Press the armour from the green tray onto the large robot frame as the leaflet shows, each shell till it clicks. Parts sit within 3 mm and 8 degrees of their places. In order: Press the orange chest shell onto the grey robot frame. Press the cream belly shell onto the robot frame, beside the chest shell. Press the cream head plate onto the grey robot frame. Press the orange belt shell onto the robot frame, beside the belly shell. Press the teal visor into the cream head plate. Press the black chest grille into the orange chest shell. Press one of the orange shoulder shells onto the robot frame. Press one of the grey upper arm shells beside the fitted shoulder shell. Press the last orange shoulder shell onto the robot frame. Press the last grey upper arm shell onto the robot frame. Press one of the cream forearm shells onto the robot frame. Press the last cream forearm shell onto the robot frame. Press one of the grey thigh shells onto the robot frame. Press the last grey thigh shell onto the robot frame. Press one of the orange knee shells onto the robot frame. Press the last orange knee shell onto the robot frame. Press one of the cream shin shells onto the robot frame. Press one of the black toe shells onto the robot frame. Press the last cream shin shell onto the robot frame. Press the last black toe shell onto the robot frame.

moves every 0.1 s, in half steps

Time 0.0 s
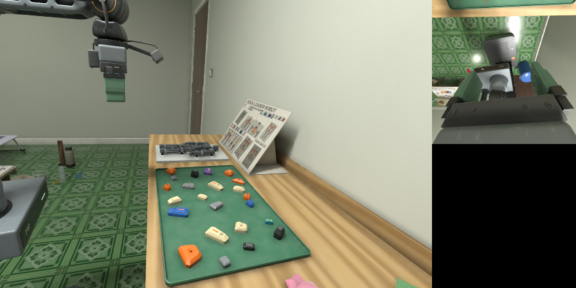C518 R442517382499600500544500410094e358478369

hold
B504500498
B514500494
B527500487
B540499481
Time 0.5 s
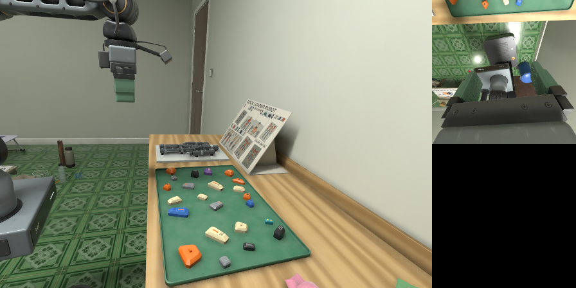C518 R449517383500600500542500409094e364478372

B551499475
B557499474
R502500499 B561498473
B561498471
B558499474
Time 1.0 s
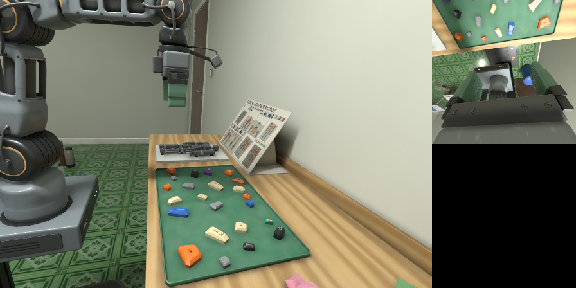C518 R480517384499600500532500405094e393478381

B552499478
B541499481
R496498500 B529499486
B515500495
hold
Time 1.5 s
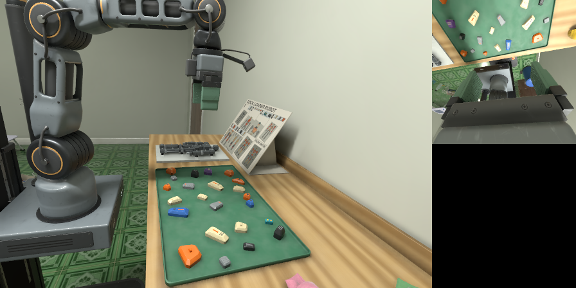C518 R496517383499600500527500404094e411478385

hold
hold
hold
hold
R499502498
R501512493500506500500
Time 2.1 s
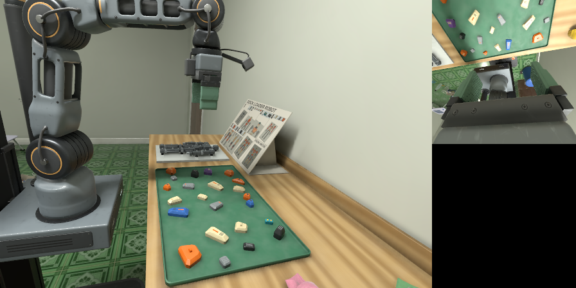C518 R495517383499600500527500404094e411478385

R501526484500516500460
R501550468500528500460
R501570454500540500460
R501582443500550500460
R500584436499554498468
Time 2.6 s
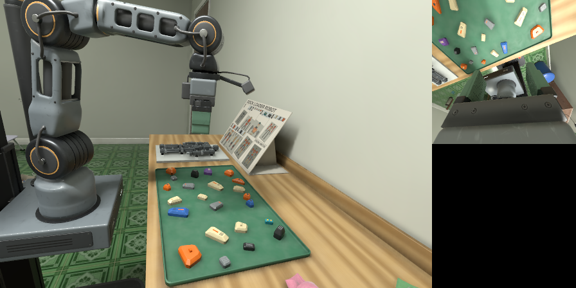C518 R495532374499600500497500400073e411478384

R500584436499556498500
R500584436500556500500
R502584436500556500500
R502586436500556500500
R502586436499556498500
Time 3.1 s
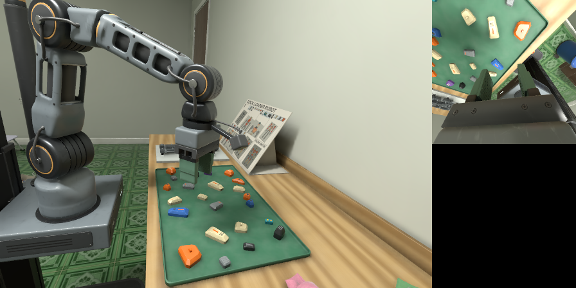C518 R495555356500600501448500415050e418479381

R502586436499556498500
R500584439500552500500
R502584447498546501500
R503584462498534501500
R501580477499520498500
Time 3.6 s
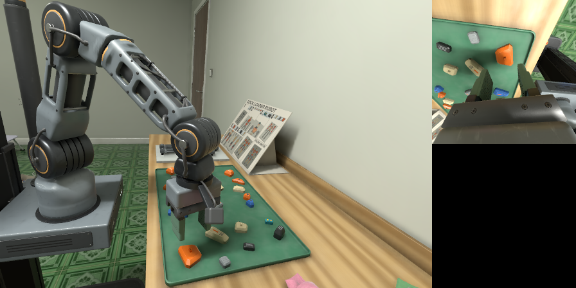C518 R495578342499600500416500446050e430483373

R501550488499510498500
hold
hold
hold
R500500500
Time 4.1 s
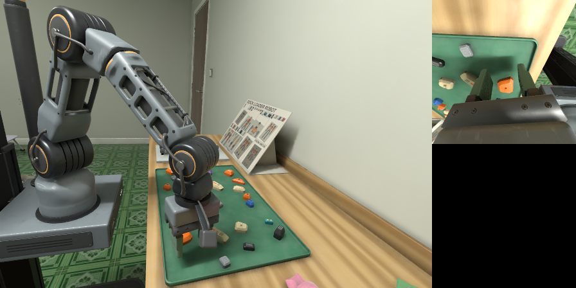C518 R495584340500600500414500449050e433485371

hold
hold
hold
R494494514500502500500
R486490530500506500500
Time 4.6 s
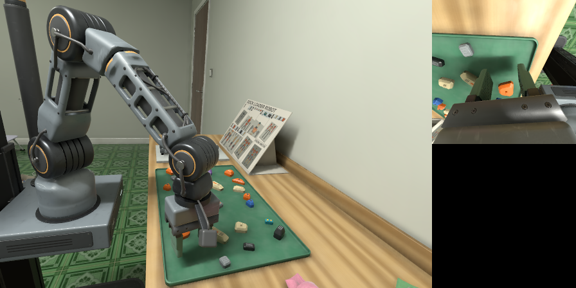C518 R495584341500600500413500450050e432484371

R476492553500512500500
R468498569500518500500
R473504560500514500500
R482508539500510500500
R491506518
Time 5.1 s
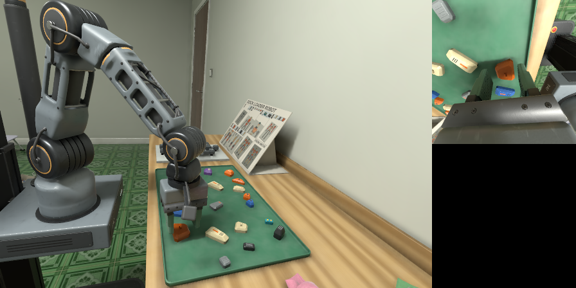C518 R488584355500600499408500460050e425481378

hold
R500500500
hold
hold
hold
R497504504502506499500
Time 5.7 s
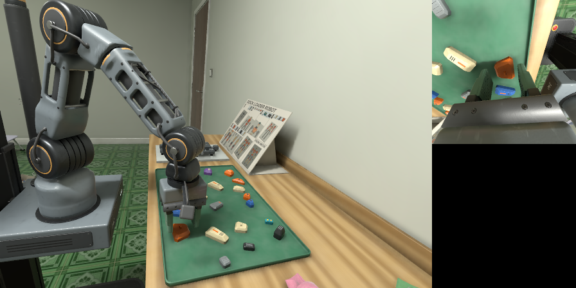C518 R488584356500600499408500461050e425481378

R497510506502510499500
R497522504
R499532503
R500530500
R500522500
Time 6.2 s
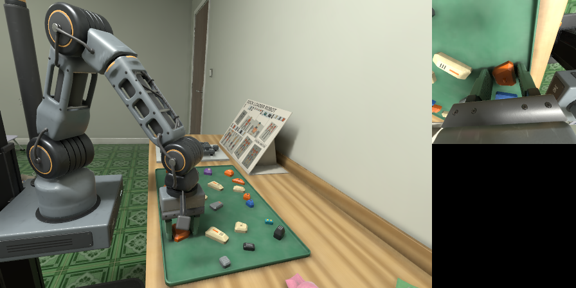C518 R487590357500600500406501465050e428482377

R500512500
hold
hold
R500500500500500500460
R500500500500500500460
R500500500500500500460
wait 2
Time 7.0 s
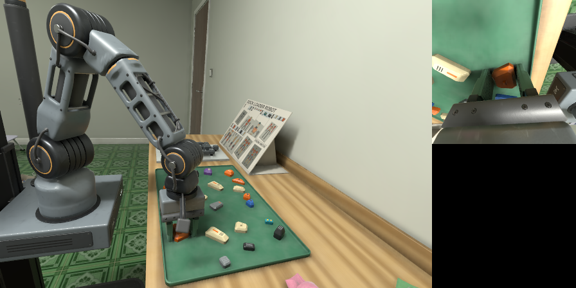C518 R487592357500600500406501465045e429483377

R500500500500500500460
hold
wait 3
R500468500
R499440503
R499438516
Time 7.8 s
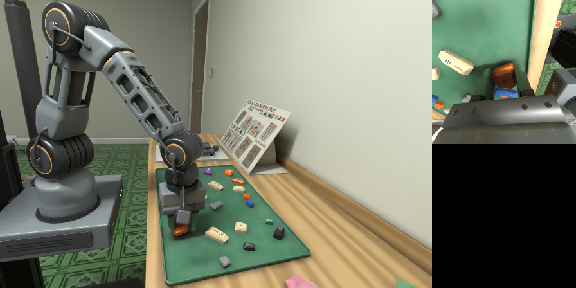C518 R487585357501600500406501465040e425481378

R503456535
R505474565501502502500
R505486595
R506494619500502500500
R507496630
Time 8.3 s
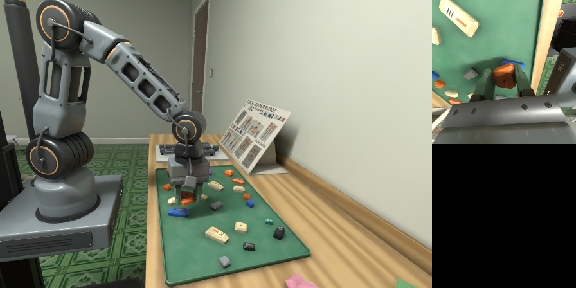C518 R489578373500600500406500466040e419479384

R506496632503502501500
R505496630503502501500
R506496632
R506494632503502501500
R506494632
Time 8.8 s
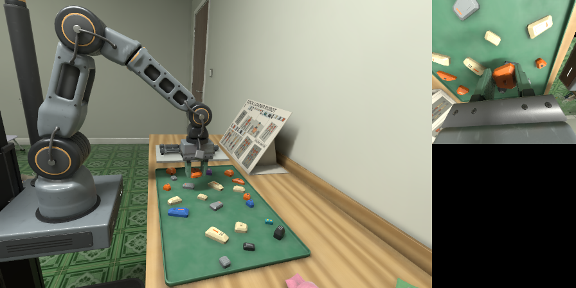C518 R491577412500600499405500468040e423480392

R507494634502502499500
R507496634502502499500
R506496632503502501500
R506496632503502501500
R507494634502502499500
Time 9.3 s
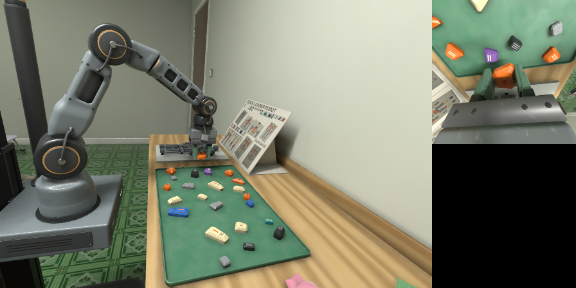C518 R493575448500600500405500469040e431485405

R507494634502502499500
R508496631
R508496631501502502500
R506496632
R506496623502502499500
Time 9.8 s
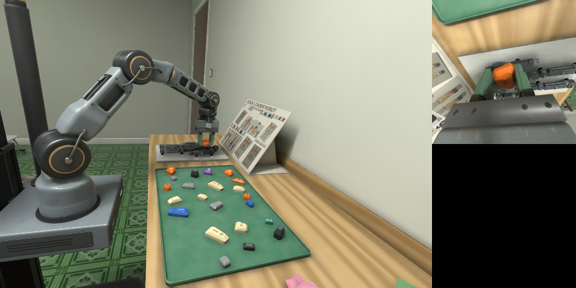C518 R495573483499600499404499471040e439499425

R506498610502502499500
R505508579
R506516549
R502512521
hold
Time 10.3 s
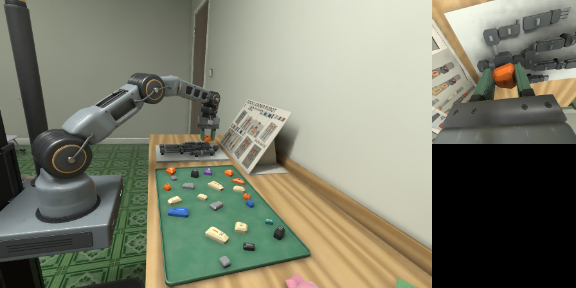C518 R496575502500600500404500472040e443513437

hold
hold
R501512502
R499520503
R498522501
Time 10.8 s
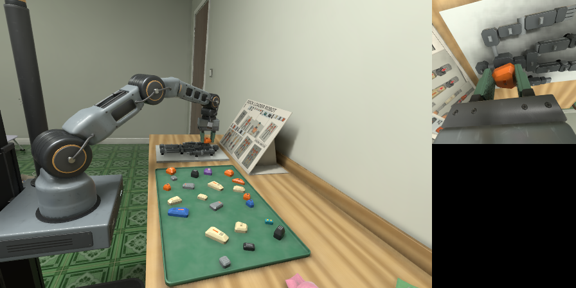C518 R496578502500600500404500472040e444513437

R499518498
R500516500
R500514500
R500514500
R500514500
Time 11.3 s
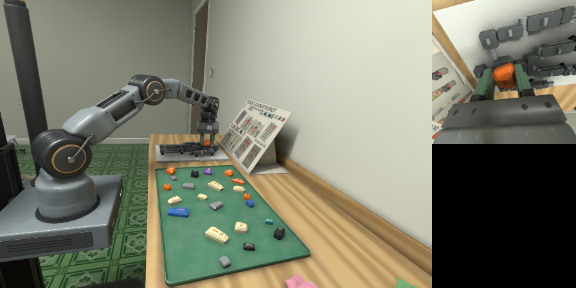C518 R496581502500600500404500472040e444514437

R500516500
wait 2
R500502500
R500492500
R500488500
hold
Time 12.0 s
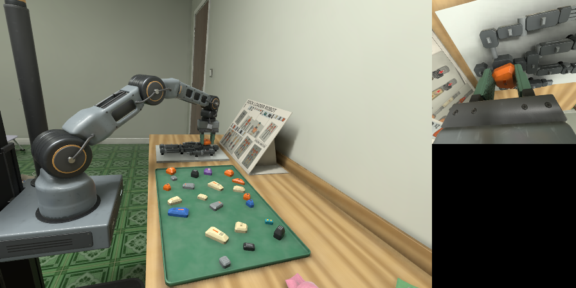C518 R496579502500600500404500472040e444514437

R502502499
R500510500
R500514500
R500512500
R500512500
R500516500
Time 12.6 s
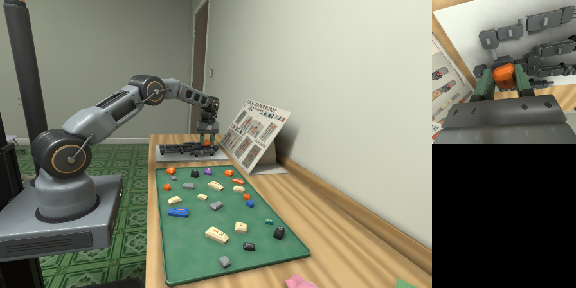C518 R496581502500600500404500472040e444514437

hold
hold
R500500500
R500486500
R500474500500490500500
R499472498500474500500
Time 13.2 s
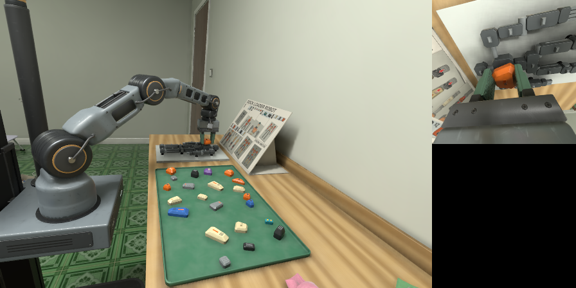C518 R496578502500600500405500469040e444514437

R500484500500448500500
R501494502500426500500
R500496500500412500500
R500498500500402500500
R498498501500400500500
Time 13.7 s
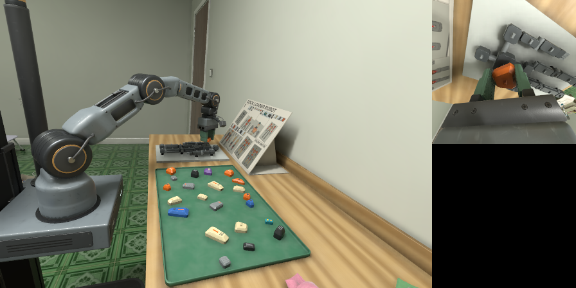C518 R496576502500600500439500421040e443513437

R499498503499398498500
R501498502499398498500
R500498500500398500500
R500498500500398500500
R498496501500398500500
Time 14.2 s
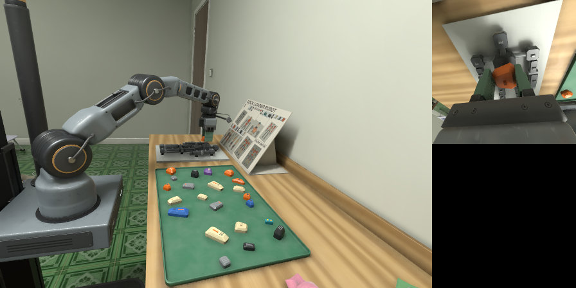C518 R496575503500600500539500408040e443513437

R499496503500400500500
R499498503500398500500
R500498500499396498500
R500498500499398498500
R498498501500406500500
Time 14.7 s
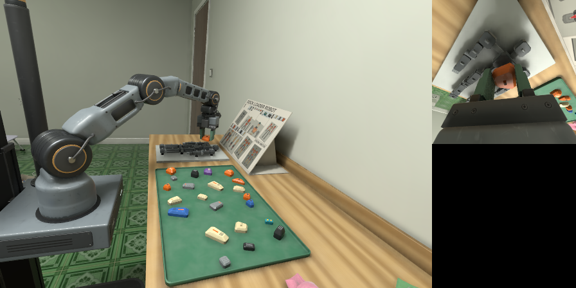C518 R496574503500600500598500478040e443514437

R498500501500416500500
R500506500500440500500
R500514500500462500500
R501512502500482500500
R500504500500494500500
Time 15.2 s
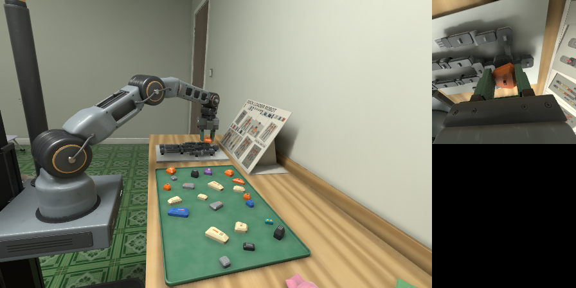C518 R496576503500600500596500527040e443514438

R500500500
hold
R500502500
R499506498
R499512498
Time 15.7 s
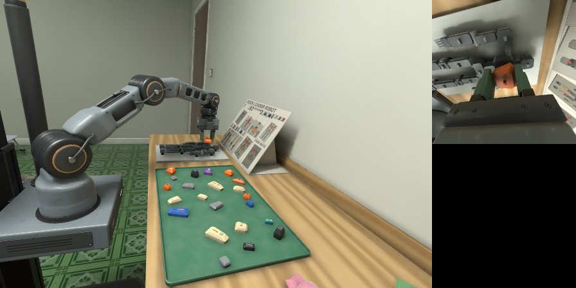C518 R496577503500600500596500528040e443514438

R501516497
R502516499
R500514500
R500514500
R500512500
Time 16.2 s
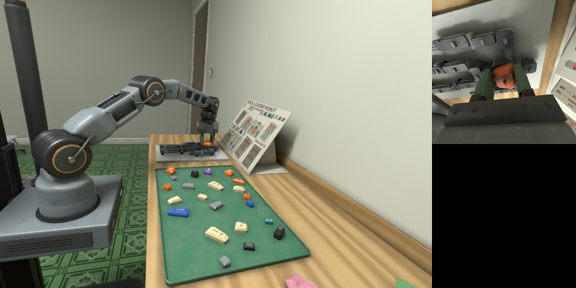C518 R496581503500600500596500527040e444515438

R500514500
hold
hold
R501510497
hold
R501512497
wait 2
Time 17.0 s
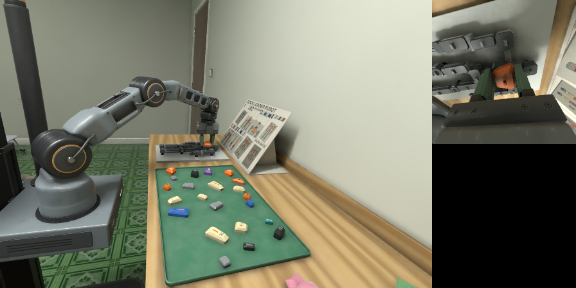C518 R496582503500600500596500527040e444516438

R499506498
R499502498500500500514
R499502498500500500504
hold
hold
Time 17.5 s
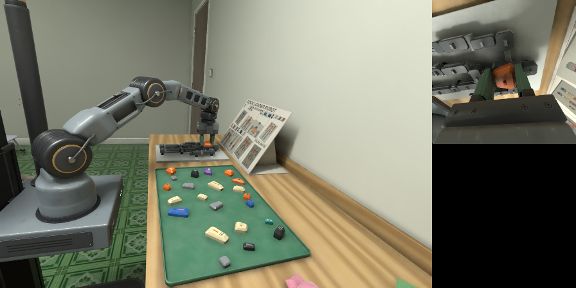C518 R496582503500600500596501527043e444516438

hold
hold
R500500500
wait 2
R500476500
R499454498
R501450484501502497500
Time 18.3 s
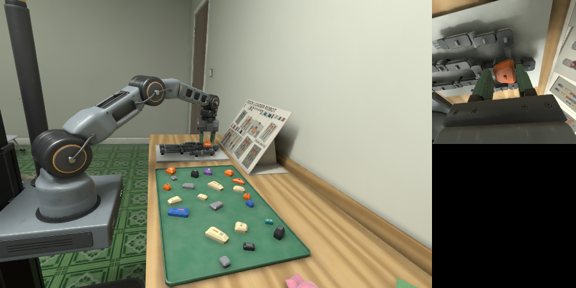C518 R496577503500600500596500527044e443514438

R501464463500506500497
R503482428500514500507
R503500399500520500500
R503508376500524500500
R503510365498528501500
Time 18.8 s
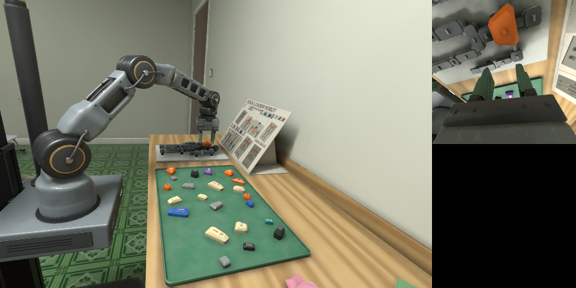C518 R496573482500600501599499514044e439498424

R504512362498528501500
R502514363498528501500
R502514363498528501500
R503514360498528501500
R504514358498528501500
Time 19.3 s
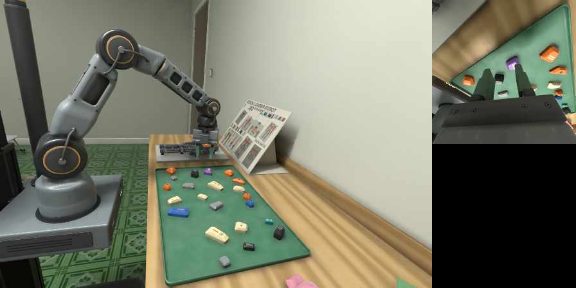C518 R496577445500600500599500487041e433486405

R503514360498528501500
R503512360500528500500
R504514362499528498500
R503514369497526499500
R504514387498522501500
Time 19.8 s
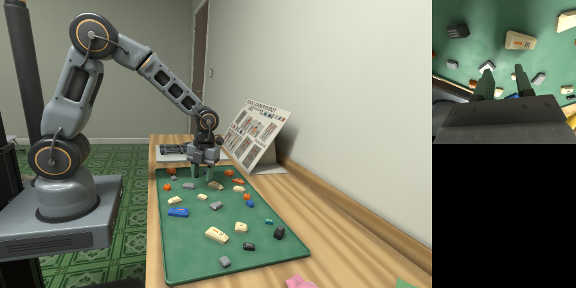C518 R496580412500600501593500464041e428482392

R505518416498516501500
R503520446498510501500
R503512476
hold
R502500499
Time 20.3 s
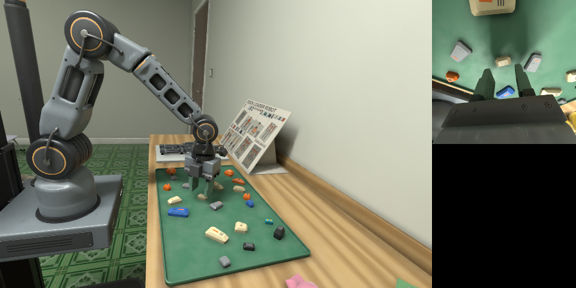C518 R496584395500600500589500455041e430482388

hold
hold
hold
R501500502
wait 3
R502506499500494500500
R501512497499488498500
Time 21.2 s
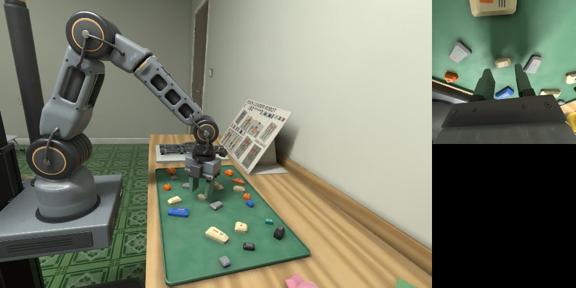C518 R497585396500600500591500458041e430482389

R501522497
R499526498500496500500
R500526500
R502520499
R500512500
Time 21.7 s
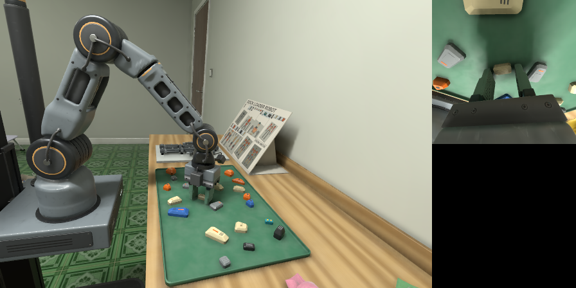C518 R497591395500600500592500460041e434484389

hold
hold
R500500500500500500460
hold
hold
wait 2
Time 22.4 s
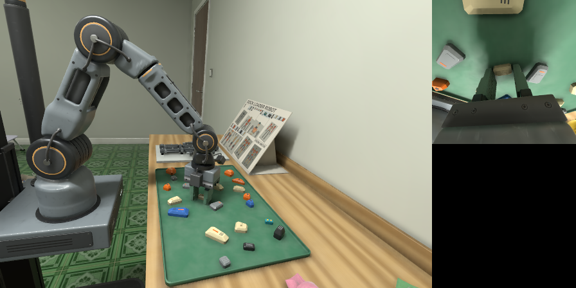C518 R497591395500600500592500460030e434484389

hold
hold
hold
R500468500
R499440503
R497438515500504500500
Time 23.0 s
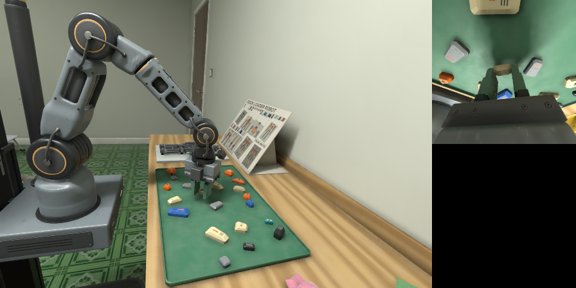C518 R497585395500600500592500460029e430482389

R495456534500510500500
R492474567500516500500
R489484599500524500500
R487492617501528502500
R484494628503530501500
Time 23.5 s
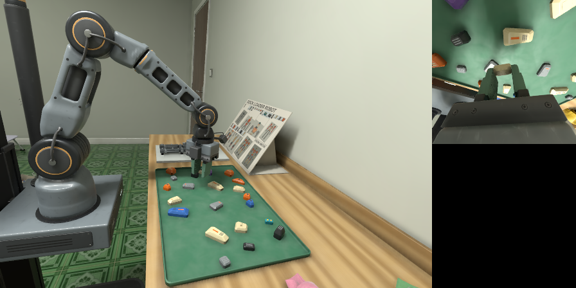C518 R495577416500600499583499445029e427482394

R485494635503532501500
R483492635503534501500
R483492635503534501500
R483492635501532502500
R484494633500532500500
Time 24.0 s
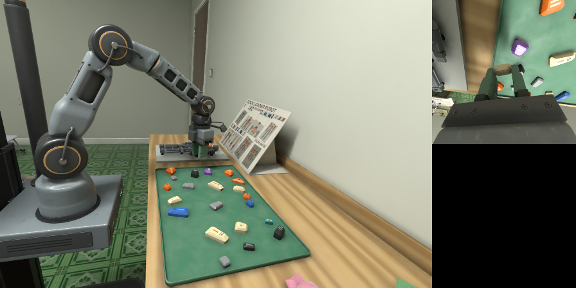C518 R491575452500600499563500422029e431486407

R484494633502532499500
R484492633503532501500
R485492635503534501500
R485494626502532499500
R485496609502526499500
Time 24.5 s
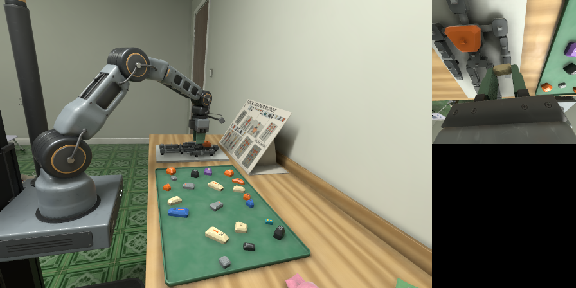C518 R487573487500600499537499407029e435496425

R490506580503518501500
R495516550501512502500
R500512522
R501504506
R500500500
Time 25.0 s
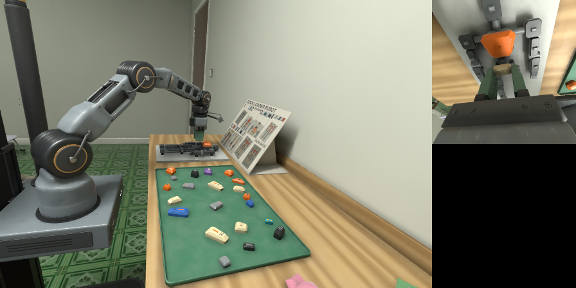C518 R486575499500600500528500404029e437504433

hold
R500502500
R500510500
R502522499
R502528499
R500528500
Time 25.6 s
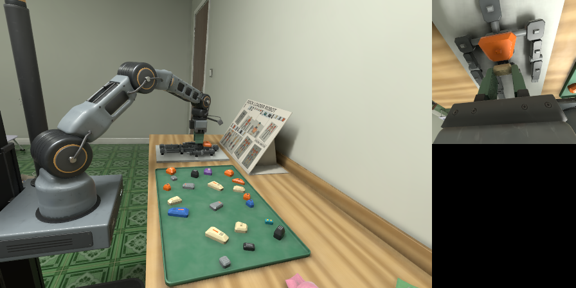C518 R486579499500600500528500404029e437505434

R499524498
R500518500
R500512500
R500510500
R500510500
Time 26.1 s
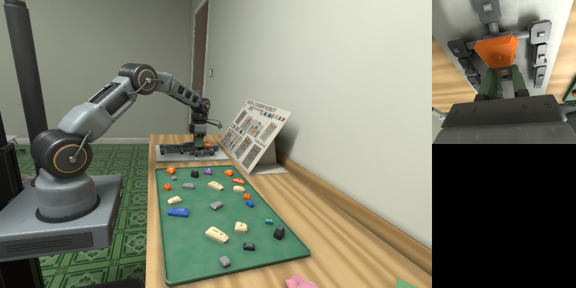C518 R486583499500600500528500404029e438506434

R500510500500500500500
hold
hold
R500506500
R500502500500500500515
R500500500500500500505
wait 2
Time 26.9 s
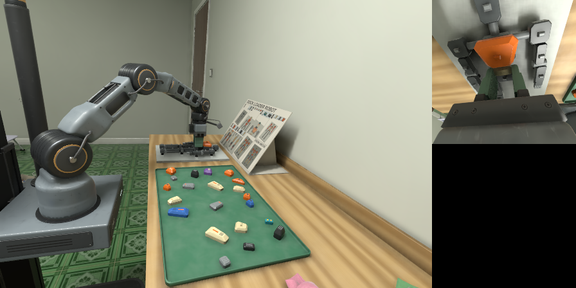C518 R486583499500600500528500404033e438505434

hold
hold
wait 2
R500472500
R501448497
R503444485500496500500
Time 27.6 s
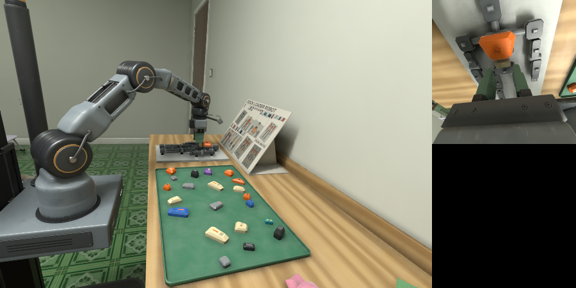C518 R486577499500600500528500404034e437504433

R510462468500492500508
R520482440500486500500
R529500413500480500500
R534508394500476500500
R537510386498472501500
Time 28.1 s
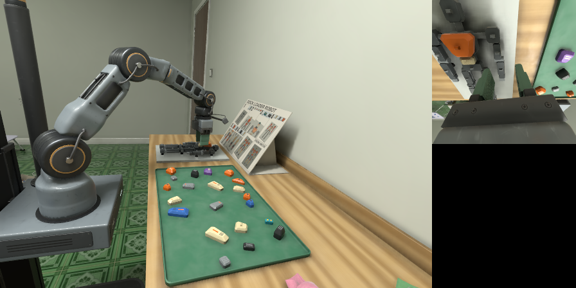C518 R492573477500600500544500410042e436495422

R537508381498472501500
R537508381500472500500
R538508378500472500500
R538510378497472499500
R539510380497472499500
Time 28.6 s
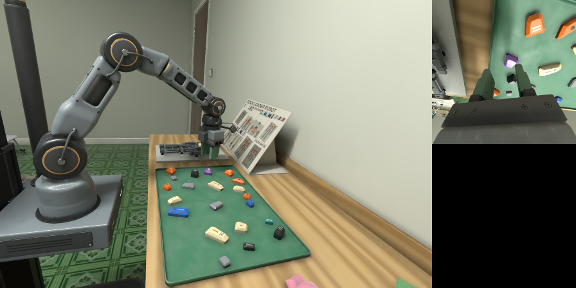C518 R502576445500600500566500425042e436488407

R539508380499470498500
R539508380499472498500
R539508380497472499500
R539510380498472501500
R537510381498472501500
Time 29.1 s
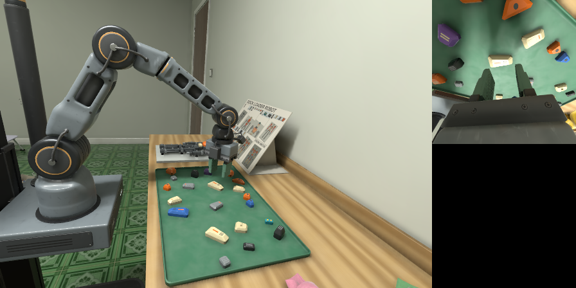C518 R511578413500600501584501445042e439487396

R539508380497472499500
R540508379497472499500
R539508380499472498500
R539510380500472500500
R534508389498474501500
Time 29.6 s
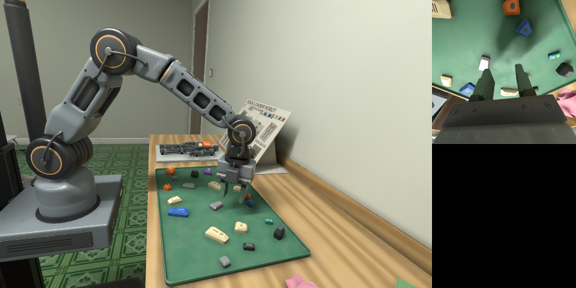C518 R521580381500600501595501469042e445490385

R532510402497476499500
R525514428497482499500
R515520456499490498500
R508514480500496500500
hold
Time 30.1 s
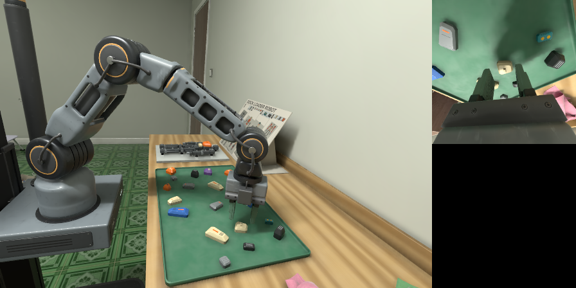C518 R525584367500600501598500480042e451494378

hold
hold
R501508502
R503516501
R503524501
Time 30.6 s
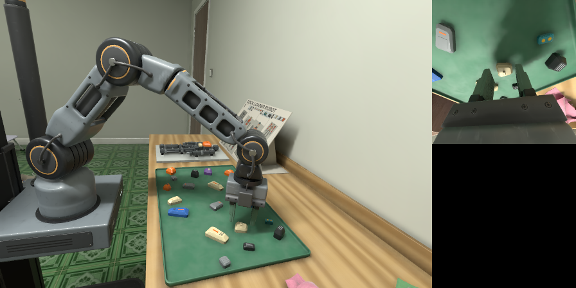C518 R526586367500600500598500480042e452495378

R500528500499500498500
R498526501
R500520500
R500512500
hold
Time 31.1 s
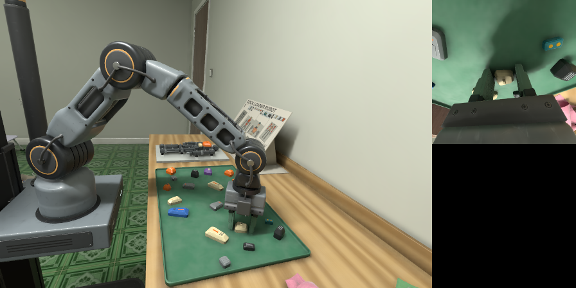C518 R525591367500600500598500480042e453497378

R500500500
R500500500500500500460
R500500500500500500460
R500500500500500500460
hold
R500500500500500500462
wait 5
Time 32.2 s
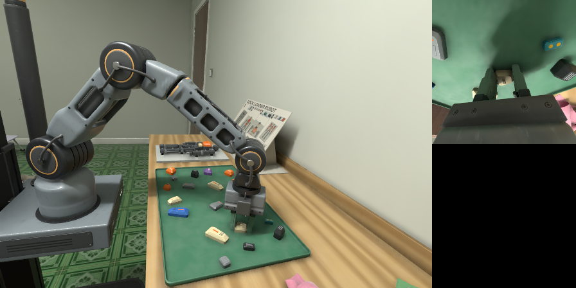C518 R525591367500600500598500480031e453497378

R500468500
R499440503500502500500
R497438515500508500500
R496454531501518502500
R492474563501534502500
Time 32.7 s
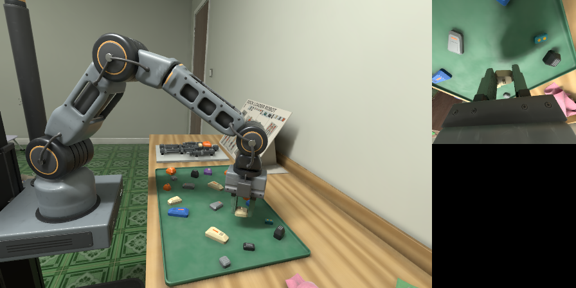C518 R525580370500600500596500474031e449493380

R489486590500550500500
R484494610500560500500
R484494619500566500500
R483494627503570501500
R483494627503570501500
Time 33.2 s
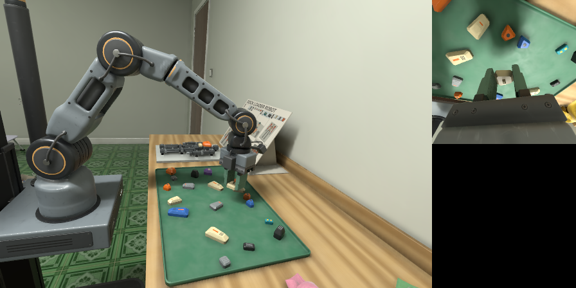C518 R521577399500600499568499427031e445490391

R484494624503570501500
R483494622502570499500
R482494625502570499500
R482494625501568502500
R484494624501568502500
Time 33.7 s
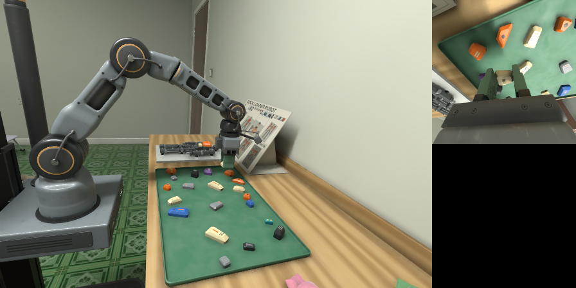C518 R517576433500600499510499400031e445492403

R484494624503570501500
R484494624502570499500
R484494624502570499500
R484494624503570501500
R483494622503570501500
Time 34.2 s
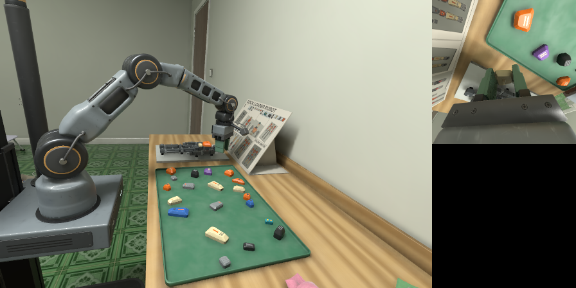C518 R513574467500600500447500415031e447500419

R484494624500570500500
R483496622500568500500
R485498612502562499500
R487500600502556499500
R491512573503542501500
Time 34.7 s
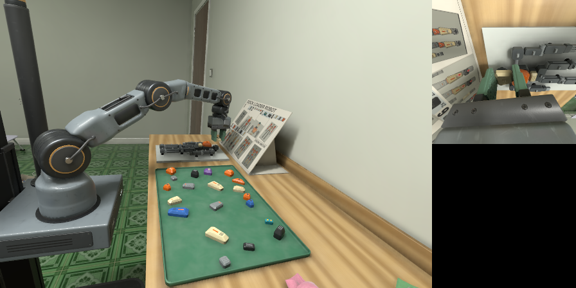C518 R509573498500600499408500460031e450521437

R495524546503526501500
R500518521502514499500
hold
hold
hold
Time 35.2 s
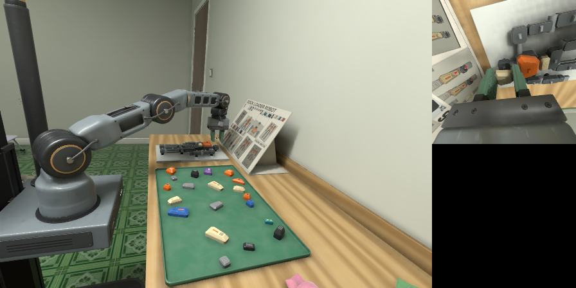C518 R508576504500600500404500472031e451530441

R501510502
R501520502
R501524502
R500520500
R500516500
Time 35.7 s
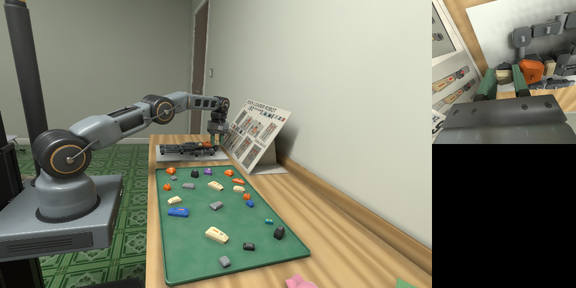C518 R508581504500600500404500472031e452531441

R500514500
R500512500
R500512500
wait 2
R500504500
R500500500498500501514
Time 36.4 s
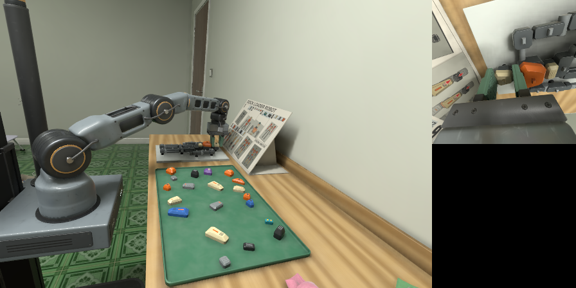C518 R508583504500600500404500472031e451530441

R500500500500500500504
hold
hold
hold
hold
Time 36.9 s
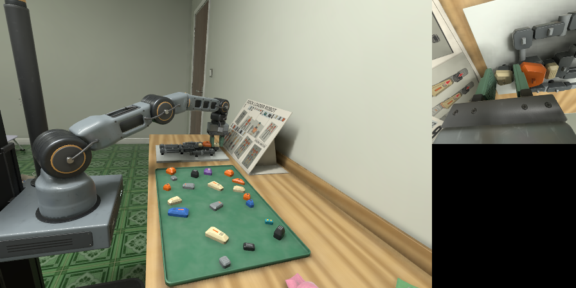C518 R508583504500600500404500472035e452530441

hold
hold
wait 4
R498472501
R499448498500502500500
R501444486500504500500
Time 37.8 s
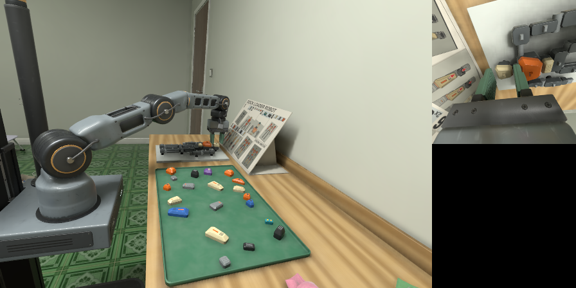C518 R508577504500600500404500472035e451530441

R508462469498508501520
R518484441496514502500
R524502413496520502500
R527510393496526502500
R529512383496530500500
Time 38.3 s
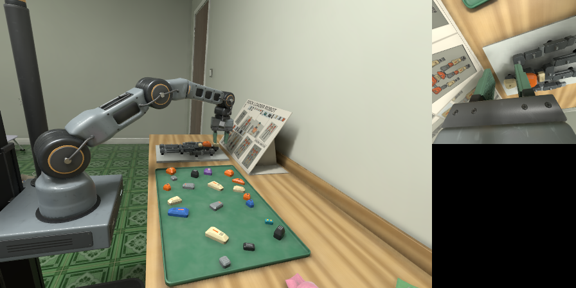C518 R512573489499600498401499485040e451514430

R531514382496530500500
R531514382496528500500
R532514381494528501500
R532514381494528501500
R532516381494530501500
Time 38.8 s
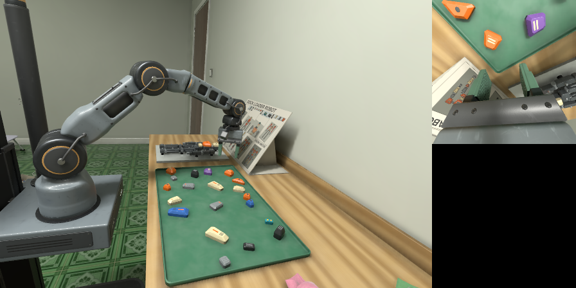C518 R521577454497600494401498515055e452503415

R531514382496528500500
R528514390495526498500
R527514405495524498500
R517518430496518500500
R511520456497510499500
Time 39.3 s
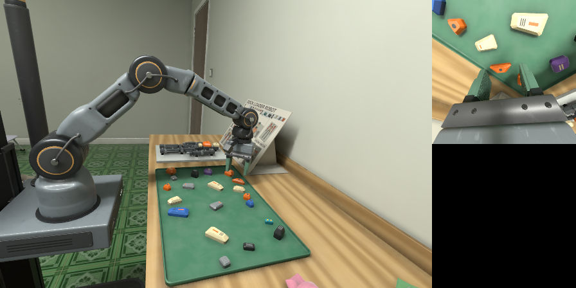C518 R527582427496600491407499537055e455501405

R506514481497504499500
R502504495
R500500500500500500500
hold
R501500502502500499496
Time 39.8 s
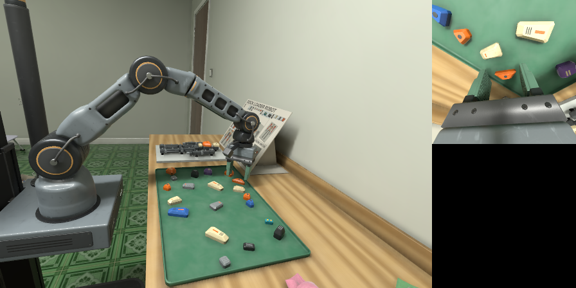C518 R528583424496599491408500539055e455501404

R503508505511500494500
R504518507519502492500
R503526505513502495500
R502528504
R499526503502500499500
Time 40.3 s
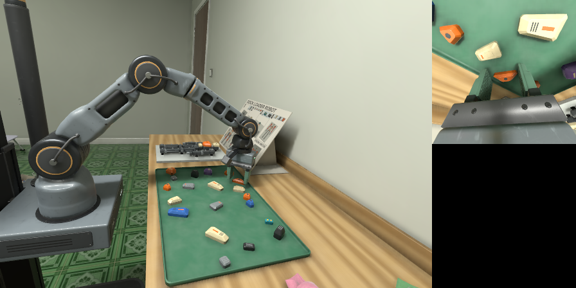C518 R528588426500600500408500540051e456501403

R500520500
R499512498
hold
hold
R500500500500500500460
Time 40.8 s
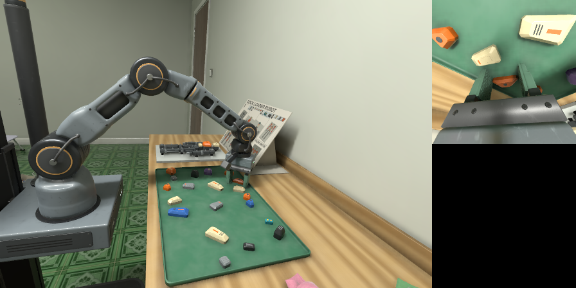C518 R528591426500600500408500540051e456502403

R500500500500500500460
R500500500500500500460
R500500500500500500460
R500500500500500500490
R500500500500500500490
R500500500500500500490
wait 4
R500468500
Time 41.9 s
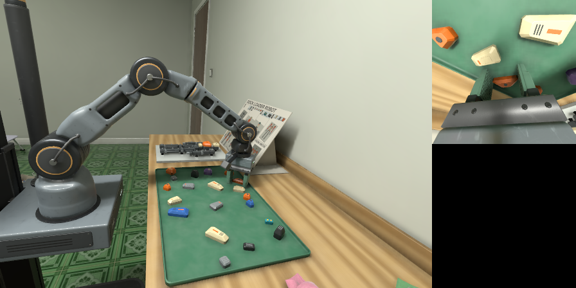C518 R528591426500600500408500540049e456502403

R499440503500498500500
R491436514500488500500
R484456529500474500500
R470472554498452501500
R455482578498430501500
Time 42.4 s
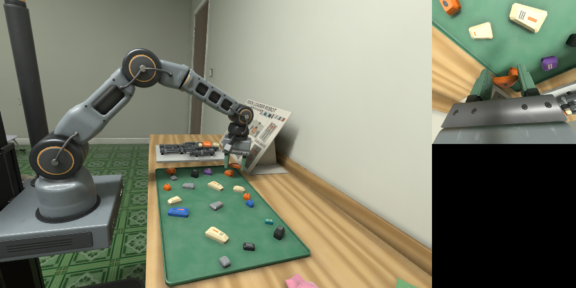C518 R524578434500600500401500514049e451497404

R444488600500414500500
R439490607501408502500
R438490610501404502500
R438490610500404500500
R438490610500404500500
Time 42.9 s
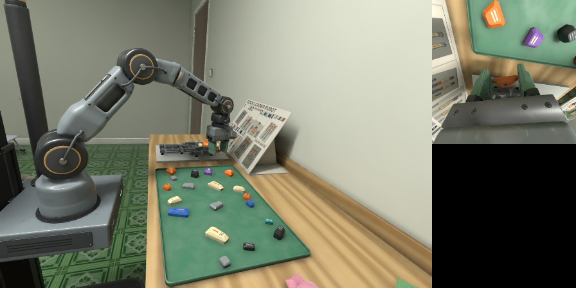C518 R508575464500600499426500432049e444496415

R438488610500404500500
R438488610501404502500
R439490607501404502500
R443492602502410499500
R450498590502422499500
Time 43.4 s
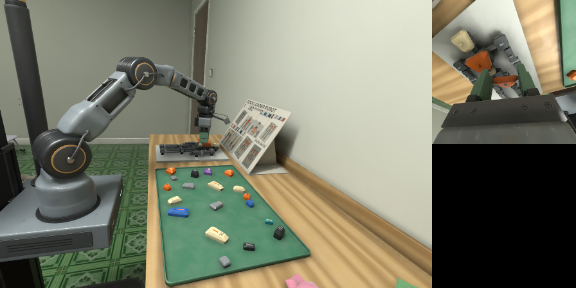C518 R492573492500600500505500400049e439501428

R464508564500442500500
R479516541500464500500
R491512518501484502500
hold
R499500498500500500500
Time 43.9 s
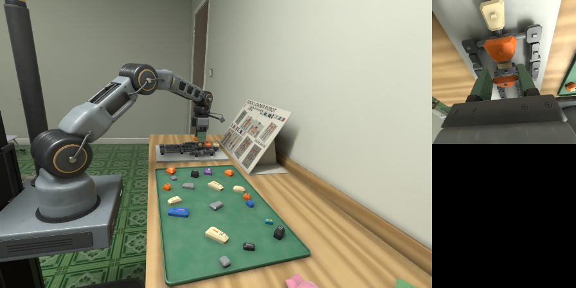C518 R488575500500600500528500404049e438506434

hold
hold
R501510497
R500520496500498500500
R499526498
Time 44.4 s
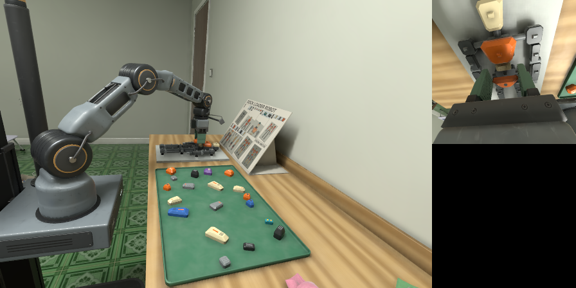C518 R487578499500600500529500404049e438506434

R500526500
R500524500
R500518500
R500512500
R500512500
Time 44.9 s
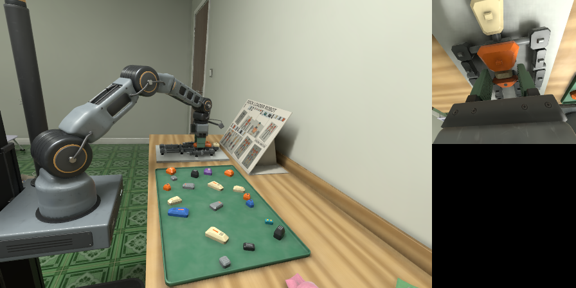C518 R487582500500600500529500404049e439507435

hold
hold
R500504500
R500500500500500500514
R500500500500500500505
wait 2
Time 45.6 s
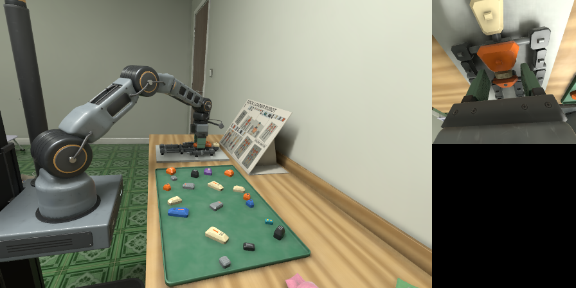C518 R487583500500600500529500404063e439507435

hold
hold
hold
hold
R500474500
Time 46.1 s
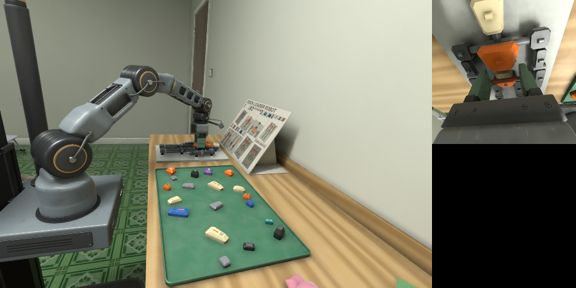C518 R487582500500600500529500404054e439507435

R501448497
R505446484500502500500
R514464466500504500468
R530484437500506500500
R542500408500510500500
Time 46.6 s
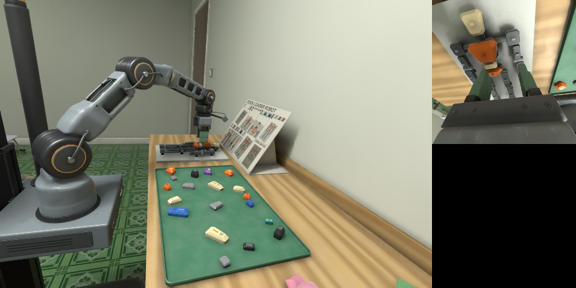C518 R492572489500600500525500403048e438501429

R549508388500512500500
R554508379500512500500
R555508374500512500500
R557510373497512499500
R556508375497514499500
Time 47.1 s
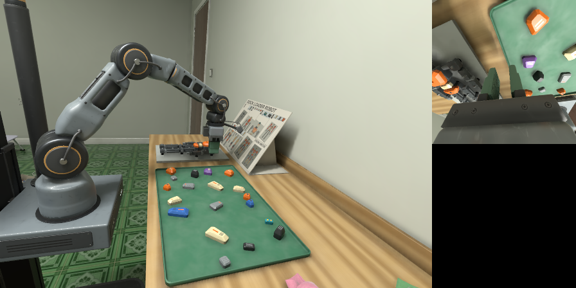C518 R506575456500600500514500401022e440493413

R558508374500514500500
R558508374500512500500
R557510373497512499500
R555508374497514499500
R555508376500514500500
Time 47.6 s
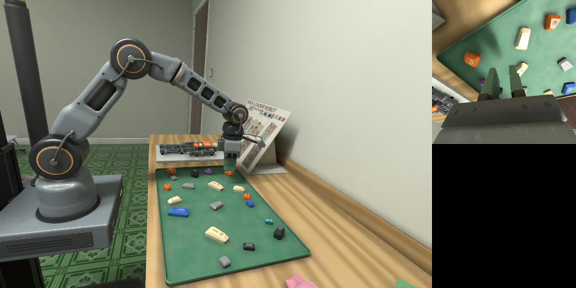C518 R521577422500600500501500400022e446492401

R558510374500512500500
R557510373497512499500
R555508374497512499500
R555508376500512500500
R554510383500512500500
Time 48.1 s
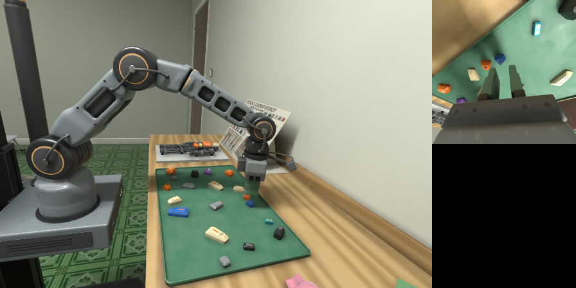C518 R535579388499600501490501400022e455498388

R547510396499512498500
R535514425497508499500
R521518455497504499500
R510514481
R503506494
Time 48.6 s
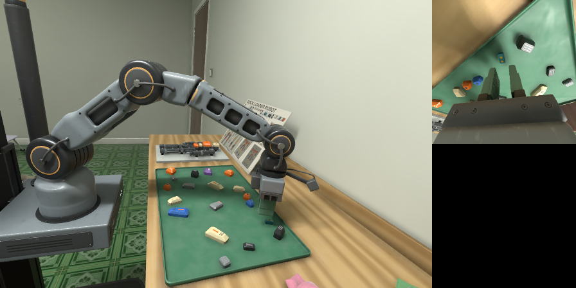C518 R542583374500600500485500401022e462505381

R502500499500500500500
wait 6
R501500502
hold
hold
hold
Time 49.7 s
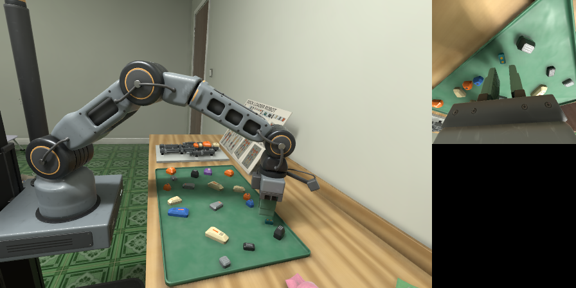C518 R542583374500600500485500401022e462505381

R503512501500498500500
R504524503500496500500
R503528501
R500528500
R500526500
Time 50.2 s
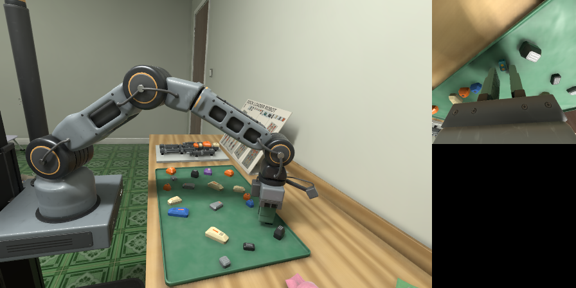C518 R542589374500600500487500401022e464507381

R500522500
R500512500
hold
hold
R500500500500500500478
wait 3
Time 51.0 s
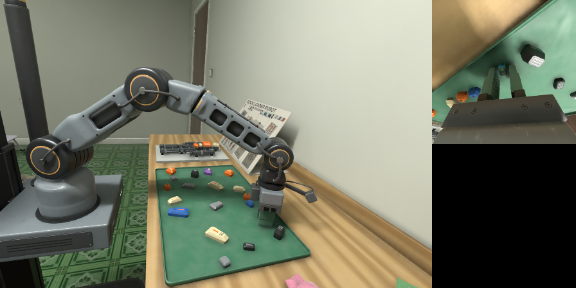C518 R542591374500600500487500401018e464508381

hold
hold
hold
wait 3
R500468500
R499440503500498500500
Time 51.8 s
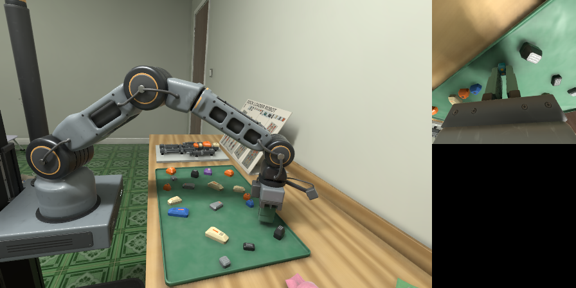C518 R543587374500600500487500401011e464507381

R494438514500492500500
R491456534500486500500
R483474566500472500500
R473486595500458500500
R469492613500450500500
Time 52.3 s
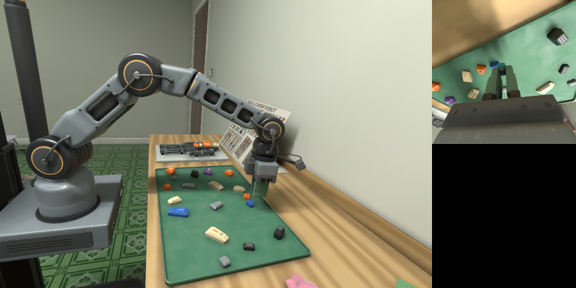C518 R538578391500600500512499401011e458501387

R466492624500444500500
R464492630501442502500
R464492630501444502500
R466494629500444500500
R466492629500444500500
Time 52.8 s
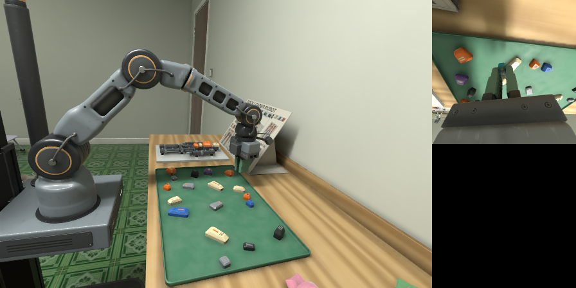C518 R529576426500600499561499421011e453498400

R466492629501442502500
R465494627503442501500
R464494630502444499500
R465492627500444500500
R466492629500442500500
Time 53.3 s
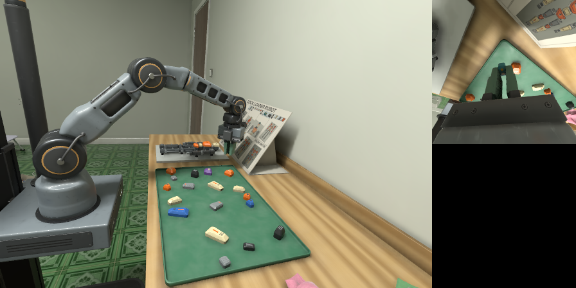C518 R520574460500600499593500464011e451501415

R464494630500444500500
R465492627502444499500
R466492624503444501500
R468494619501448502500
R471496608500454500500
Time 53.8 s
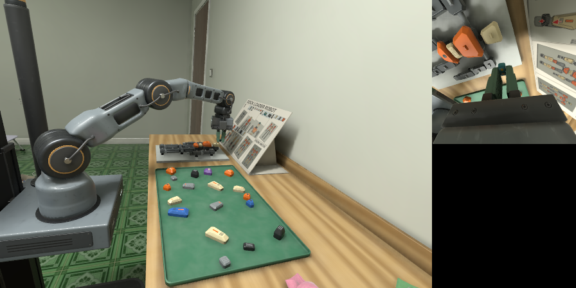C518 R511572494500600499599500514011e451516433

R479506576502466499500
R488514545502478499500
R496512518
R499504507500498500500
hold
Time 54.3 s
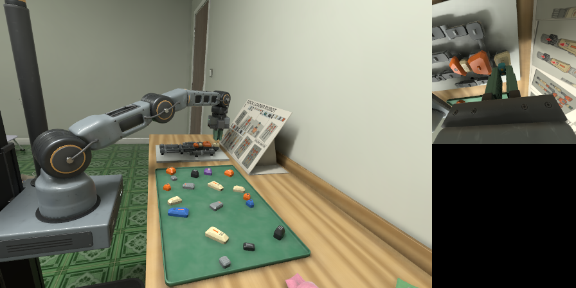C518 R509574503500600500596500528011e452529440

hold
R502508499
R502516499500502500500
R502518499
R500516500
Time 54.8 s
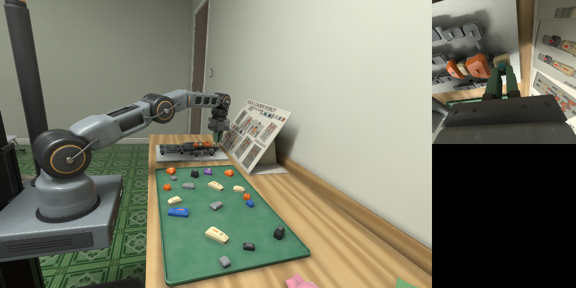C518 R509577503500600500596500527011e452529440

R500514500
R501514502
R500514500
R500512500
R501512502
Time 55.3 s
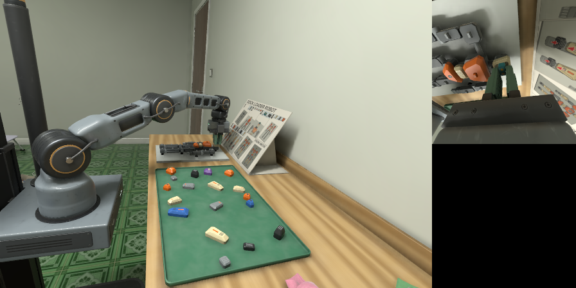C518 R509579503500600500596500527011e452529440

hold
hold
R501506502
R501502502500500500515
R501500502500500500504
hold
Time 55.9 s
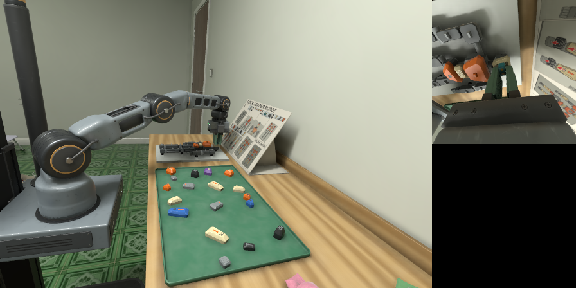C518 R509579503500600500596500527011e452529440

hold
hold
hold
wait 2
R501478497
R500458496
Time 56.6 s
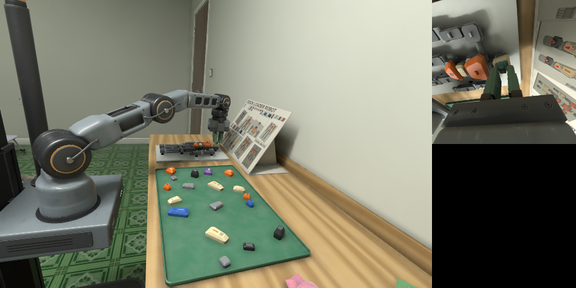C518 R509578503500600500596500527015e452529440

R501458486
R506470468500502500520
R510486438500504500500
R512500412500506500500
R515508391500506500500
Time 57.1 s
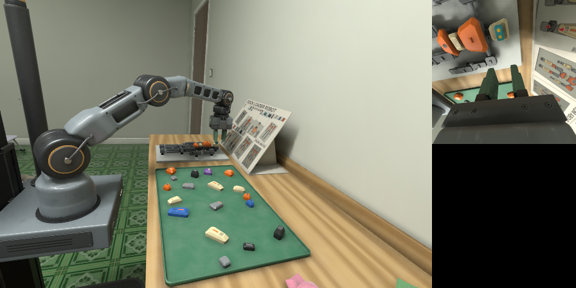C518 R511572487500600500597500524031e450514432

R516508381500508500500
R516508376498508501500
R517510373498508501500
R517510373498508501500
R517508373500508500500
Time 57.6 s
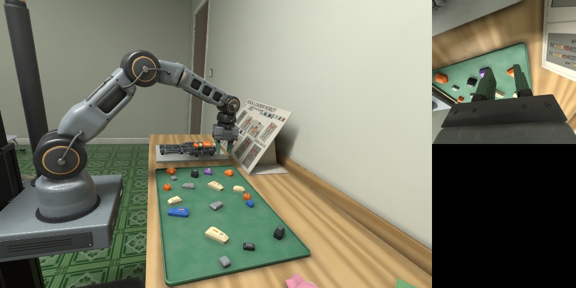C518 R515574454500600500599500517035e446497414

R517508373500506500500
R517510373498506501500
R517510373497508499500
R517510373497508499500
R517508373498508501500
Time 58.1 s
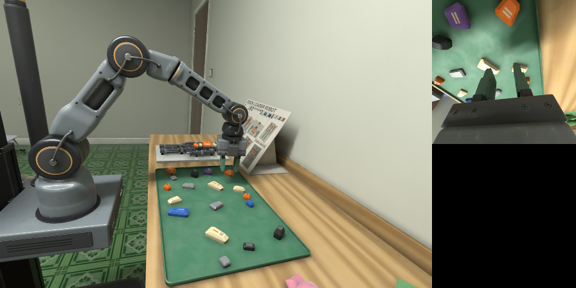C518 R519577419500600500599500510035e445491399

R518508375498508501500
R519510373500508500500
R520508374500508500500
R518510375497508499500
R517510373497508499500
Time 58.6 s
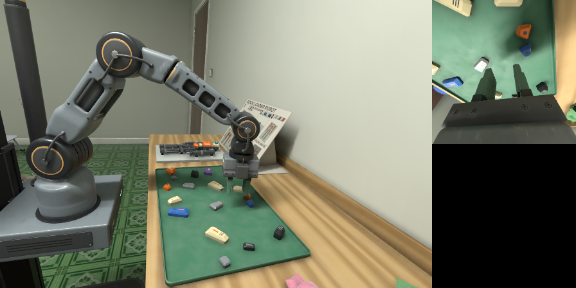C518 R523579385500600500600500503035e447491387

R517508373498508501500
R517508373500506500500
R517510382500506500500
R517510394497506499500
R512514424497504499500
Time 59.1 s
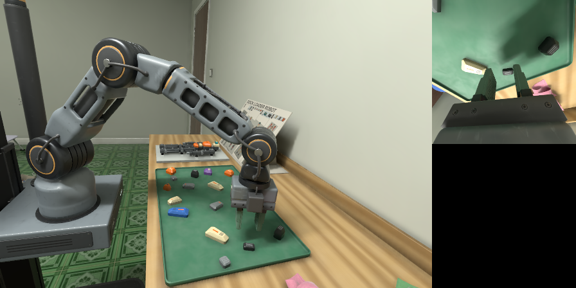C518 R527582354500600500600500497035e452496374

R506518452500504500500
R504514478500502500500
hold
hold
hold
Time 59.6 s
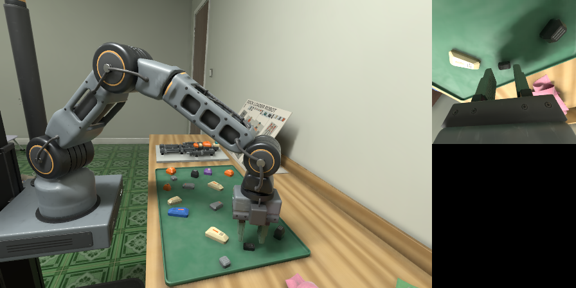C518 R528584350500600500600500496035e454498371

R502506499
R502514499500502500500
R500524500
R500528500
R501526502
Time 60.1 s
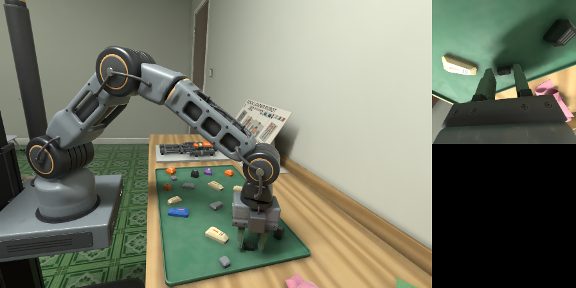C518 R528589350500600500600500495035e455500371

R500522500
R500512500
hold
hold
R500500500500500500465
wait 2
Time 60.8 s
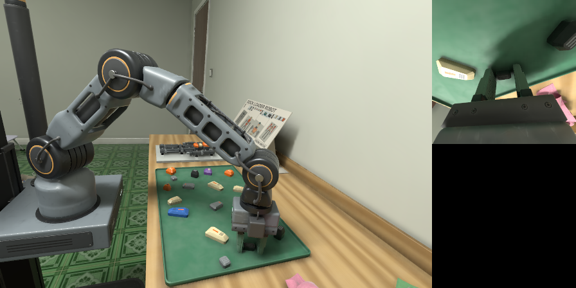C518 R528591350500600500600500495034e456501370

hold
hold
hold
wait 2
R500468500
R499440503
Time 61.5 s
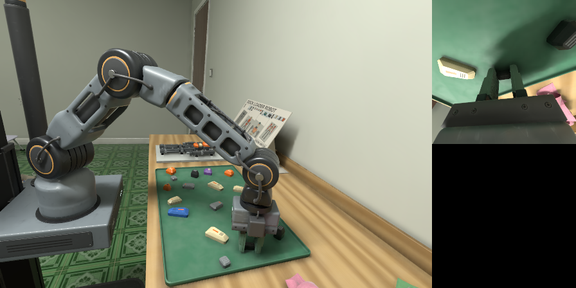C518 R528589350500600500600500495025e455500371

R495438516500504500500
R493454533500508500500
R488472563500514500500
R481486592500520500500
R477494614500526500500
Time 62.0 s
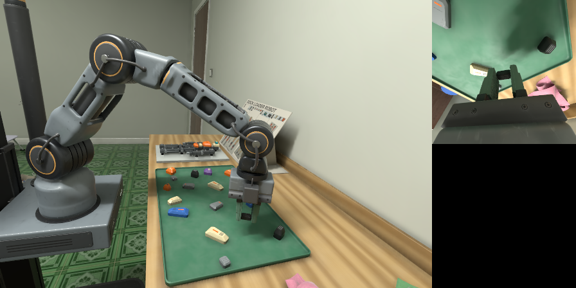C518 R526578363500600500599500485025e449493377

R474494622501528502500
R471492626501530502500
R471492626502530499500
R473494625502530499500
R473494625503528501500
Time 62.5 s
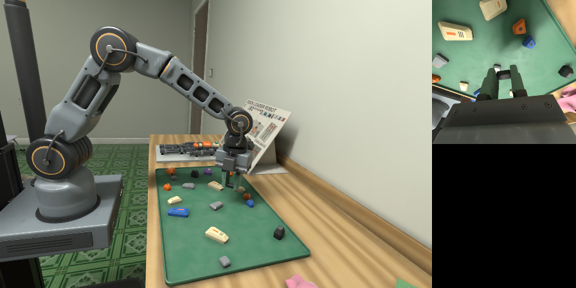C518 R518576396501600499591499458025e442488390

R474494627501528502500
R472492628501530502500
R473492625503530501500
R473494625503528501500
R474494627501530502500
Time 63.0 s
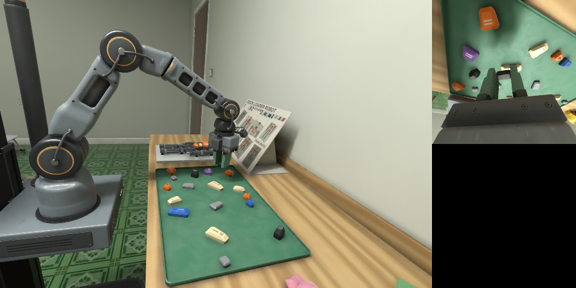C518 R511574430500600500576500435025e440489401

R474494627500530500500
R474492627502528499500
R472492628503528501500
R472494628503530501500
R474494627502530499500
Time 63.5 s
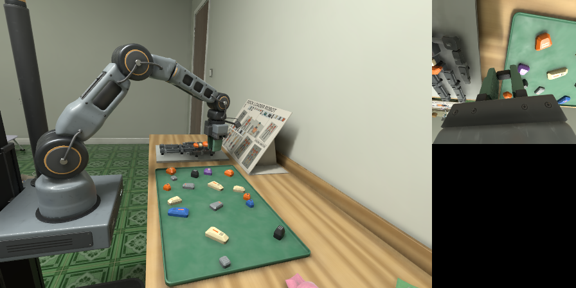C518 R505572465500600500555500417025e441494416

R474492627500530500500
R473494625501528502500
R476494617503526501500
R477496602502524499500
R485504574502518499500
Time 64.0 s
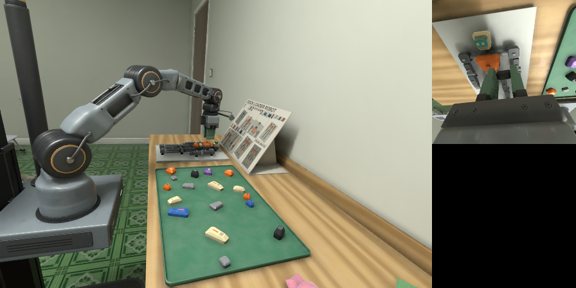C518 R498571496500600499532499405025e443508433

R491514548500512500500
R497512520
hold
R500500500
hold
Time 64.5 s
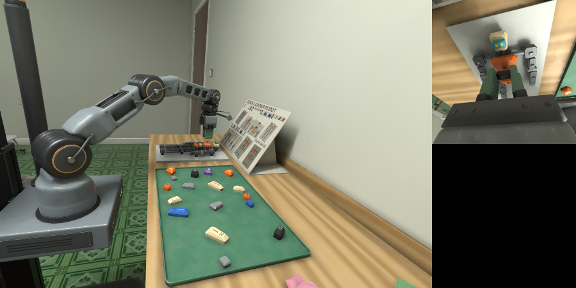C518 R497573503500600499527499404025e444514437

R500502500
R501506497
R501512497
R499516498
R500516500
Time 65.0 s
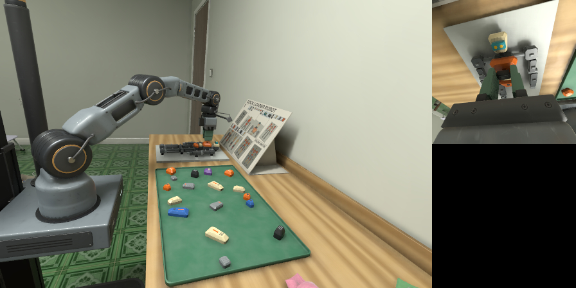C518 R497575502500600499527499404025e444514437

R500514500
R500514500
R500514500
R500514500503498501500
R501510502
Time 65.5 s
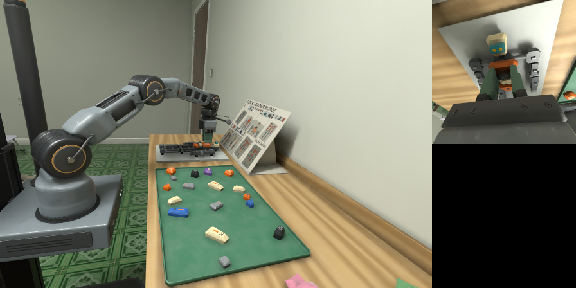C518 R496578502500600500528500404025e444514437

R501510502500500500500
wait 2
R501506502
R501502502500500500515
R501500502500500500504
hold
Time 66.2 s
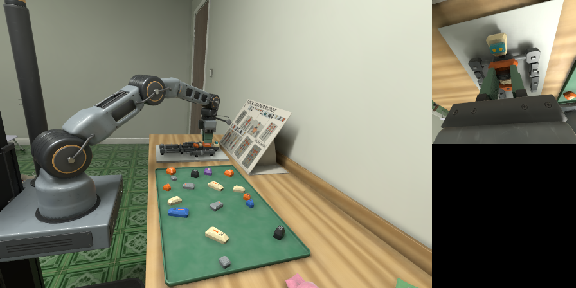C518 R496578502500600500527500404025e444514437

hold
hold
hold
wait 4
R499500498
hold
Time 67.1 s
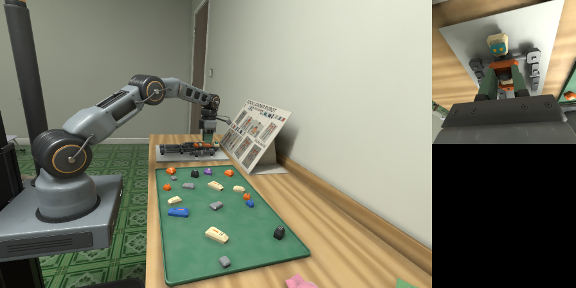C518 R496578502500600500528500404029e444514437

hold
hold
R500478500
R501458497
R506456486500508500500
R515472467500516500513
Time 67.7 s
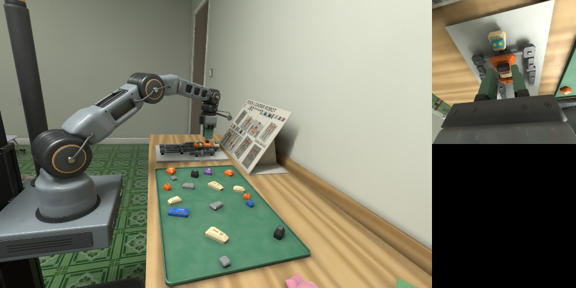C518 R497571501500600500525500403029e443512436

R528494438500532500500
R539512411501546502500
R549520391501556502500
R551522383500562500500
R553526377500564500500
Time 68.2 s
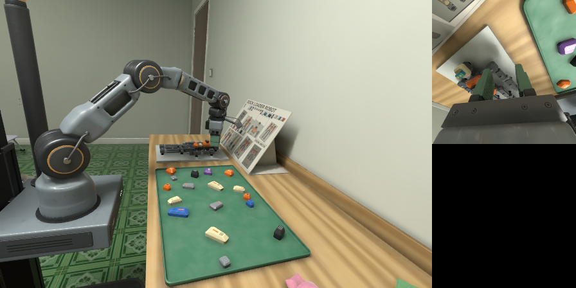C518 R506573480500600500488500401042e445502423

R553528382500562500500
R549530388498558501500
R544530400497552499500
R532528427499538498500
R518526457500524500500
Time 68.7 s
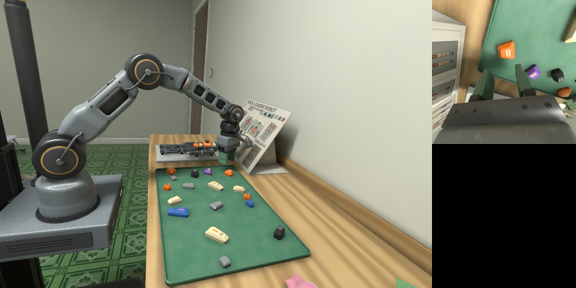C518 R519582449500600500437500422042e450499412

R510516481
R503506494
R500500500
hold
hold
hold
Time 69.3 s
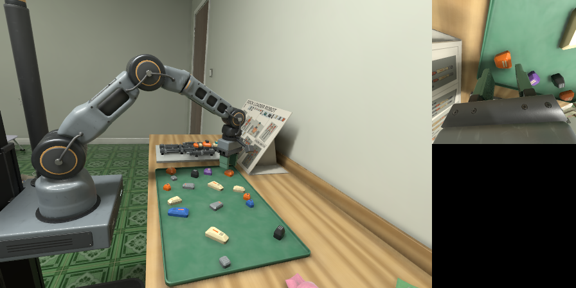C518 R520584447500600500434500425042e451500411

R498506501500502500500
R498514501
R500522500
R500526500
R500528500
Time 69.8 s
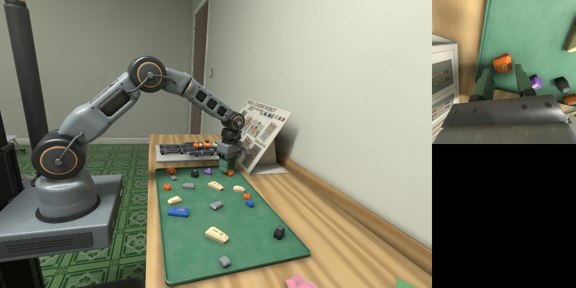C518 R520588447500600500433500426042e452501412

R500522500
R500510500
hold
R500500500
R500500500500500500460
R500500500500500500460
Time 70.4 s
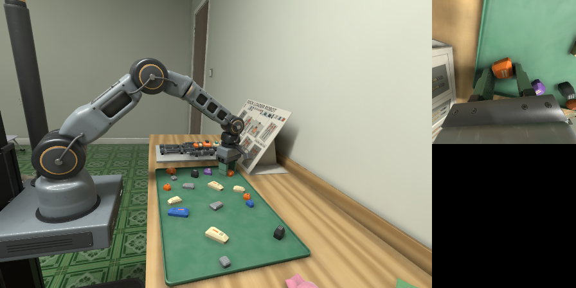C518 R520591447500600500433500426042e453502412

R500500500500500500460
R500500500500500500460
hold
hold
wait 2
R500470500
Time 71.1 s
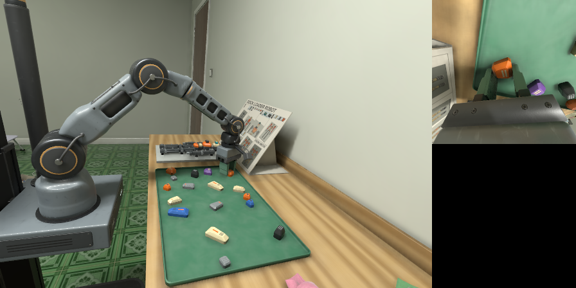C518 R520591447500600500433500426031e453502412

R498440501500498500500
R496436509500490500500
R492454523500476500500
R485470544500452500500
R476478562500430500500
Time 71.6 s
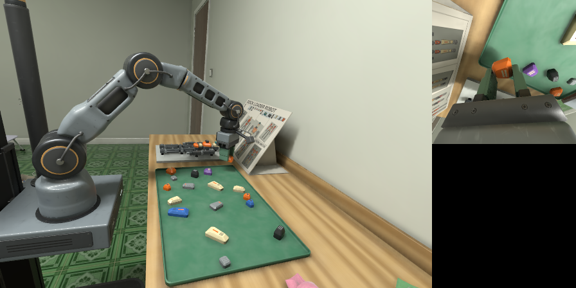C518 R517577454500600500455500411031e449499412

R472484576499416498500
R469486582500408500500
R468484585500406500500
R469484587500406500500
R469484587500404500500
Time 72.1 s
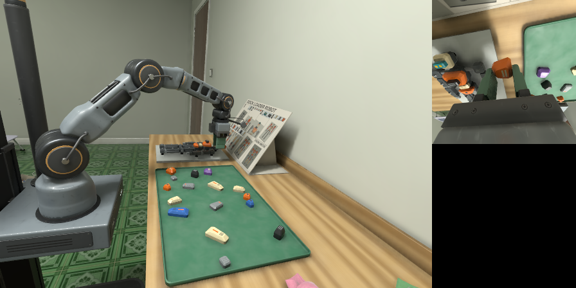C518 R509573476500600500538500408031e446502422

R468486585500404500500
R468490585500404500500
R468496585500406500500
R468498585502404499500
R470498584502406499500
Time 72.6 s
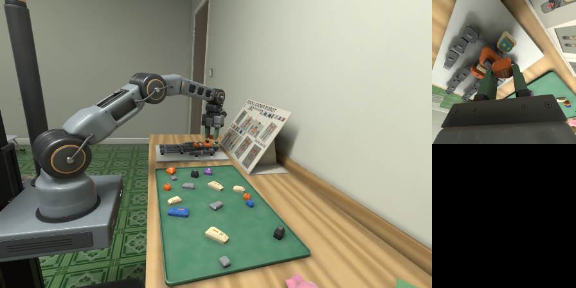C518 R501571500500600500596500473031e445512434

R471498578500412500500
R474502570500420500500
R481508550502444499500
R489514531502466499500
R496512514500484500500
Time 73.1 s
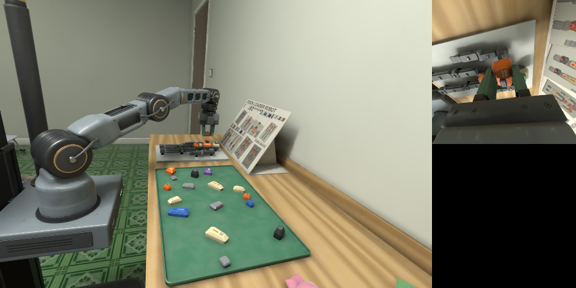C518 R496573514500600500596500527031e446529445

R498506505500494500500
R500500500
hold
hold
R502510499
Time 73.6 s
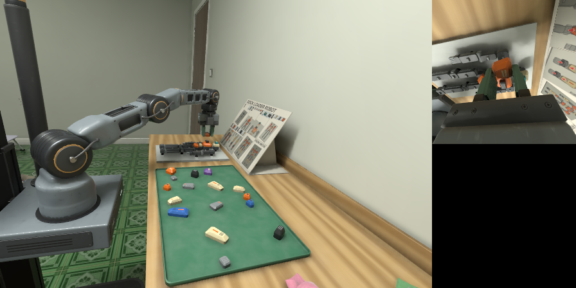C518 R496574514500600500596500528031e446531446

R502520499
R502524499
R500522500
R500522500
R500524500
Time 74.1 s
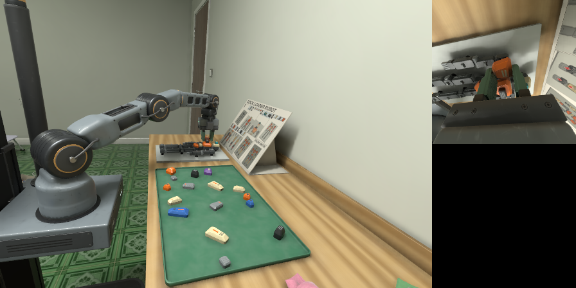C518 R496580514500600500596500528031e446530445

R500520500
R500516500
R500512500
R500512500
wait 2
R500506500
R500502500500500500514
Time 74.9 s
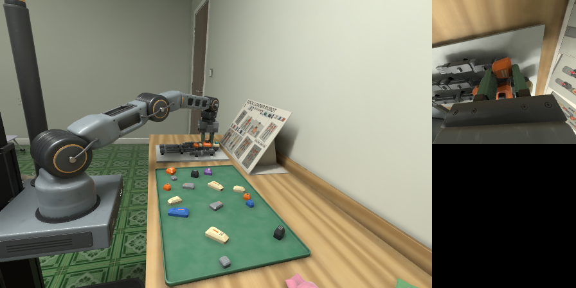C518 R496583514500600500596500528031e446530445

R500500500500500500504
hold
hold
R496500500498500501500
hold
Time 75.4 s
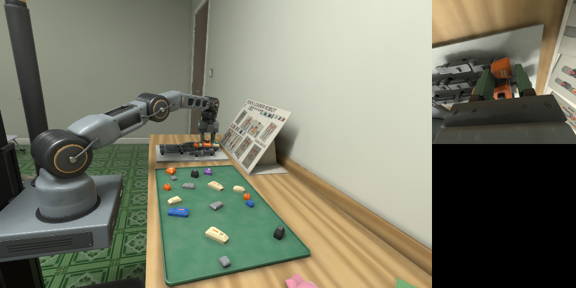C518 R496583514500600500596500527037e446530445

R498500501
R502500499
hold
hold
hold
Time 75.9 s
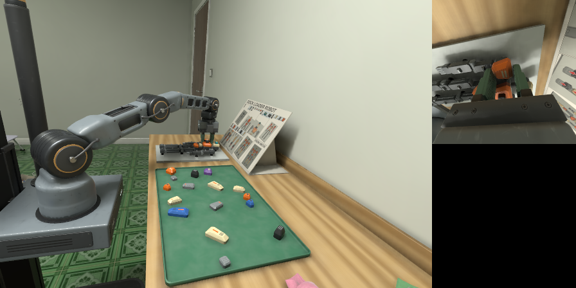C518 R496583514500600500596500527035e446531446

R499466498
R498436496
R496434484500498500500
R492456468500496500493
R486476448500494500500
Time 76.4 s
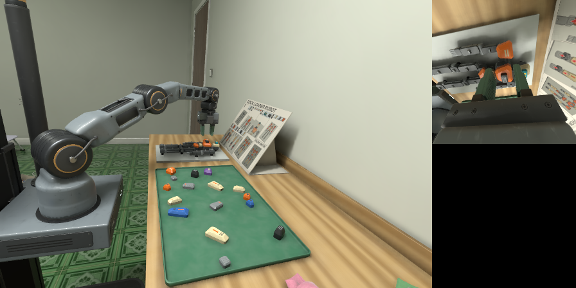C518 R495570509500600500596500529035e444522443

R482494432500492500500
R480504423500490500500
R475508400500488500500
R467510377498486501500
R465514365498484501500
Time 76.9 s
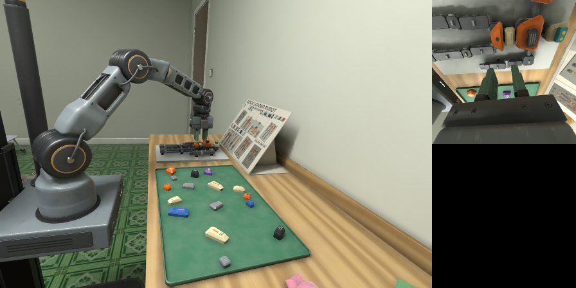C518 R488572483500600501592499540028e435496425

R465518365498482501500
R465520365498484501500
R465522365498484501500
R465522365498484501500
R464522367498484501500
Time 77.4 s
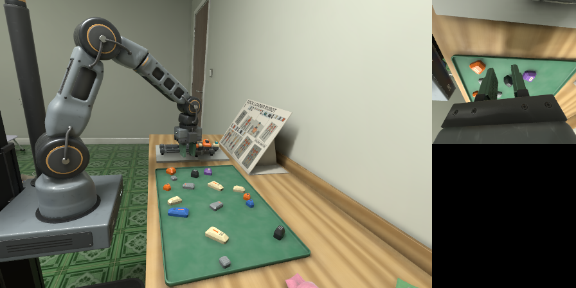C518 R478577447500600501585499553028e423482403

R468520375497484499500
R471520389496486500500
R480522420496490502500
R487522450498494501500
R494514476
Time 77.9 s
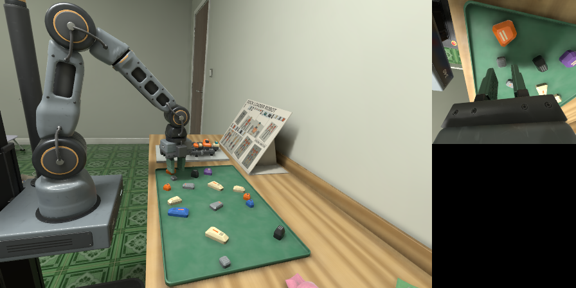C518 R471582425500600501579499561028e414478392

R498504492498498501500
hold
hold
R502512499500504500500
R501522497500506500500
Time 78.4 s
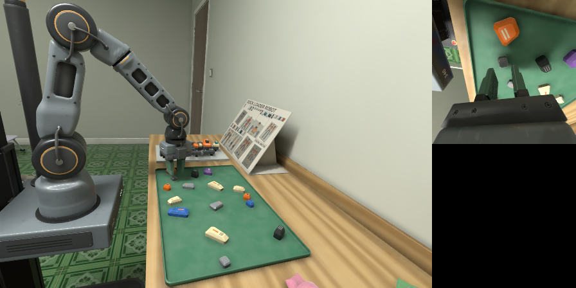C518 R471584424500600500580500560028e415479393

R501528497
R500528500500502500500
R501526502
R500520500
R499512498
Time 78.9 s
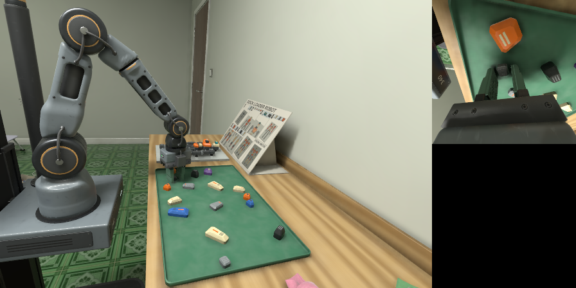C518 R471591424500600500580500559028e419480395

hold
R500500500
R500498500500500500472
hold
hold
hold
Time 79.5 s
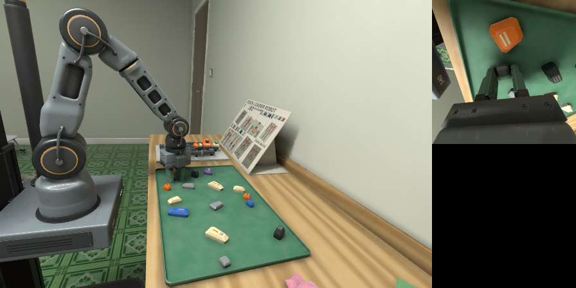C518 R471591424500600500580500559024e420480395

hold
hold
hold
hold
R500470500
R499440503500502500500
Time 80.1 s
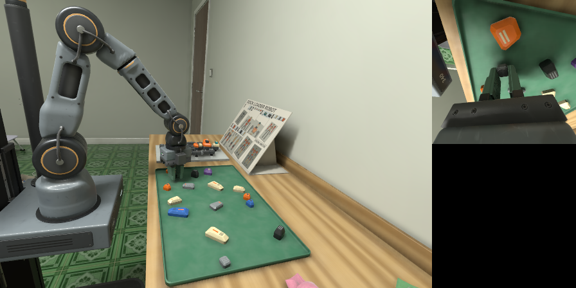C518 R472587424500600500581500559018e418479394

R501438515500510500500
R505454536500520500500
R510472570499540503500
R514482599501560502500
R517488622500572500500
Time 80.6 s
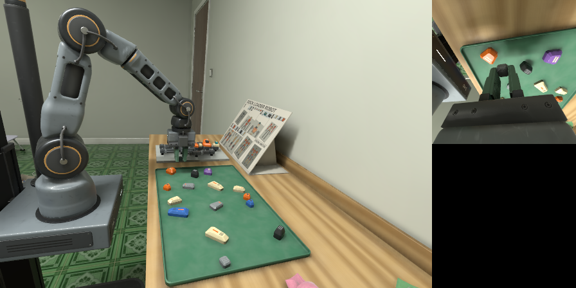C518 R474577441500600499596500527018e417479396

R518488633502580499500
R518488637503584501500
R518488637503582501500
R518488637503582501500
R518488637503584501500
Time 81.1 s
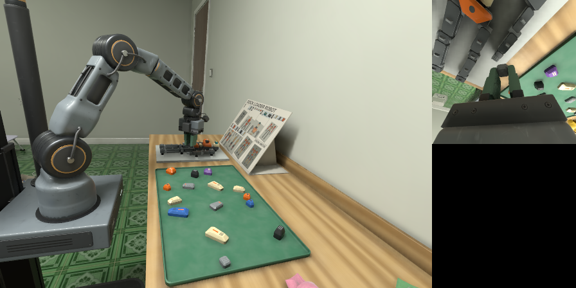C518 R479573478500600499588500452018e428488416

R520488636502584499500
R520490636502582499500
R518494628503576501500
R515502614503568501500
R512522582502550499500
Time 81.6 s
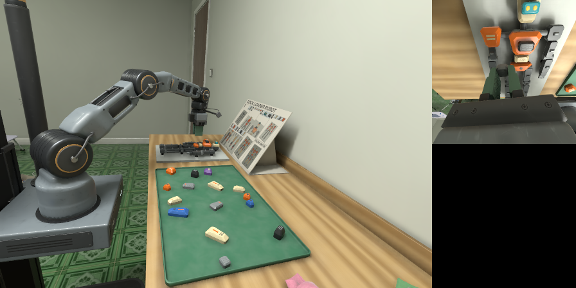C518 R484572511500600500537500407018e437510439

R508536550502532499500
R505528522
R501510506500504500500
hold
hold
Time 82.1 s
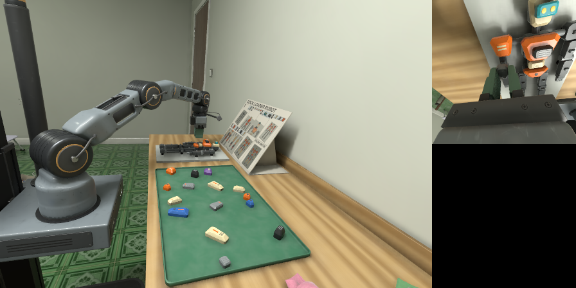C518 R485577515500600500527500404018e439519444

R502512499
R500520500
R500522500500498500500
R500518500
R500514500
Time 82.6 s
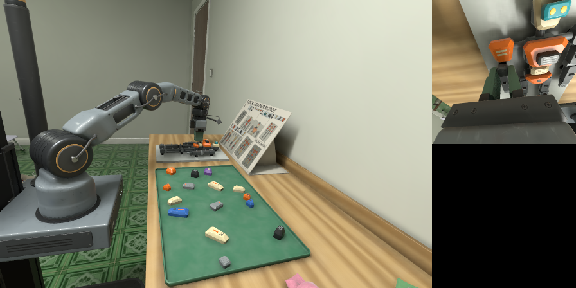C518 R485581515500600500528500404018e439520444

R500514500
R500514500
R500514500
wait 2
R500504500
R500502500501500502514
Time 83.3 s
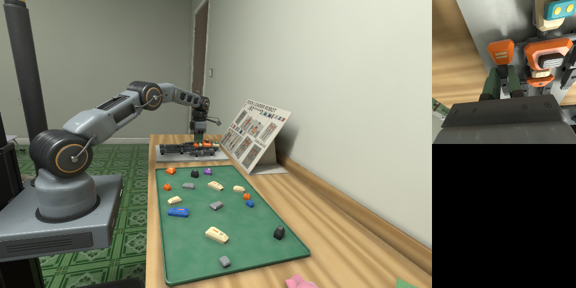C518 R485583515500600500528500404018e439520445

R500500500501500502505
hold
hold
hold
hold
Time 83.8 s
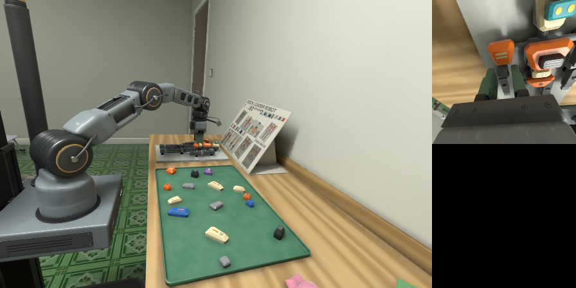C518 R485583515500600500528500404024e440520444

hold
hold
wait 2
R500476500
R501454497
R497446486500506500500
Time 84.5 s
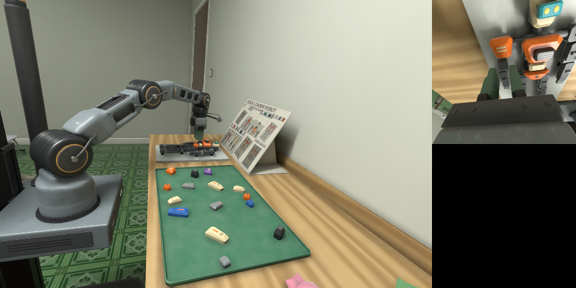C518 R485577515500600500528500404023e439519444

R493454470500512500517
R487472441500520500500
R483490416500528500500
R479506396500534500500
R479514387500538500500
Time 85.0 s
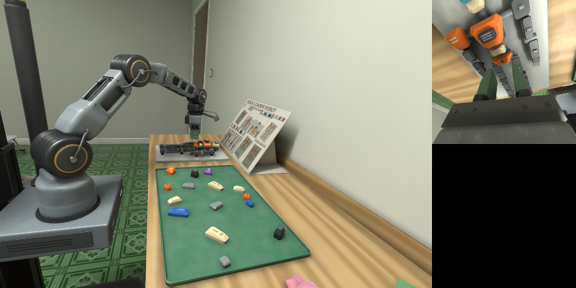C518 R480573495500600501504501400036e434499430

R477518383498538501500
R477518383498538501500
R475518384498540501500
R475518384498540501500
R477518383498538501500
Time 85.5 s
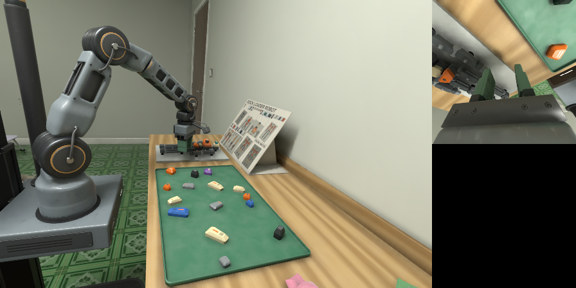C518 R473577463500600501467501405040e424485411

R478518385498538501500
R477518392498536501500
R480518406498532501500
R486520431498524501500
R494520458500514500500
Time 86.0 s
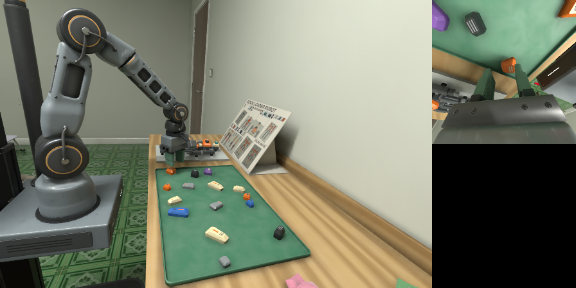C518 R468582439500600500442500418040e416479397

R497514481500508500500
R499504494
hold
hold
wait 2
R500506500498496501500
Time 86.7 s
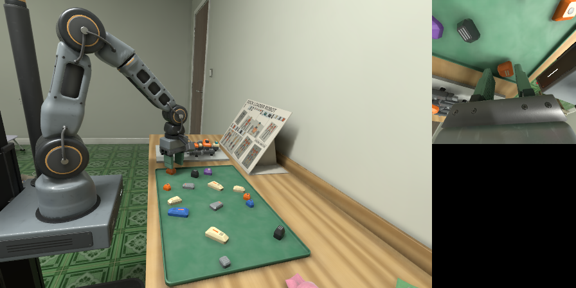C518 R468584438500600500441500420040e416479397

R499514498498492501500
R500522500500494500500
R500526500
R500526500
R500522500
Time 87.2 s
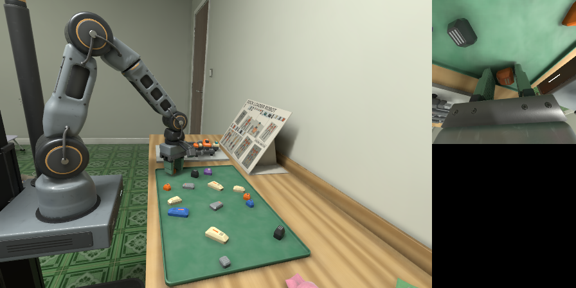C518 R468590437500600500443500418040e419480399

hold
R500504500
hold
R500500500500500500460
hold
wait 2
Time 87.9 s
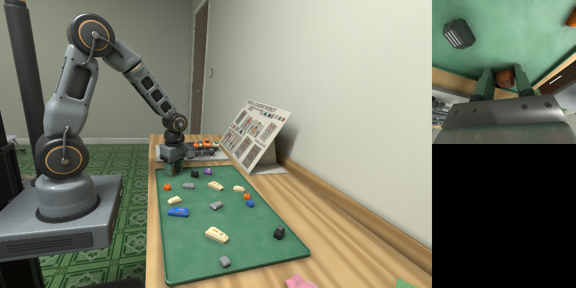C518 R468591437500600500443500418040e420481400

hold
hold
hold
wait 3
R500468500
R500440500500498500500
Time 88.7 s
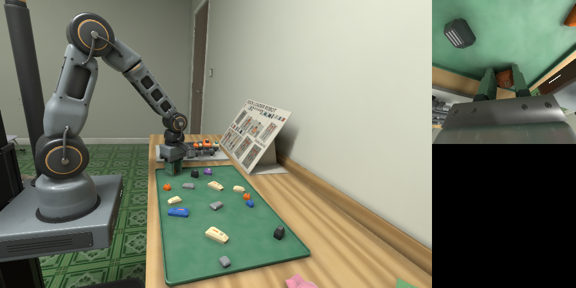C518 R468588438500600500443500418031e419480399

R505440509500488500500
R514454522500472500500
R526472541500448500500
R535482558500424500500
R545488573500406500500
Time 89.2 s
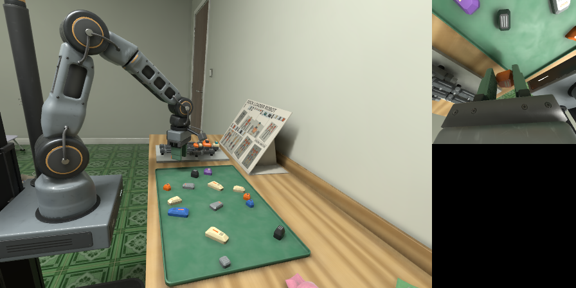C518 R473577446500600500478500402031e419480400

R549488580499398498500
R550488582499396498500
R552488581500396500500
R552488581500394500500
R549488580502394499500
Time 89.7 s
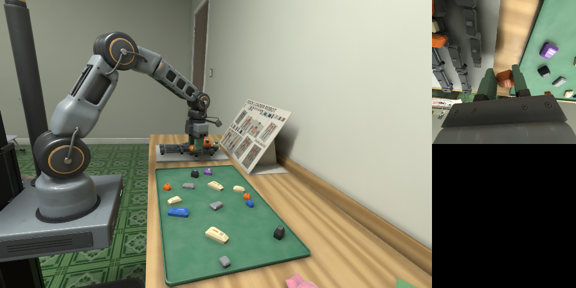C518 R487574468499600499568500427031e431489414

R549488580502396499500
R549488580502396499500
R546492575502402499500
R542494566501412497500
R532506549501436497500
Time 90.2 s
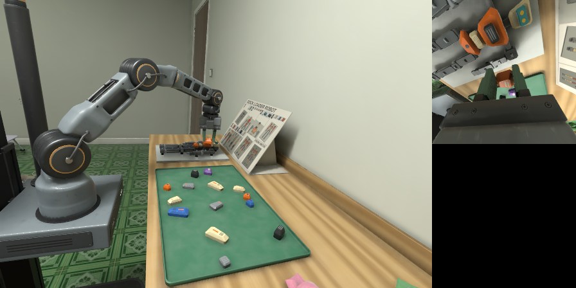C518 R500571488500600500599500510031e442503428

R518514529500460500500
R509510513500480500500
hold
R500500500
hold
R500502500
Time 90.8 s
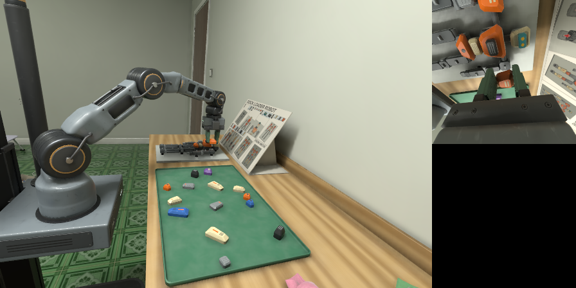C518 R502573492500600500596500528031e445508431

R500510500
R501520497500502500500
R501524497
R500524500
R501522502
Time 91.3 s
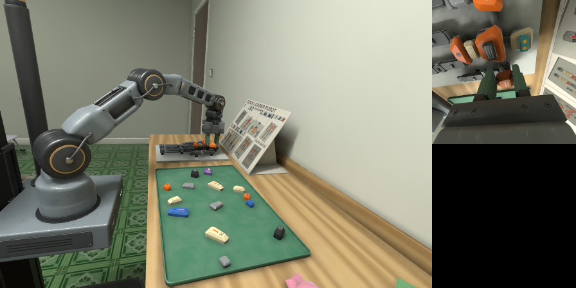C518 R502578492500600500596500527031e445509432

R500522500
R500520500
R500516500
R500512500
R500510500
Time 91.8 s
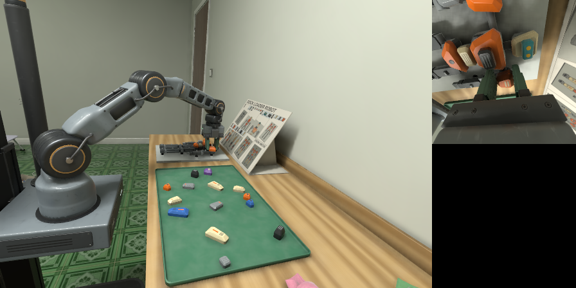C518 R502583492500600500596500527031e446510432

R500510500
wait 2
R500506500
R500502500500500500514
R500500500500500500504
hold
R500500500502500499500
hold
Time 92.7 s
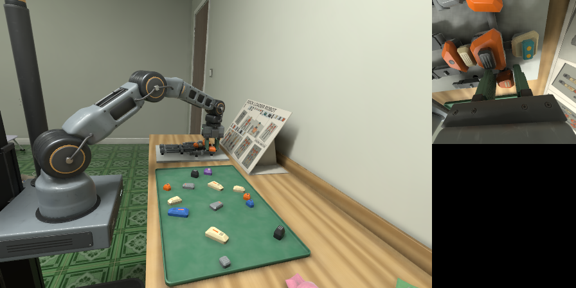C518 R502583492500600500596500527035e446511432

hold
hold
hold
R500468500
R500438496
R500436482
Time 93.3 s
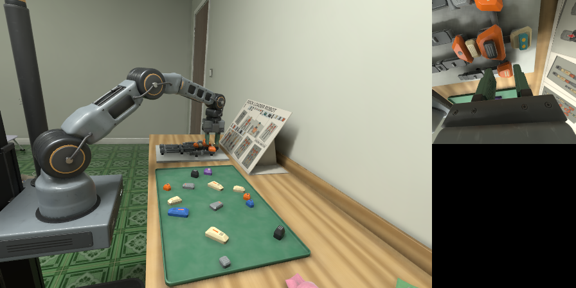C518 R502576492500600500596500527035e445508431

R502456465500498500493
R507480431500496500500
R509498401498494501500
R510508377498494501500
R510510368500494500500
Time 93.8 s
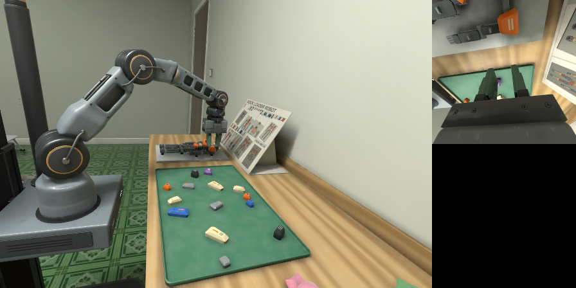C518 R504572467500600500595500532028e441496419

R509510362500492500500
R510510361497492499500
R511512363497492499500
R511510363498492501500
R511510363498494501500
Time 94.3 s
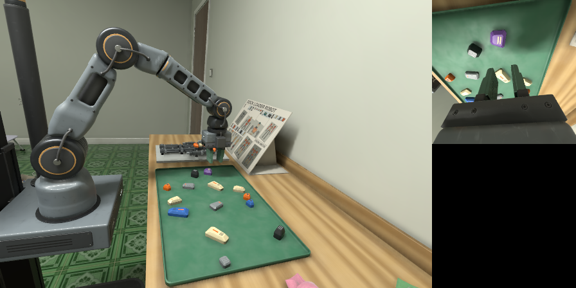C518 R506574430500600501592500538028e436487401

R511510363498494501500
R511510363500492500500
R511510363499492498500
R511512363497492499500
R511510363497492499500
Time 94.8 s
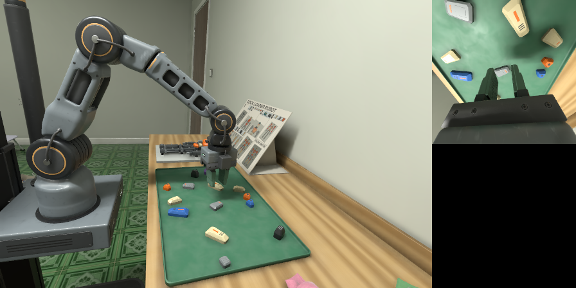C518 R508577393500600501589500545028e435484389

R512510360498494501500
R512510360498494501500
R512510360497492499500
R511510363497492499500
R512510372498494501500
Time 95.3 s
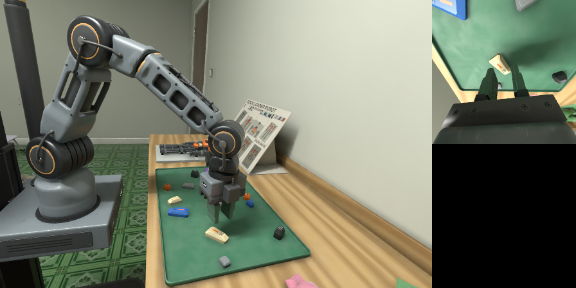C518 R510580357500600501586500550028e439487377

R512512385498494501500
R510516416
R506520447499496498500
R503514476
hold
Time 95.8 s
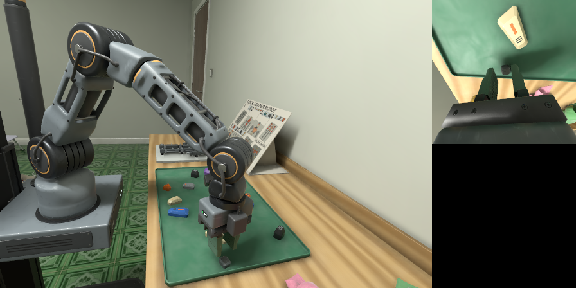C518 R512584341500600501585499553028e443491369

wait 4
R503500501
hold
hold
hold
R500508500
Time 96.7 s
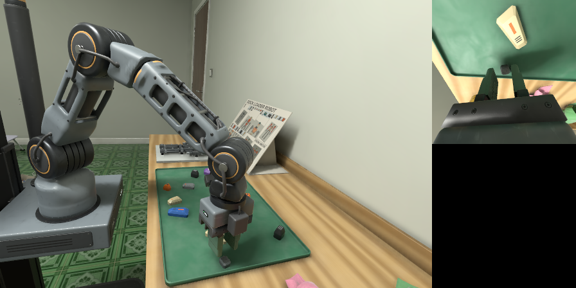C518 R512584341500600500585500553028e444491369

R500518500
R500526500498498501500
R500526500
R500526500500500500500
R500522500
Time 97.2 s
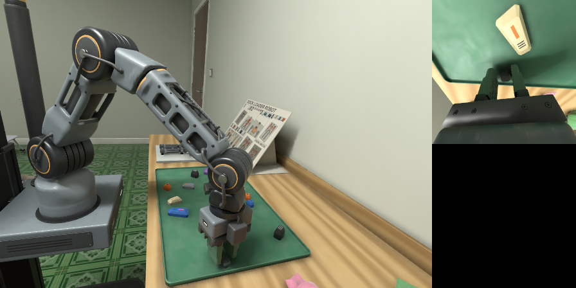C518 R512590341500600500584500554028e446493368

hold
R500502500
R500500500500500500472
hold
hold
hold
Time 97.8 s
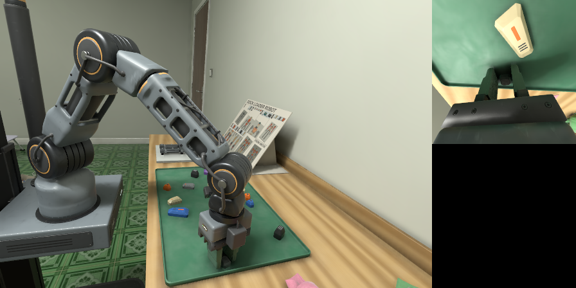C518 R512591341500600500584500554024e447494367

hold
hold
hold
hold
R500468500
R499440503
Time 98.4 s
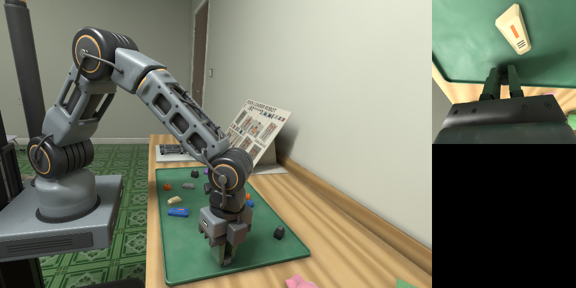C518 R512587341500600500584500554018e446493368

R497438515500496500500
R495456534500490500500
R492476565500484500500
R487488595500476500500
R483494618501470502500
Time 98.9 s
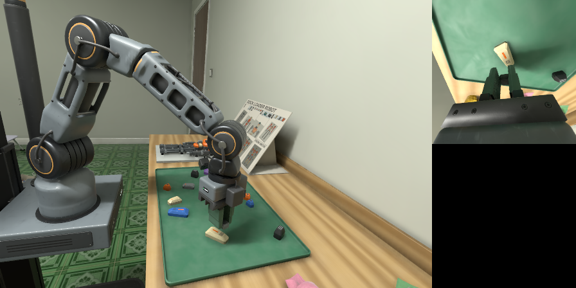C518 R510578357500600499575500566018e439487375

R481496627501468502500
R480496630502466499500
R482496629502466499500
R481496632501466502500
R481496632501468502500
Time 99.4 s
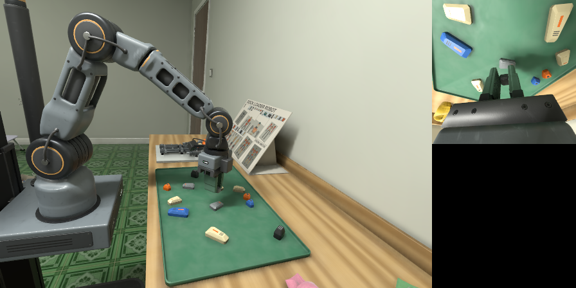C518 R506577389500600499554501584018e433483387

R481496632502468499500
R481496632502466499500
R481496632503466501500
R481496632501466502500
R482494629500466500500
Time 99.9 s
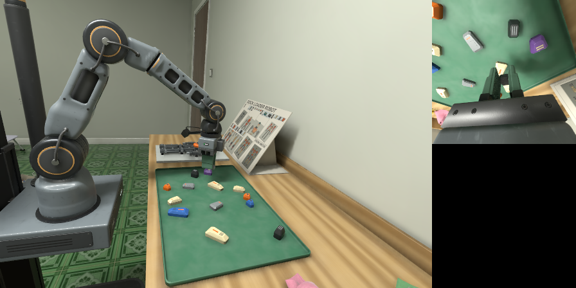C518 R501576424500600499526501597018e432484397

R481496632502466499500
R481496632503468501500
R481496632503468501500
R482496634501466502500
R481496632500466500500
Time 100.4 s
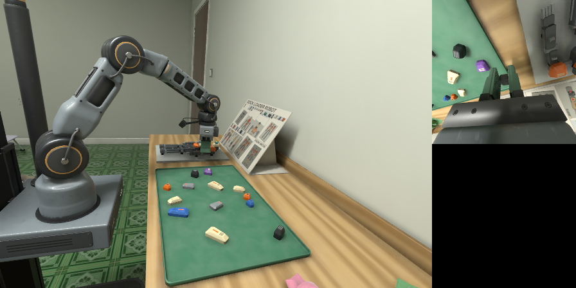C518 R495574463500600499492501600018e435490412

R483496622502470499500
R486498607502472499500
R489506578503480501500
R494516548501488502500
R499512523
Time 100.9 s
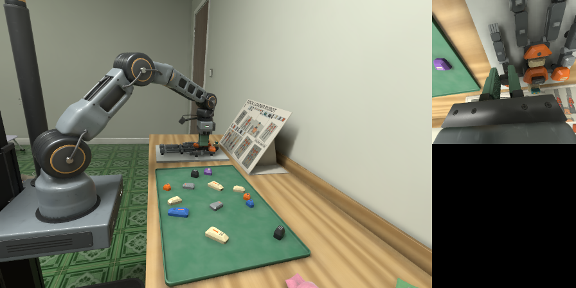C518 R492576485500600499473500596018e438498425

R502504508502498499500
hold
hold
R502512499
R502522499
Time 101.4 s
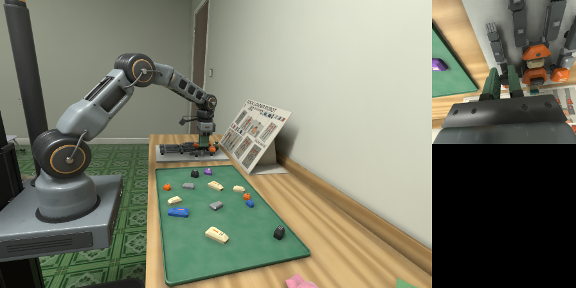C518 R493578485500600500473500596018e438499426

R502526499
R502522499
R500518500
R500514500
R500514500
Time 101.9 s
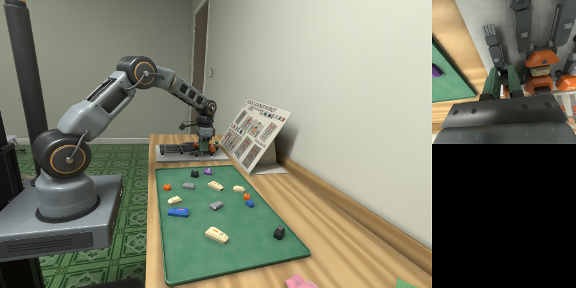C518 R493583485500600500473500596018e440500427

R500512500
R500510500
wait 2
R500506500
R500502500498500501514
R500502500498500501505
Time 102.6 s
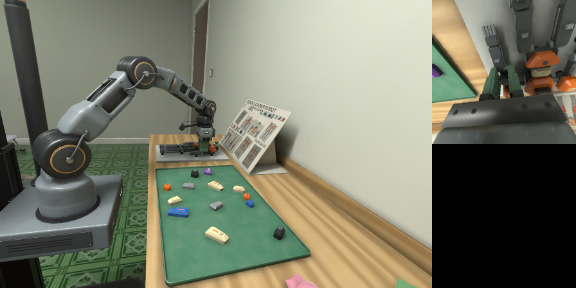C518 R493583485500600500473500596018e440500427

hold
hold
hold
hold
R500498500
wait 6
R499500498
hold
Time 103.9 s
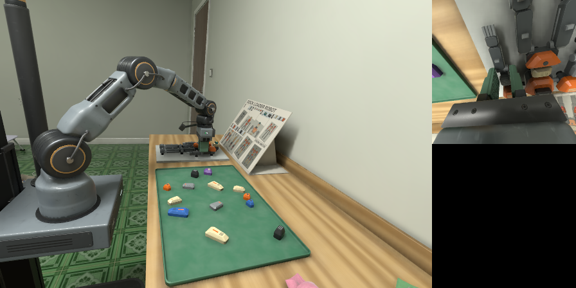C518 R493583485500600500473500596023e440501427

hold
hold
R500476500
R501452497
R507444487500502500500
R516452474500506500510
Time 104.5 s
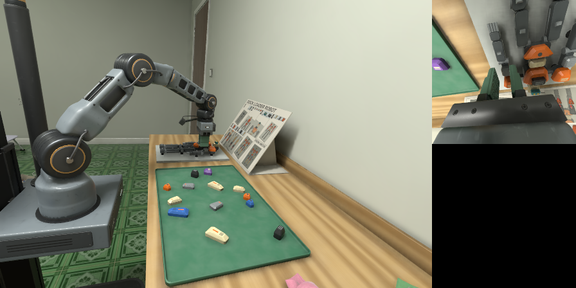C518 R493575484500600500473500596023e438498425

R531478447500512500500
R543504423500516500500
R554514406500520500500
R560514399500522500500
R561514393500524500500
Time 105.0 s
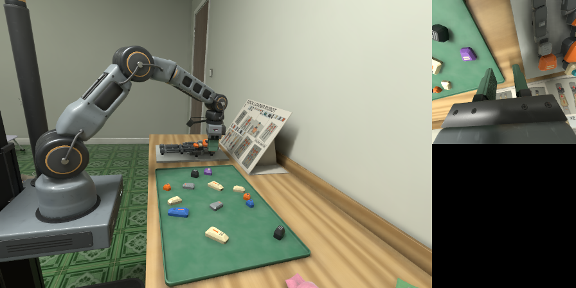C518 R505574463500600500488500599033e441494415

R561516393500524500500
R559516394500522500500
R560516396499522498500
R561516393497524499500
R559514397498522501500
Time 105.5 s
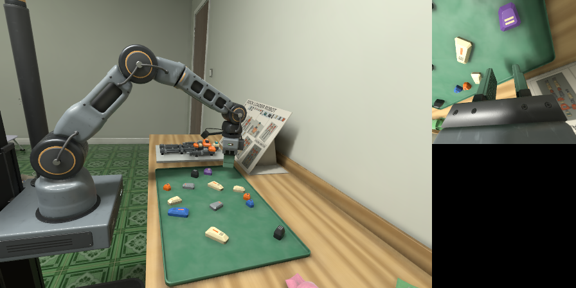C518 R521579434500600500510500599033e448495405

R557514402500520500500
R551516412499518498500
R537518437499514498500
R522520464500510500500
R509514484
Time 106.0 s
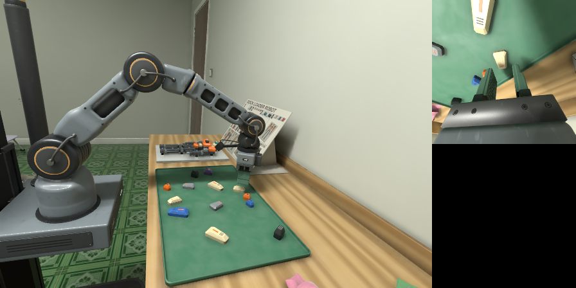C518 R532583414500600500525500597033e456500397

hold
hold
hold
hold
hold
R500508500
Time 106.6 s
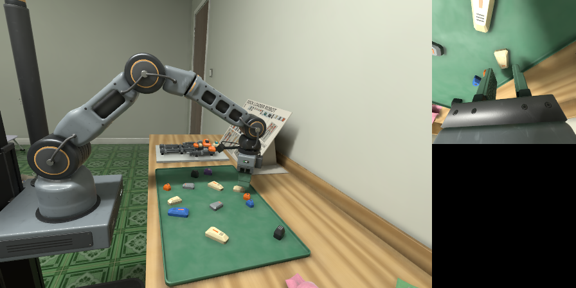C518 R532584413500600500526500597033e456500397

R502516499500502500500
R502524499
R500526500
R500526500
R500522500
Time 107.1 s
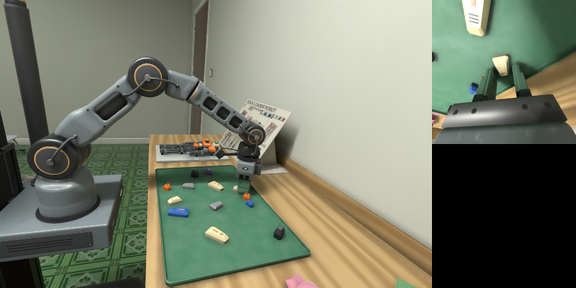C518 R533590413500600500526500596033e458502398

R500512500
hold
hold
R500500500500500500467
hold
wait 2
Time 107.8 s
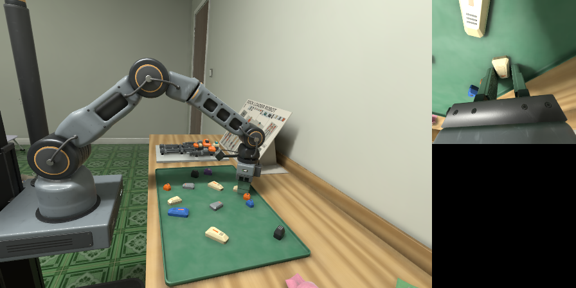C518 R533591413500600500526500596025e459503398

hold
hold
hold
hold
R500468500
R498440501500502500500
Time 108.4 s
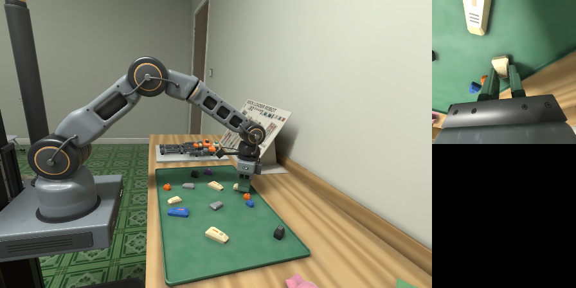C518 R533587413500600500527500596022e458502398

R491438509499510498500
R483456523500524500500
R467474545501548502500
R453488561501570502500
R441494576500584500500
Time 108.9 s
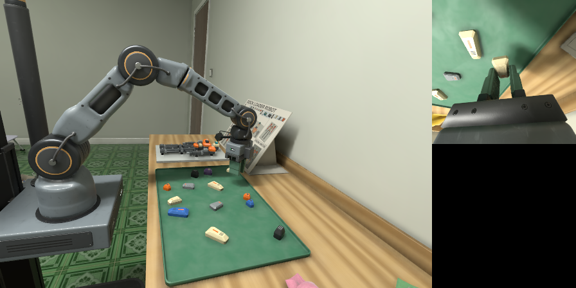C518 R524578424500600500564500577022e451496400

R436496584500592500500
R434496585501596502500
R436496584501598502500
R435494586501598502500
R434496585503596501500
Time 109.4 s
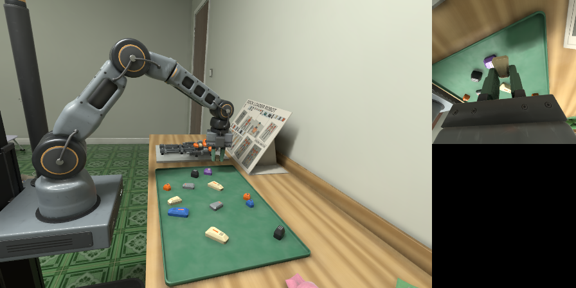C518 R509577445500600499600500508022e441491408

R434496585503596501500
R434496585501598502500
R434496585501596502500
R436496584501594502500
R440494579501590502500
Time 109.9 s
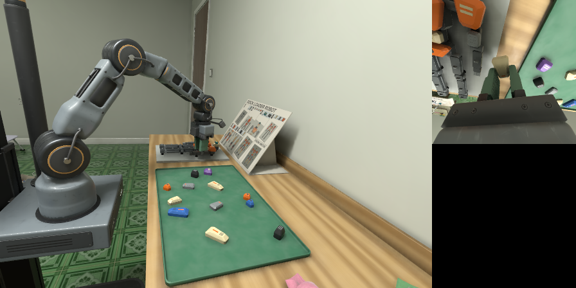C518 R491576468500600500568500427022e434491416

R447496571501580502500
R461506550502558499500
R477514530502536499500
R490512512501518502500
R497506504
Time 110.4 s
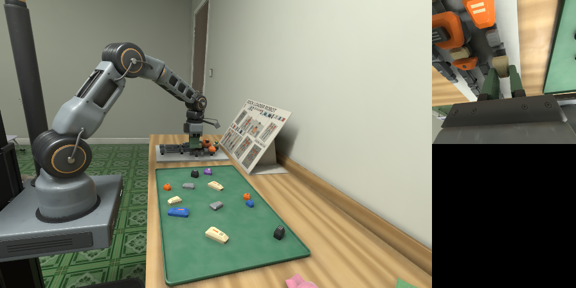C518 R482578480500600500527500404022e432492421

hold
R500500500
hold
R500506500
R497512499
R497516499
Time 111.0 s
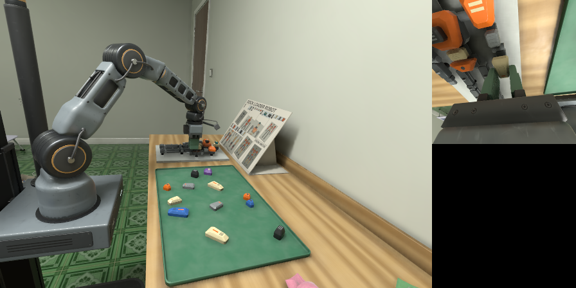C518 R482580480499600500527500404022e432493422

R499516498
R500514500
R501512502
R500514500
R500518500500500500500
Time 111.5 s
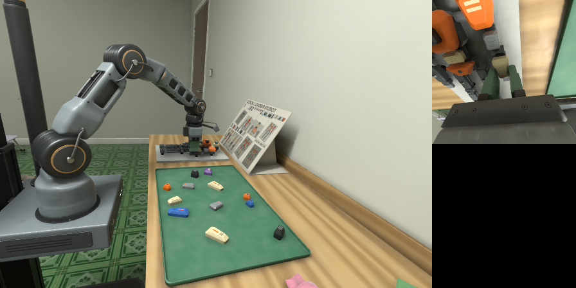C518 R482582480501600501527500404022e433493422

R500518500
hold
hold
R497506499
R497502499499500503515
R497500499499500503505
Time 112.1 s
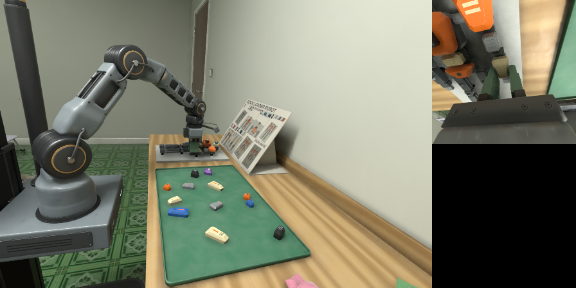C518 R482583480501600500527500404022e433494422

hold
hold
hold
hold
hold
hold
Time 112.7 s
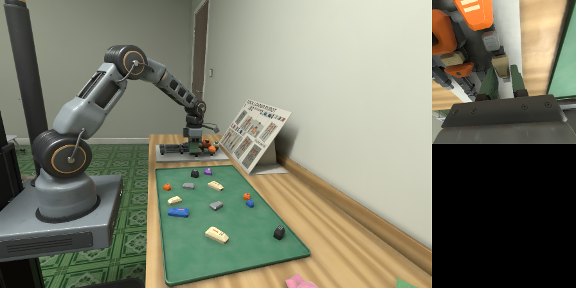C518 R482583480500600500527500404027e433494423

R500480500
R501460497
R498456483500498500500
R497470463500494500503
R498488431500492500500
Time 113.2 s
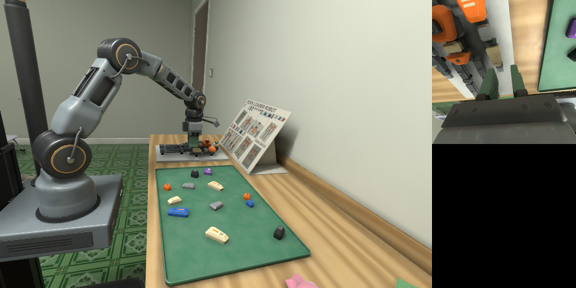C518 R481575477500600500529500404027e430490418

R497504400500488500500
R492510378500486500500
R491510367500484500500
R490510361499482498500
R492510360497482499500
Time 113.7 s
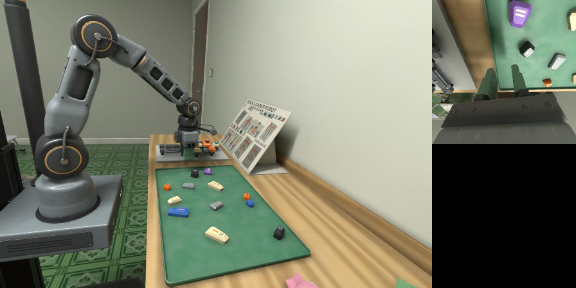C518 R479577441500600501543501410030e422481401

R493510361497484499500
R493512361498484501500
R492512360498482501500
R492510364497484499500
R492510373497484499500
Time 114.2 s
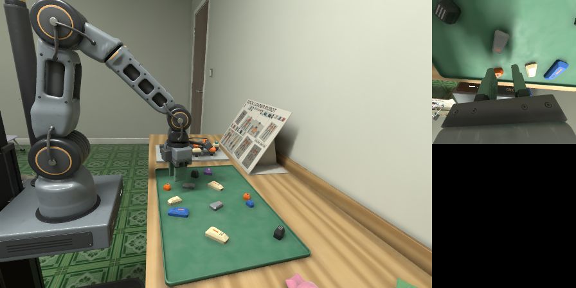C518 R476580404500600501556501417030e412478388

R493512384497486499500
R495516414497490499500
R498518449498494501500
R500514475
hold
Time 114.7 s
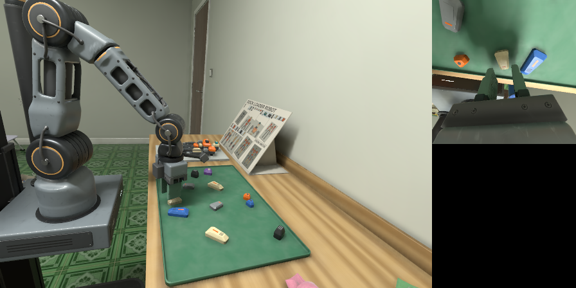C518 R474584388500600501562501421030e411478386

hold
hold
hold
hold
R501506502
R504512503
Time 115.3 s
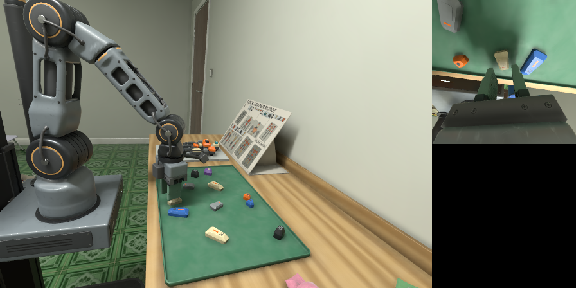C518 R475585388500600500562500421030e411478386

R503520501
R500526500
R500526500
R500522500
R500512500
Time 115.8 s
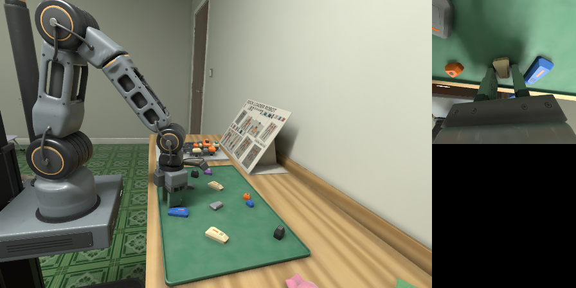C518 R475591388500600500562501421030e417479386

hold
hold
R500500500500500500470
hold
hold
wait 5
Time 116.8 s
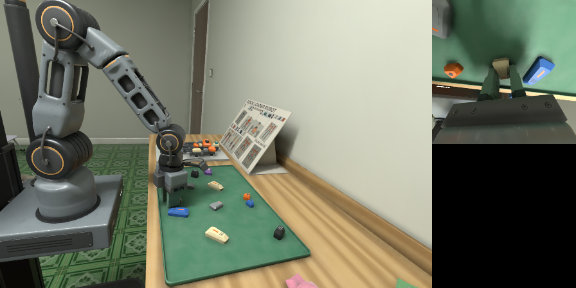C518 R475591388500600500562501421023e417479386

R500468500
R499440503
R499438514
R499456532498502501500
R500474564500506500500
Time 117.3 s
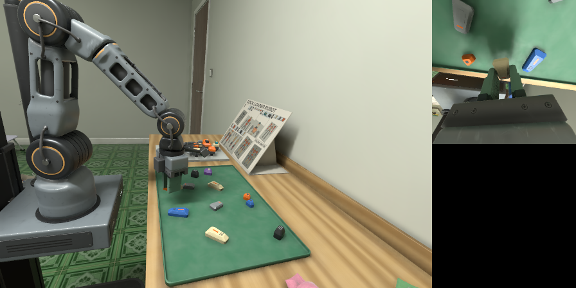C518 R475580391500600500561500421023e408477386

R499488593500508500500
R498496612501510502500
R497498624503510501500
R496496626503510501500
R496496626503512501500
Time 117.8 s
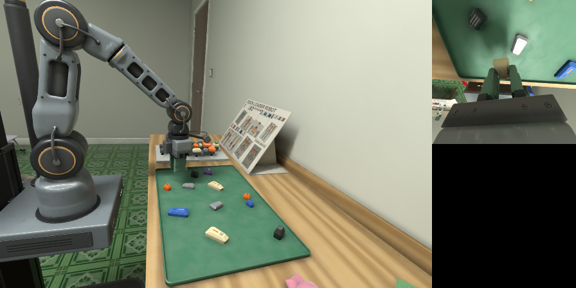C518 R475577421500600499554499416023e412478391

R496496626503512501500
R496496626502510499500
R497496628502510499500
R497498628503512501500
R496498626503512501500
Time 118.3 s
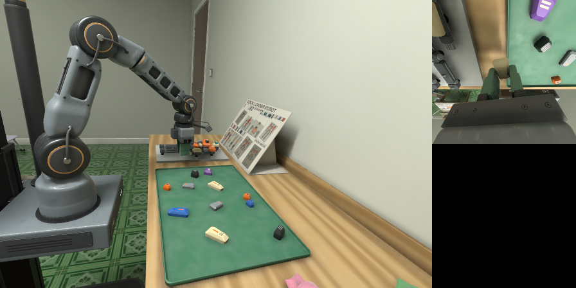C518 R474576455500600499545499411023e422482405

R496496626503510501500
R497496628503510501500
R496498626500510500500
R496500626500510500500
R498502625502512499500
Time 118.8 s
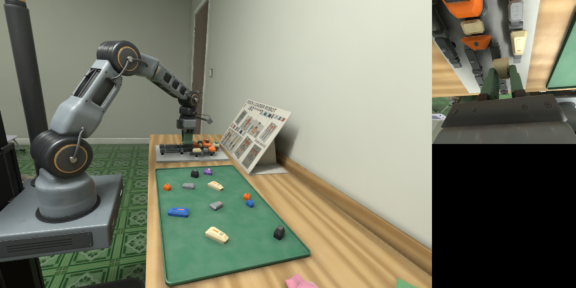C518 R473575489500600499536499407023e429493424

R498502616503512501500
R498504603503508501500
R499510575502506499500
R500518547
R500514522
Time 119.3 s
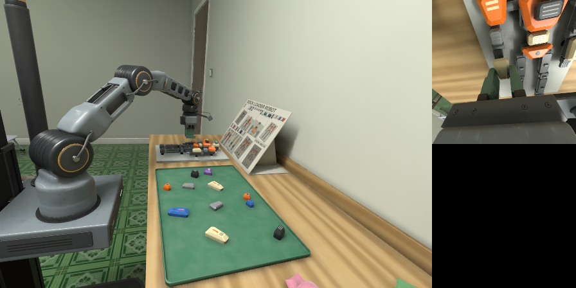C518 R473577512500600500529499404023e432508440

hold
hold
hold
R503506501
R503514501
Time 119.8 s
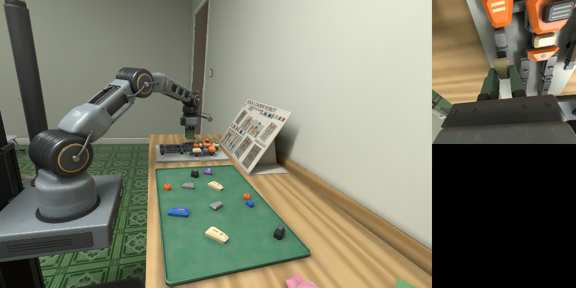C518 R473579513500600500529500404023e433509441

R503518501
R502516499
R500516500
R500514500
R500514500
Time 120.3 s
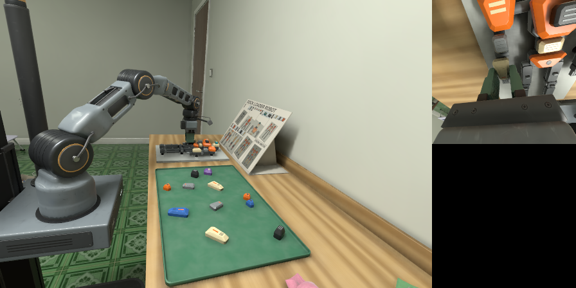C518 R474583513500600500529500404023e433510442

R500512500
hold
hold
R500506500
R500502500499500503515
R500500500499500503505
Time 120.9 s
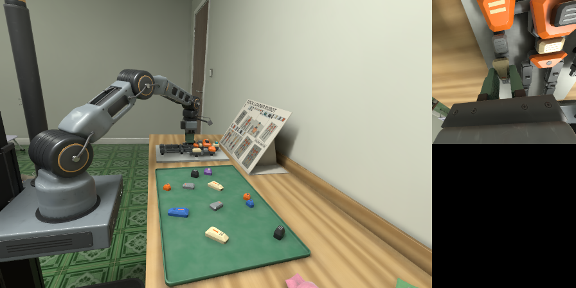C518 R473583513500600500529500404023e433510442

hold
hold
hold
hold
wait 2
R500478500
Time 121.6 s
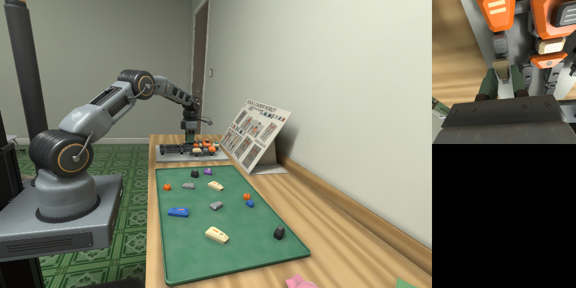C518 R474583513500600500529500404028e433511442

R501458497
R501456484500502500500
R502470465500504500507
R507486435500506500500
R510496407500506500500
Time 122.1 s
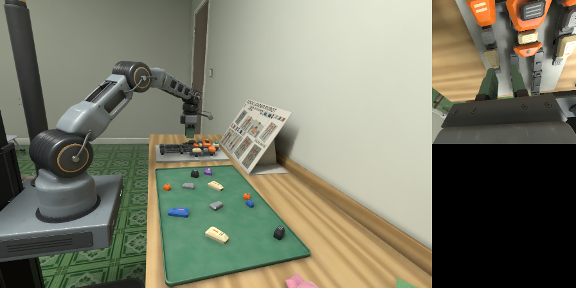C518 R474575506500600500526500404028e432503435

R510502386500508500500
R512504376500510500500
R512504372498510501500
R512502372498510501500
R512502372499510498500
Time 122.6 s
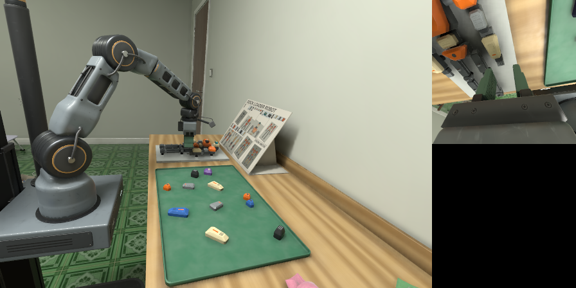C518 R477575473500600501518501402035e427487415

R512504372499510498500
R512508372498508501500
R513512371498508501500
R513512371498510501500
R512512374497510499500
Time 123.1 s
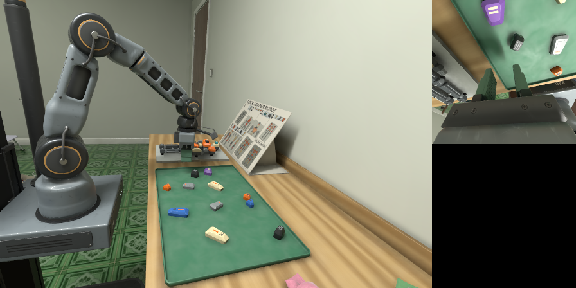C518 R479578438500600501510501400035e421480398

R512512381497510499500
R510512395497508499500
R509516423498506501500
R507520453
R504514478
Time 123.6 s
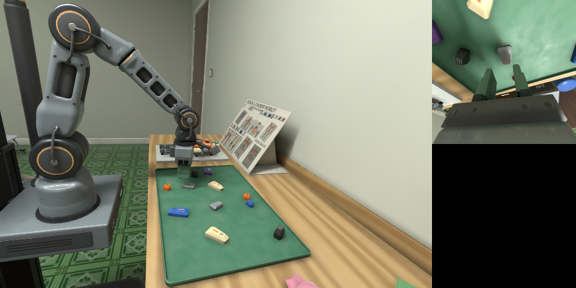C518 R481582414499600501503501400035e418479391

hold
hold
hold
hold
R500512500500502500500
R499524503500504500500
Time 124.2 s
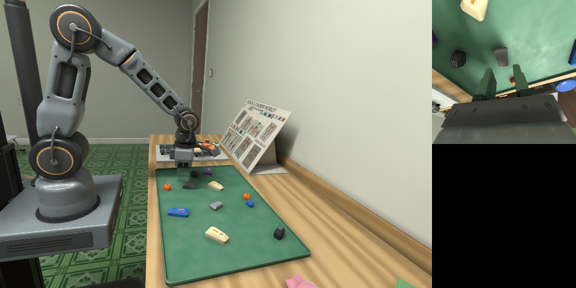C518 R481583413500600500503500400035e419479392

R499530503
R500528500
R502526499
R502520499
R500512500
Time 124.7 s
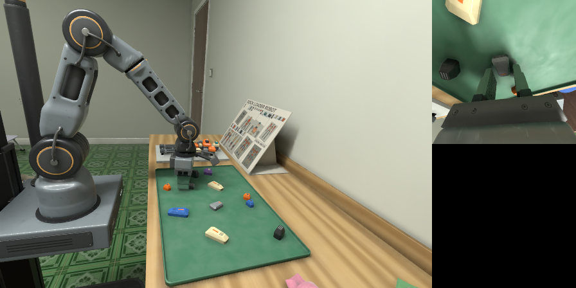C518 R481591414499600500502500400035e424481393

hold
hold
R500500500500500500465
hold
hold
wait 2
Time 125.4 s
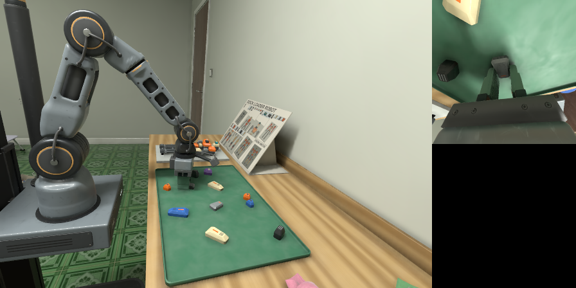C518 R481591414500600500502500400023e424481394

hold
hold
hold
R500468500
R499438503
R496438514
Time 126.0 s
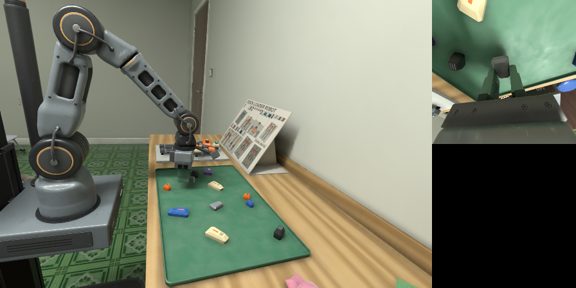C518 R481583414500600500502500400023e420480392

R495456534500498500500
R492476565500494500500
R487486595500492500500
R482492616500490500500
R480494626503488501500
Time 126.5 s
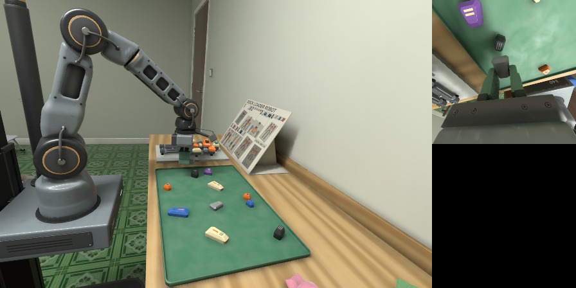C518 R478577437500600499508499400023e419480396

R479496628503488501500
R480496630503490501500
R481494632500490500500
R480494630500488500500
R481496632503488501500
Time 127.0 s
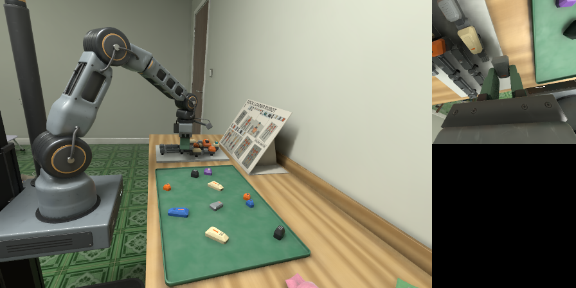C518 R473576472500600499519499402023e425485412

R480498630503488501500
R482498620503490501500
R484500608502492499500
R490508580502494499500
R494516548500494500500
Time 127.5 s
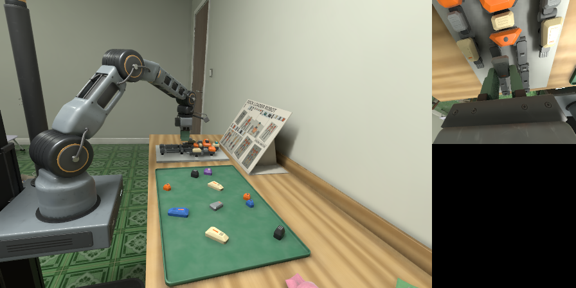C518 R469576499500600500527499404023e428496430

R498514522
hold
hold
hold
hold
R500506500
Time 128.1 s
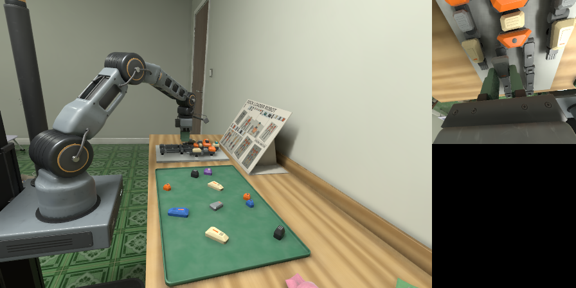C518 R469578501500600500527500404023e429498432

R499514498
R499518498
R499518498
R500516500
R500514500
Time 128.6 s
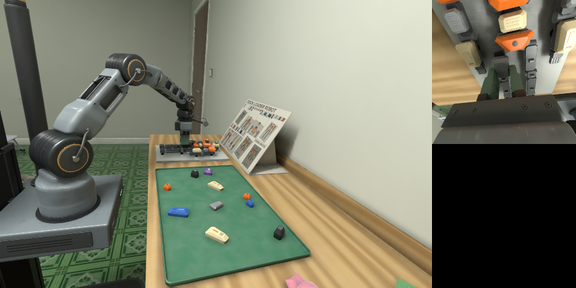C518 R469582500500600500527500404023e429499433

R500512500
R500512500
hold
hold
R500506500
R500502500501502502514
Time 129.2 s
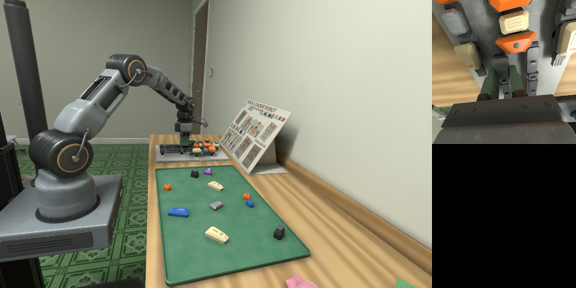C518 R469583501501600500527500404023e429499433

R500500500501502502505
hold
hold
hold
hold
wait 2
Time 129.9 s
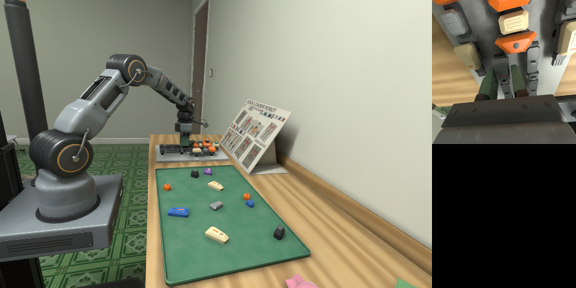C518 R469583501500600500527500404028e429499433

R500478500
R501458497
R505458484500498500500
R514470466500496500506
R526486439500492500500
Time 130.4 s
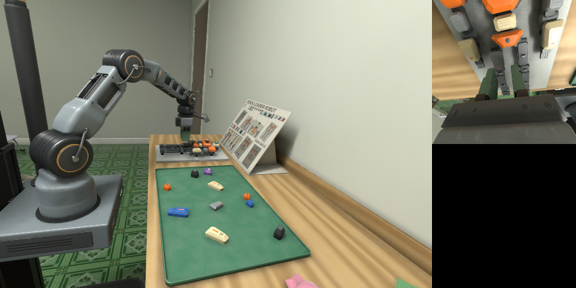C518 R470575497500600500528500404028e428496429

R537498412500488500500
R546504390498486501500
R548504382500486500500
R550504376499486498500
R550504376497486499500
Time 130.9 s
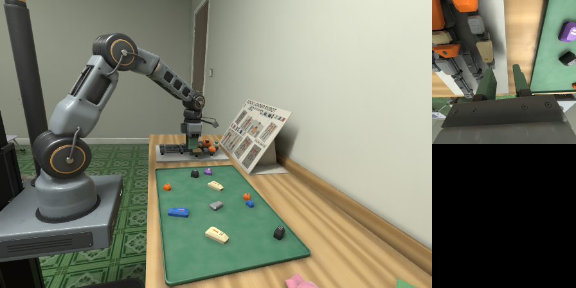C518 R482576468500600501540501408034e429487413

R552506375497486499500
R553508377500486500500
R552510375500486500500
R550510376497486499500
R550508376497486499500
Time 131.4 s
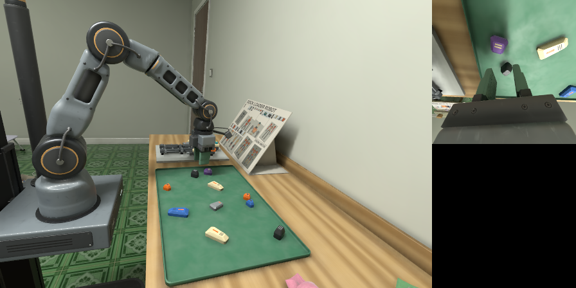C518 R495578435500600501551501414034e430484400

R553508377497486499500
R553510377499486498500
R551512378499486498500
R548510382497486499500
R543510398497488499500
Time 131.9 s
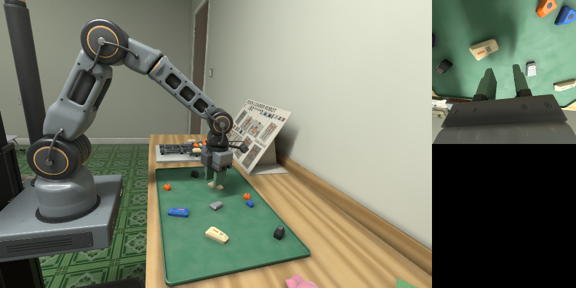C518 R508580402500600501562501422034e436485391

R533516426497492499500
R520518453499494498500
R511514478
hold
R502500499498500501500
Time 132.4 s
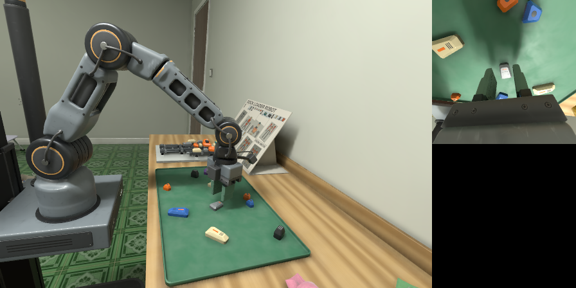C518 R512584391500600501566500425034e441487387

hold
hold
R498508501
R498518501
R500526500
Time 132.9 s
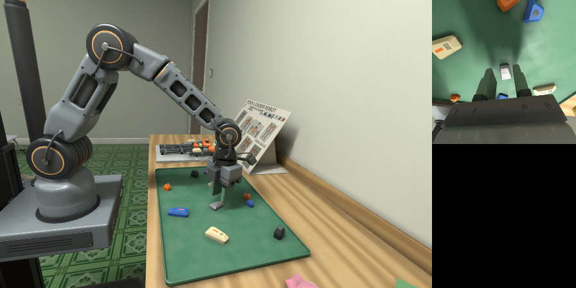C518 R512585391500600500566500425034e442488387

R502528499
R500526500
R500520500
R500512500
R500504500
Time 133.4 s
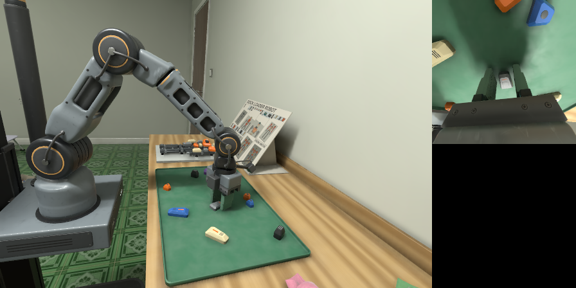C518 R512591391500600500566500425034e445490388

hold
R500500500500500500466
R500500500
hold
hold
hold
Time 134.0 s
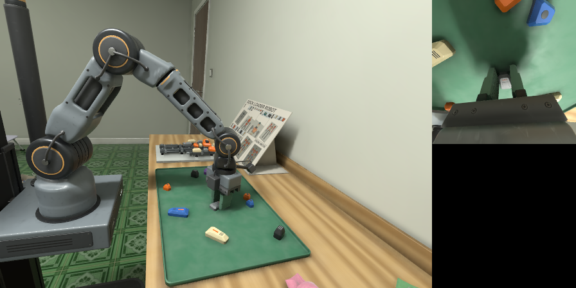C518 R512591391500600500566500425023e445490388

hold
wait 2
R500468500
R499440503500498500500
R492438515500488500500
R485456533500474500500
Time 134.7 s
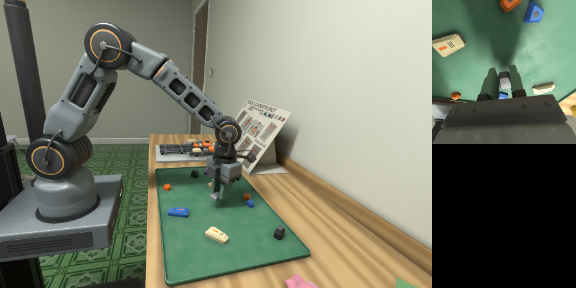C518 R512582392500600500568500427023e440487388

R475474563500450500500
R463486592500428500500
R453494613500412500500
R449496622500404500500
R448496625501400502500
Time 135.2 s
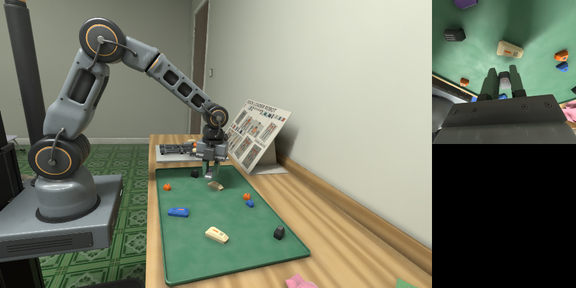C518 R502578417500600499599499486023e432484395

R446494626501400502500
R447494627500400500500
R446494626500400500500
R448496625501400502500
R447496627503400501500
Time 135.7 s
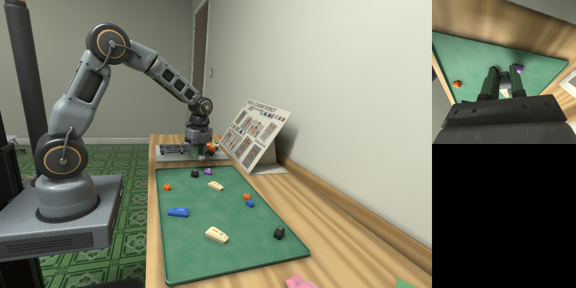C518 R488576450500600499569501572023e429485406

R447496627503400501500
R446498626500400500500
R451500616500406500500
R458500604501416502500
R470508577503440501500
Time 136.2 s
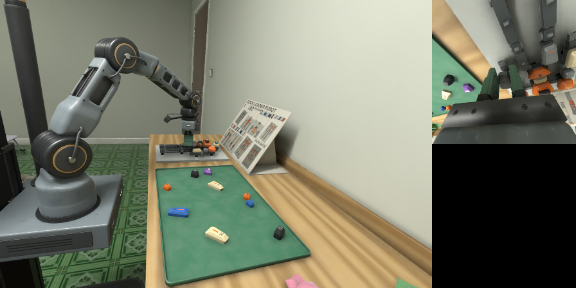C518 R475575482500600499489501599023e428490421

R480516549502464499500
R491512521502482499500
hold
hold
hold
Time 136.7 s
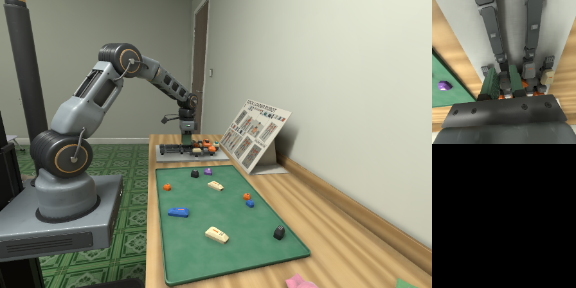C518 R472578488500600500472500596023e428493424

R503508501
R503514501498502501500
R503516501
R500516500
R500516500
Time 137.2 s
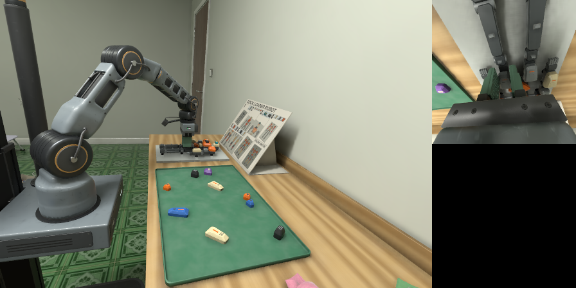C518 R473580489500600499472501596023e429494426

R500514500
R500512500
R502514499
R502510499
hold
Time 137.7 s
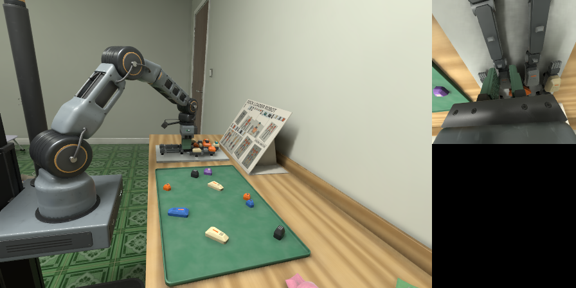C518 R472583489500600500472500596023e430494426

hold
R501504502
R501502502500500500515
R501500502500500500505
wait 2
R502500499
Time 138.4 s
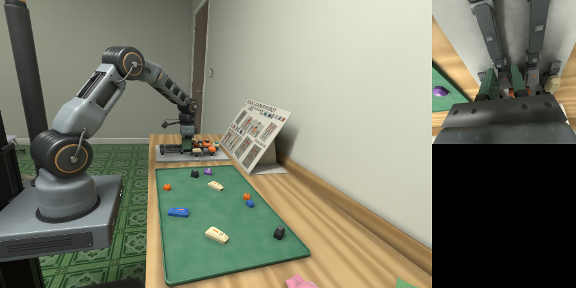C518 R473583489500600500473500596028e430495426

hold
R500500500
R498500501
hold
hold
hold
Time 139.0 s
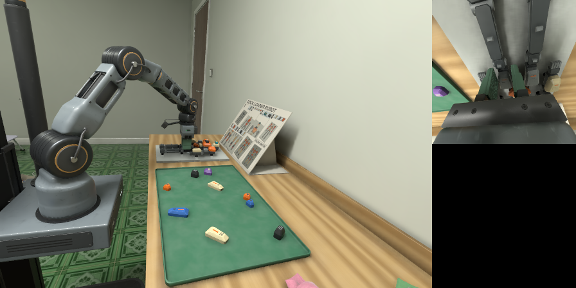C518 R472583489500600500473500596028e430494426

R500478500
R501458497
R501458484500504500500
R500470466501512502503
R500488436501522502500
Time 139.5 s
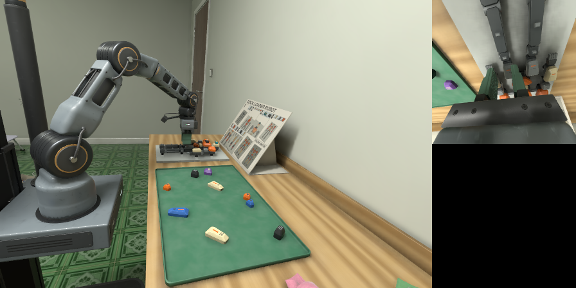C518 R472575485500600500476500597028e427491422

R500502410500532500500
R501510391500538500500
R501512382500540500500
R500512376498542501500
R499510374498544501500
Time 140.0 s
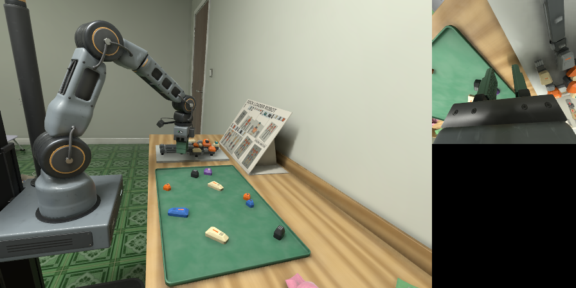C518 R472577456500600501511500599031e421482405

R499510374497544499500
R500510376497542499500
R500512376500542500500
R501512377500542500500
R500510385498540501500
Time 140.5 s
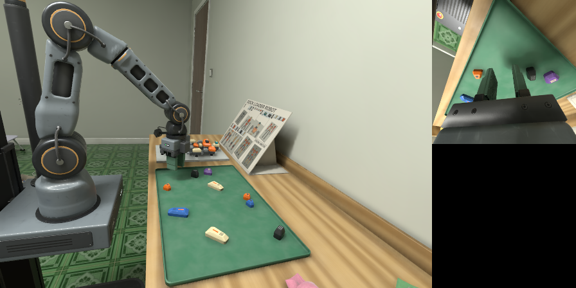C518 R471580423500600501549499587031e412478391

R500510398497536499500
R501516425497526499500
R502520452498516501500
R502514478
hold
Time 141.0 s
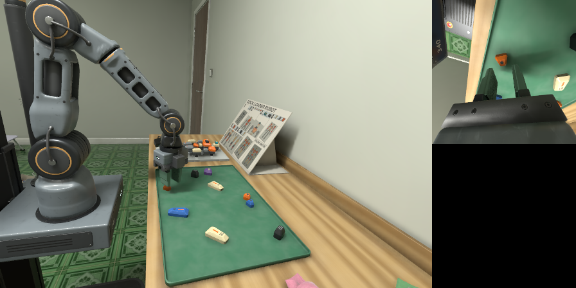C518 R471584405500600501566500575031e410478388

R500500500
hold
hold
hold
R502506499
R502514499
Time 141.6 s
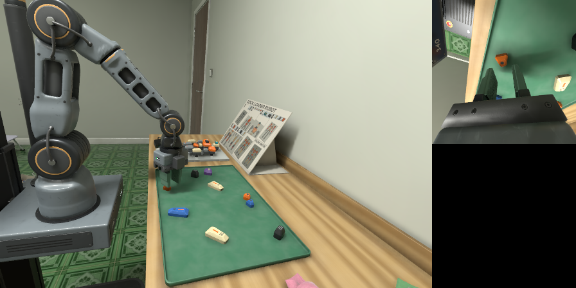C518 R471585405500600500566500575031e410478388

R502522499
R500526500499502498500
R500524500
R500520500500500500500
R499512498
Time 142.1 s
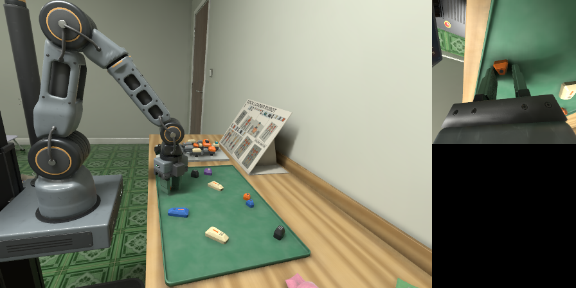C518 R471591405500600500567500575031e415478389

hold
R500500500
R500500500500500500469
hold
hold
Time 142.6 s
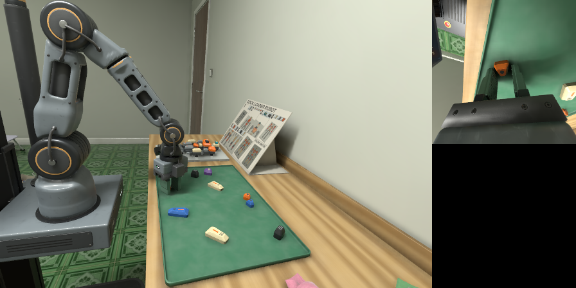C518 R471591405500600500567500575025e416478389

hold
hold
hold
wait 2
R500468500
R499440503500502500500
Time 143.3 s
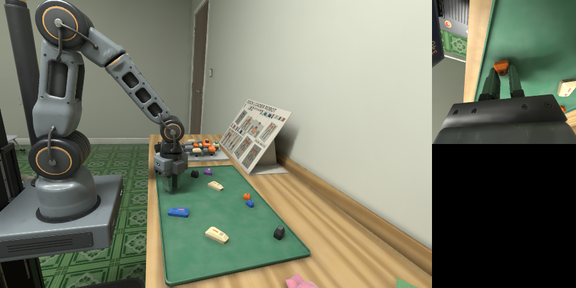C518 R471586405500600500567500575019e413478389

R497440515500510500500
R498456530500524500500
R495474559501546502500
R492488588501566502500
R491496607501580502500
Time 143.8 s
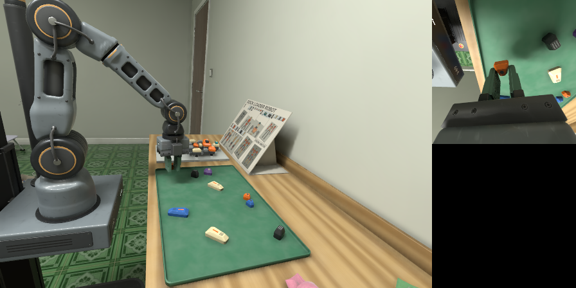C518 R470578420500600499591500543019e408478389

R489496617503588501500
R487496622503592501500
R487496622503592501500
R487496622503592501500
R486496620503592501500
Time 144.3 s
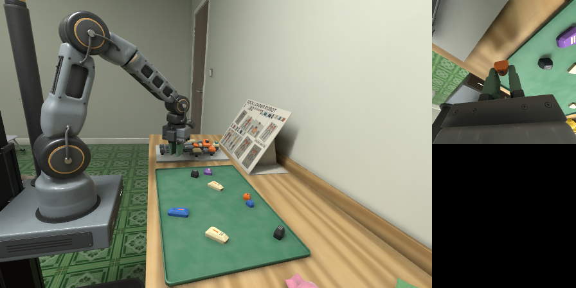C518 R467577452500600500592500460019e417480400

R488496619503592501500
R488496619501592502500
R490496614501586502500
R490498600502576499500
R494508573502558499500
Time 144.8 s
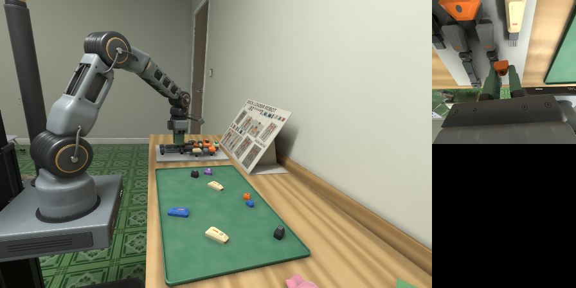C518 R464576482500600499537499407019e423487417

R496516545503536501500
R500512521503516501500
hold
R500500500500500500500
hold
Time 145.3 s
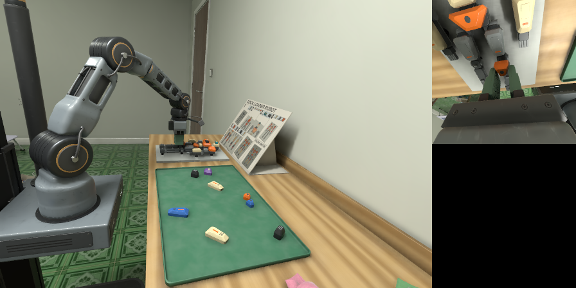C518 R464578486500600500527500404019e424489421

R500502500
R499506498
R498514496
R499516498
R500516500
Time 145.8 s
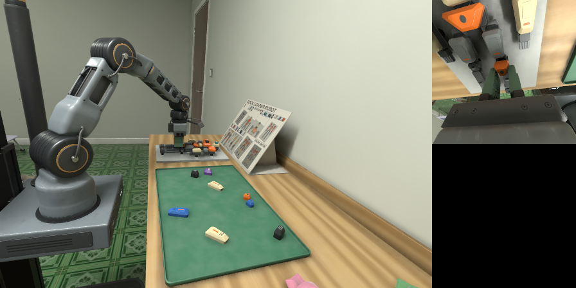C518 R464580485500600500527500404019e424490422

R500516500
R500514500
R500512500
R500512500
hold
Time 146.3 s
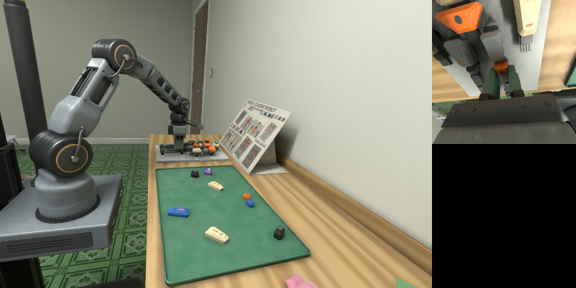C518 R464583485501600501527500404019e425490423

hold
R500506500
R500502500499500503514
R500502500498500501505
hold
hold
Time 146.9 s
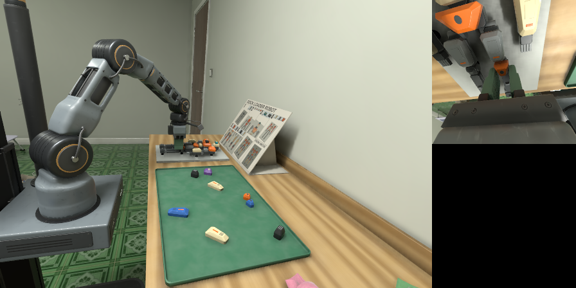C518 R464583485500600500527500404025e425491423

hold
R500498500
hold
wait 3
R500478500
R501458497
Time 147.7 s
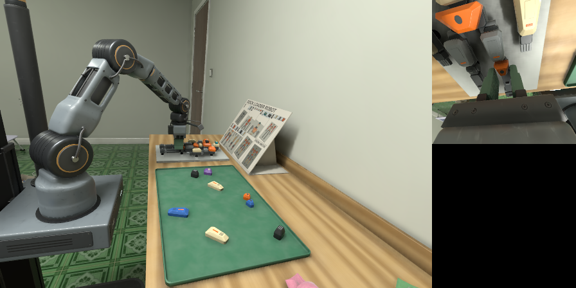C518 R464581486500600500527500404024e425490422

R510458485500502500500
R524472472501504502506
R544488447501508502500
R562500424500514500500
R576506408499516498500
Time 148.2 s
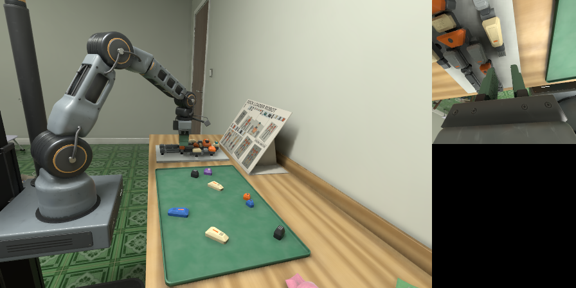C518 R473575474500600500521500402030e425487415

R583508400499518498500
R587508395500518500500
R587508395500518500500
R586510393497518499500
R586510393497518499500
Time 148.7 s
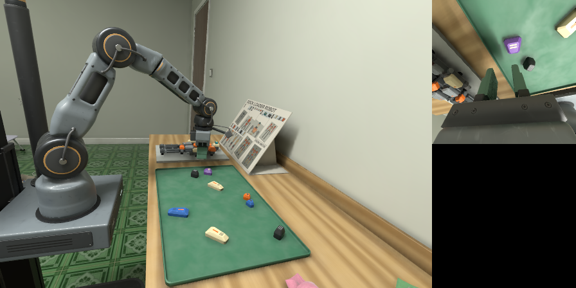C518 R495577446500600500504500400030e433486406

R587510395500518500500
R587510395500518500500
R587510395497518499500
R585510396497516499500
R580510403499516498500
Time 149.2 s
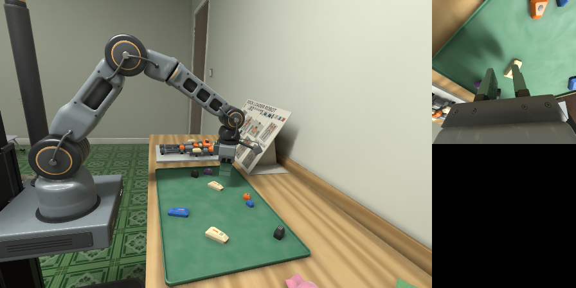C518 R518580418499600500488500401030e445491398

R572512414499514498500
R553516438499510498500
R534520462499508498500
R516514483
hold
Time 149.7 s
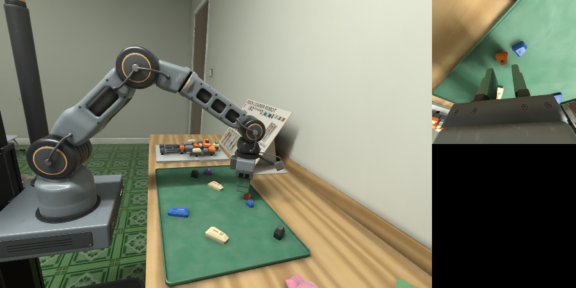C518 R530584403500600500479500402030e454497393

R500500500
hold
hold
R500508500
R499518503
R499526503
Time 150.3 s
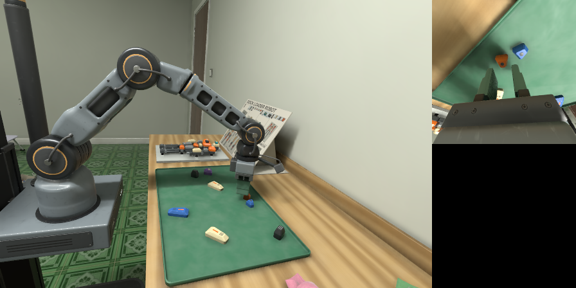C518 R530586403500600500479500402030e454498393

R498526501
R500524500
R500522500
R500514500
hold
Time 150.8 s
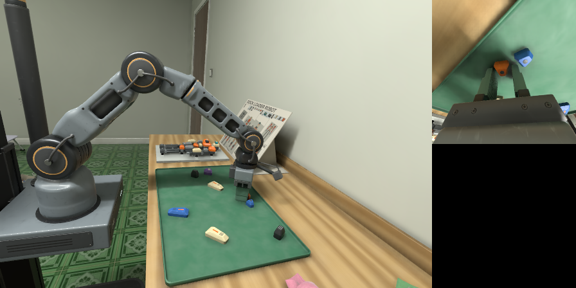C518 R530592403500600500479500402030e456500393

hold
R500498500500500500470
hold
hold
hold
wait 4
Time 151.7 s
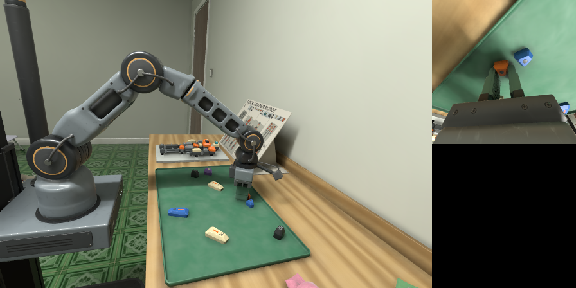C518 R530591403500600500479500402019e456499393

R500470500
R498440501
R490438512500498500500
R478456527501494502500
R461474555499492503500
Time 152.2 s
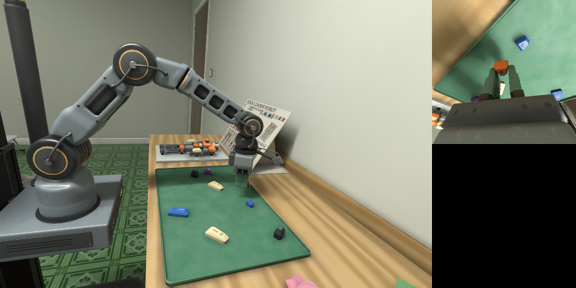C518 R528580406500600500481500402019e451495394

R442486578500488500500
R429494596500486500500
R423496602501486502500
R420494605501484502500
R420494605500484500500
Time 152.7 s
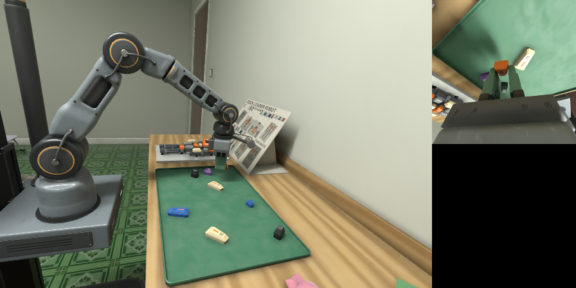C518 R512578429500600500492500400019e440489402

R421494607500484500500
R421496607501484502500
R419494608501484502500
R421494607503484501500
R421494607503484501500
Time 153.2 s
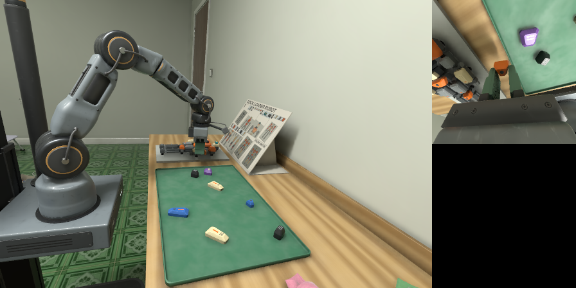C518 R488576460500600500508500400019e431487411

R419496608501484502500
R419496608501484502500
R421498607500484500500
R426500600500486500500
R436502588501486502500
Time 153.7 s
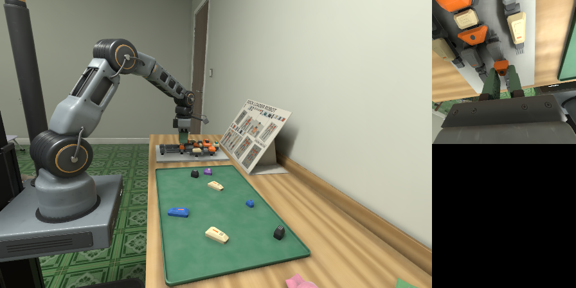C518 R467575489501600499522499403019e426491423

R452512564503490501500
R471520540503494501500
R488514520
hold
hold
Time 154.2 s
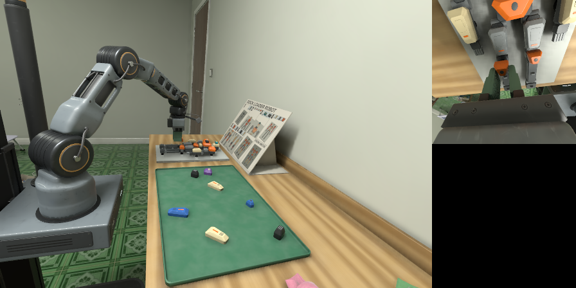C518 R460578499500600500528500404019e424494429

hold
R500508500
R499514498
R500516500
R502514499
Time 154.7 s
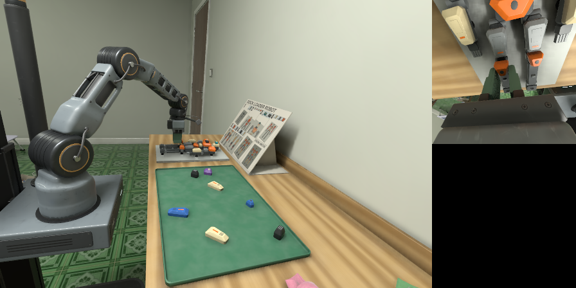C518 R460580499500600500528500404019e425495430

R502514499
R500514500
R500514500
R500514500
R502512499
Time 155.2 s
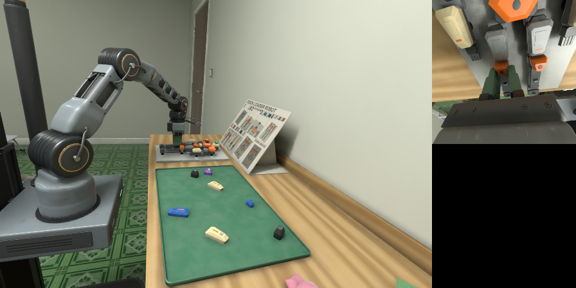C518 R460583499500600501528501404019e425496431

R502512499498500501500
hold
hold
R500506500
R500502500498500501515
R500502500498500501505
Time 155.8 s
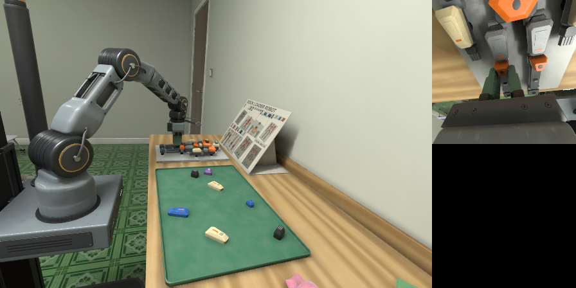C518 R460583499501600500528500404019e425496431

hold
hold
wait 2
R500498500
hold
hold
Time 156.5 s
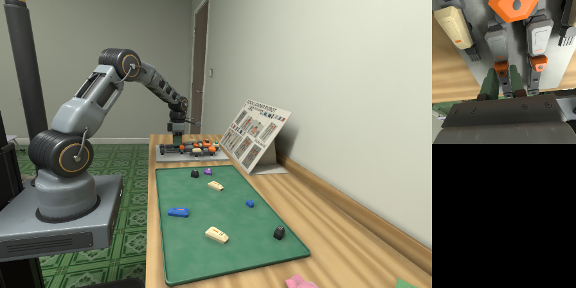C518 R460583499500600499528499404024e425496431

R500478500
R501458497500498500500
R506456486500490500500
R516470471500480500512
R535486446500462500500
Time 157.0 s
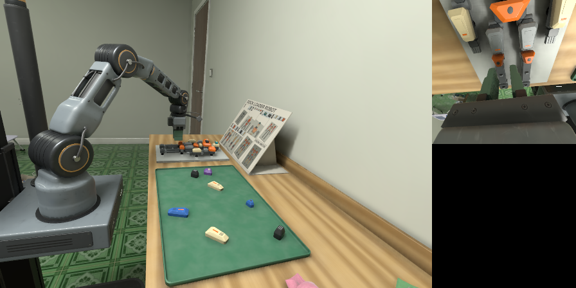C518 R462575496500600500535500406024e424493427

R551496421500442500500
R562502404500428500500
R568504397500422500500
R567506392499422498500
R567508392499420498500
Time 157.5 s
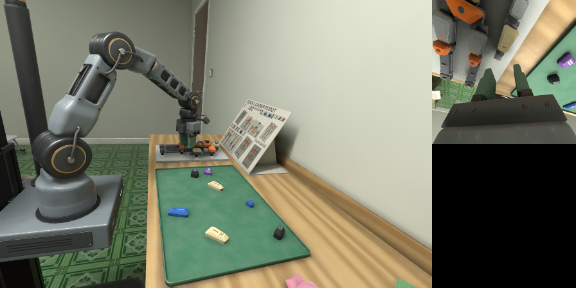C518 R478575471500600501584500446036e427487414

R567510392497418499500
R569512391497420499500
R568512389499420498500
R567512392499420498500
R569512391499418498500
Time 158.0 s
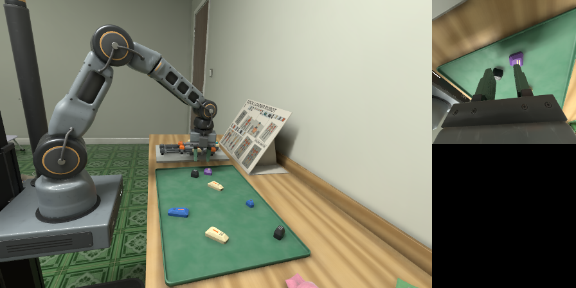C518 R495578441500600501598500518036e432485403

R568514394497420499500
R564514398497426499500
R557514411499434498500
R542516435499450498500
R527520461499470498500
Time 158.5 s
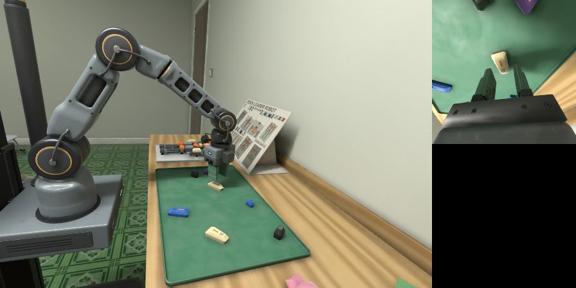C518 R510582417500600501568500573036e440488396

R511514483499486498500
R503506494
hold
hold
R500506500498500501500
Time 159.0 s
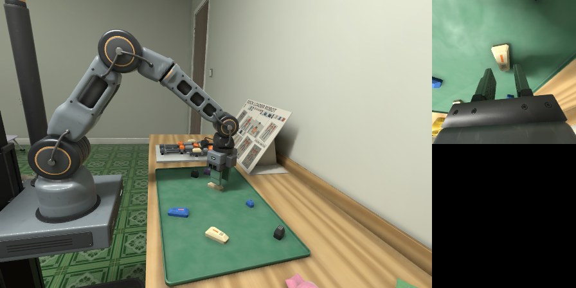C518 R512584414500600500564500577036e442489396

R501514502498498501500
R503524501
R502528499
R500526500
R500520500
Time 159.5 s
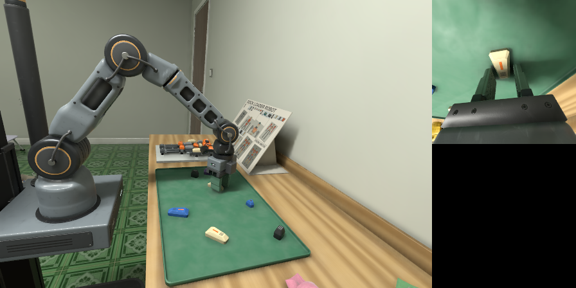C518 R512590414500600500563500578036e445491397

R500512500
hold
hold
R500498500500500500464
hold
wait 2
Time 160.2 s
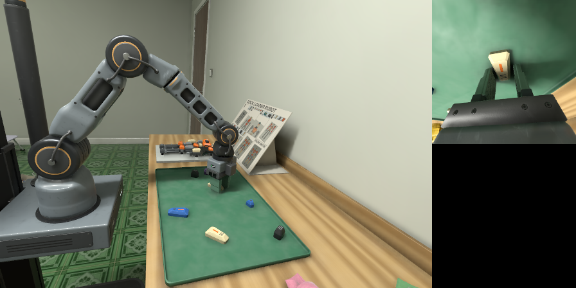C518 R512591414500600500563500578036e445491397

hold
hold
hold
hold
R500470500
R496440502500502500500
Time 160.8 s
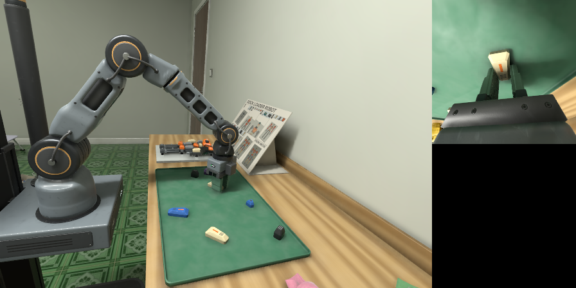C518 R512589414500600500563501578025e444491397

R489438513502510499500
R478456527500520500500
R460474553500540500500
R441486576500558500500
R429492592501570502500
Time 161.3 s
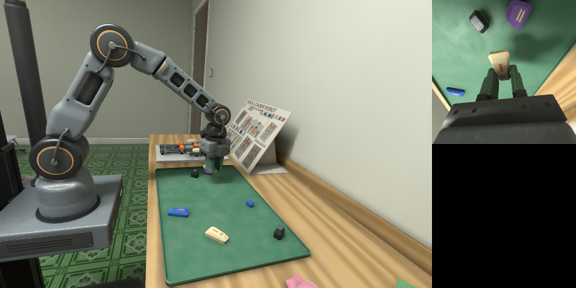C518 R504578425501600500583500556025e435485398

R422494600501576502500
R419494604501578502500
R420494605503580501500
R420494605503580501500
R419492604501580502500
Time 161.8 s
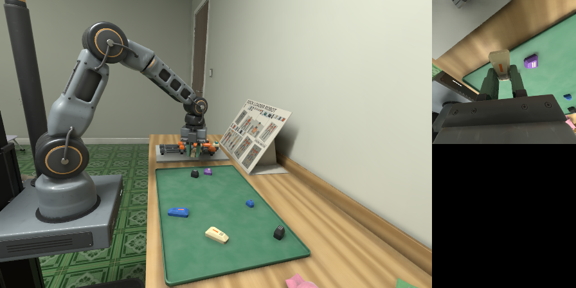C518 R483576453501600500599499487025e426484406

R417492605501580502500
R417494605503580501500
R420496605503580501500
R421500603501580502500
R423502599501576502500
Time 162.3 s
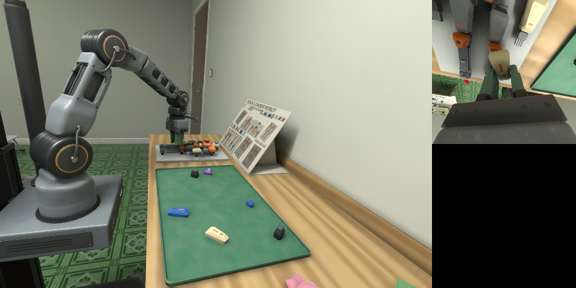C518 R461575481500600499563499423025e421486417

R433502587503566501500
R452510564503548501500
R471518540501530502500
R488514520501514502500
R497506506
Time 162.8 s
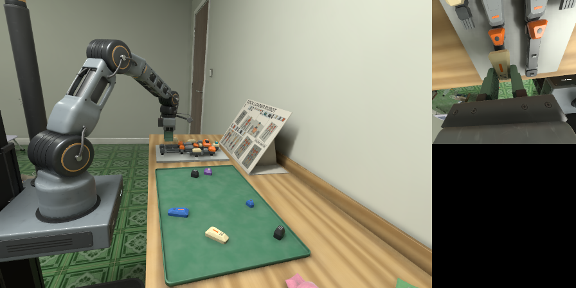C518 R450578496500600499529500404025e419491426

hold
hold
R499506498
R497512499
R497516499
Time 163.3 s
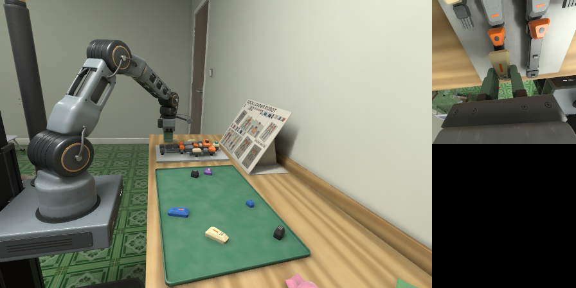C518 R450579496500600500529500404025e419491426

R500516500
R500514500
R500514500
R500514500
R500512500
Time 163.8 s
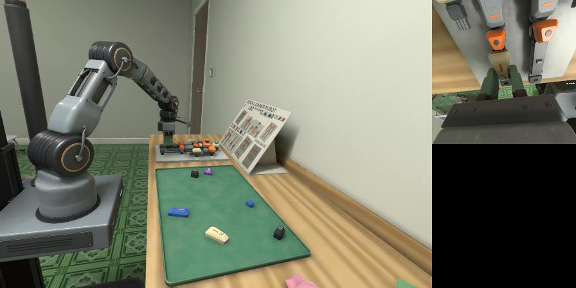C518 R449583496500600500529500404025e420492428

R499510498
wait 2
R500506500
R500502500499500503514
R500500500501500502505
hold
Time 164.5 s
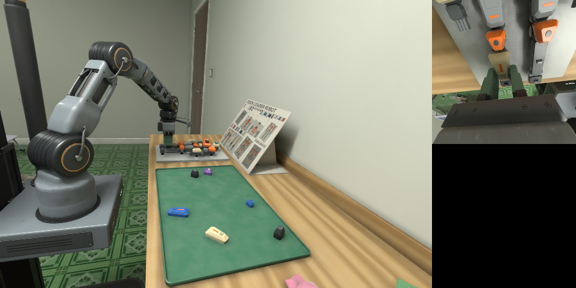C518 R449583496500600500529500404026e420492428

R500500500500500500500
hold
hold
hold
hold
R499478498
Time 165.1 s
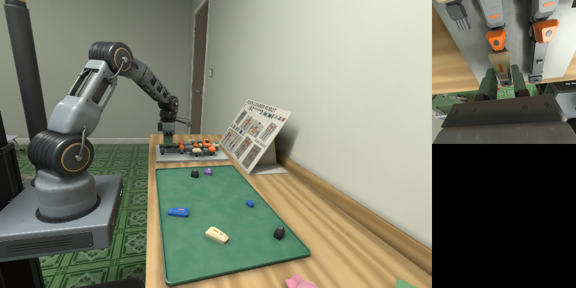C518 R449583496500600500529500404030e420492428

R501458497
R510456488
R520470474500496500500
R538486448500492500500
R556496425500492500500
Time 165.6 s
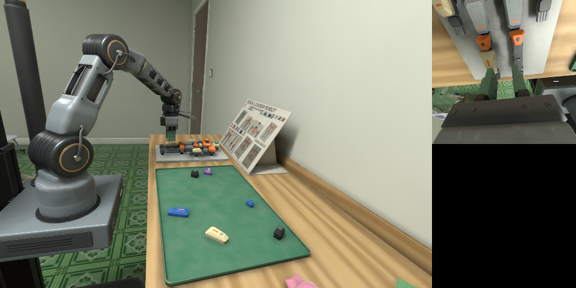C518 R455574488500600500533500405030e420488421

R569502412500490500500
R575504402500488500500
R577504398497488499500
R577502398497488499500
R576504399499488498500
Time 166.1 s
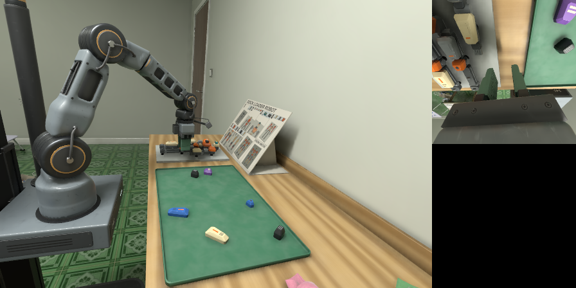C518 R475575461500600500543500409030e423484409

R577504398499488498500
R577504398499486498500
R577506398498486501500
R578506395498488501500
R579506397499488498500
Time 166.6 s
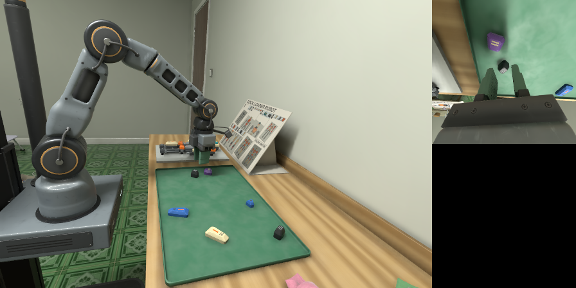C518 R496576433499600501553501415030e429484401

R577506398499488498500
R577506398497488499500
R578504400497488499500
R579504397499488498500
R579506397499488498500
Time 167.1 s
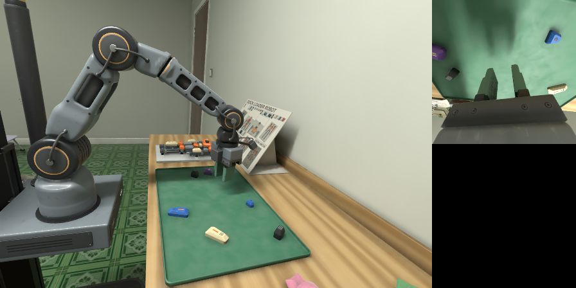C518 R516578406499600501562501422030e440488393

R577506398499488498500
R579506397497486499500
R579506397497486499500
R579506397499488498500
R577506398499488498500
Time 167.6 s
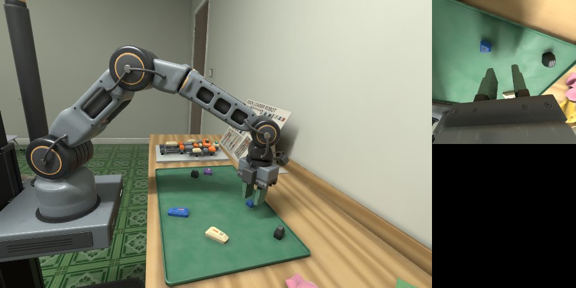C518 R536579378500600501571501430030e455498384

R572506405499488498500
R564508416500490500500
R547514439500494500500
R530520462497496499500
R514514484
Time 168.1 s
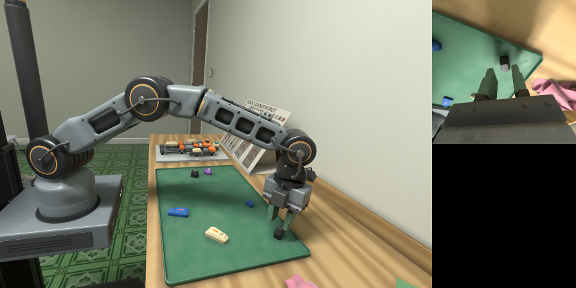C518 R548583361499600500576500435030e467513375

hold
hold
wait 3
R501500502
hold
R501500502
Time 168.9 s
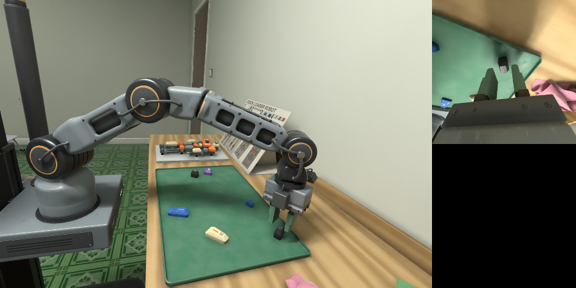C518 R549583361500600500576500435030e467513375

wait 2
R501502502
R501506502
R501514502502502499500
R500522500
R500528500500500500500
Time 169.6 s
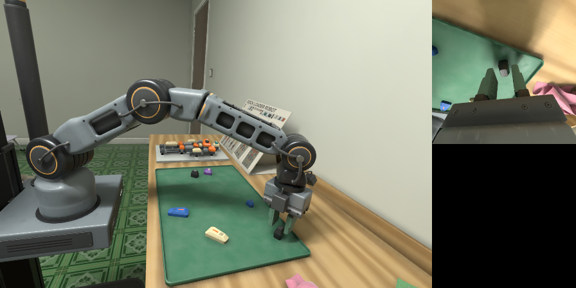C518 R549586362500600500575500434030e468514375

R500528500
R502522499
R502516499
hold
hold
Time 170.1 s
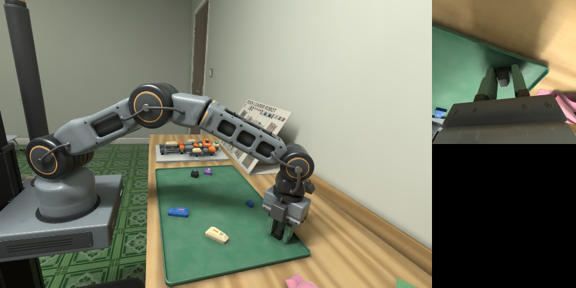C518 R549591362500600500575500434030e469516375

R498500501500500500470
hold
R500500500
hold
hold
hold
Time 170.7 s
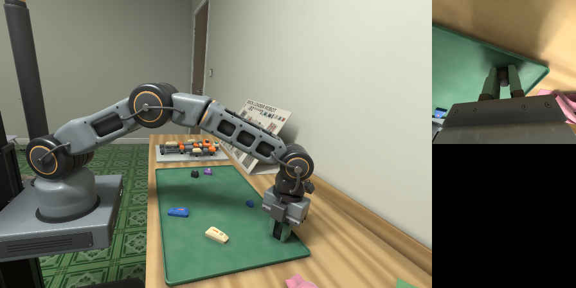C518 R549591362500600500575500434020e469516375

hold
hold
R500468500
R499440503
R489436513500498500500
R477456526500494500500
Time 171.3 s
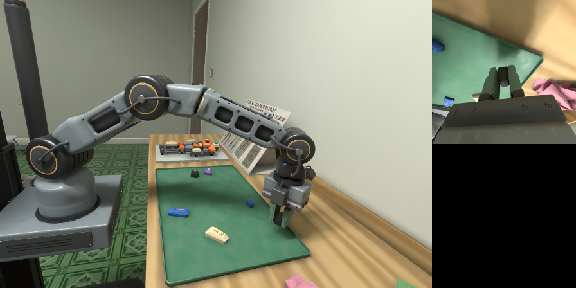C518 R548580363500600500576500435019e467512376

R457476547500488500500
R439490568500482500500
R424494588500478500500
R416496594501478502500
R415496597501478502500
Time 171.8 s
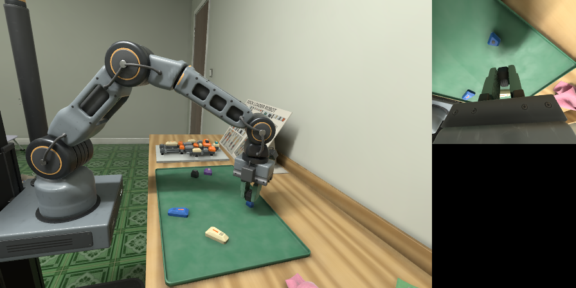C518 R529578385501600500586500450019e453496384

R415498597501476502500
R415498597501476502500
R415496597501476502500
R415496597500476500500
R415496597500476500500
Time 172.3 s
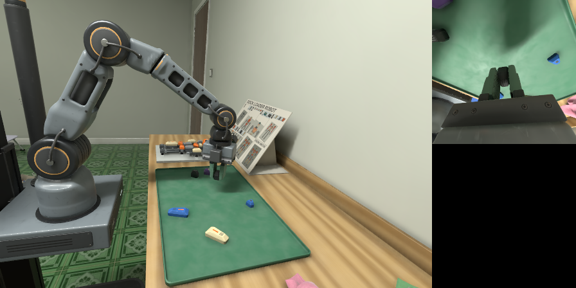C518 R507577411501600500596499470019e436485393

R414496599501476502500
R414496599501476502500
R416498598501476502500
R414498599501476502500
R414496598501478502500
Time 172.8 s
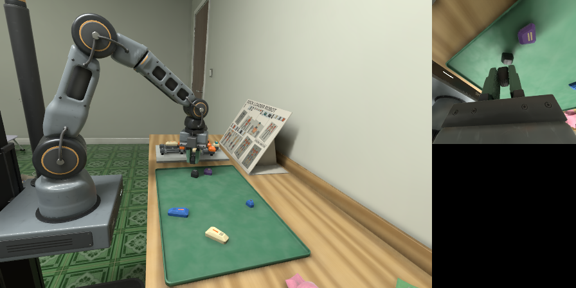C518 R484576437500600499600499492019e424481398

R414496598501476502500
R414496599501476502500
R415496601501476502500
R414496599501476502500
R416496598503476501500
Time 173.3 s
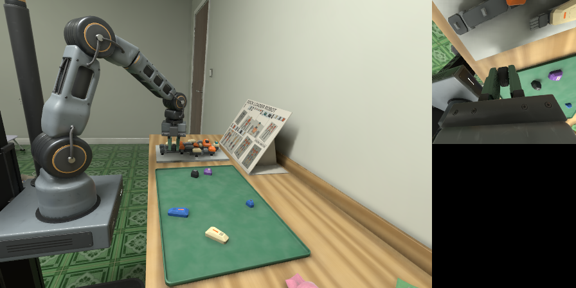C518 R461575463500600499599500515019e417481405

R421496591503478501500
R428498583501482502500
R449506561501486502500
R469514539501490502500
R487512518
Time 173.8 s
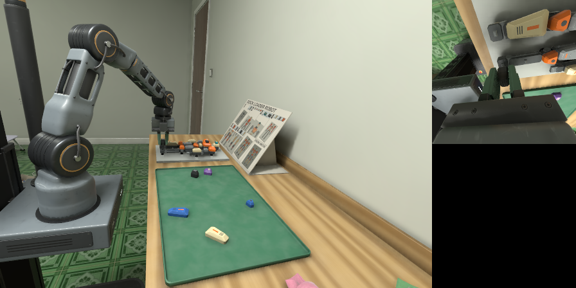C518 R447577480500600500596500528019e415483413

hold
hold
R501498502
R501500502
R500508500
R501514497
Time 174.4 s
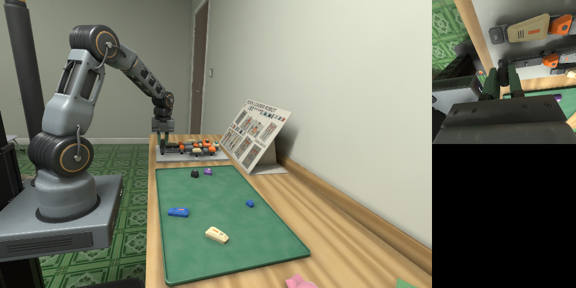C518 R447578480500600500596500528019e416484414

R502516499
R500516500
R500516500
R500514500
R500512500
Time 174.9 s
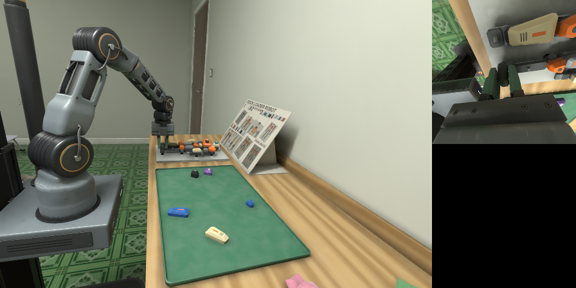C518 R447582480499600500596501528019e416485416

R503514501
hold
hold
R501506502
R501500502500500500514
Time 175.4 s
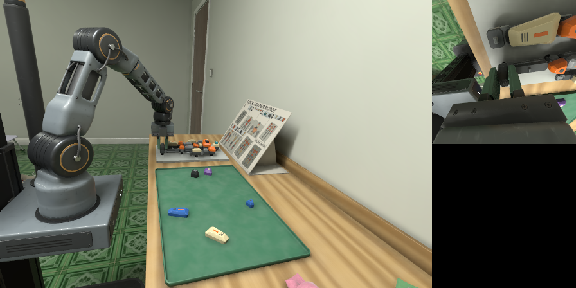C518 R447582480500600500596500528019e417485416

R501500502500500500504
hold
hold
hold
hold
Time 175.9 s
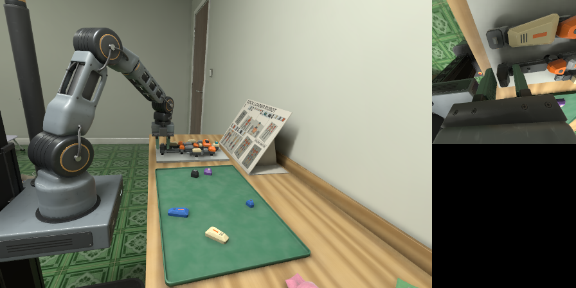C518 R447582480500600500596500528033e417485416

hold
hold
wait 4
R501500497
hold
hold
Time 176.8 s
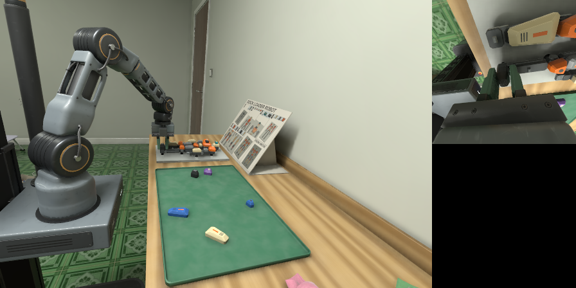C518 R447582480500600500596500528023e417485416

hold
R500474500
R501448497
R506446486500498500500
R516464471500496500513
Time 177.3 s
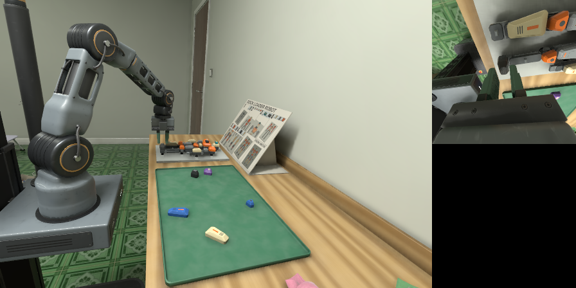C518 R447575479500600500596500528023e415483412

R532484445500492500500
R545500418500486500500
R555508399499484498500
R559510392499482498500
R561510389499482498500
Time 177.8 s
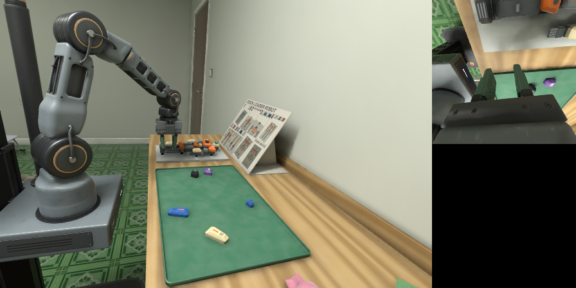C518 R459573457500600500592500540036e413479400

R562510386499482498500
R562510386497482499500
R562510386497482499500
R563508388499482498500
R562508386499482498500
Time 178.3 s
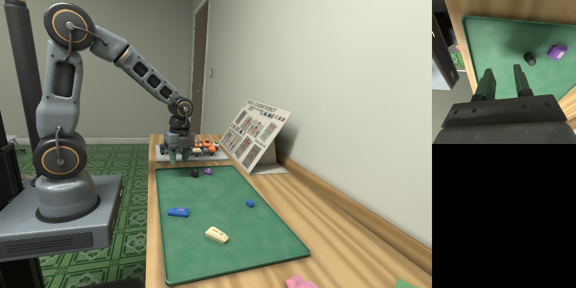C518 R475576426500600501584500555036e413478392

R560510387497482499500
R562510386497482499500
R563508388497482499500
R564510385497482499500
R562510386499482498500
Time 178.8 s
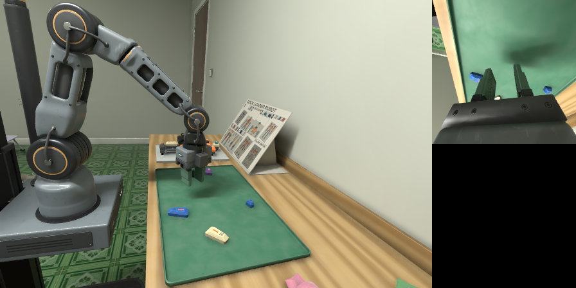C518 R491578395499600500573500568036e422480388

R564510385499482498500
R564508385497482499500
R562510386497482499500
R558510395497482499500
R553510407497484499500
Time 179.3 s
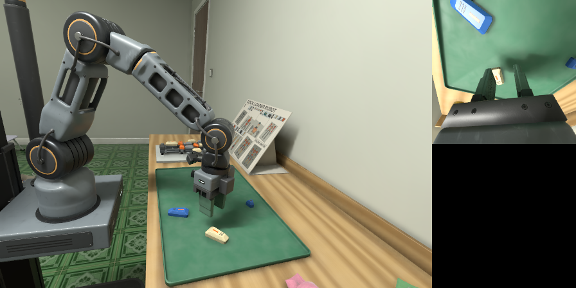C518 R507581366500600500561500579036e436485379

R540514429499488498500
R524520456499494498500
R512514480
hold
hold
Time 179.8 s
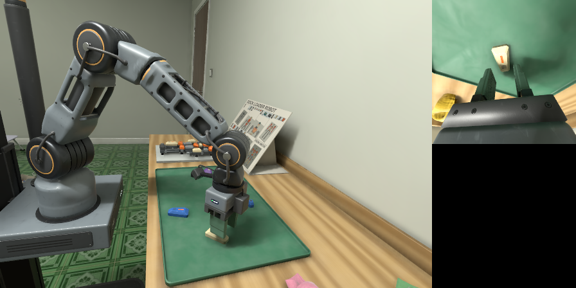C518 R513584355500600500557500582036e443489374

hold
hold
hold
R501500502
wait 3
R500508500500498500500
R500514500500496500500
R500522500
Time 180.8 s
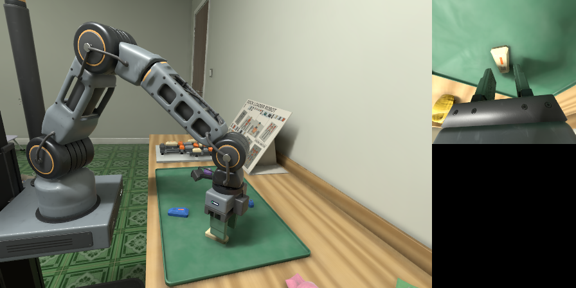C518 R513585355500600500555500583036e443490374

R500526500
R500526500
R500520500
R500512500
hold
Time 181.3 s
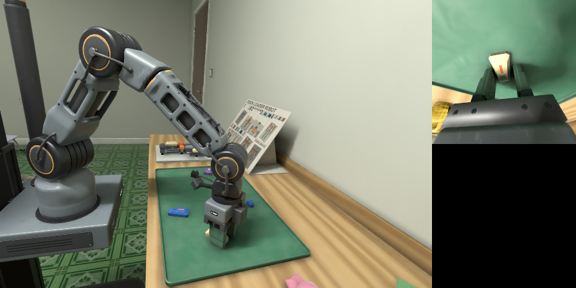C518 R513591355500600500555500583036e446492374

hold
R500500500500500500464
hold
hold
hold
hold
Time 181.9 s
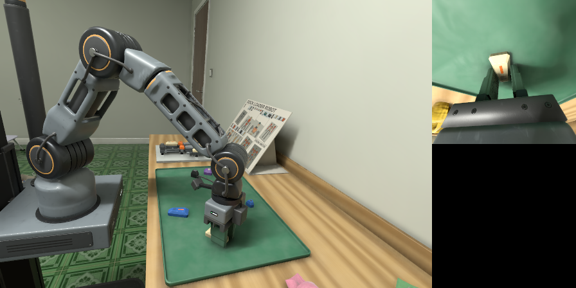C518 R513591355500600500555500583026e446492374

hold
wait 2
R500468500
R498440501500502500500
R493438513500508500500
R486456530501514502500
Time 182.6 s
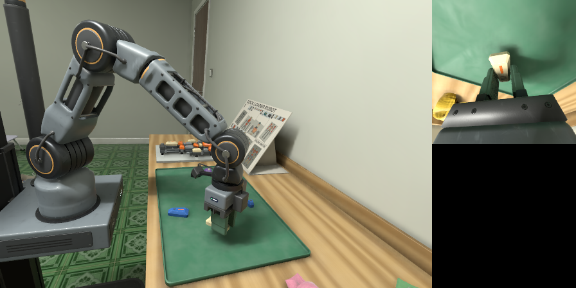C518 R512582356500600500557500582025e441488375

R474474559501528502500
R461486584500542500500
R452492602500552500500
R447494609503556501500
R447496614503558501500
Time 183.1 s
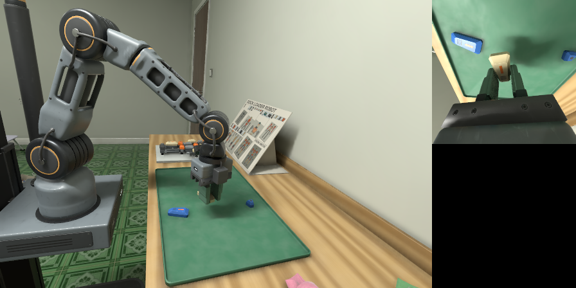C518 R502577379500600500584500554025e430482384

R446494617503560501500
R446494617501560502500
R445494615501560502500
R446494617503560501500
R445494615503558501500
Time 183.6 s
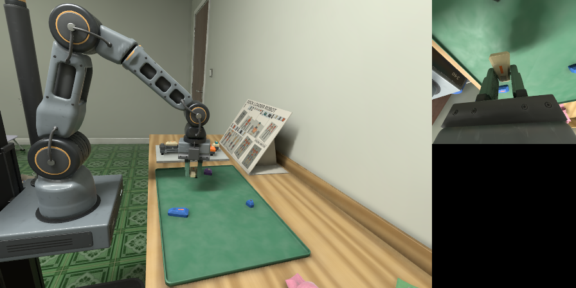C518 R488576410500600499600500501025e419479390

R445494615503558501500
R446496617503558501500
R446494617503560501500
R446494617501560502500
R446494617501560502500
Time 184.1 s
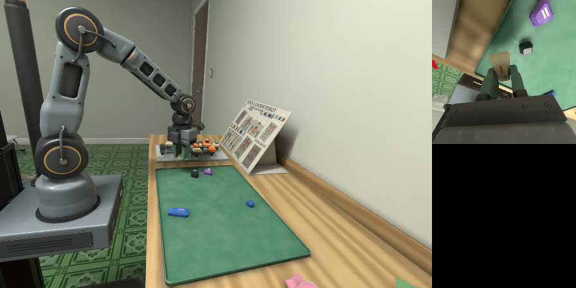C518 R473574441500600499586499448025e416479397

R446494617503560501500
R444494617503560501500
R447494614503558501500
R450496608501554502500
R456498596501548502500
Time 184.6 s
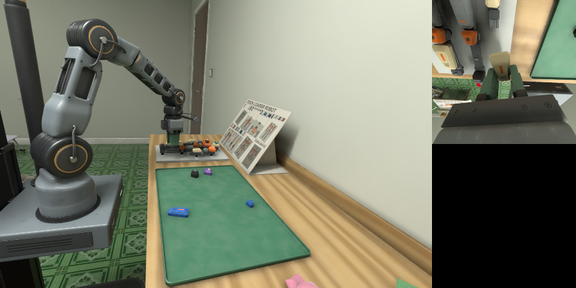C518 R459573471500600499547499412025e418482409

R468508571503536501500
R480516544503522501500
R492512520
R497504508500502500500
hold
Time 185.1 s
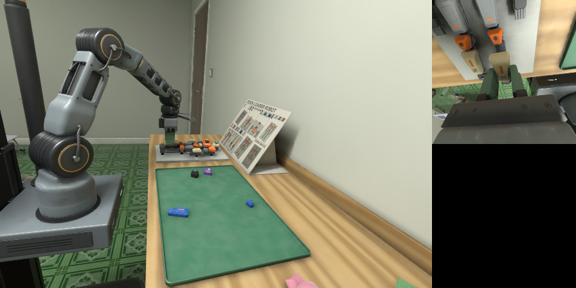C518 R454575482500600500529500404025e418485416

hold
R500510500
R498520501
R498522501
R500520500
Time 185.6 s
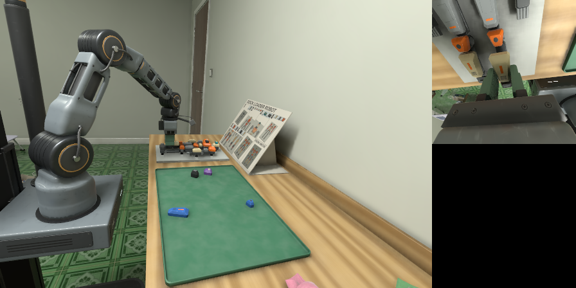C518 R454577482500600500529500404025e419486417

R500518500
R500518500
R500514500
R500512500
R500512500
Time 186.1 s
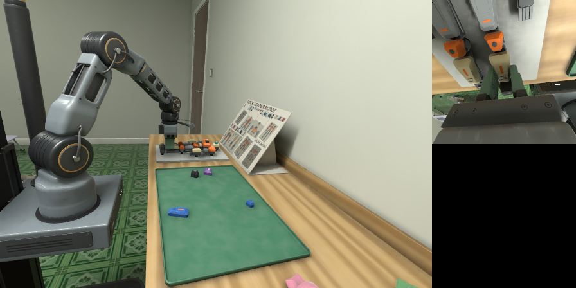C518 R454582482500600500529500404025e420487419

R500516500
hold
R498510501
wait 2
R498504501
R498500501499500503515
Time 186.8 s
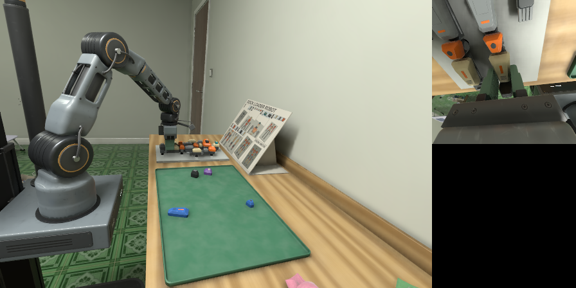C518 R454583482501600500529500404025e420487419

R498500501501500502505
hold
hold
hold
R502500499
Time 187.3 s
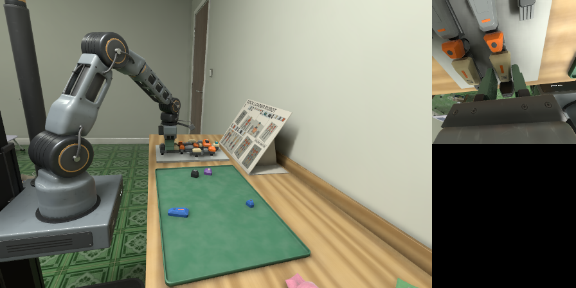C518 R454583482500600500529500404030e420487419

hold
hold
hold
R500470500
R501444497
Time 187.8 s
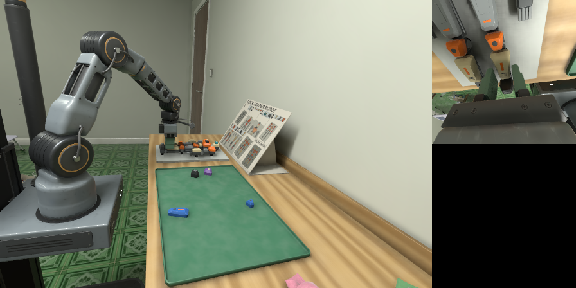C518 R454579482500600500529500404030e420486418

R509442486500494500500
R519460472498486501507
R538482448498474501500
R555504424500462500500
R569518407499452498500
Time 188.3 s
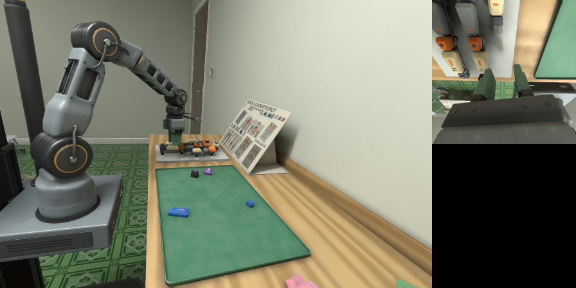C518 R464573469500600500551501414037e419483409

R575522402499448498500
R576522396499446498500
R576522396499446498500
R571524404499450498500
R563524415499456498500
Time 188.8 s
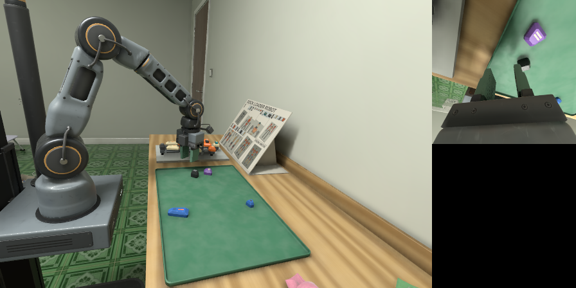C518 R483579442500600501585501447037e424482402

R548524436499468498500
R529522460497480499500
R513514482
hold
R500500500500500500500
hold
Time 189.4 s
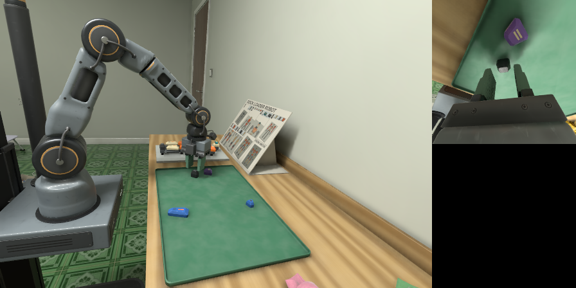C518 R488583434500600500591500459037e428483400

hold
R500502500
R499506503
R499514503
R500520500
R500526500
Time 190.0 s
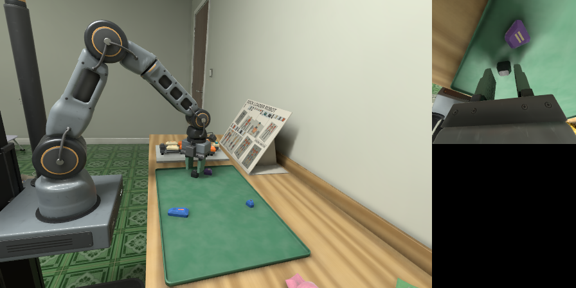C518 R488585435500600500591500458037e429484401

R500526500
R500522500
R500516500
R500510500
hold
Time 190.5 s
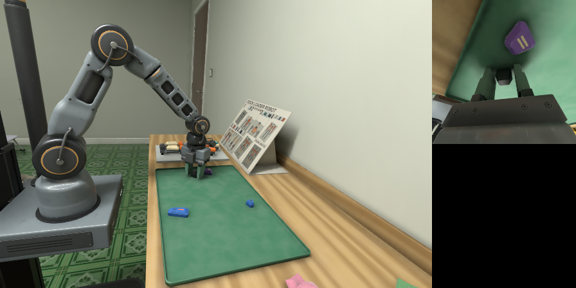C518 R488591435500600500591500458037e432485403

hold
R500500500500500500463
hold
hold
hold
hold
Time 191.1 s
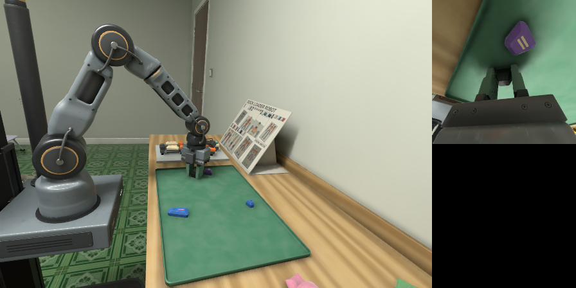C518 R488591435500600500591500458028e432485403

hold
hold
hold
R500468500
R498438501500502500500
R489438510500506500500
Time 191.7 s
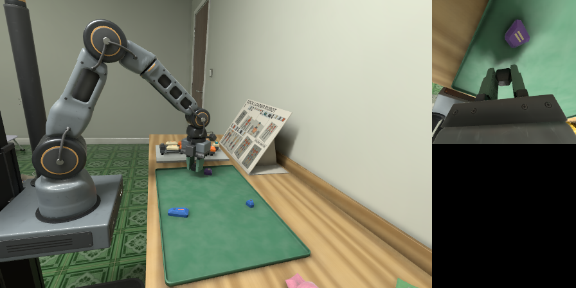C518 R488582435500600500590500457027e429483401

R478456527500512500500
R458470554500522500500
R441478576500530500500
R427484593501538502500
R420484601501542502500
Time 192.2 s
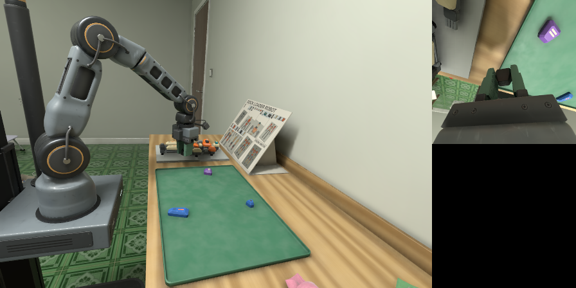C518 R474575454500600499576499435027e421482403

R417482605501544502500
R418484606501544502500
R416490607503544501500
R415498606503544501500
R422502597501540502500
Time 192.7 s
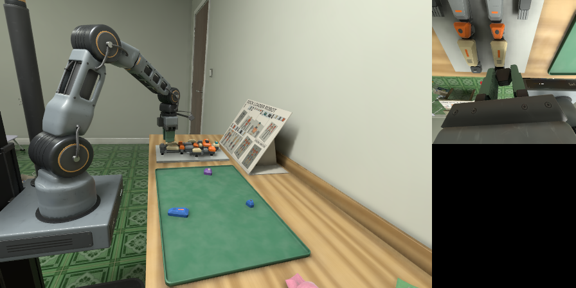C518 R452573482501600500544499410027e417484413

R433504587501536502500
R452518564503526501500
R469530539503516501500
R487522518501508502500
R497508506
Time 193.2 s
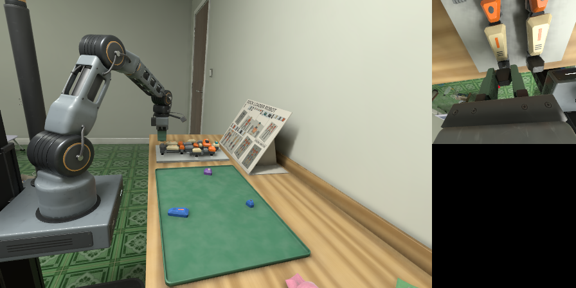C518 R442577494500600500528500404027e416488423

hold
hold
R500508500
R500516500
R500518500
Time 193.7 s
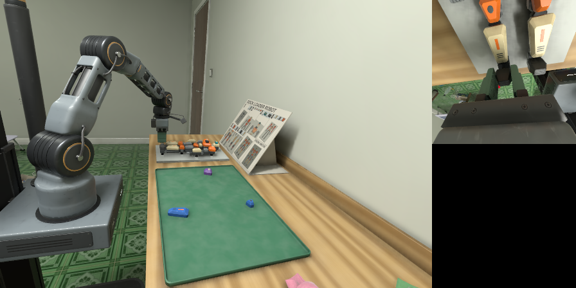C518 R442579494500600500528500404027e416489424

R500516500
R501516497
R500514500
R500514500
R500512500
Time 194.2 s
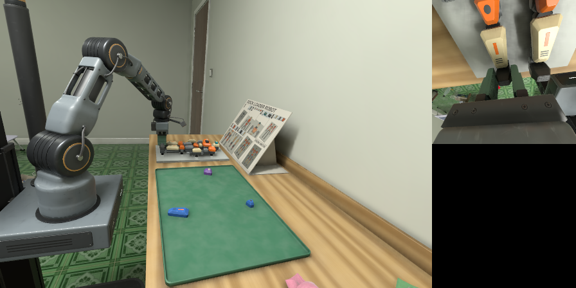C518 R442582494500600500528500404027e417490425

hold
hold
R500506500
R500502500500500500514
R500500500500500500504
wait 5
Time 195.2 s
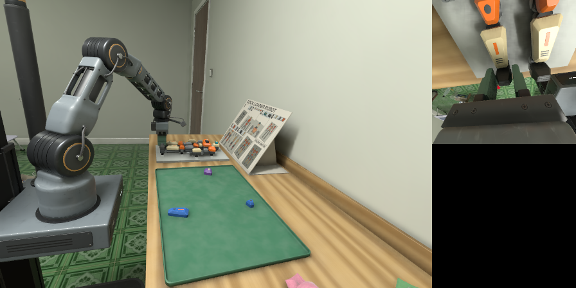C518 R442582494500600500528500404031e417490425

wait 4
R499500498
hold
hold
hold
R500472500
R502446499500498500500
R508432498500488500500
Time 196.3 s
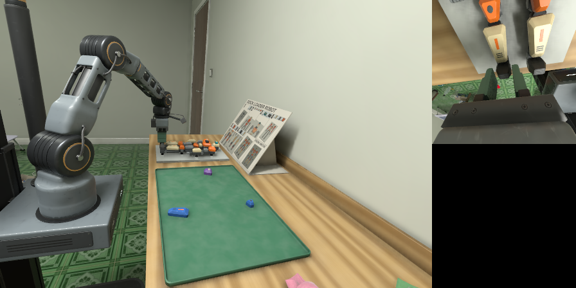C518 R442577494500600500528500404031e416488423

R519432497500476500540
R536432495500454500540
R552430491500432500540
R558430490500422500540
R556434491499424498540
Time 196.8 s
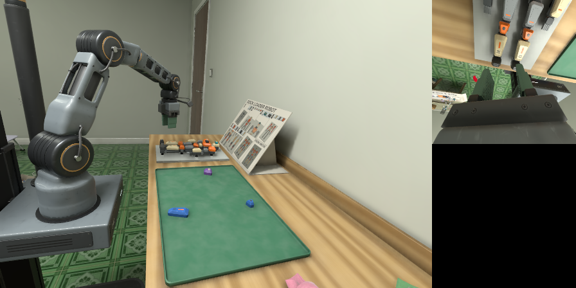C518 R453558492500600500570500428049e417486418

R542450494499444498540
R527466495500464500536
R512484498500482500500
hold
R500500500
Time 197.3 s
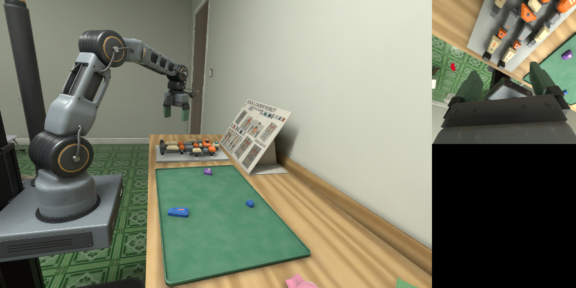C518 R459550491500600500588500453093e419486417

hold
hold
hold
hold
hold
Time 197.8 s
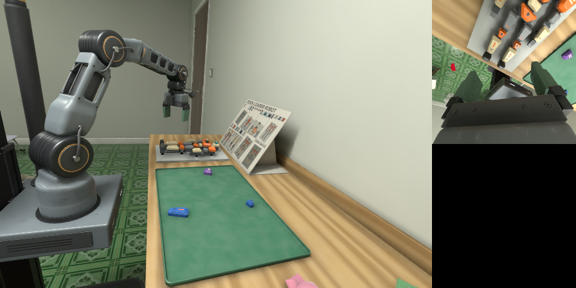C518 R459550491500600500588500453094e419486417

hold
hold
hold
hold
hold
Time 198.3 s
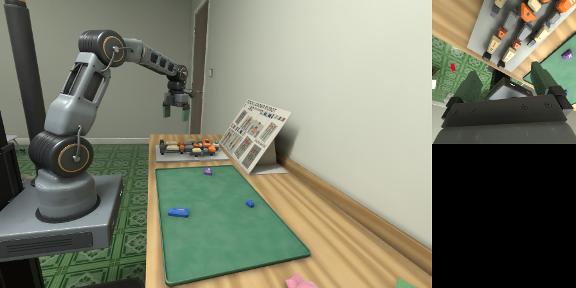C518 R459550491500600500588500453094e419486417

done
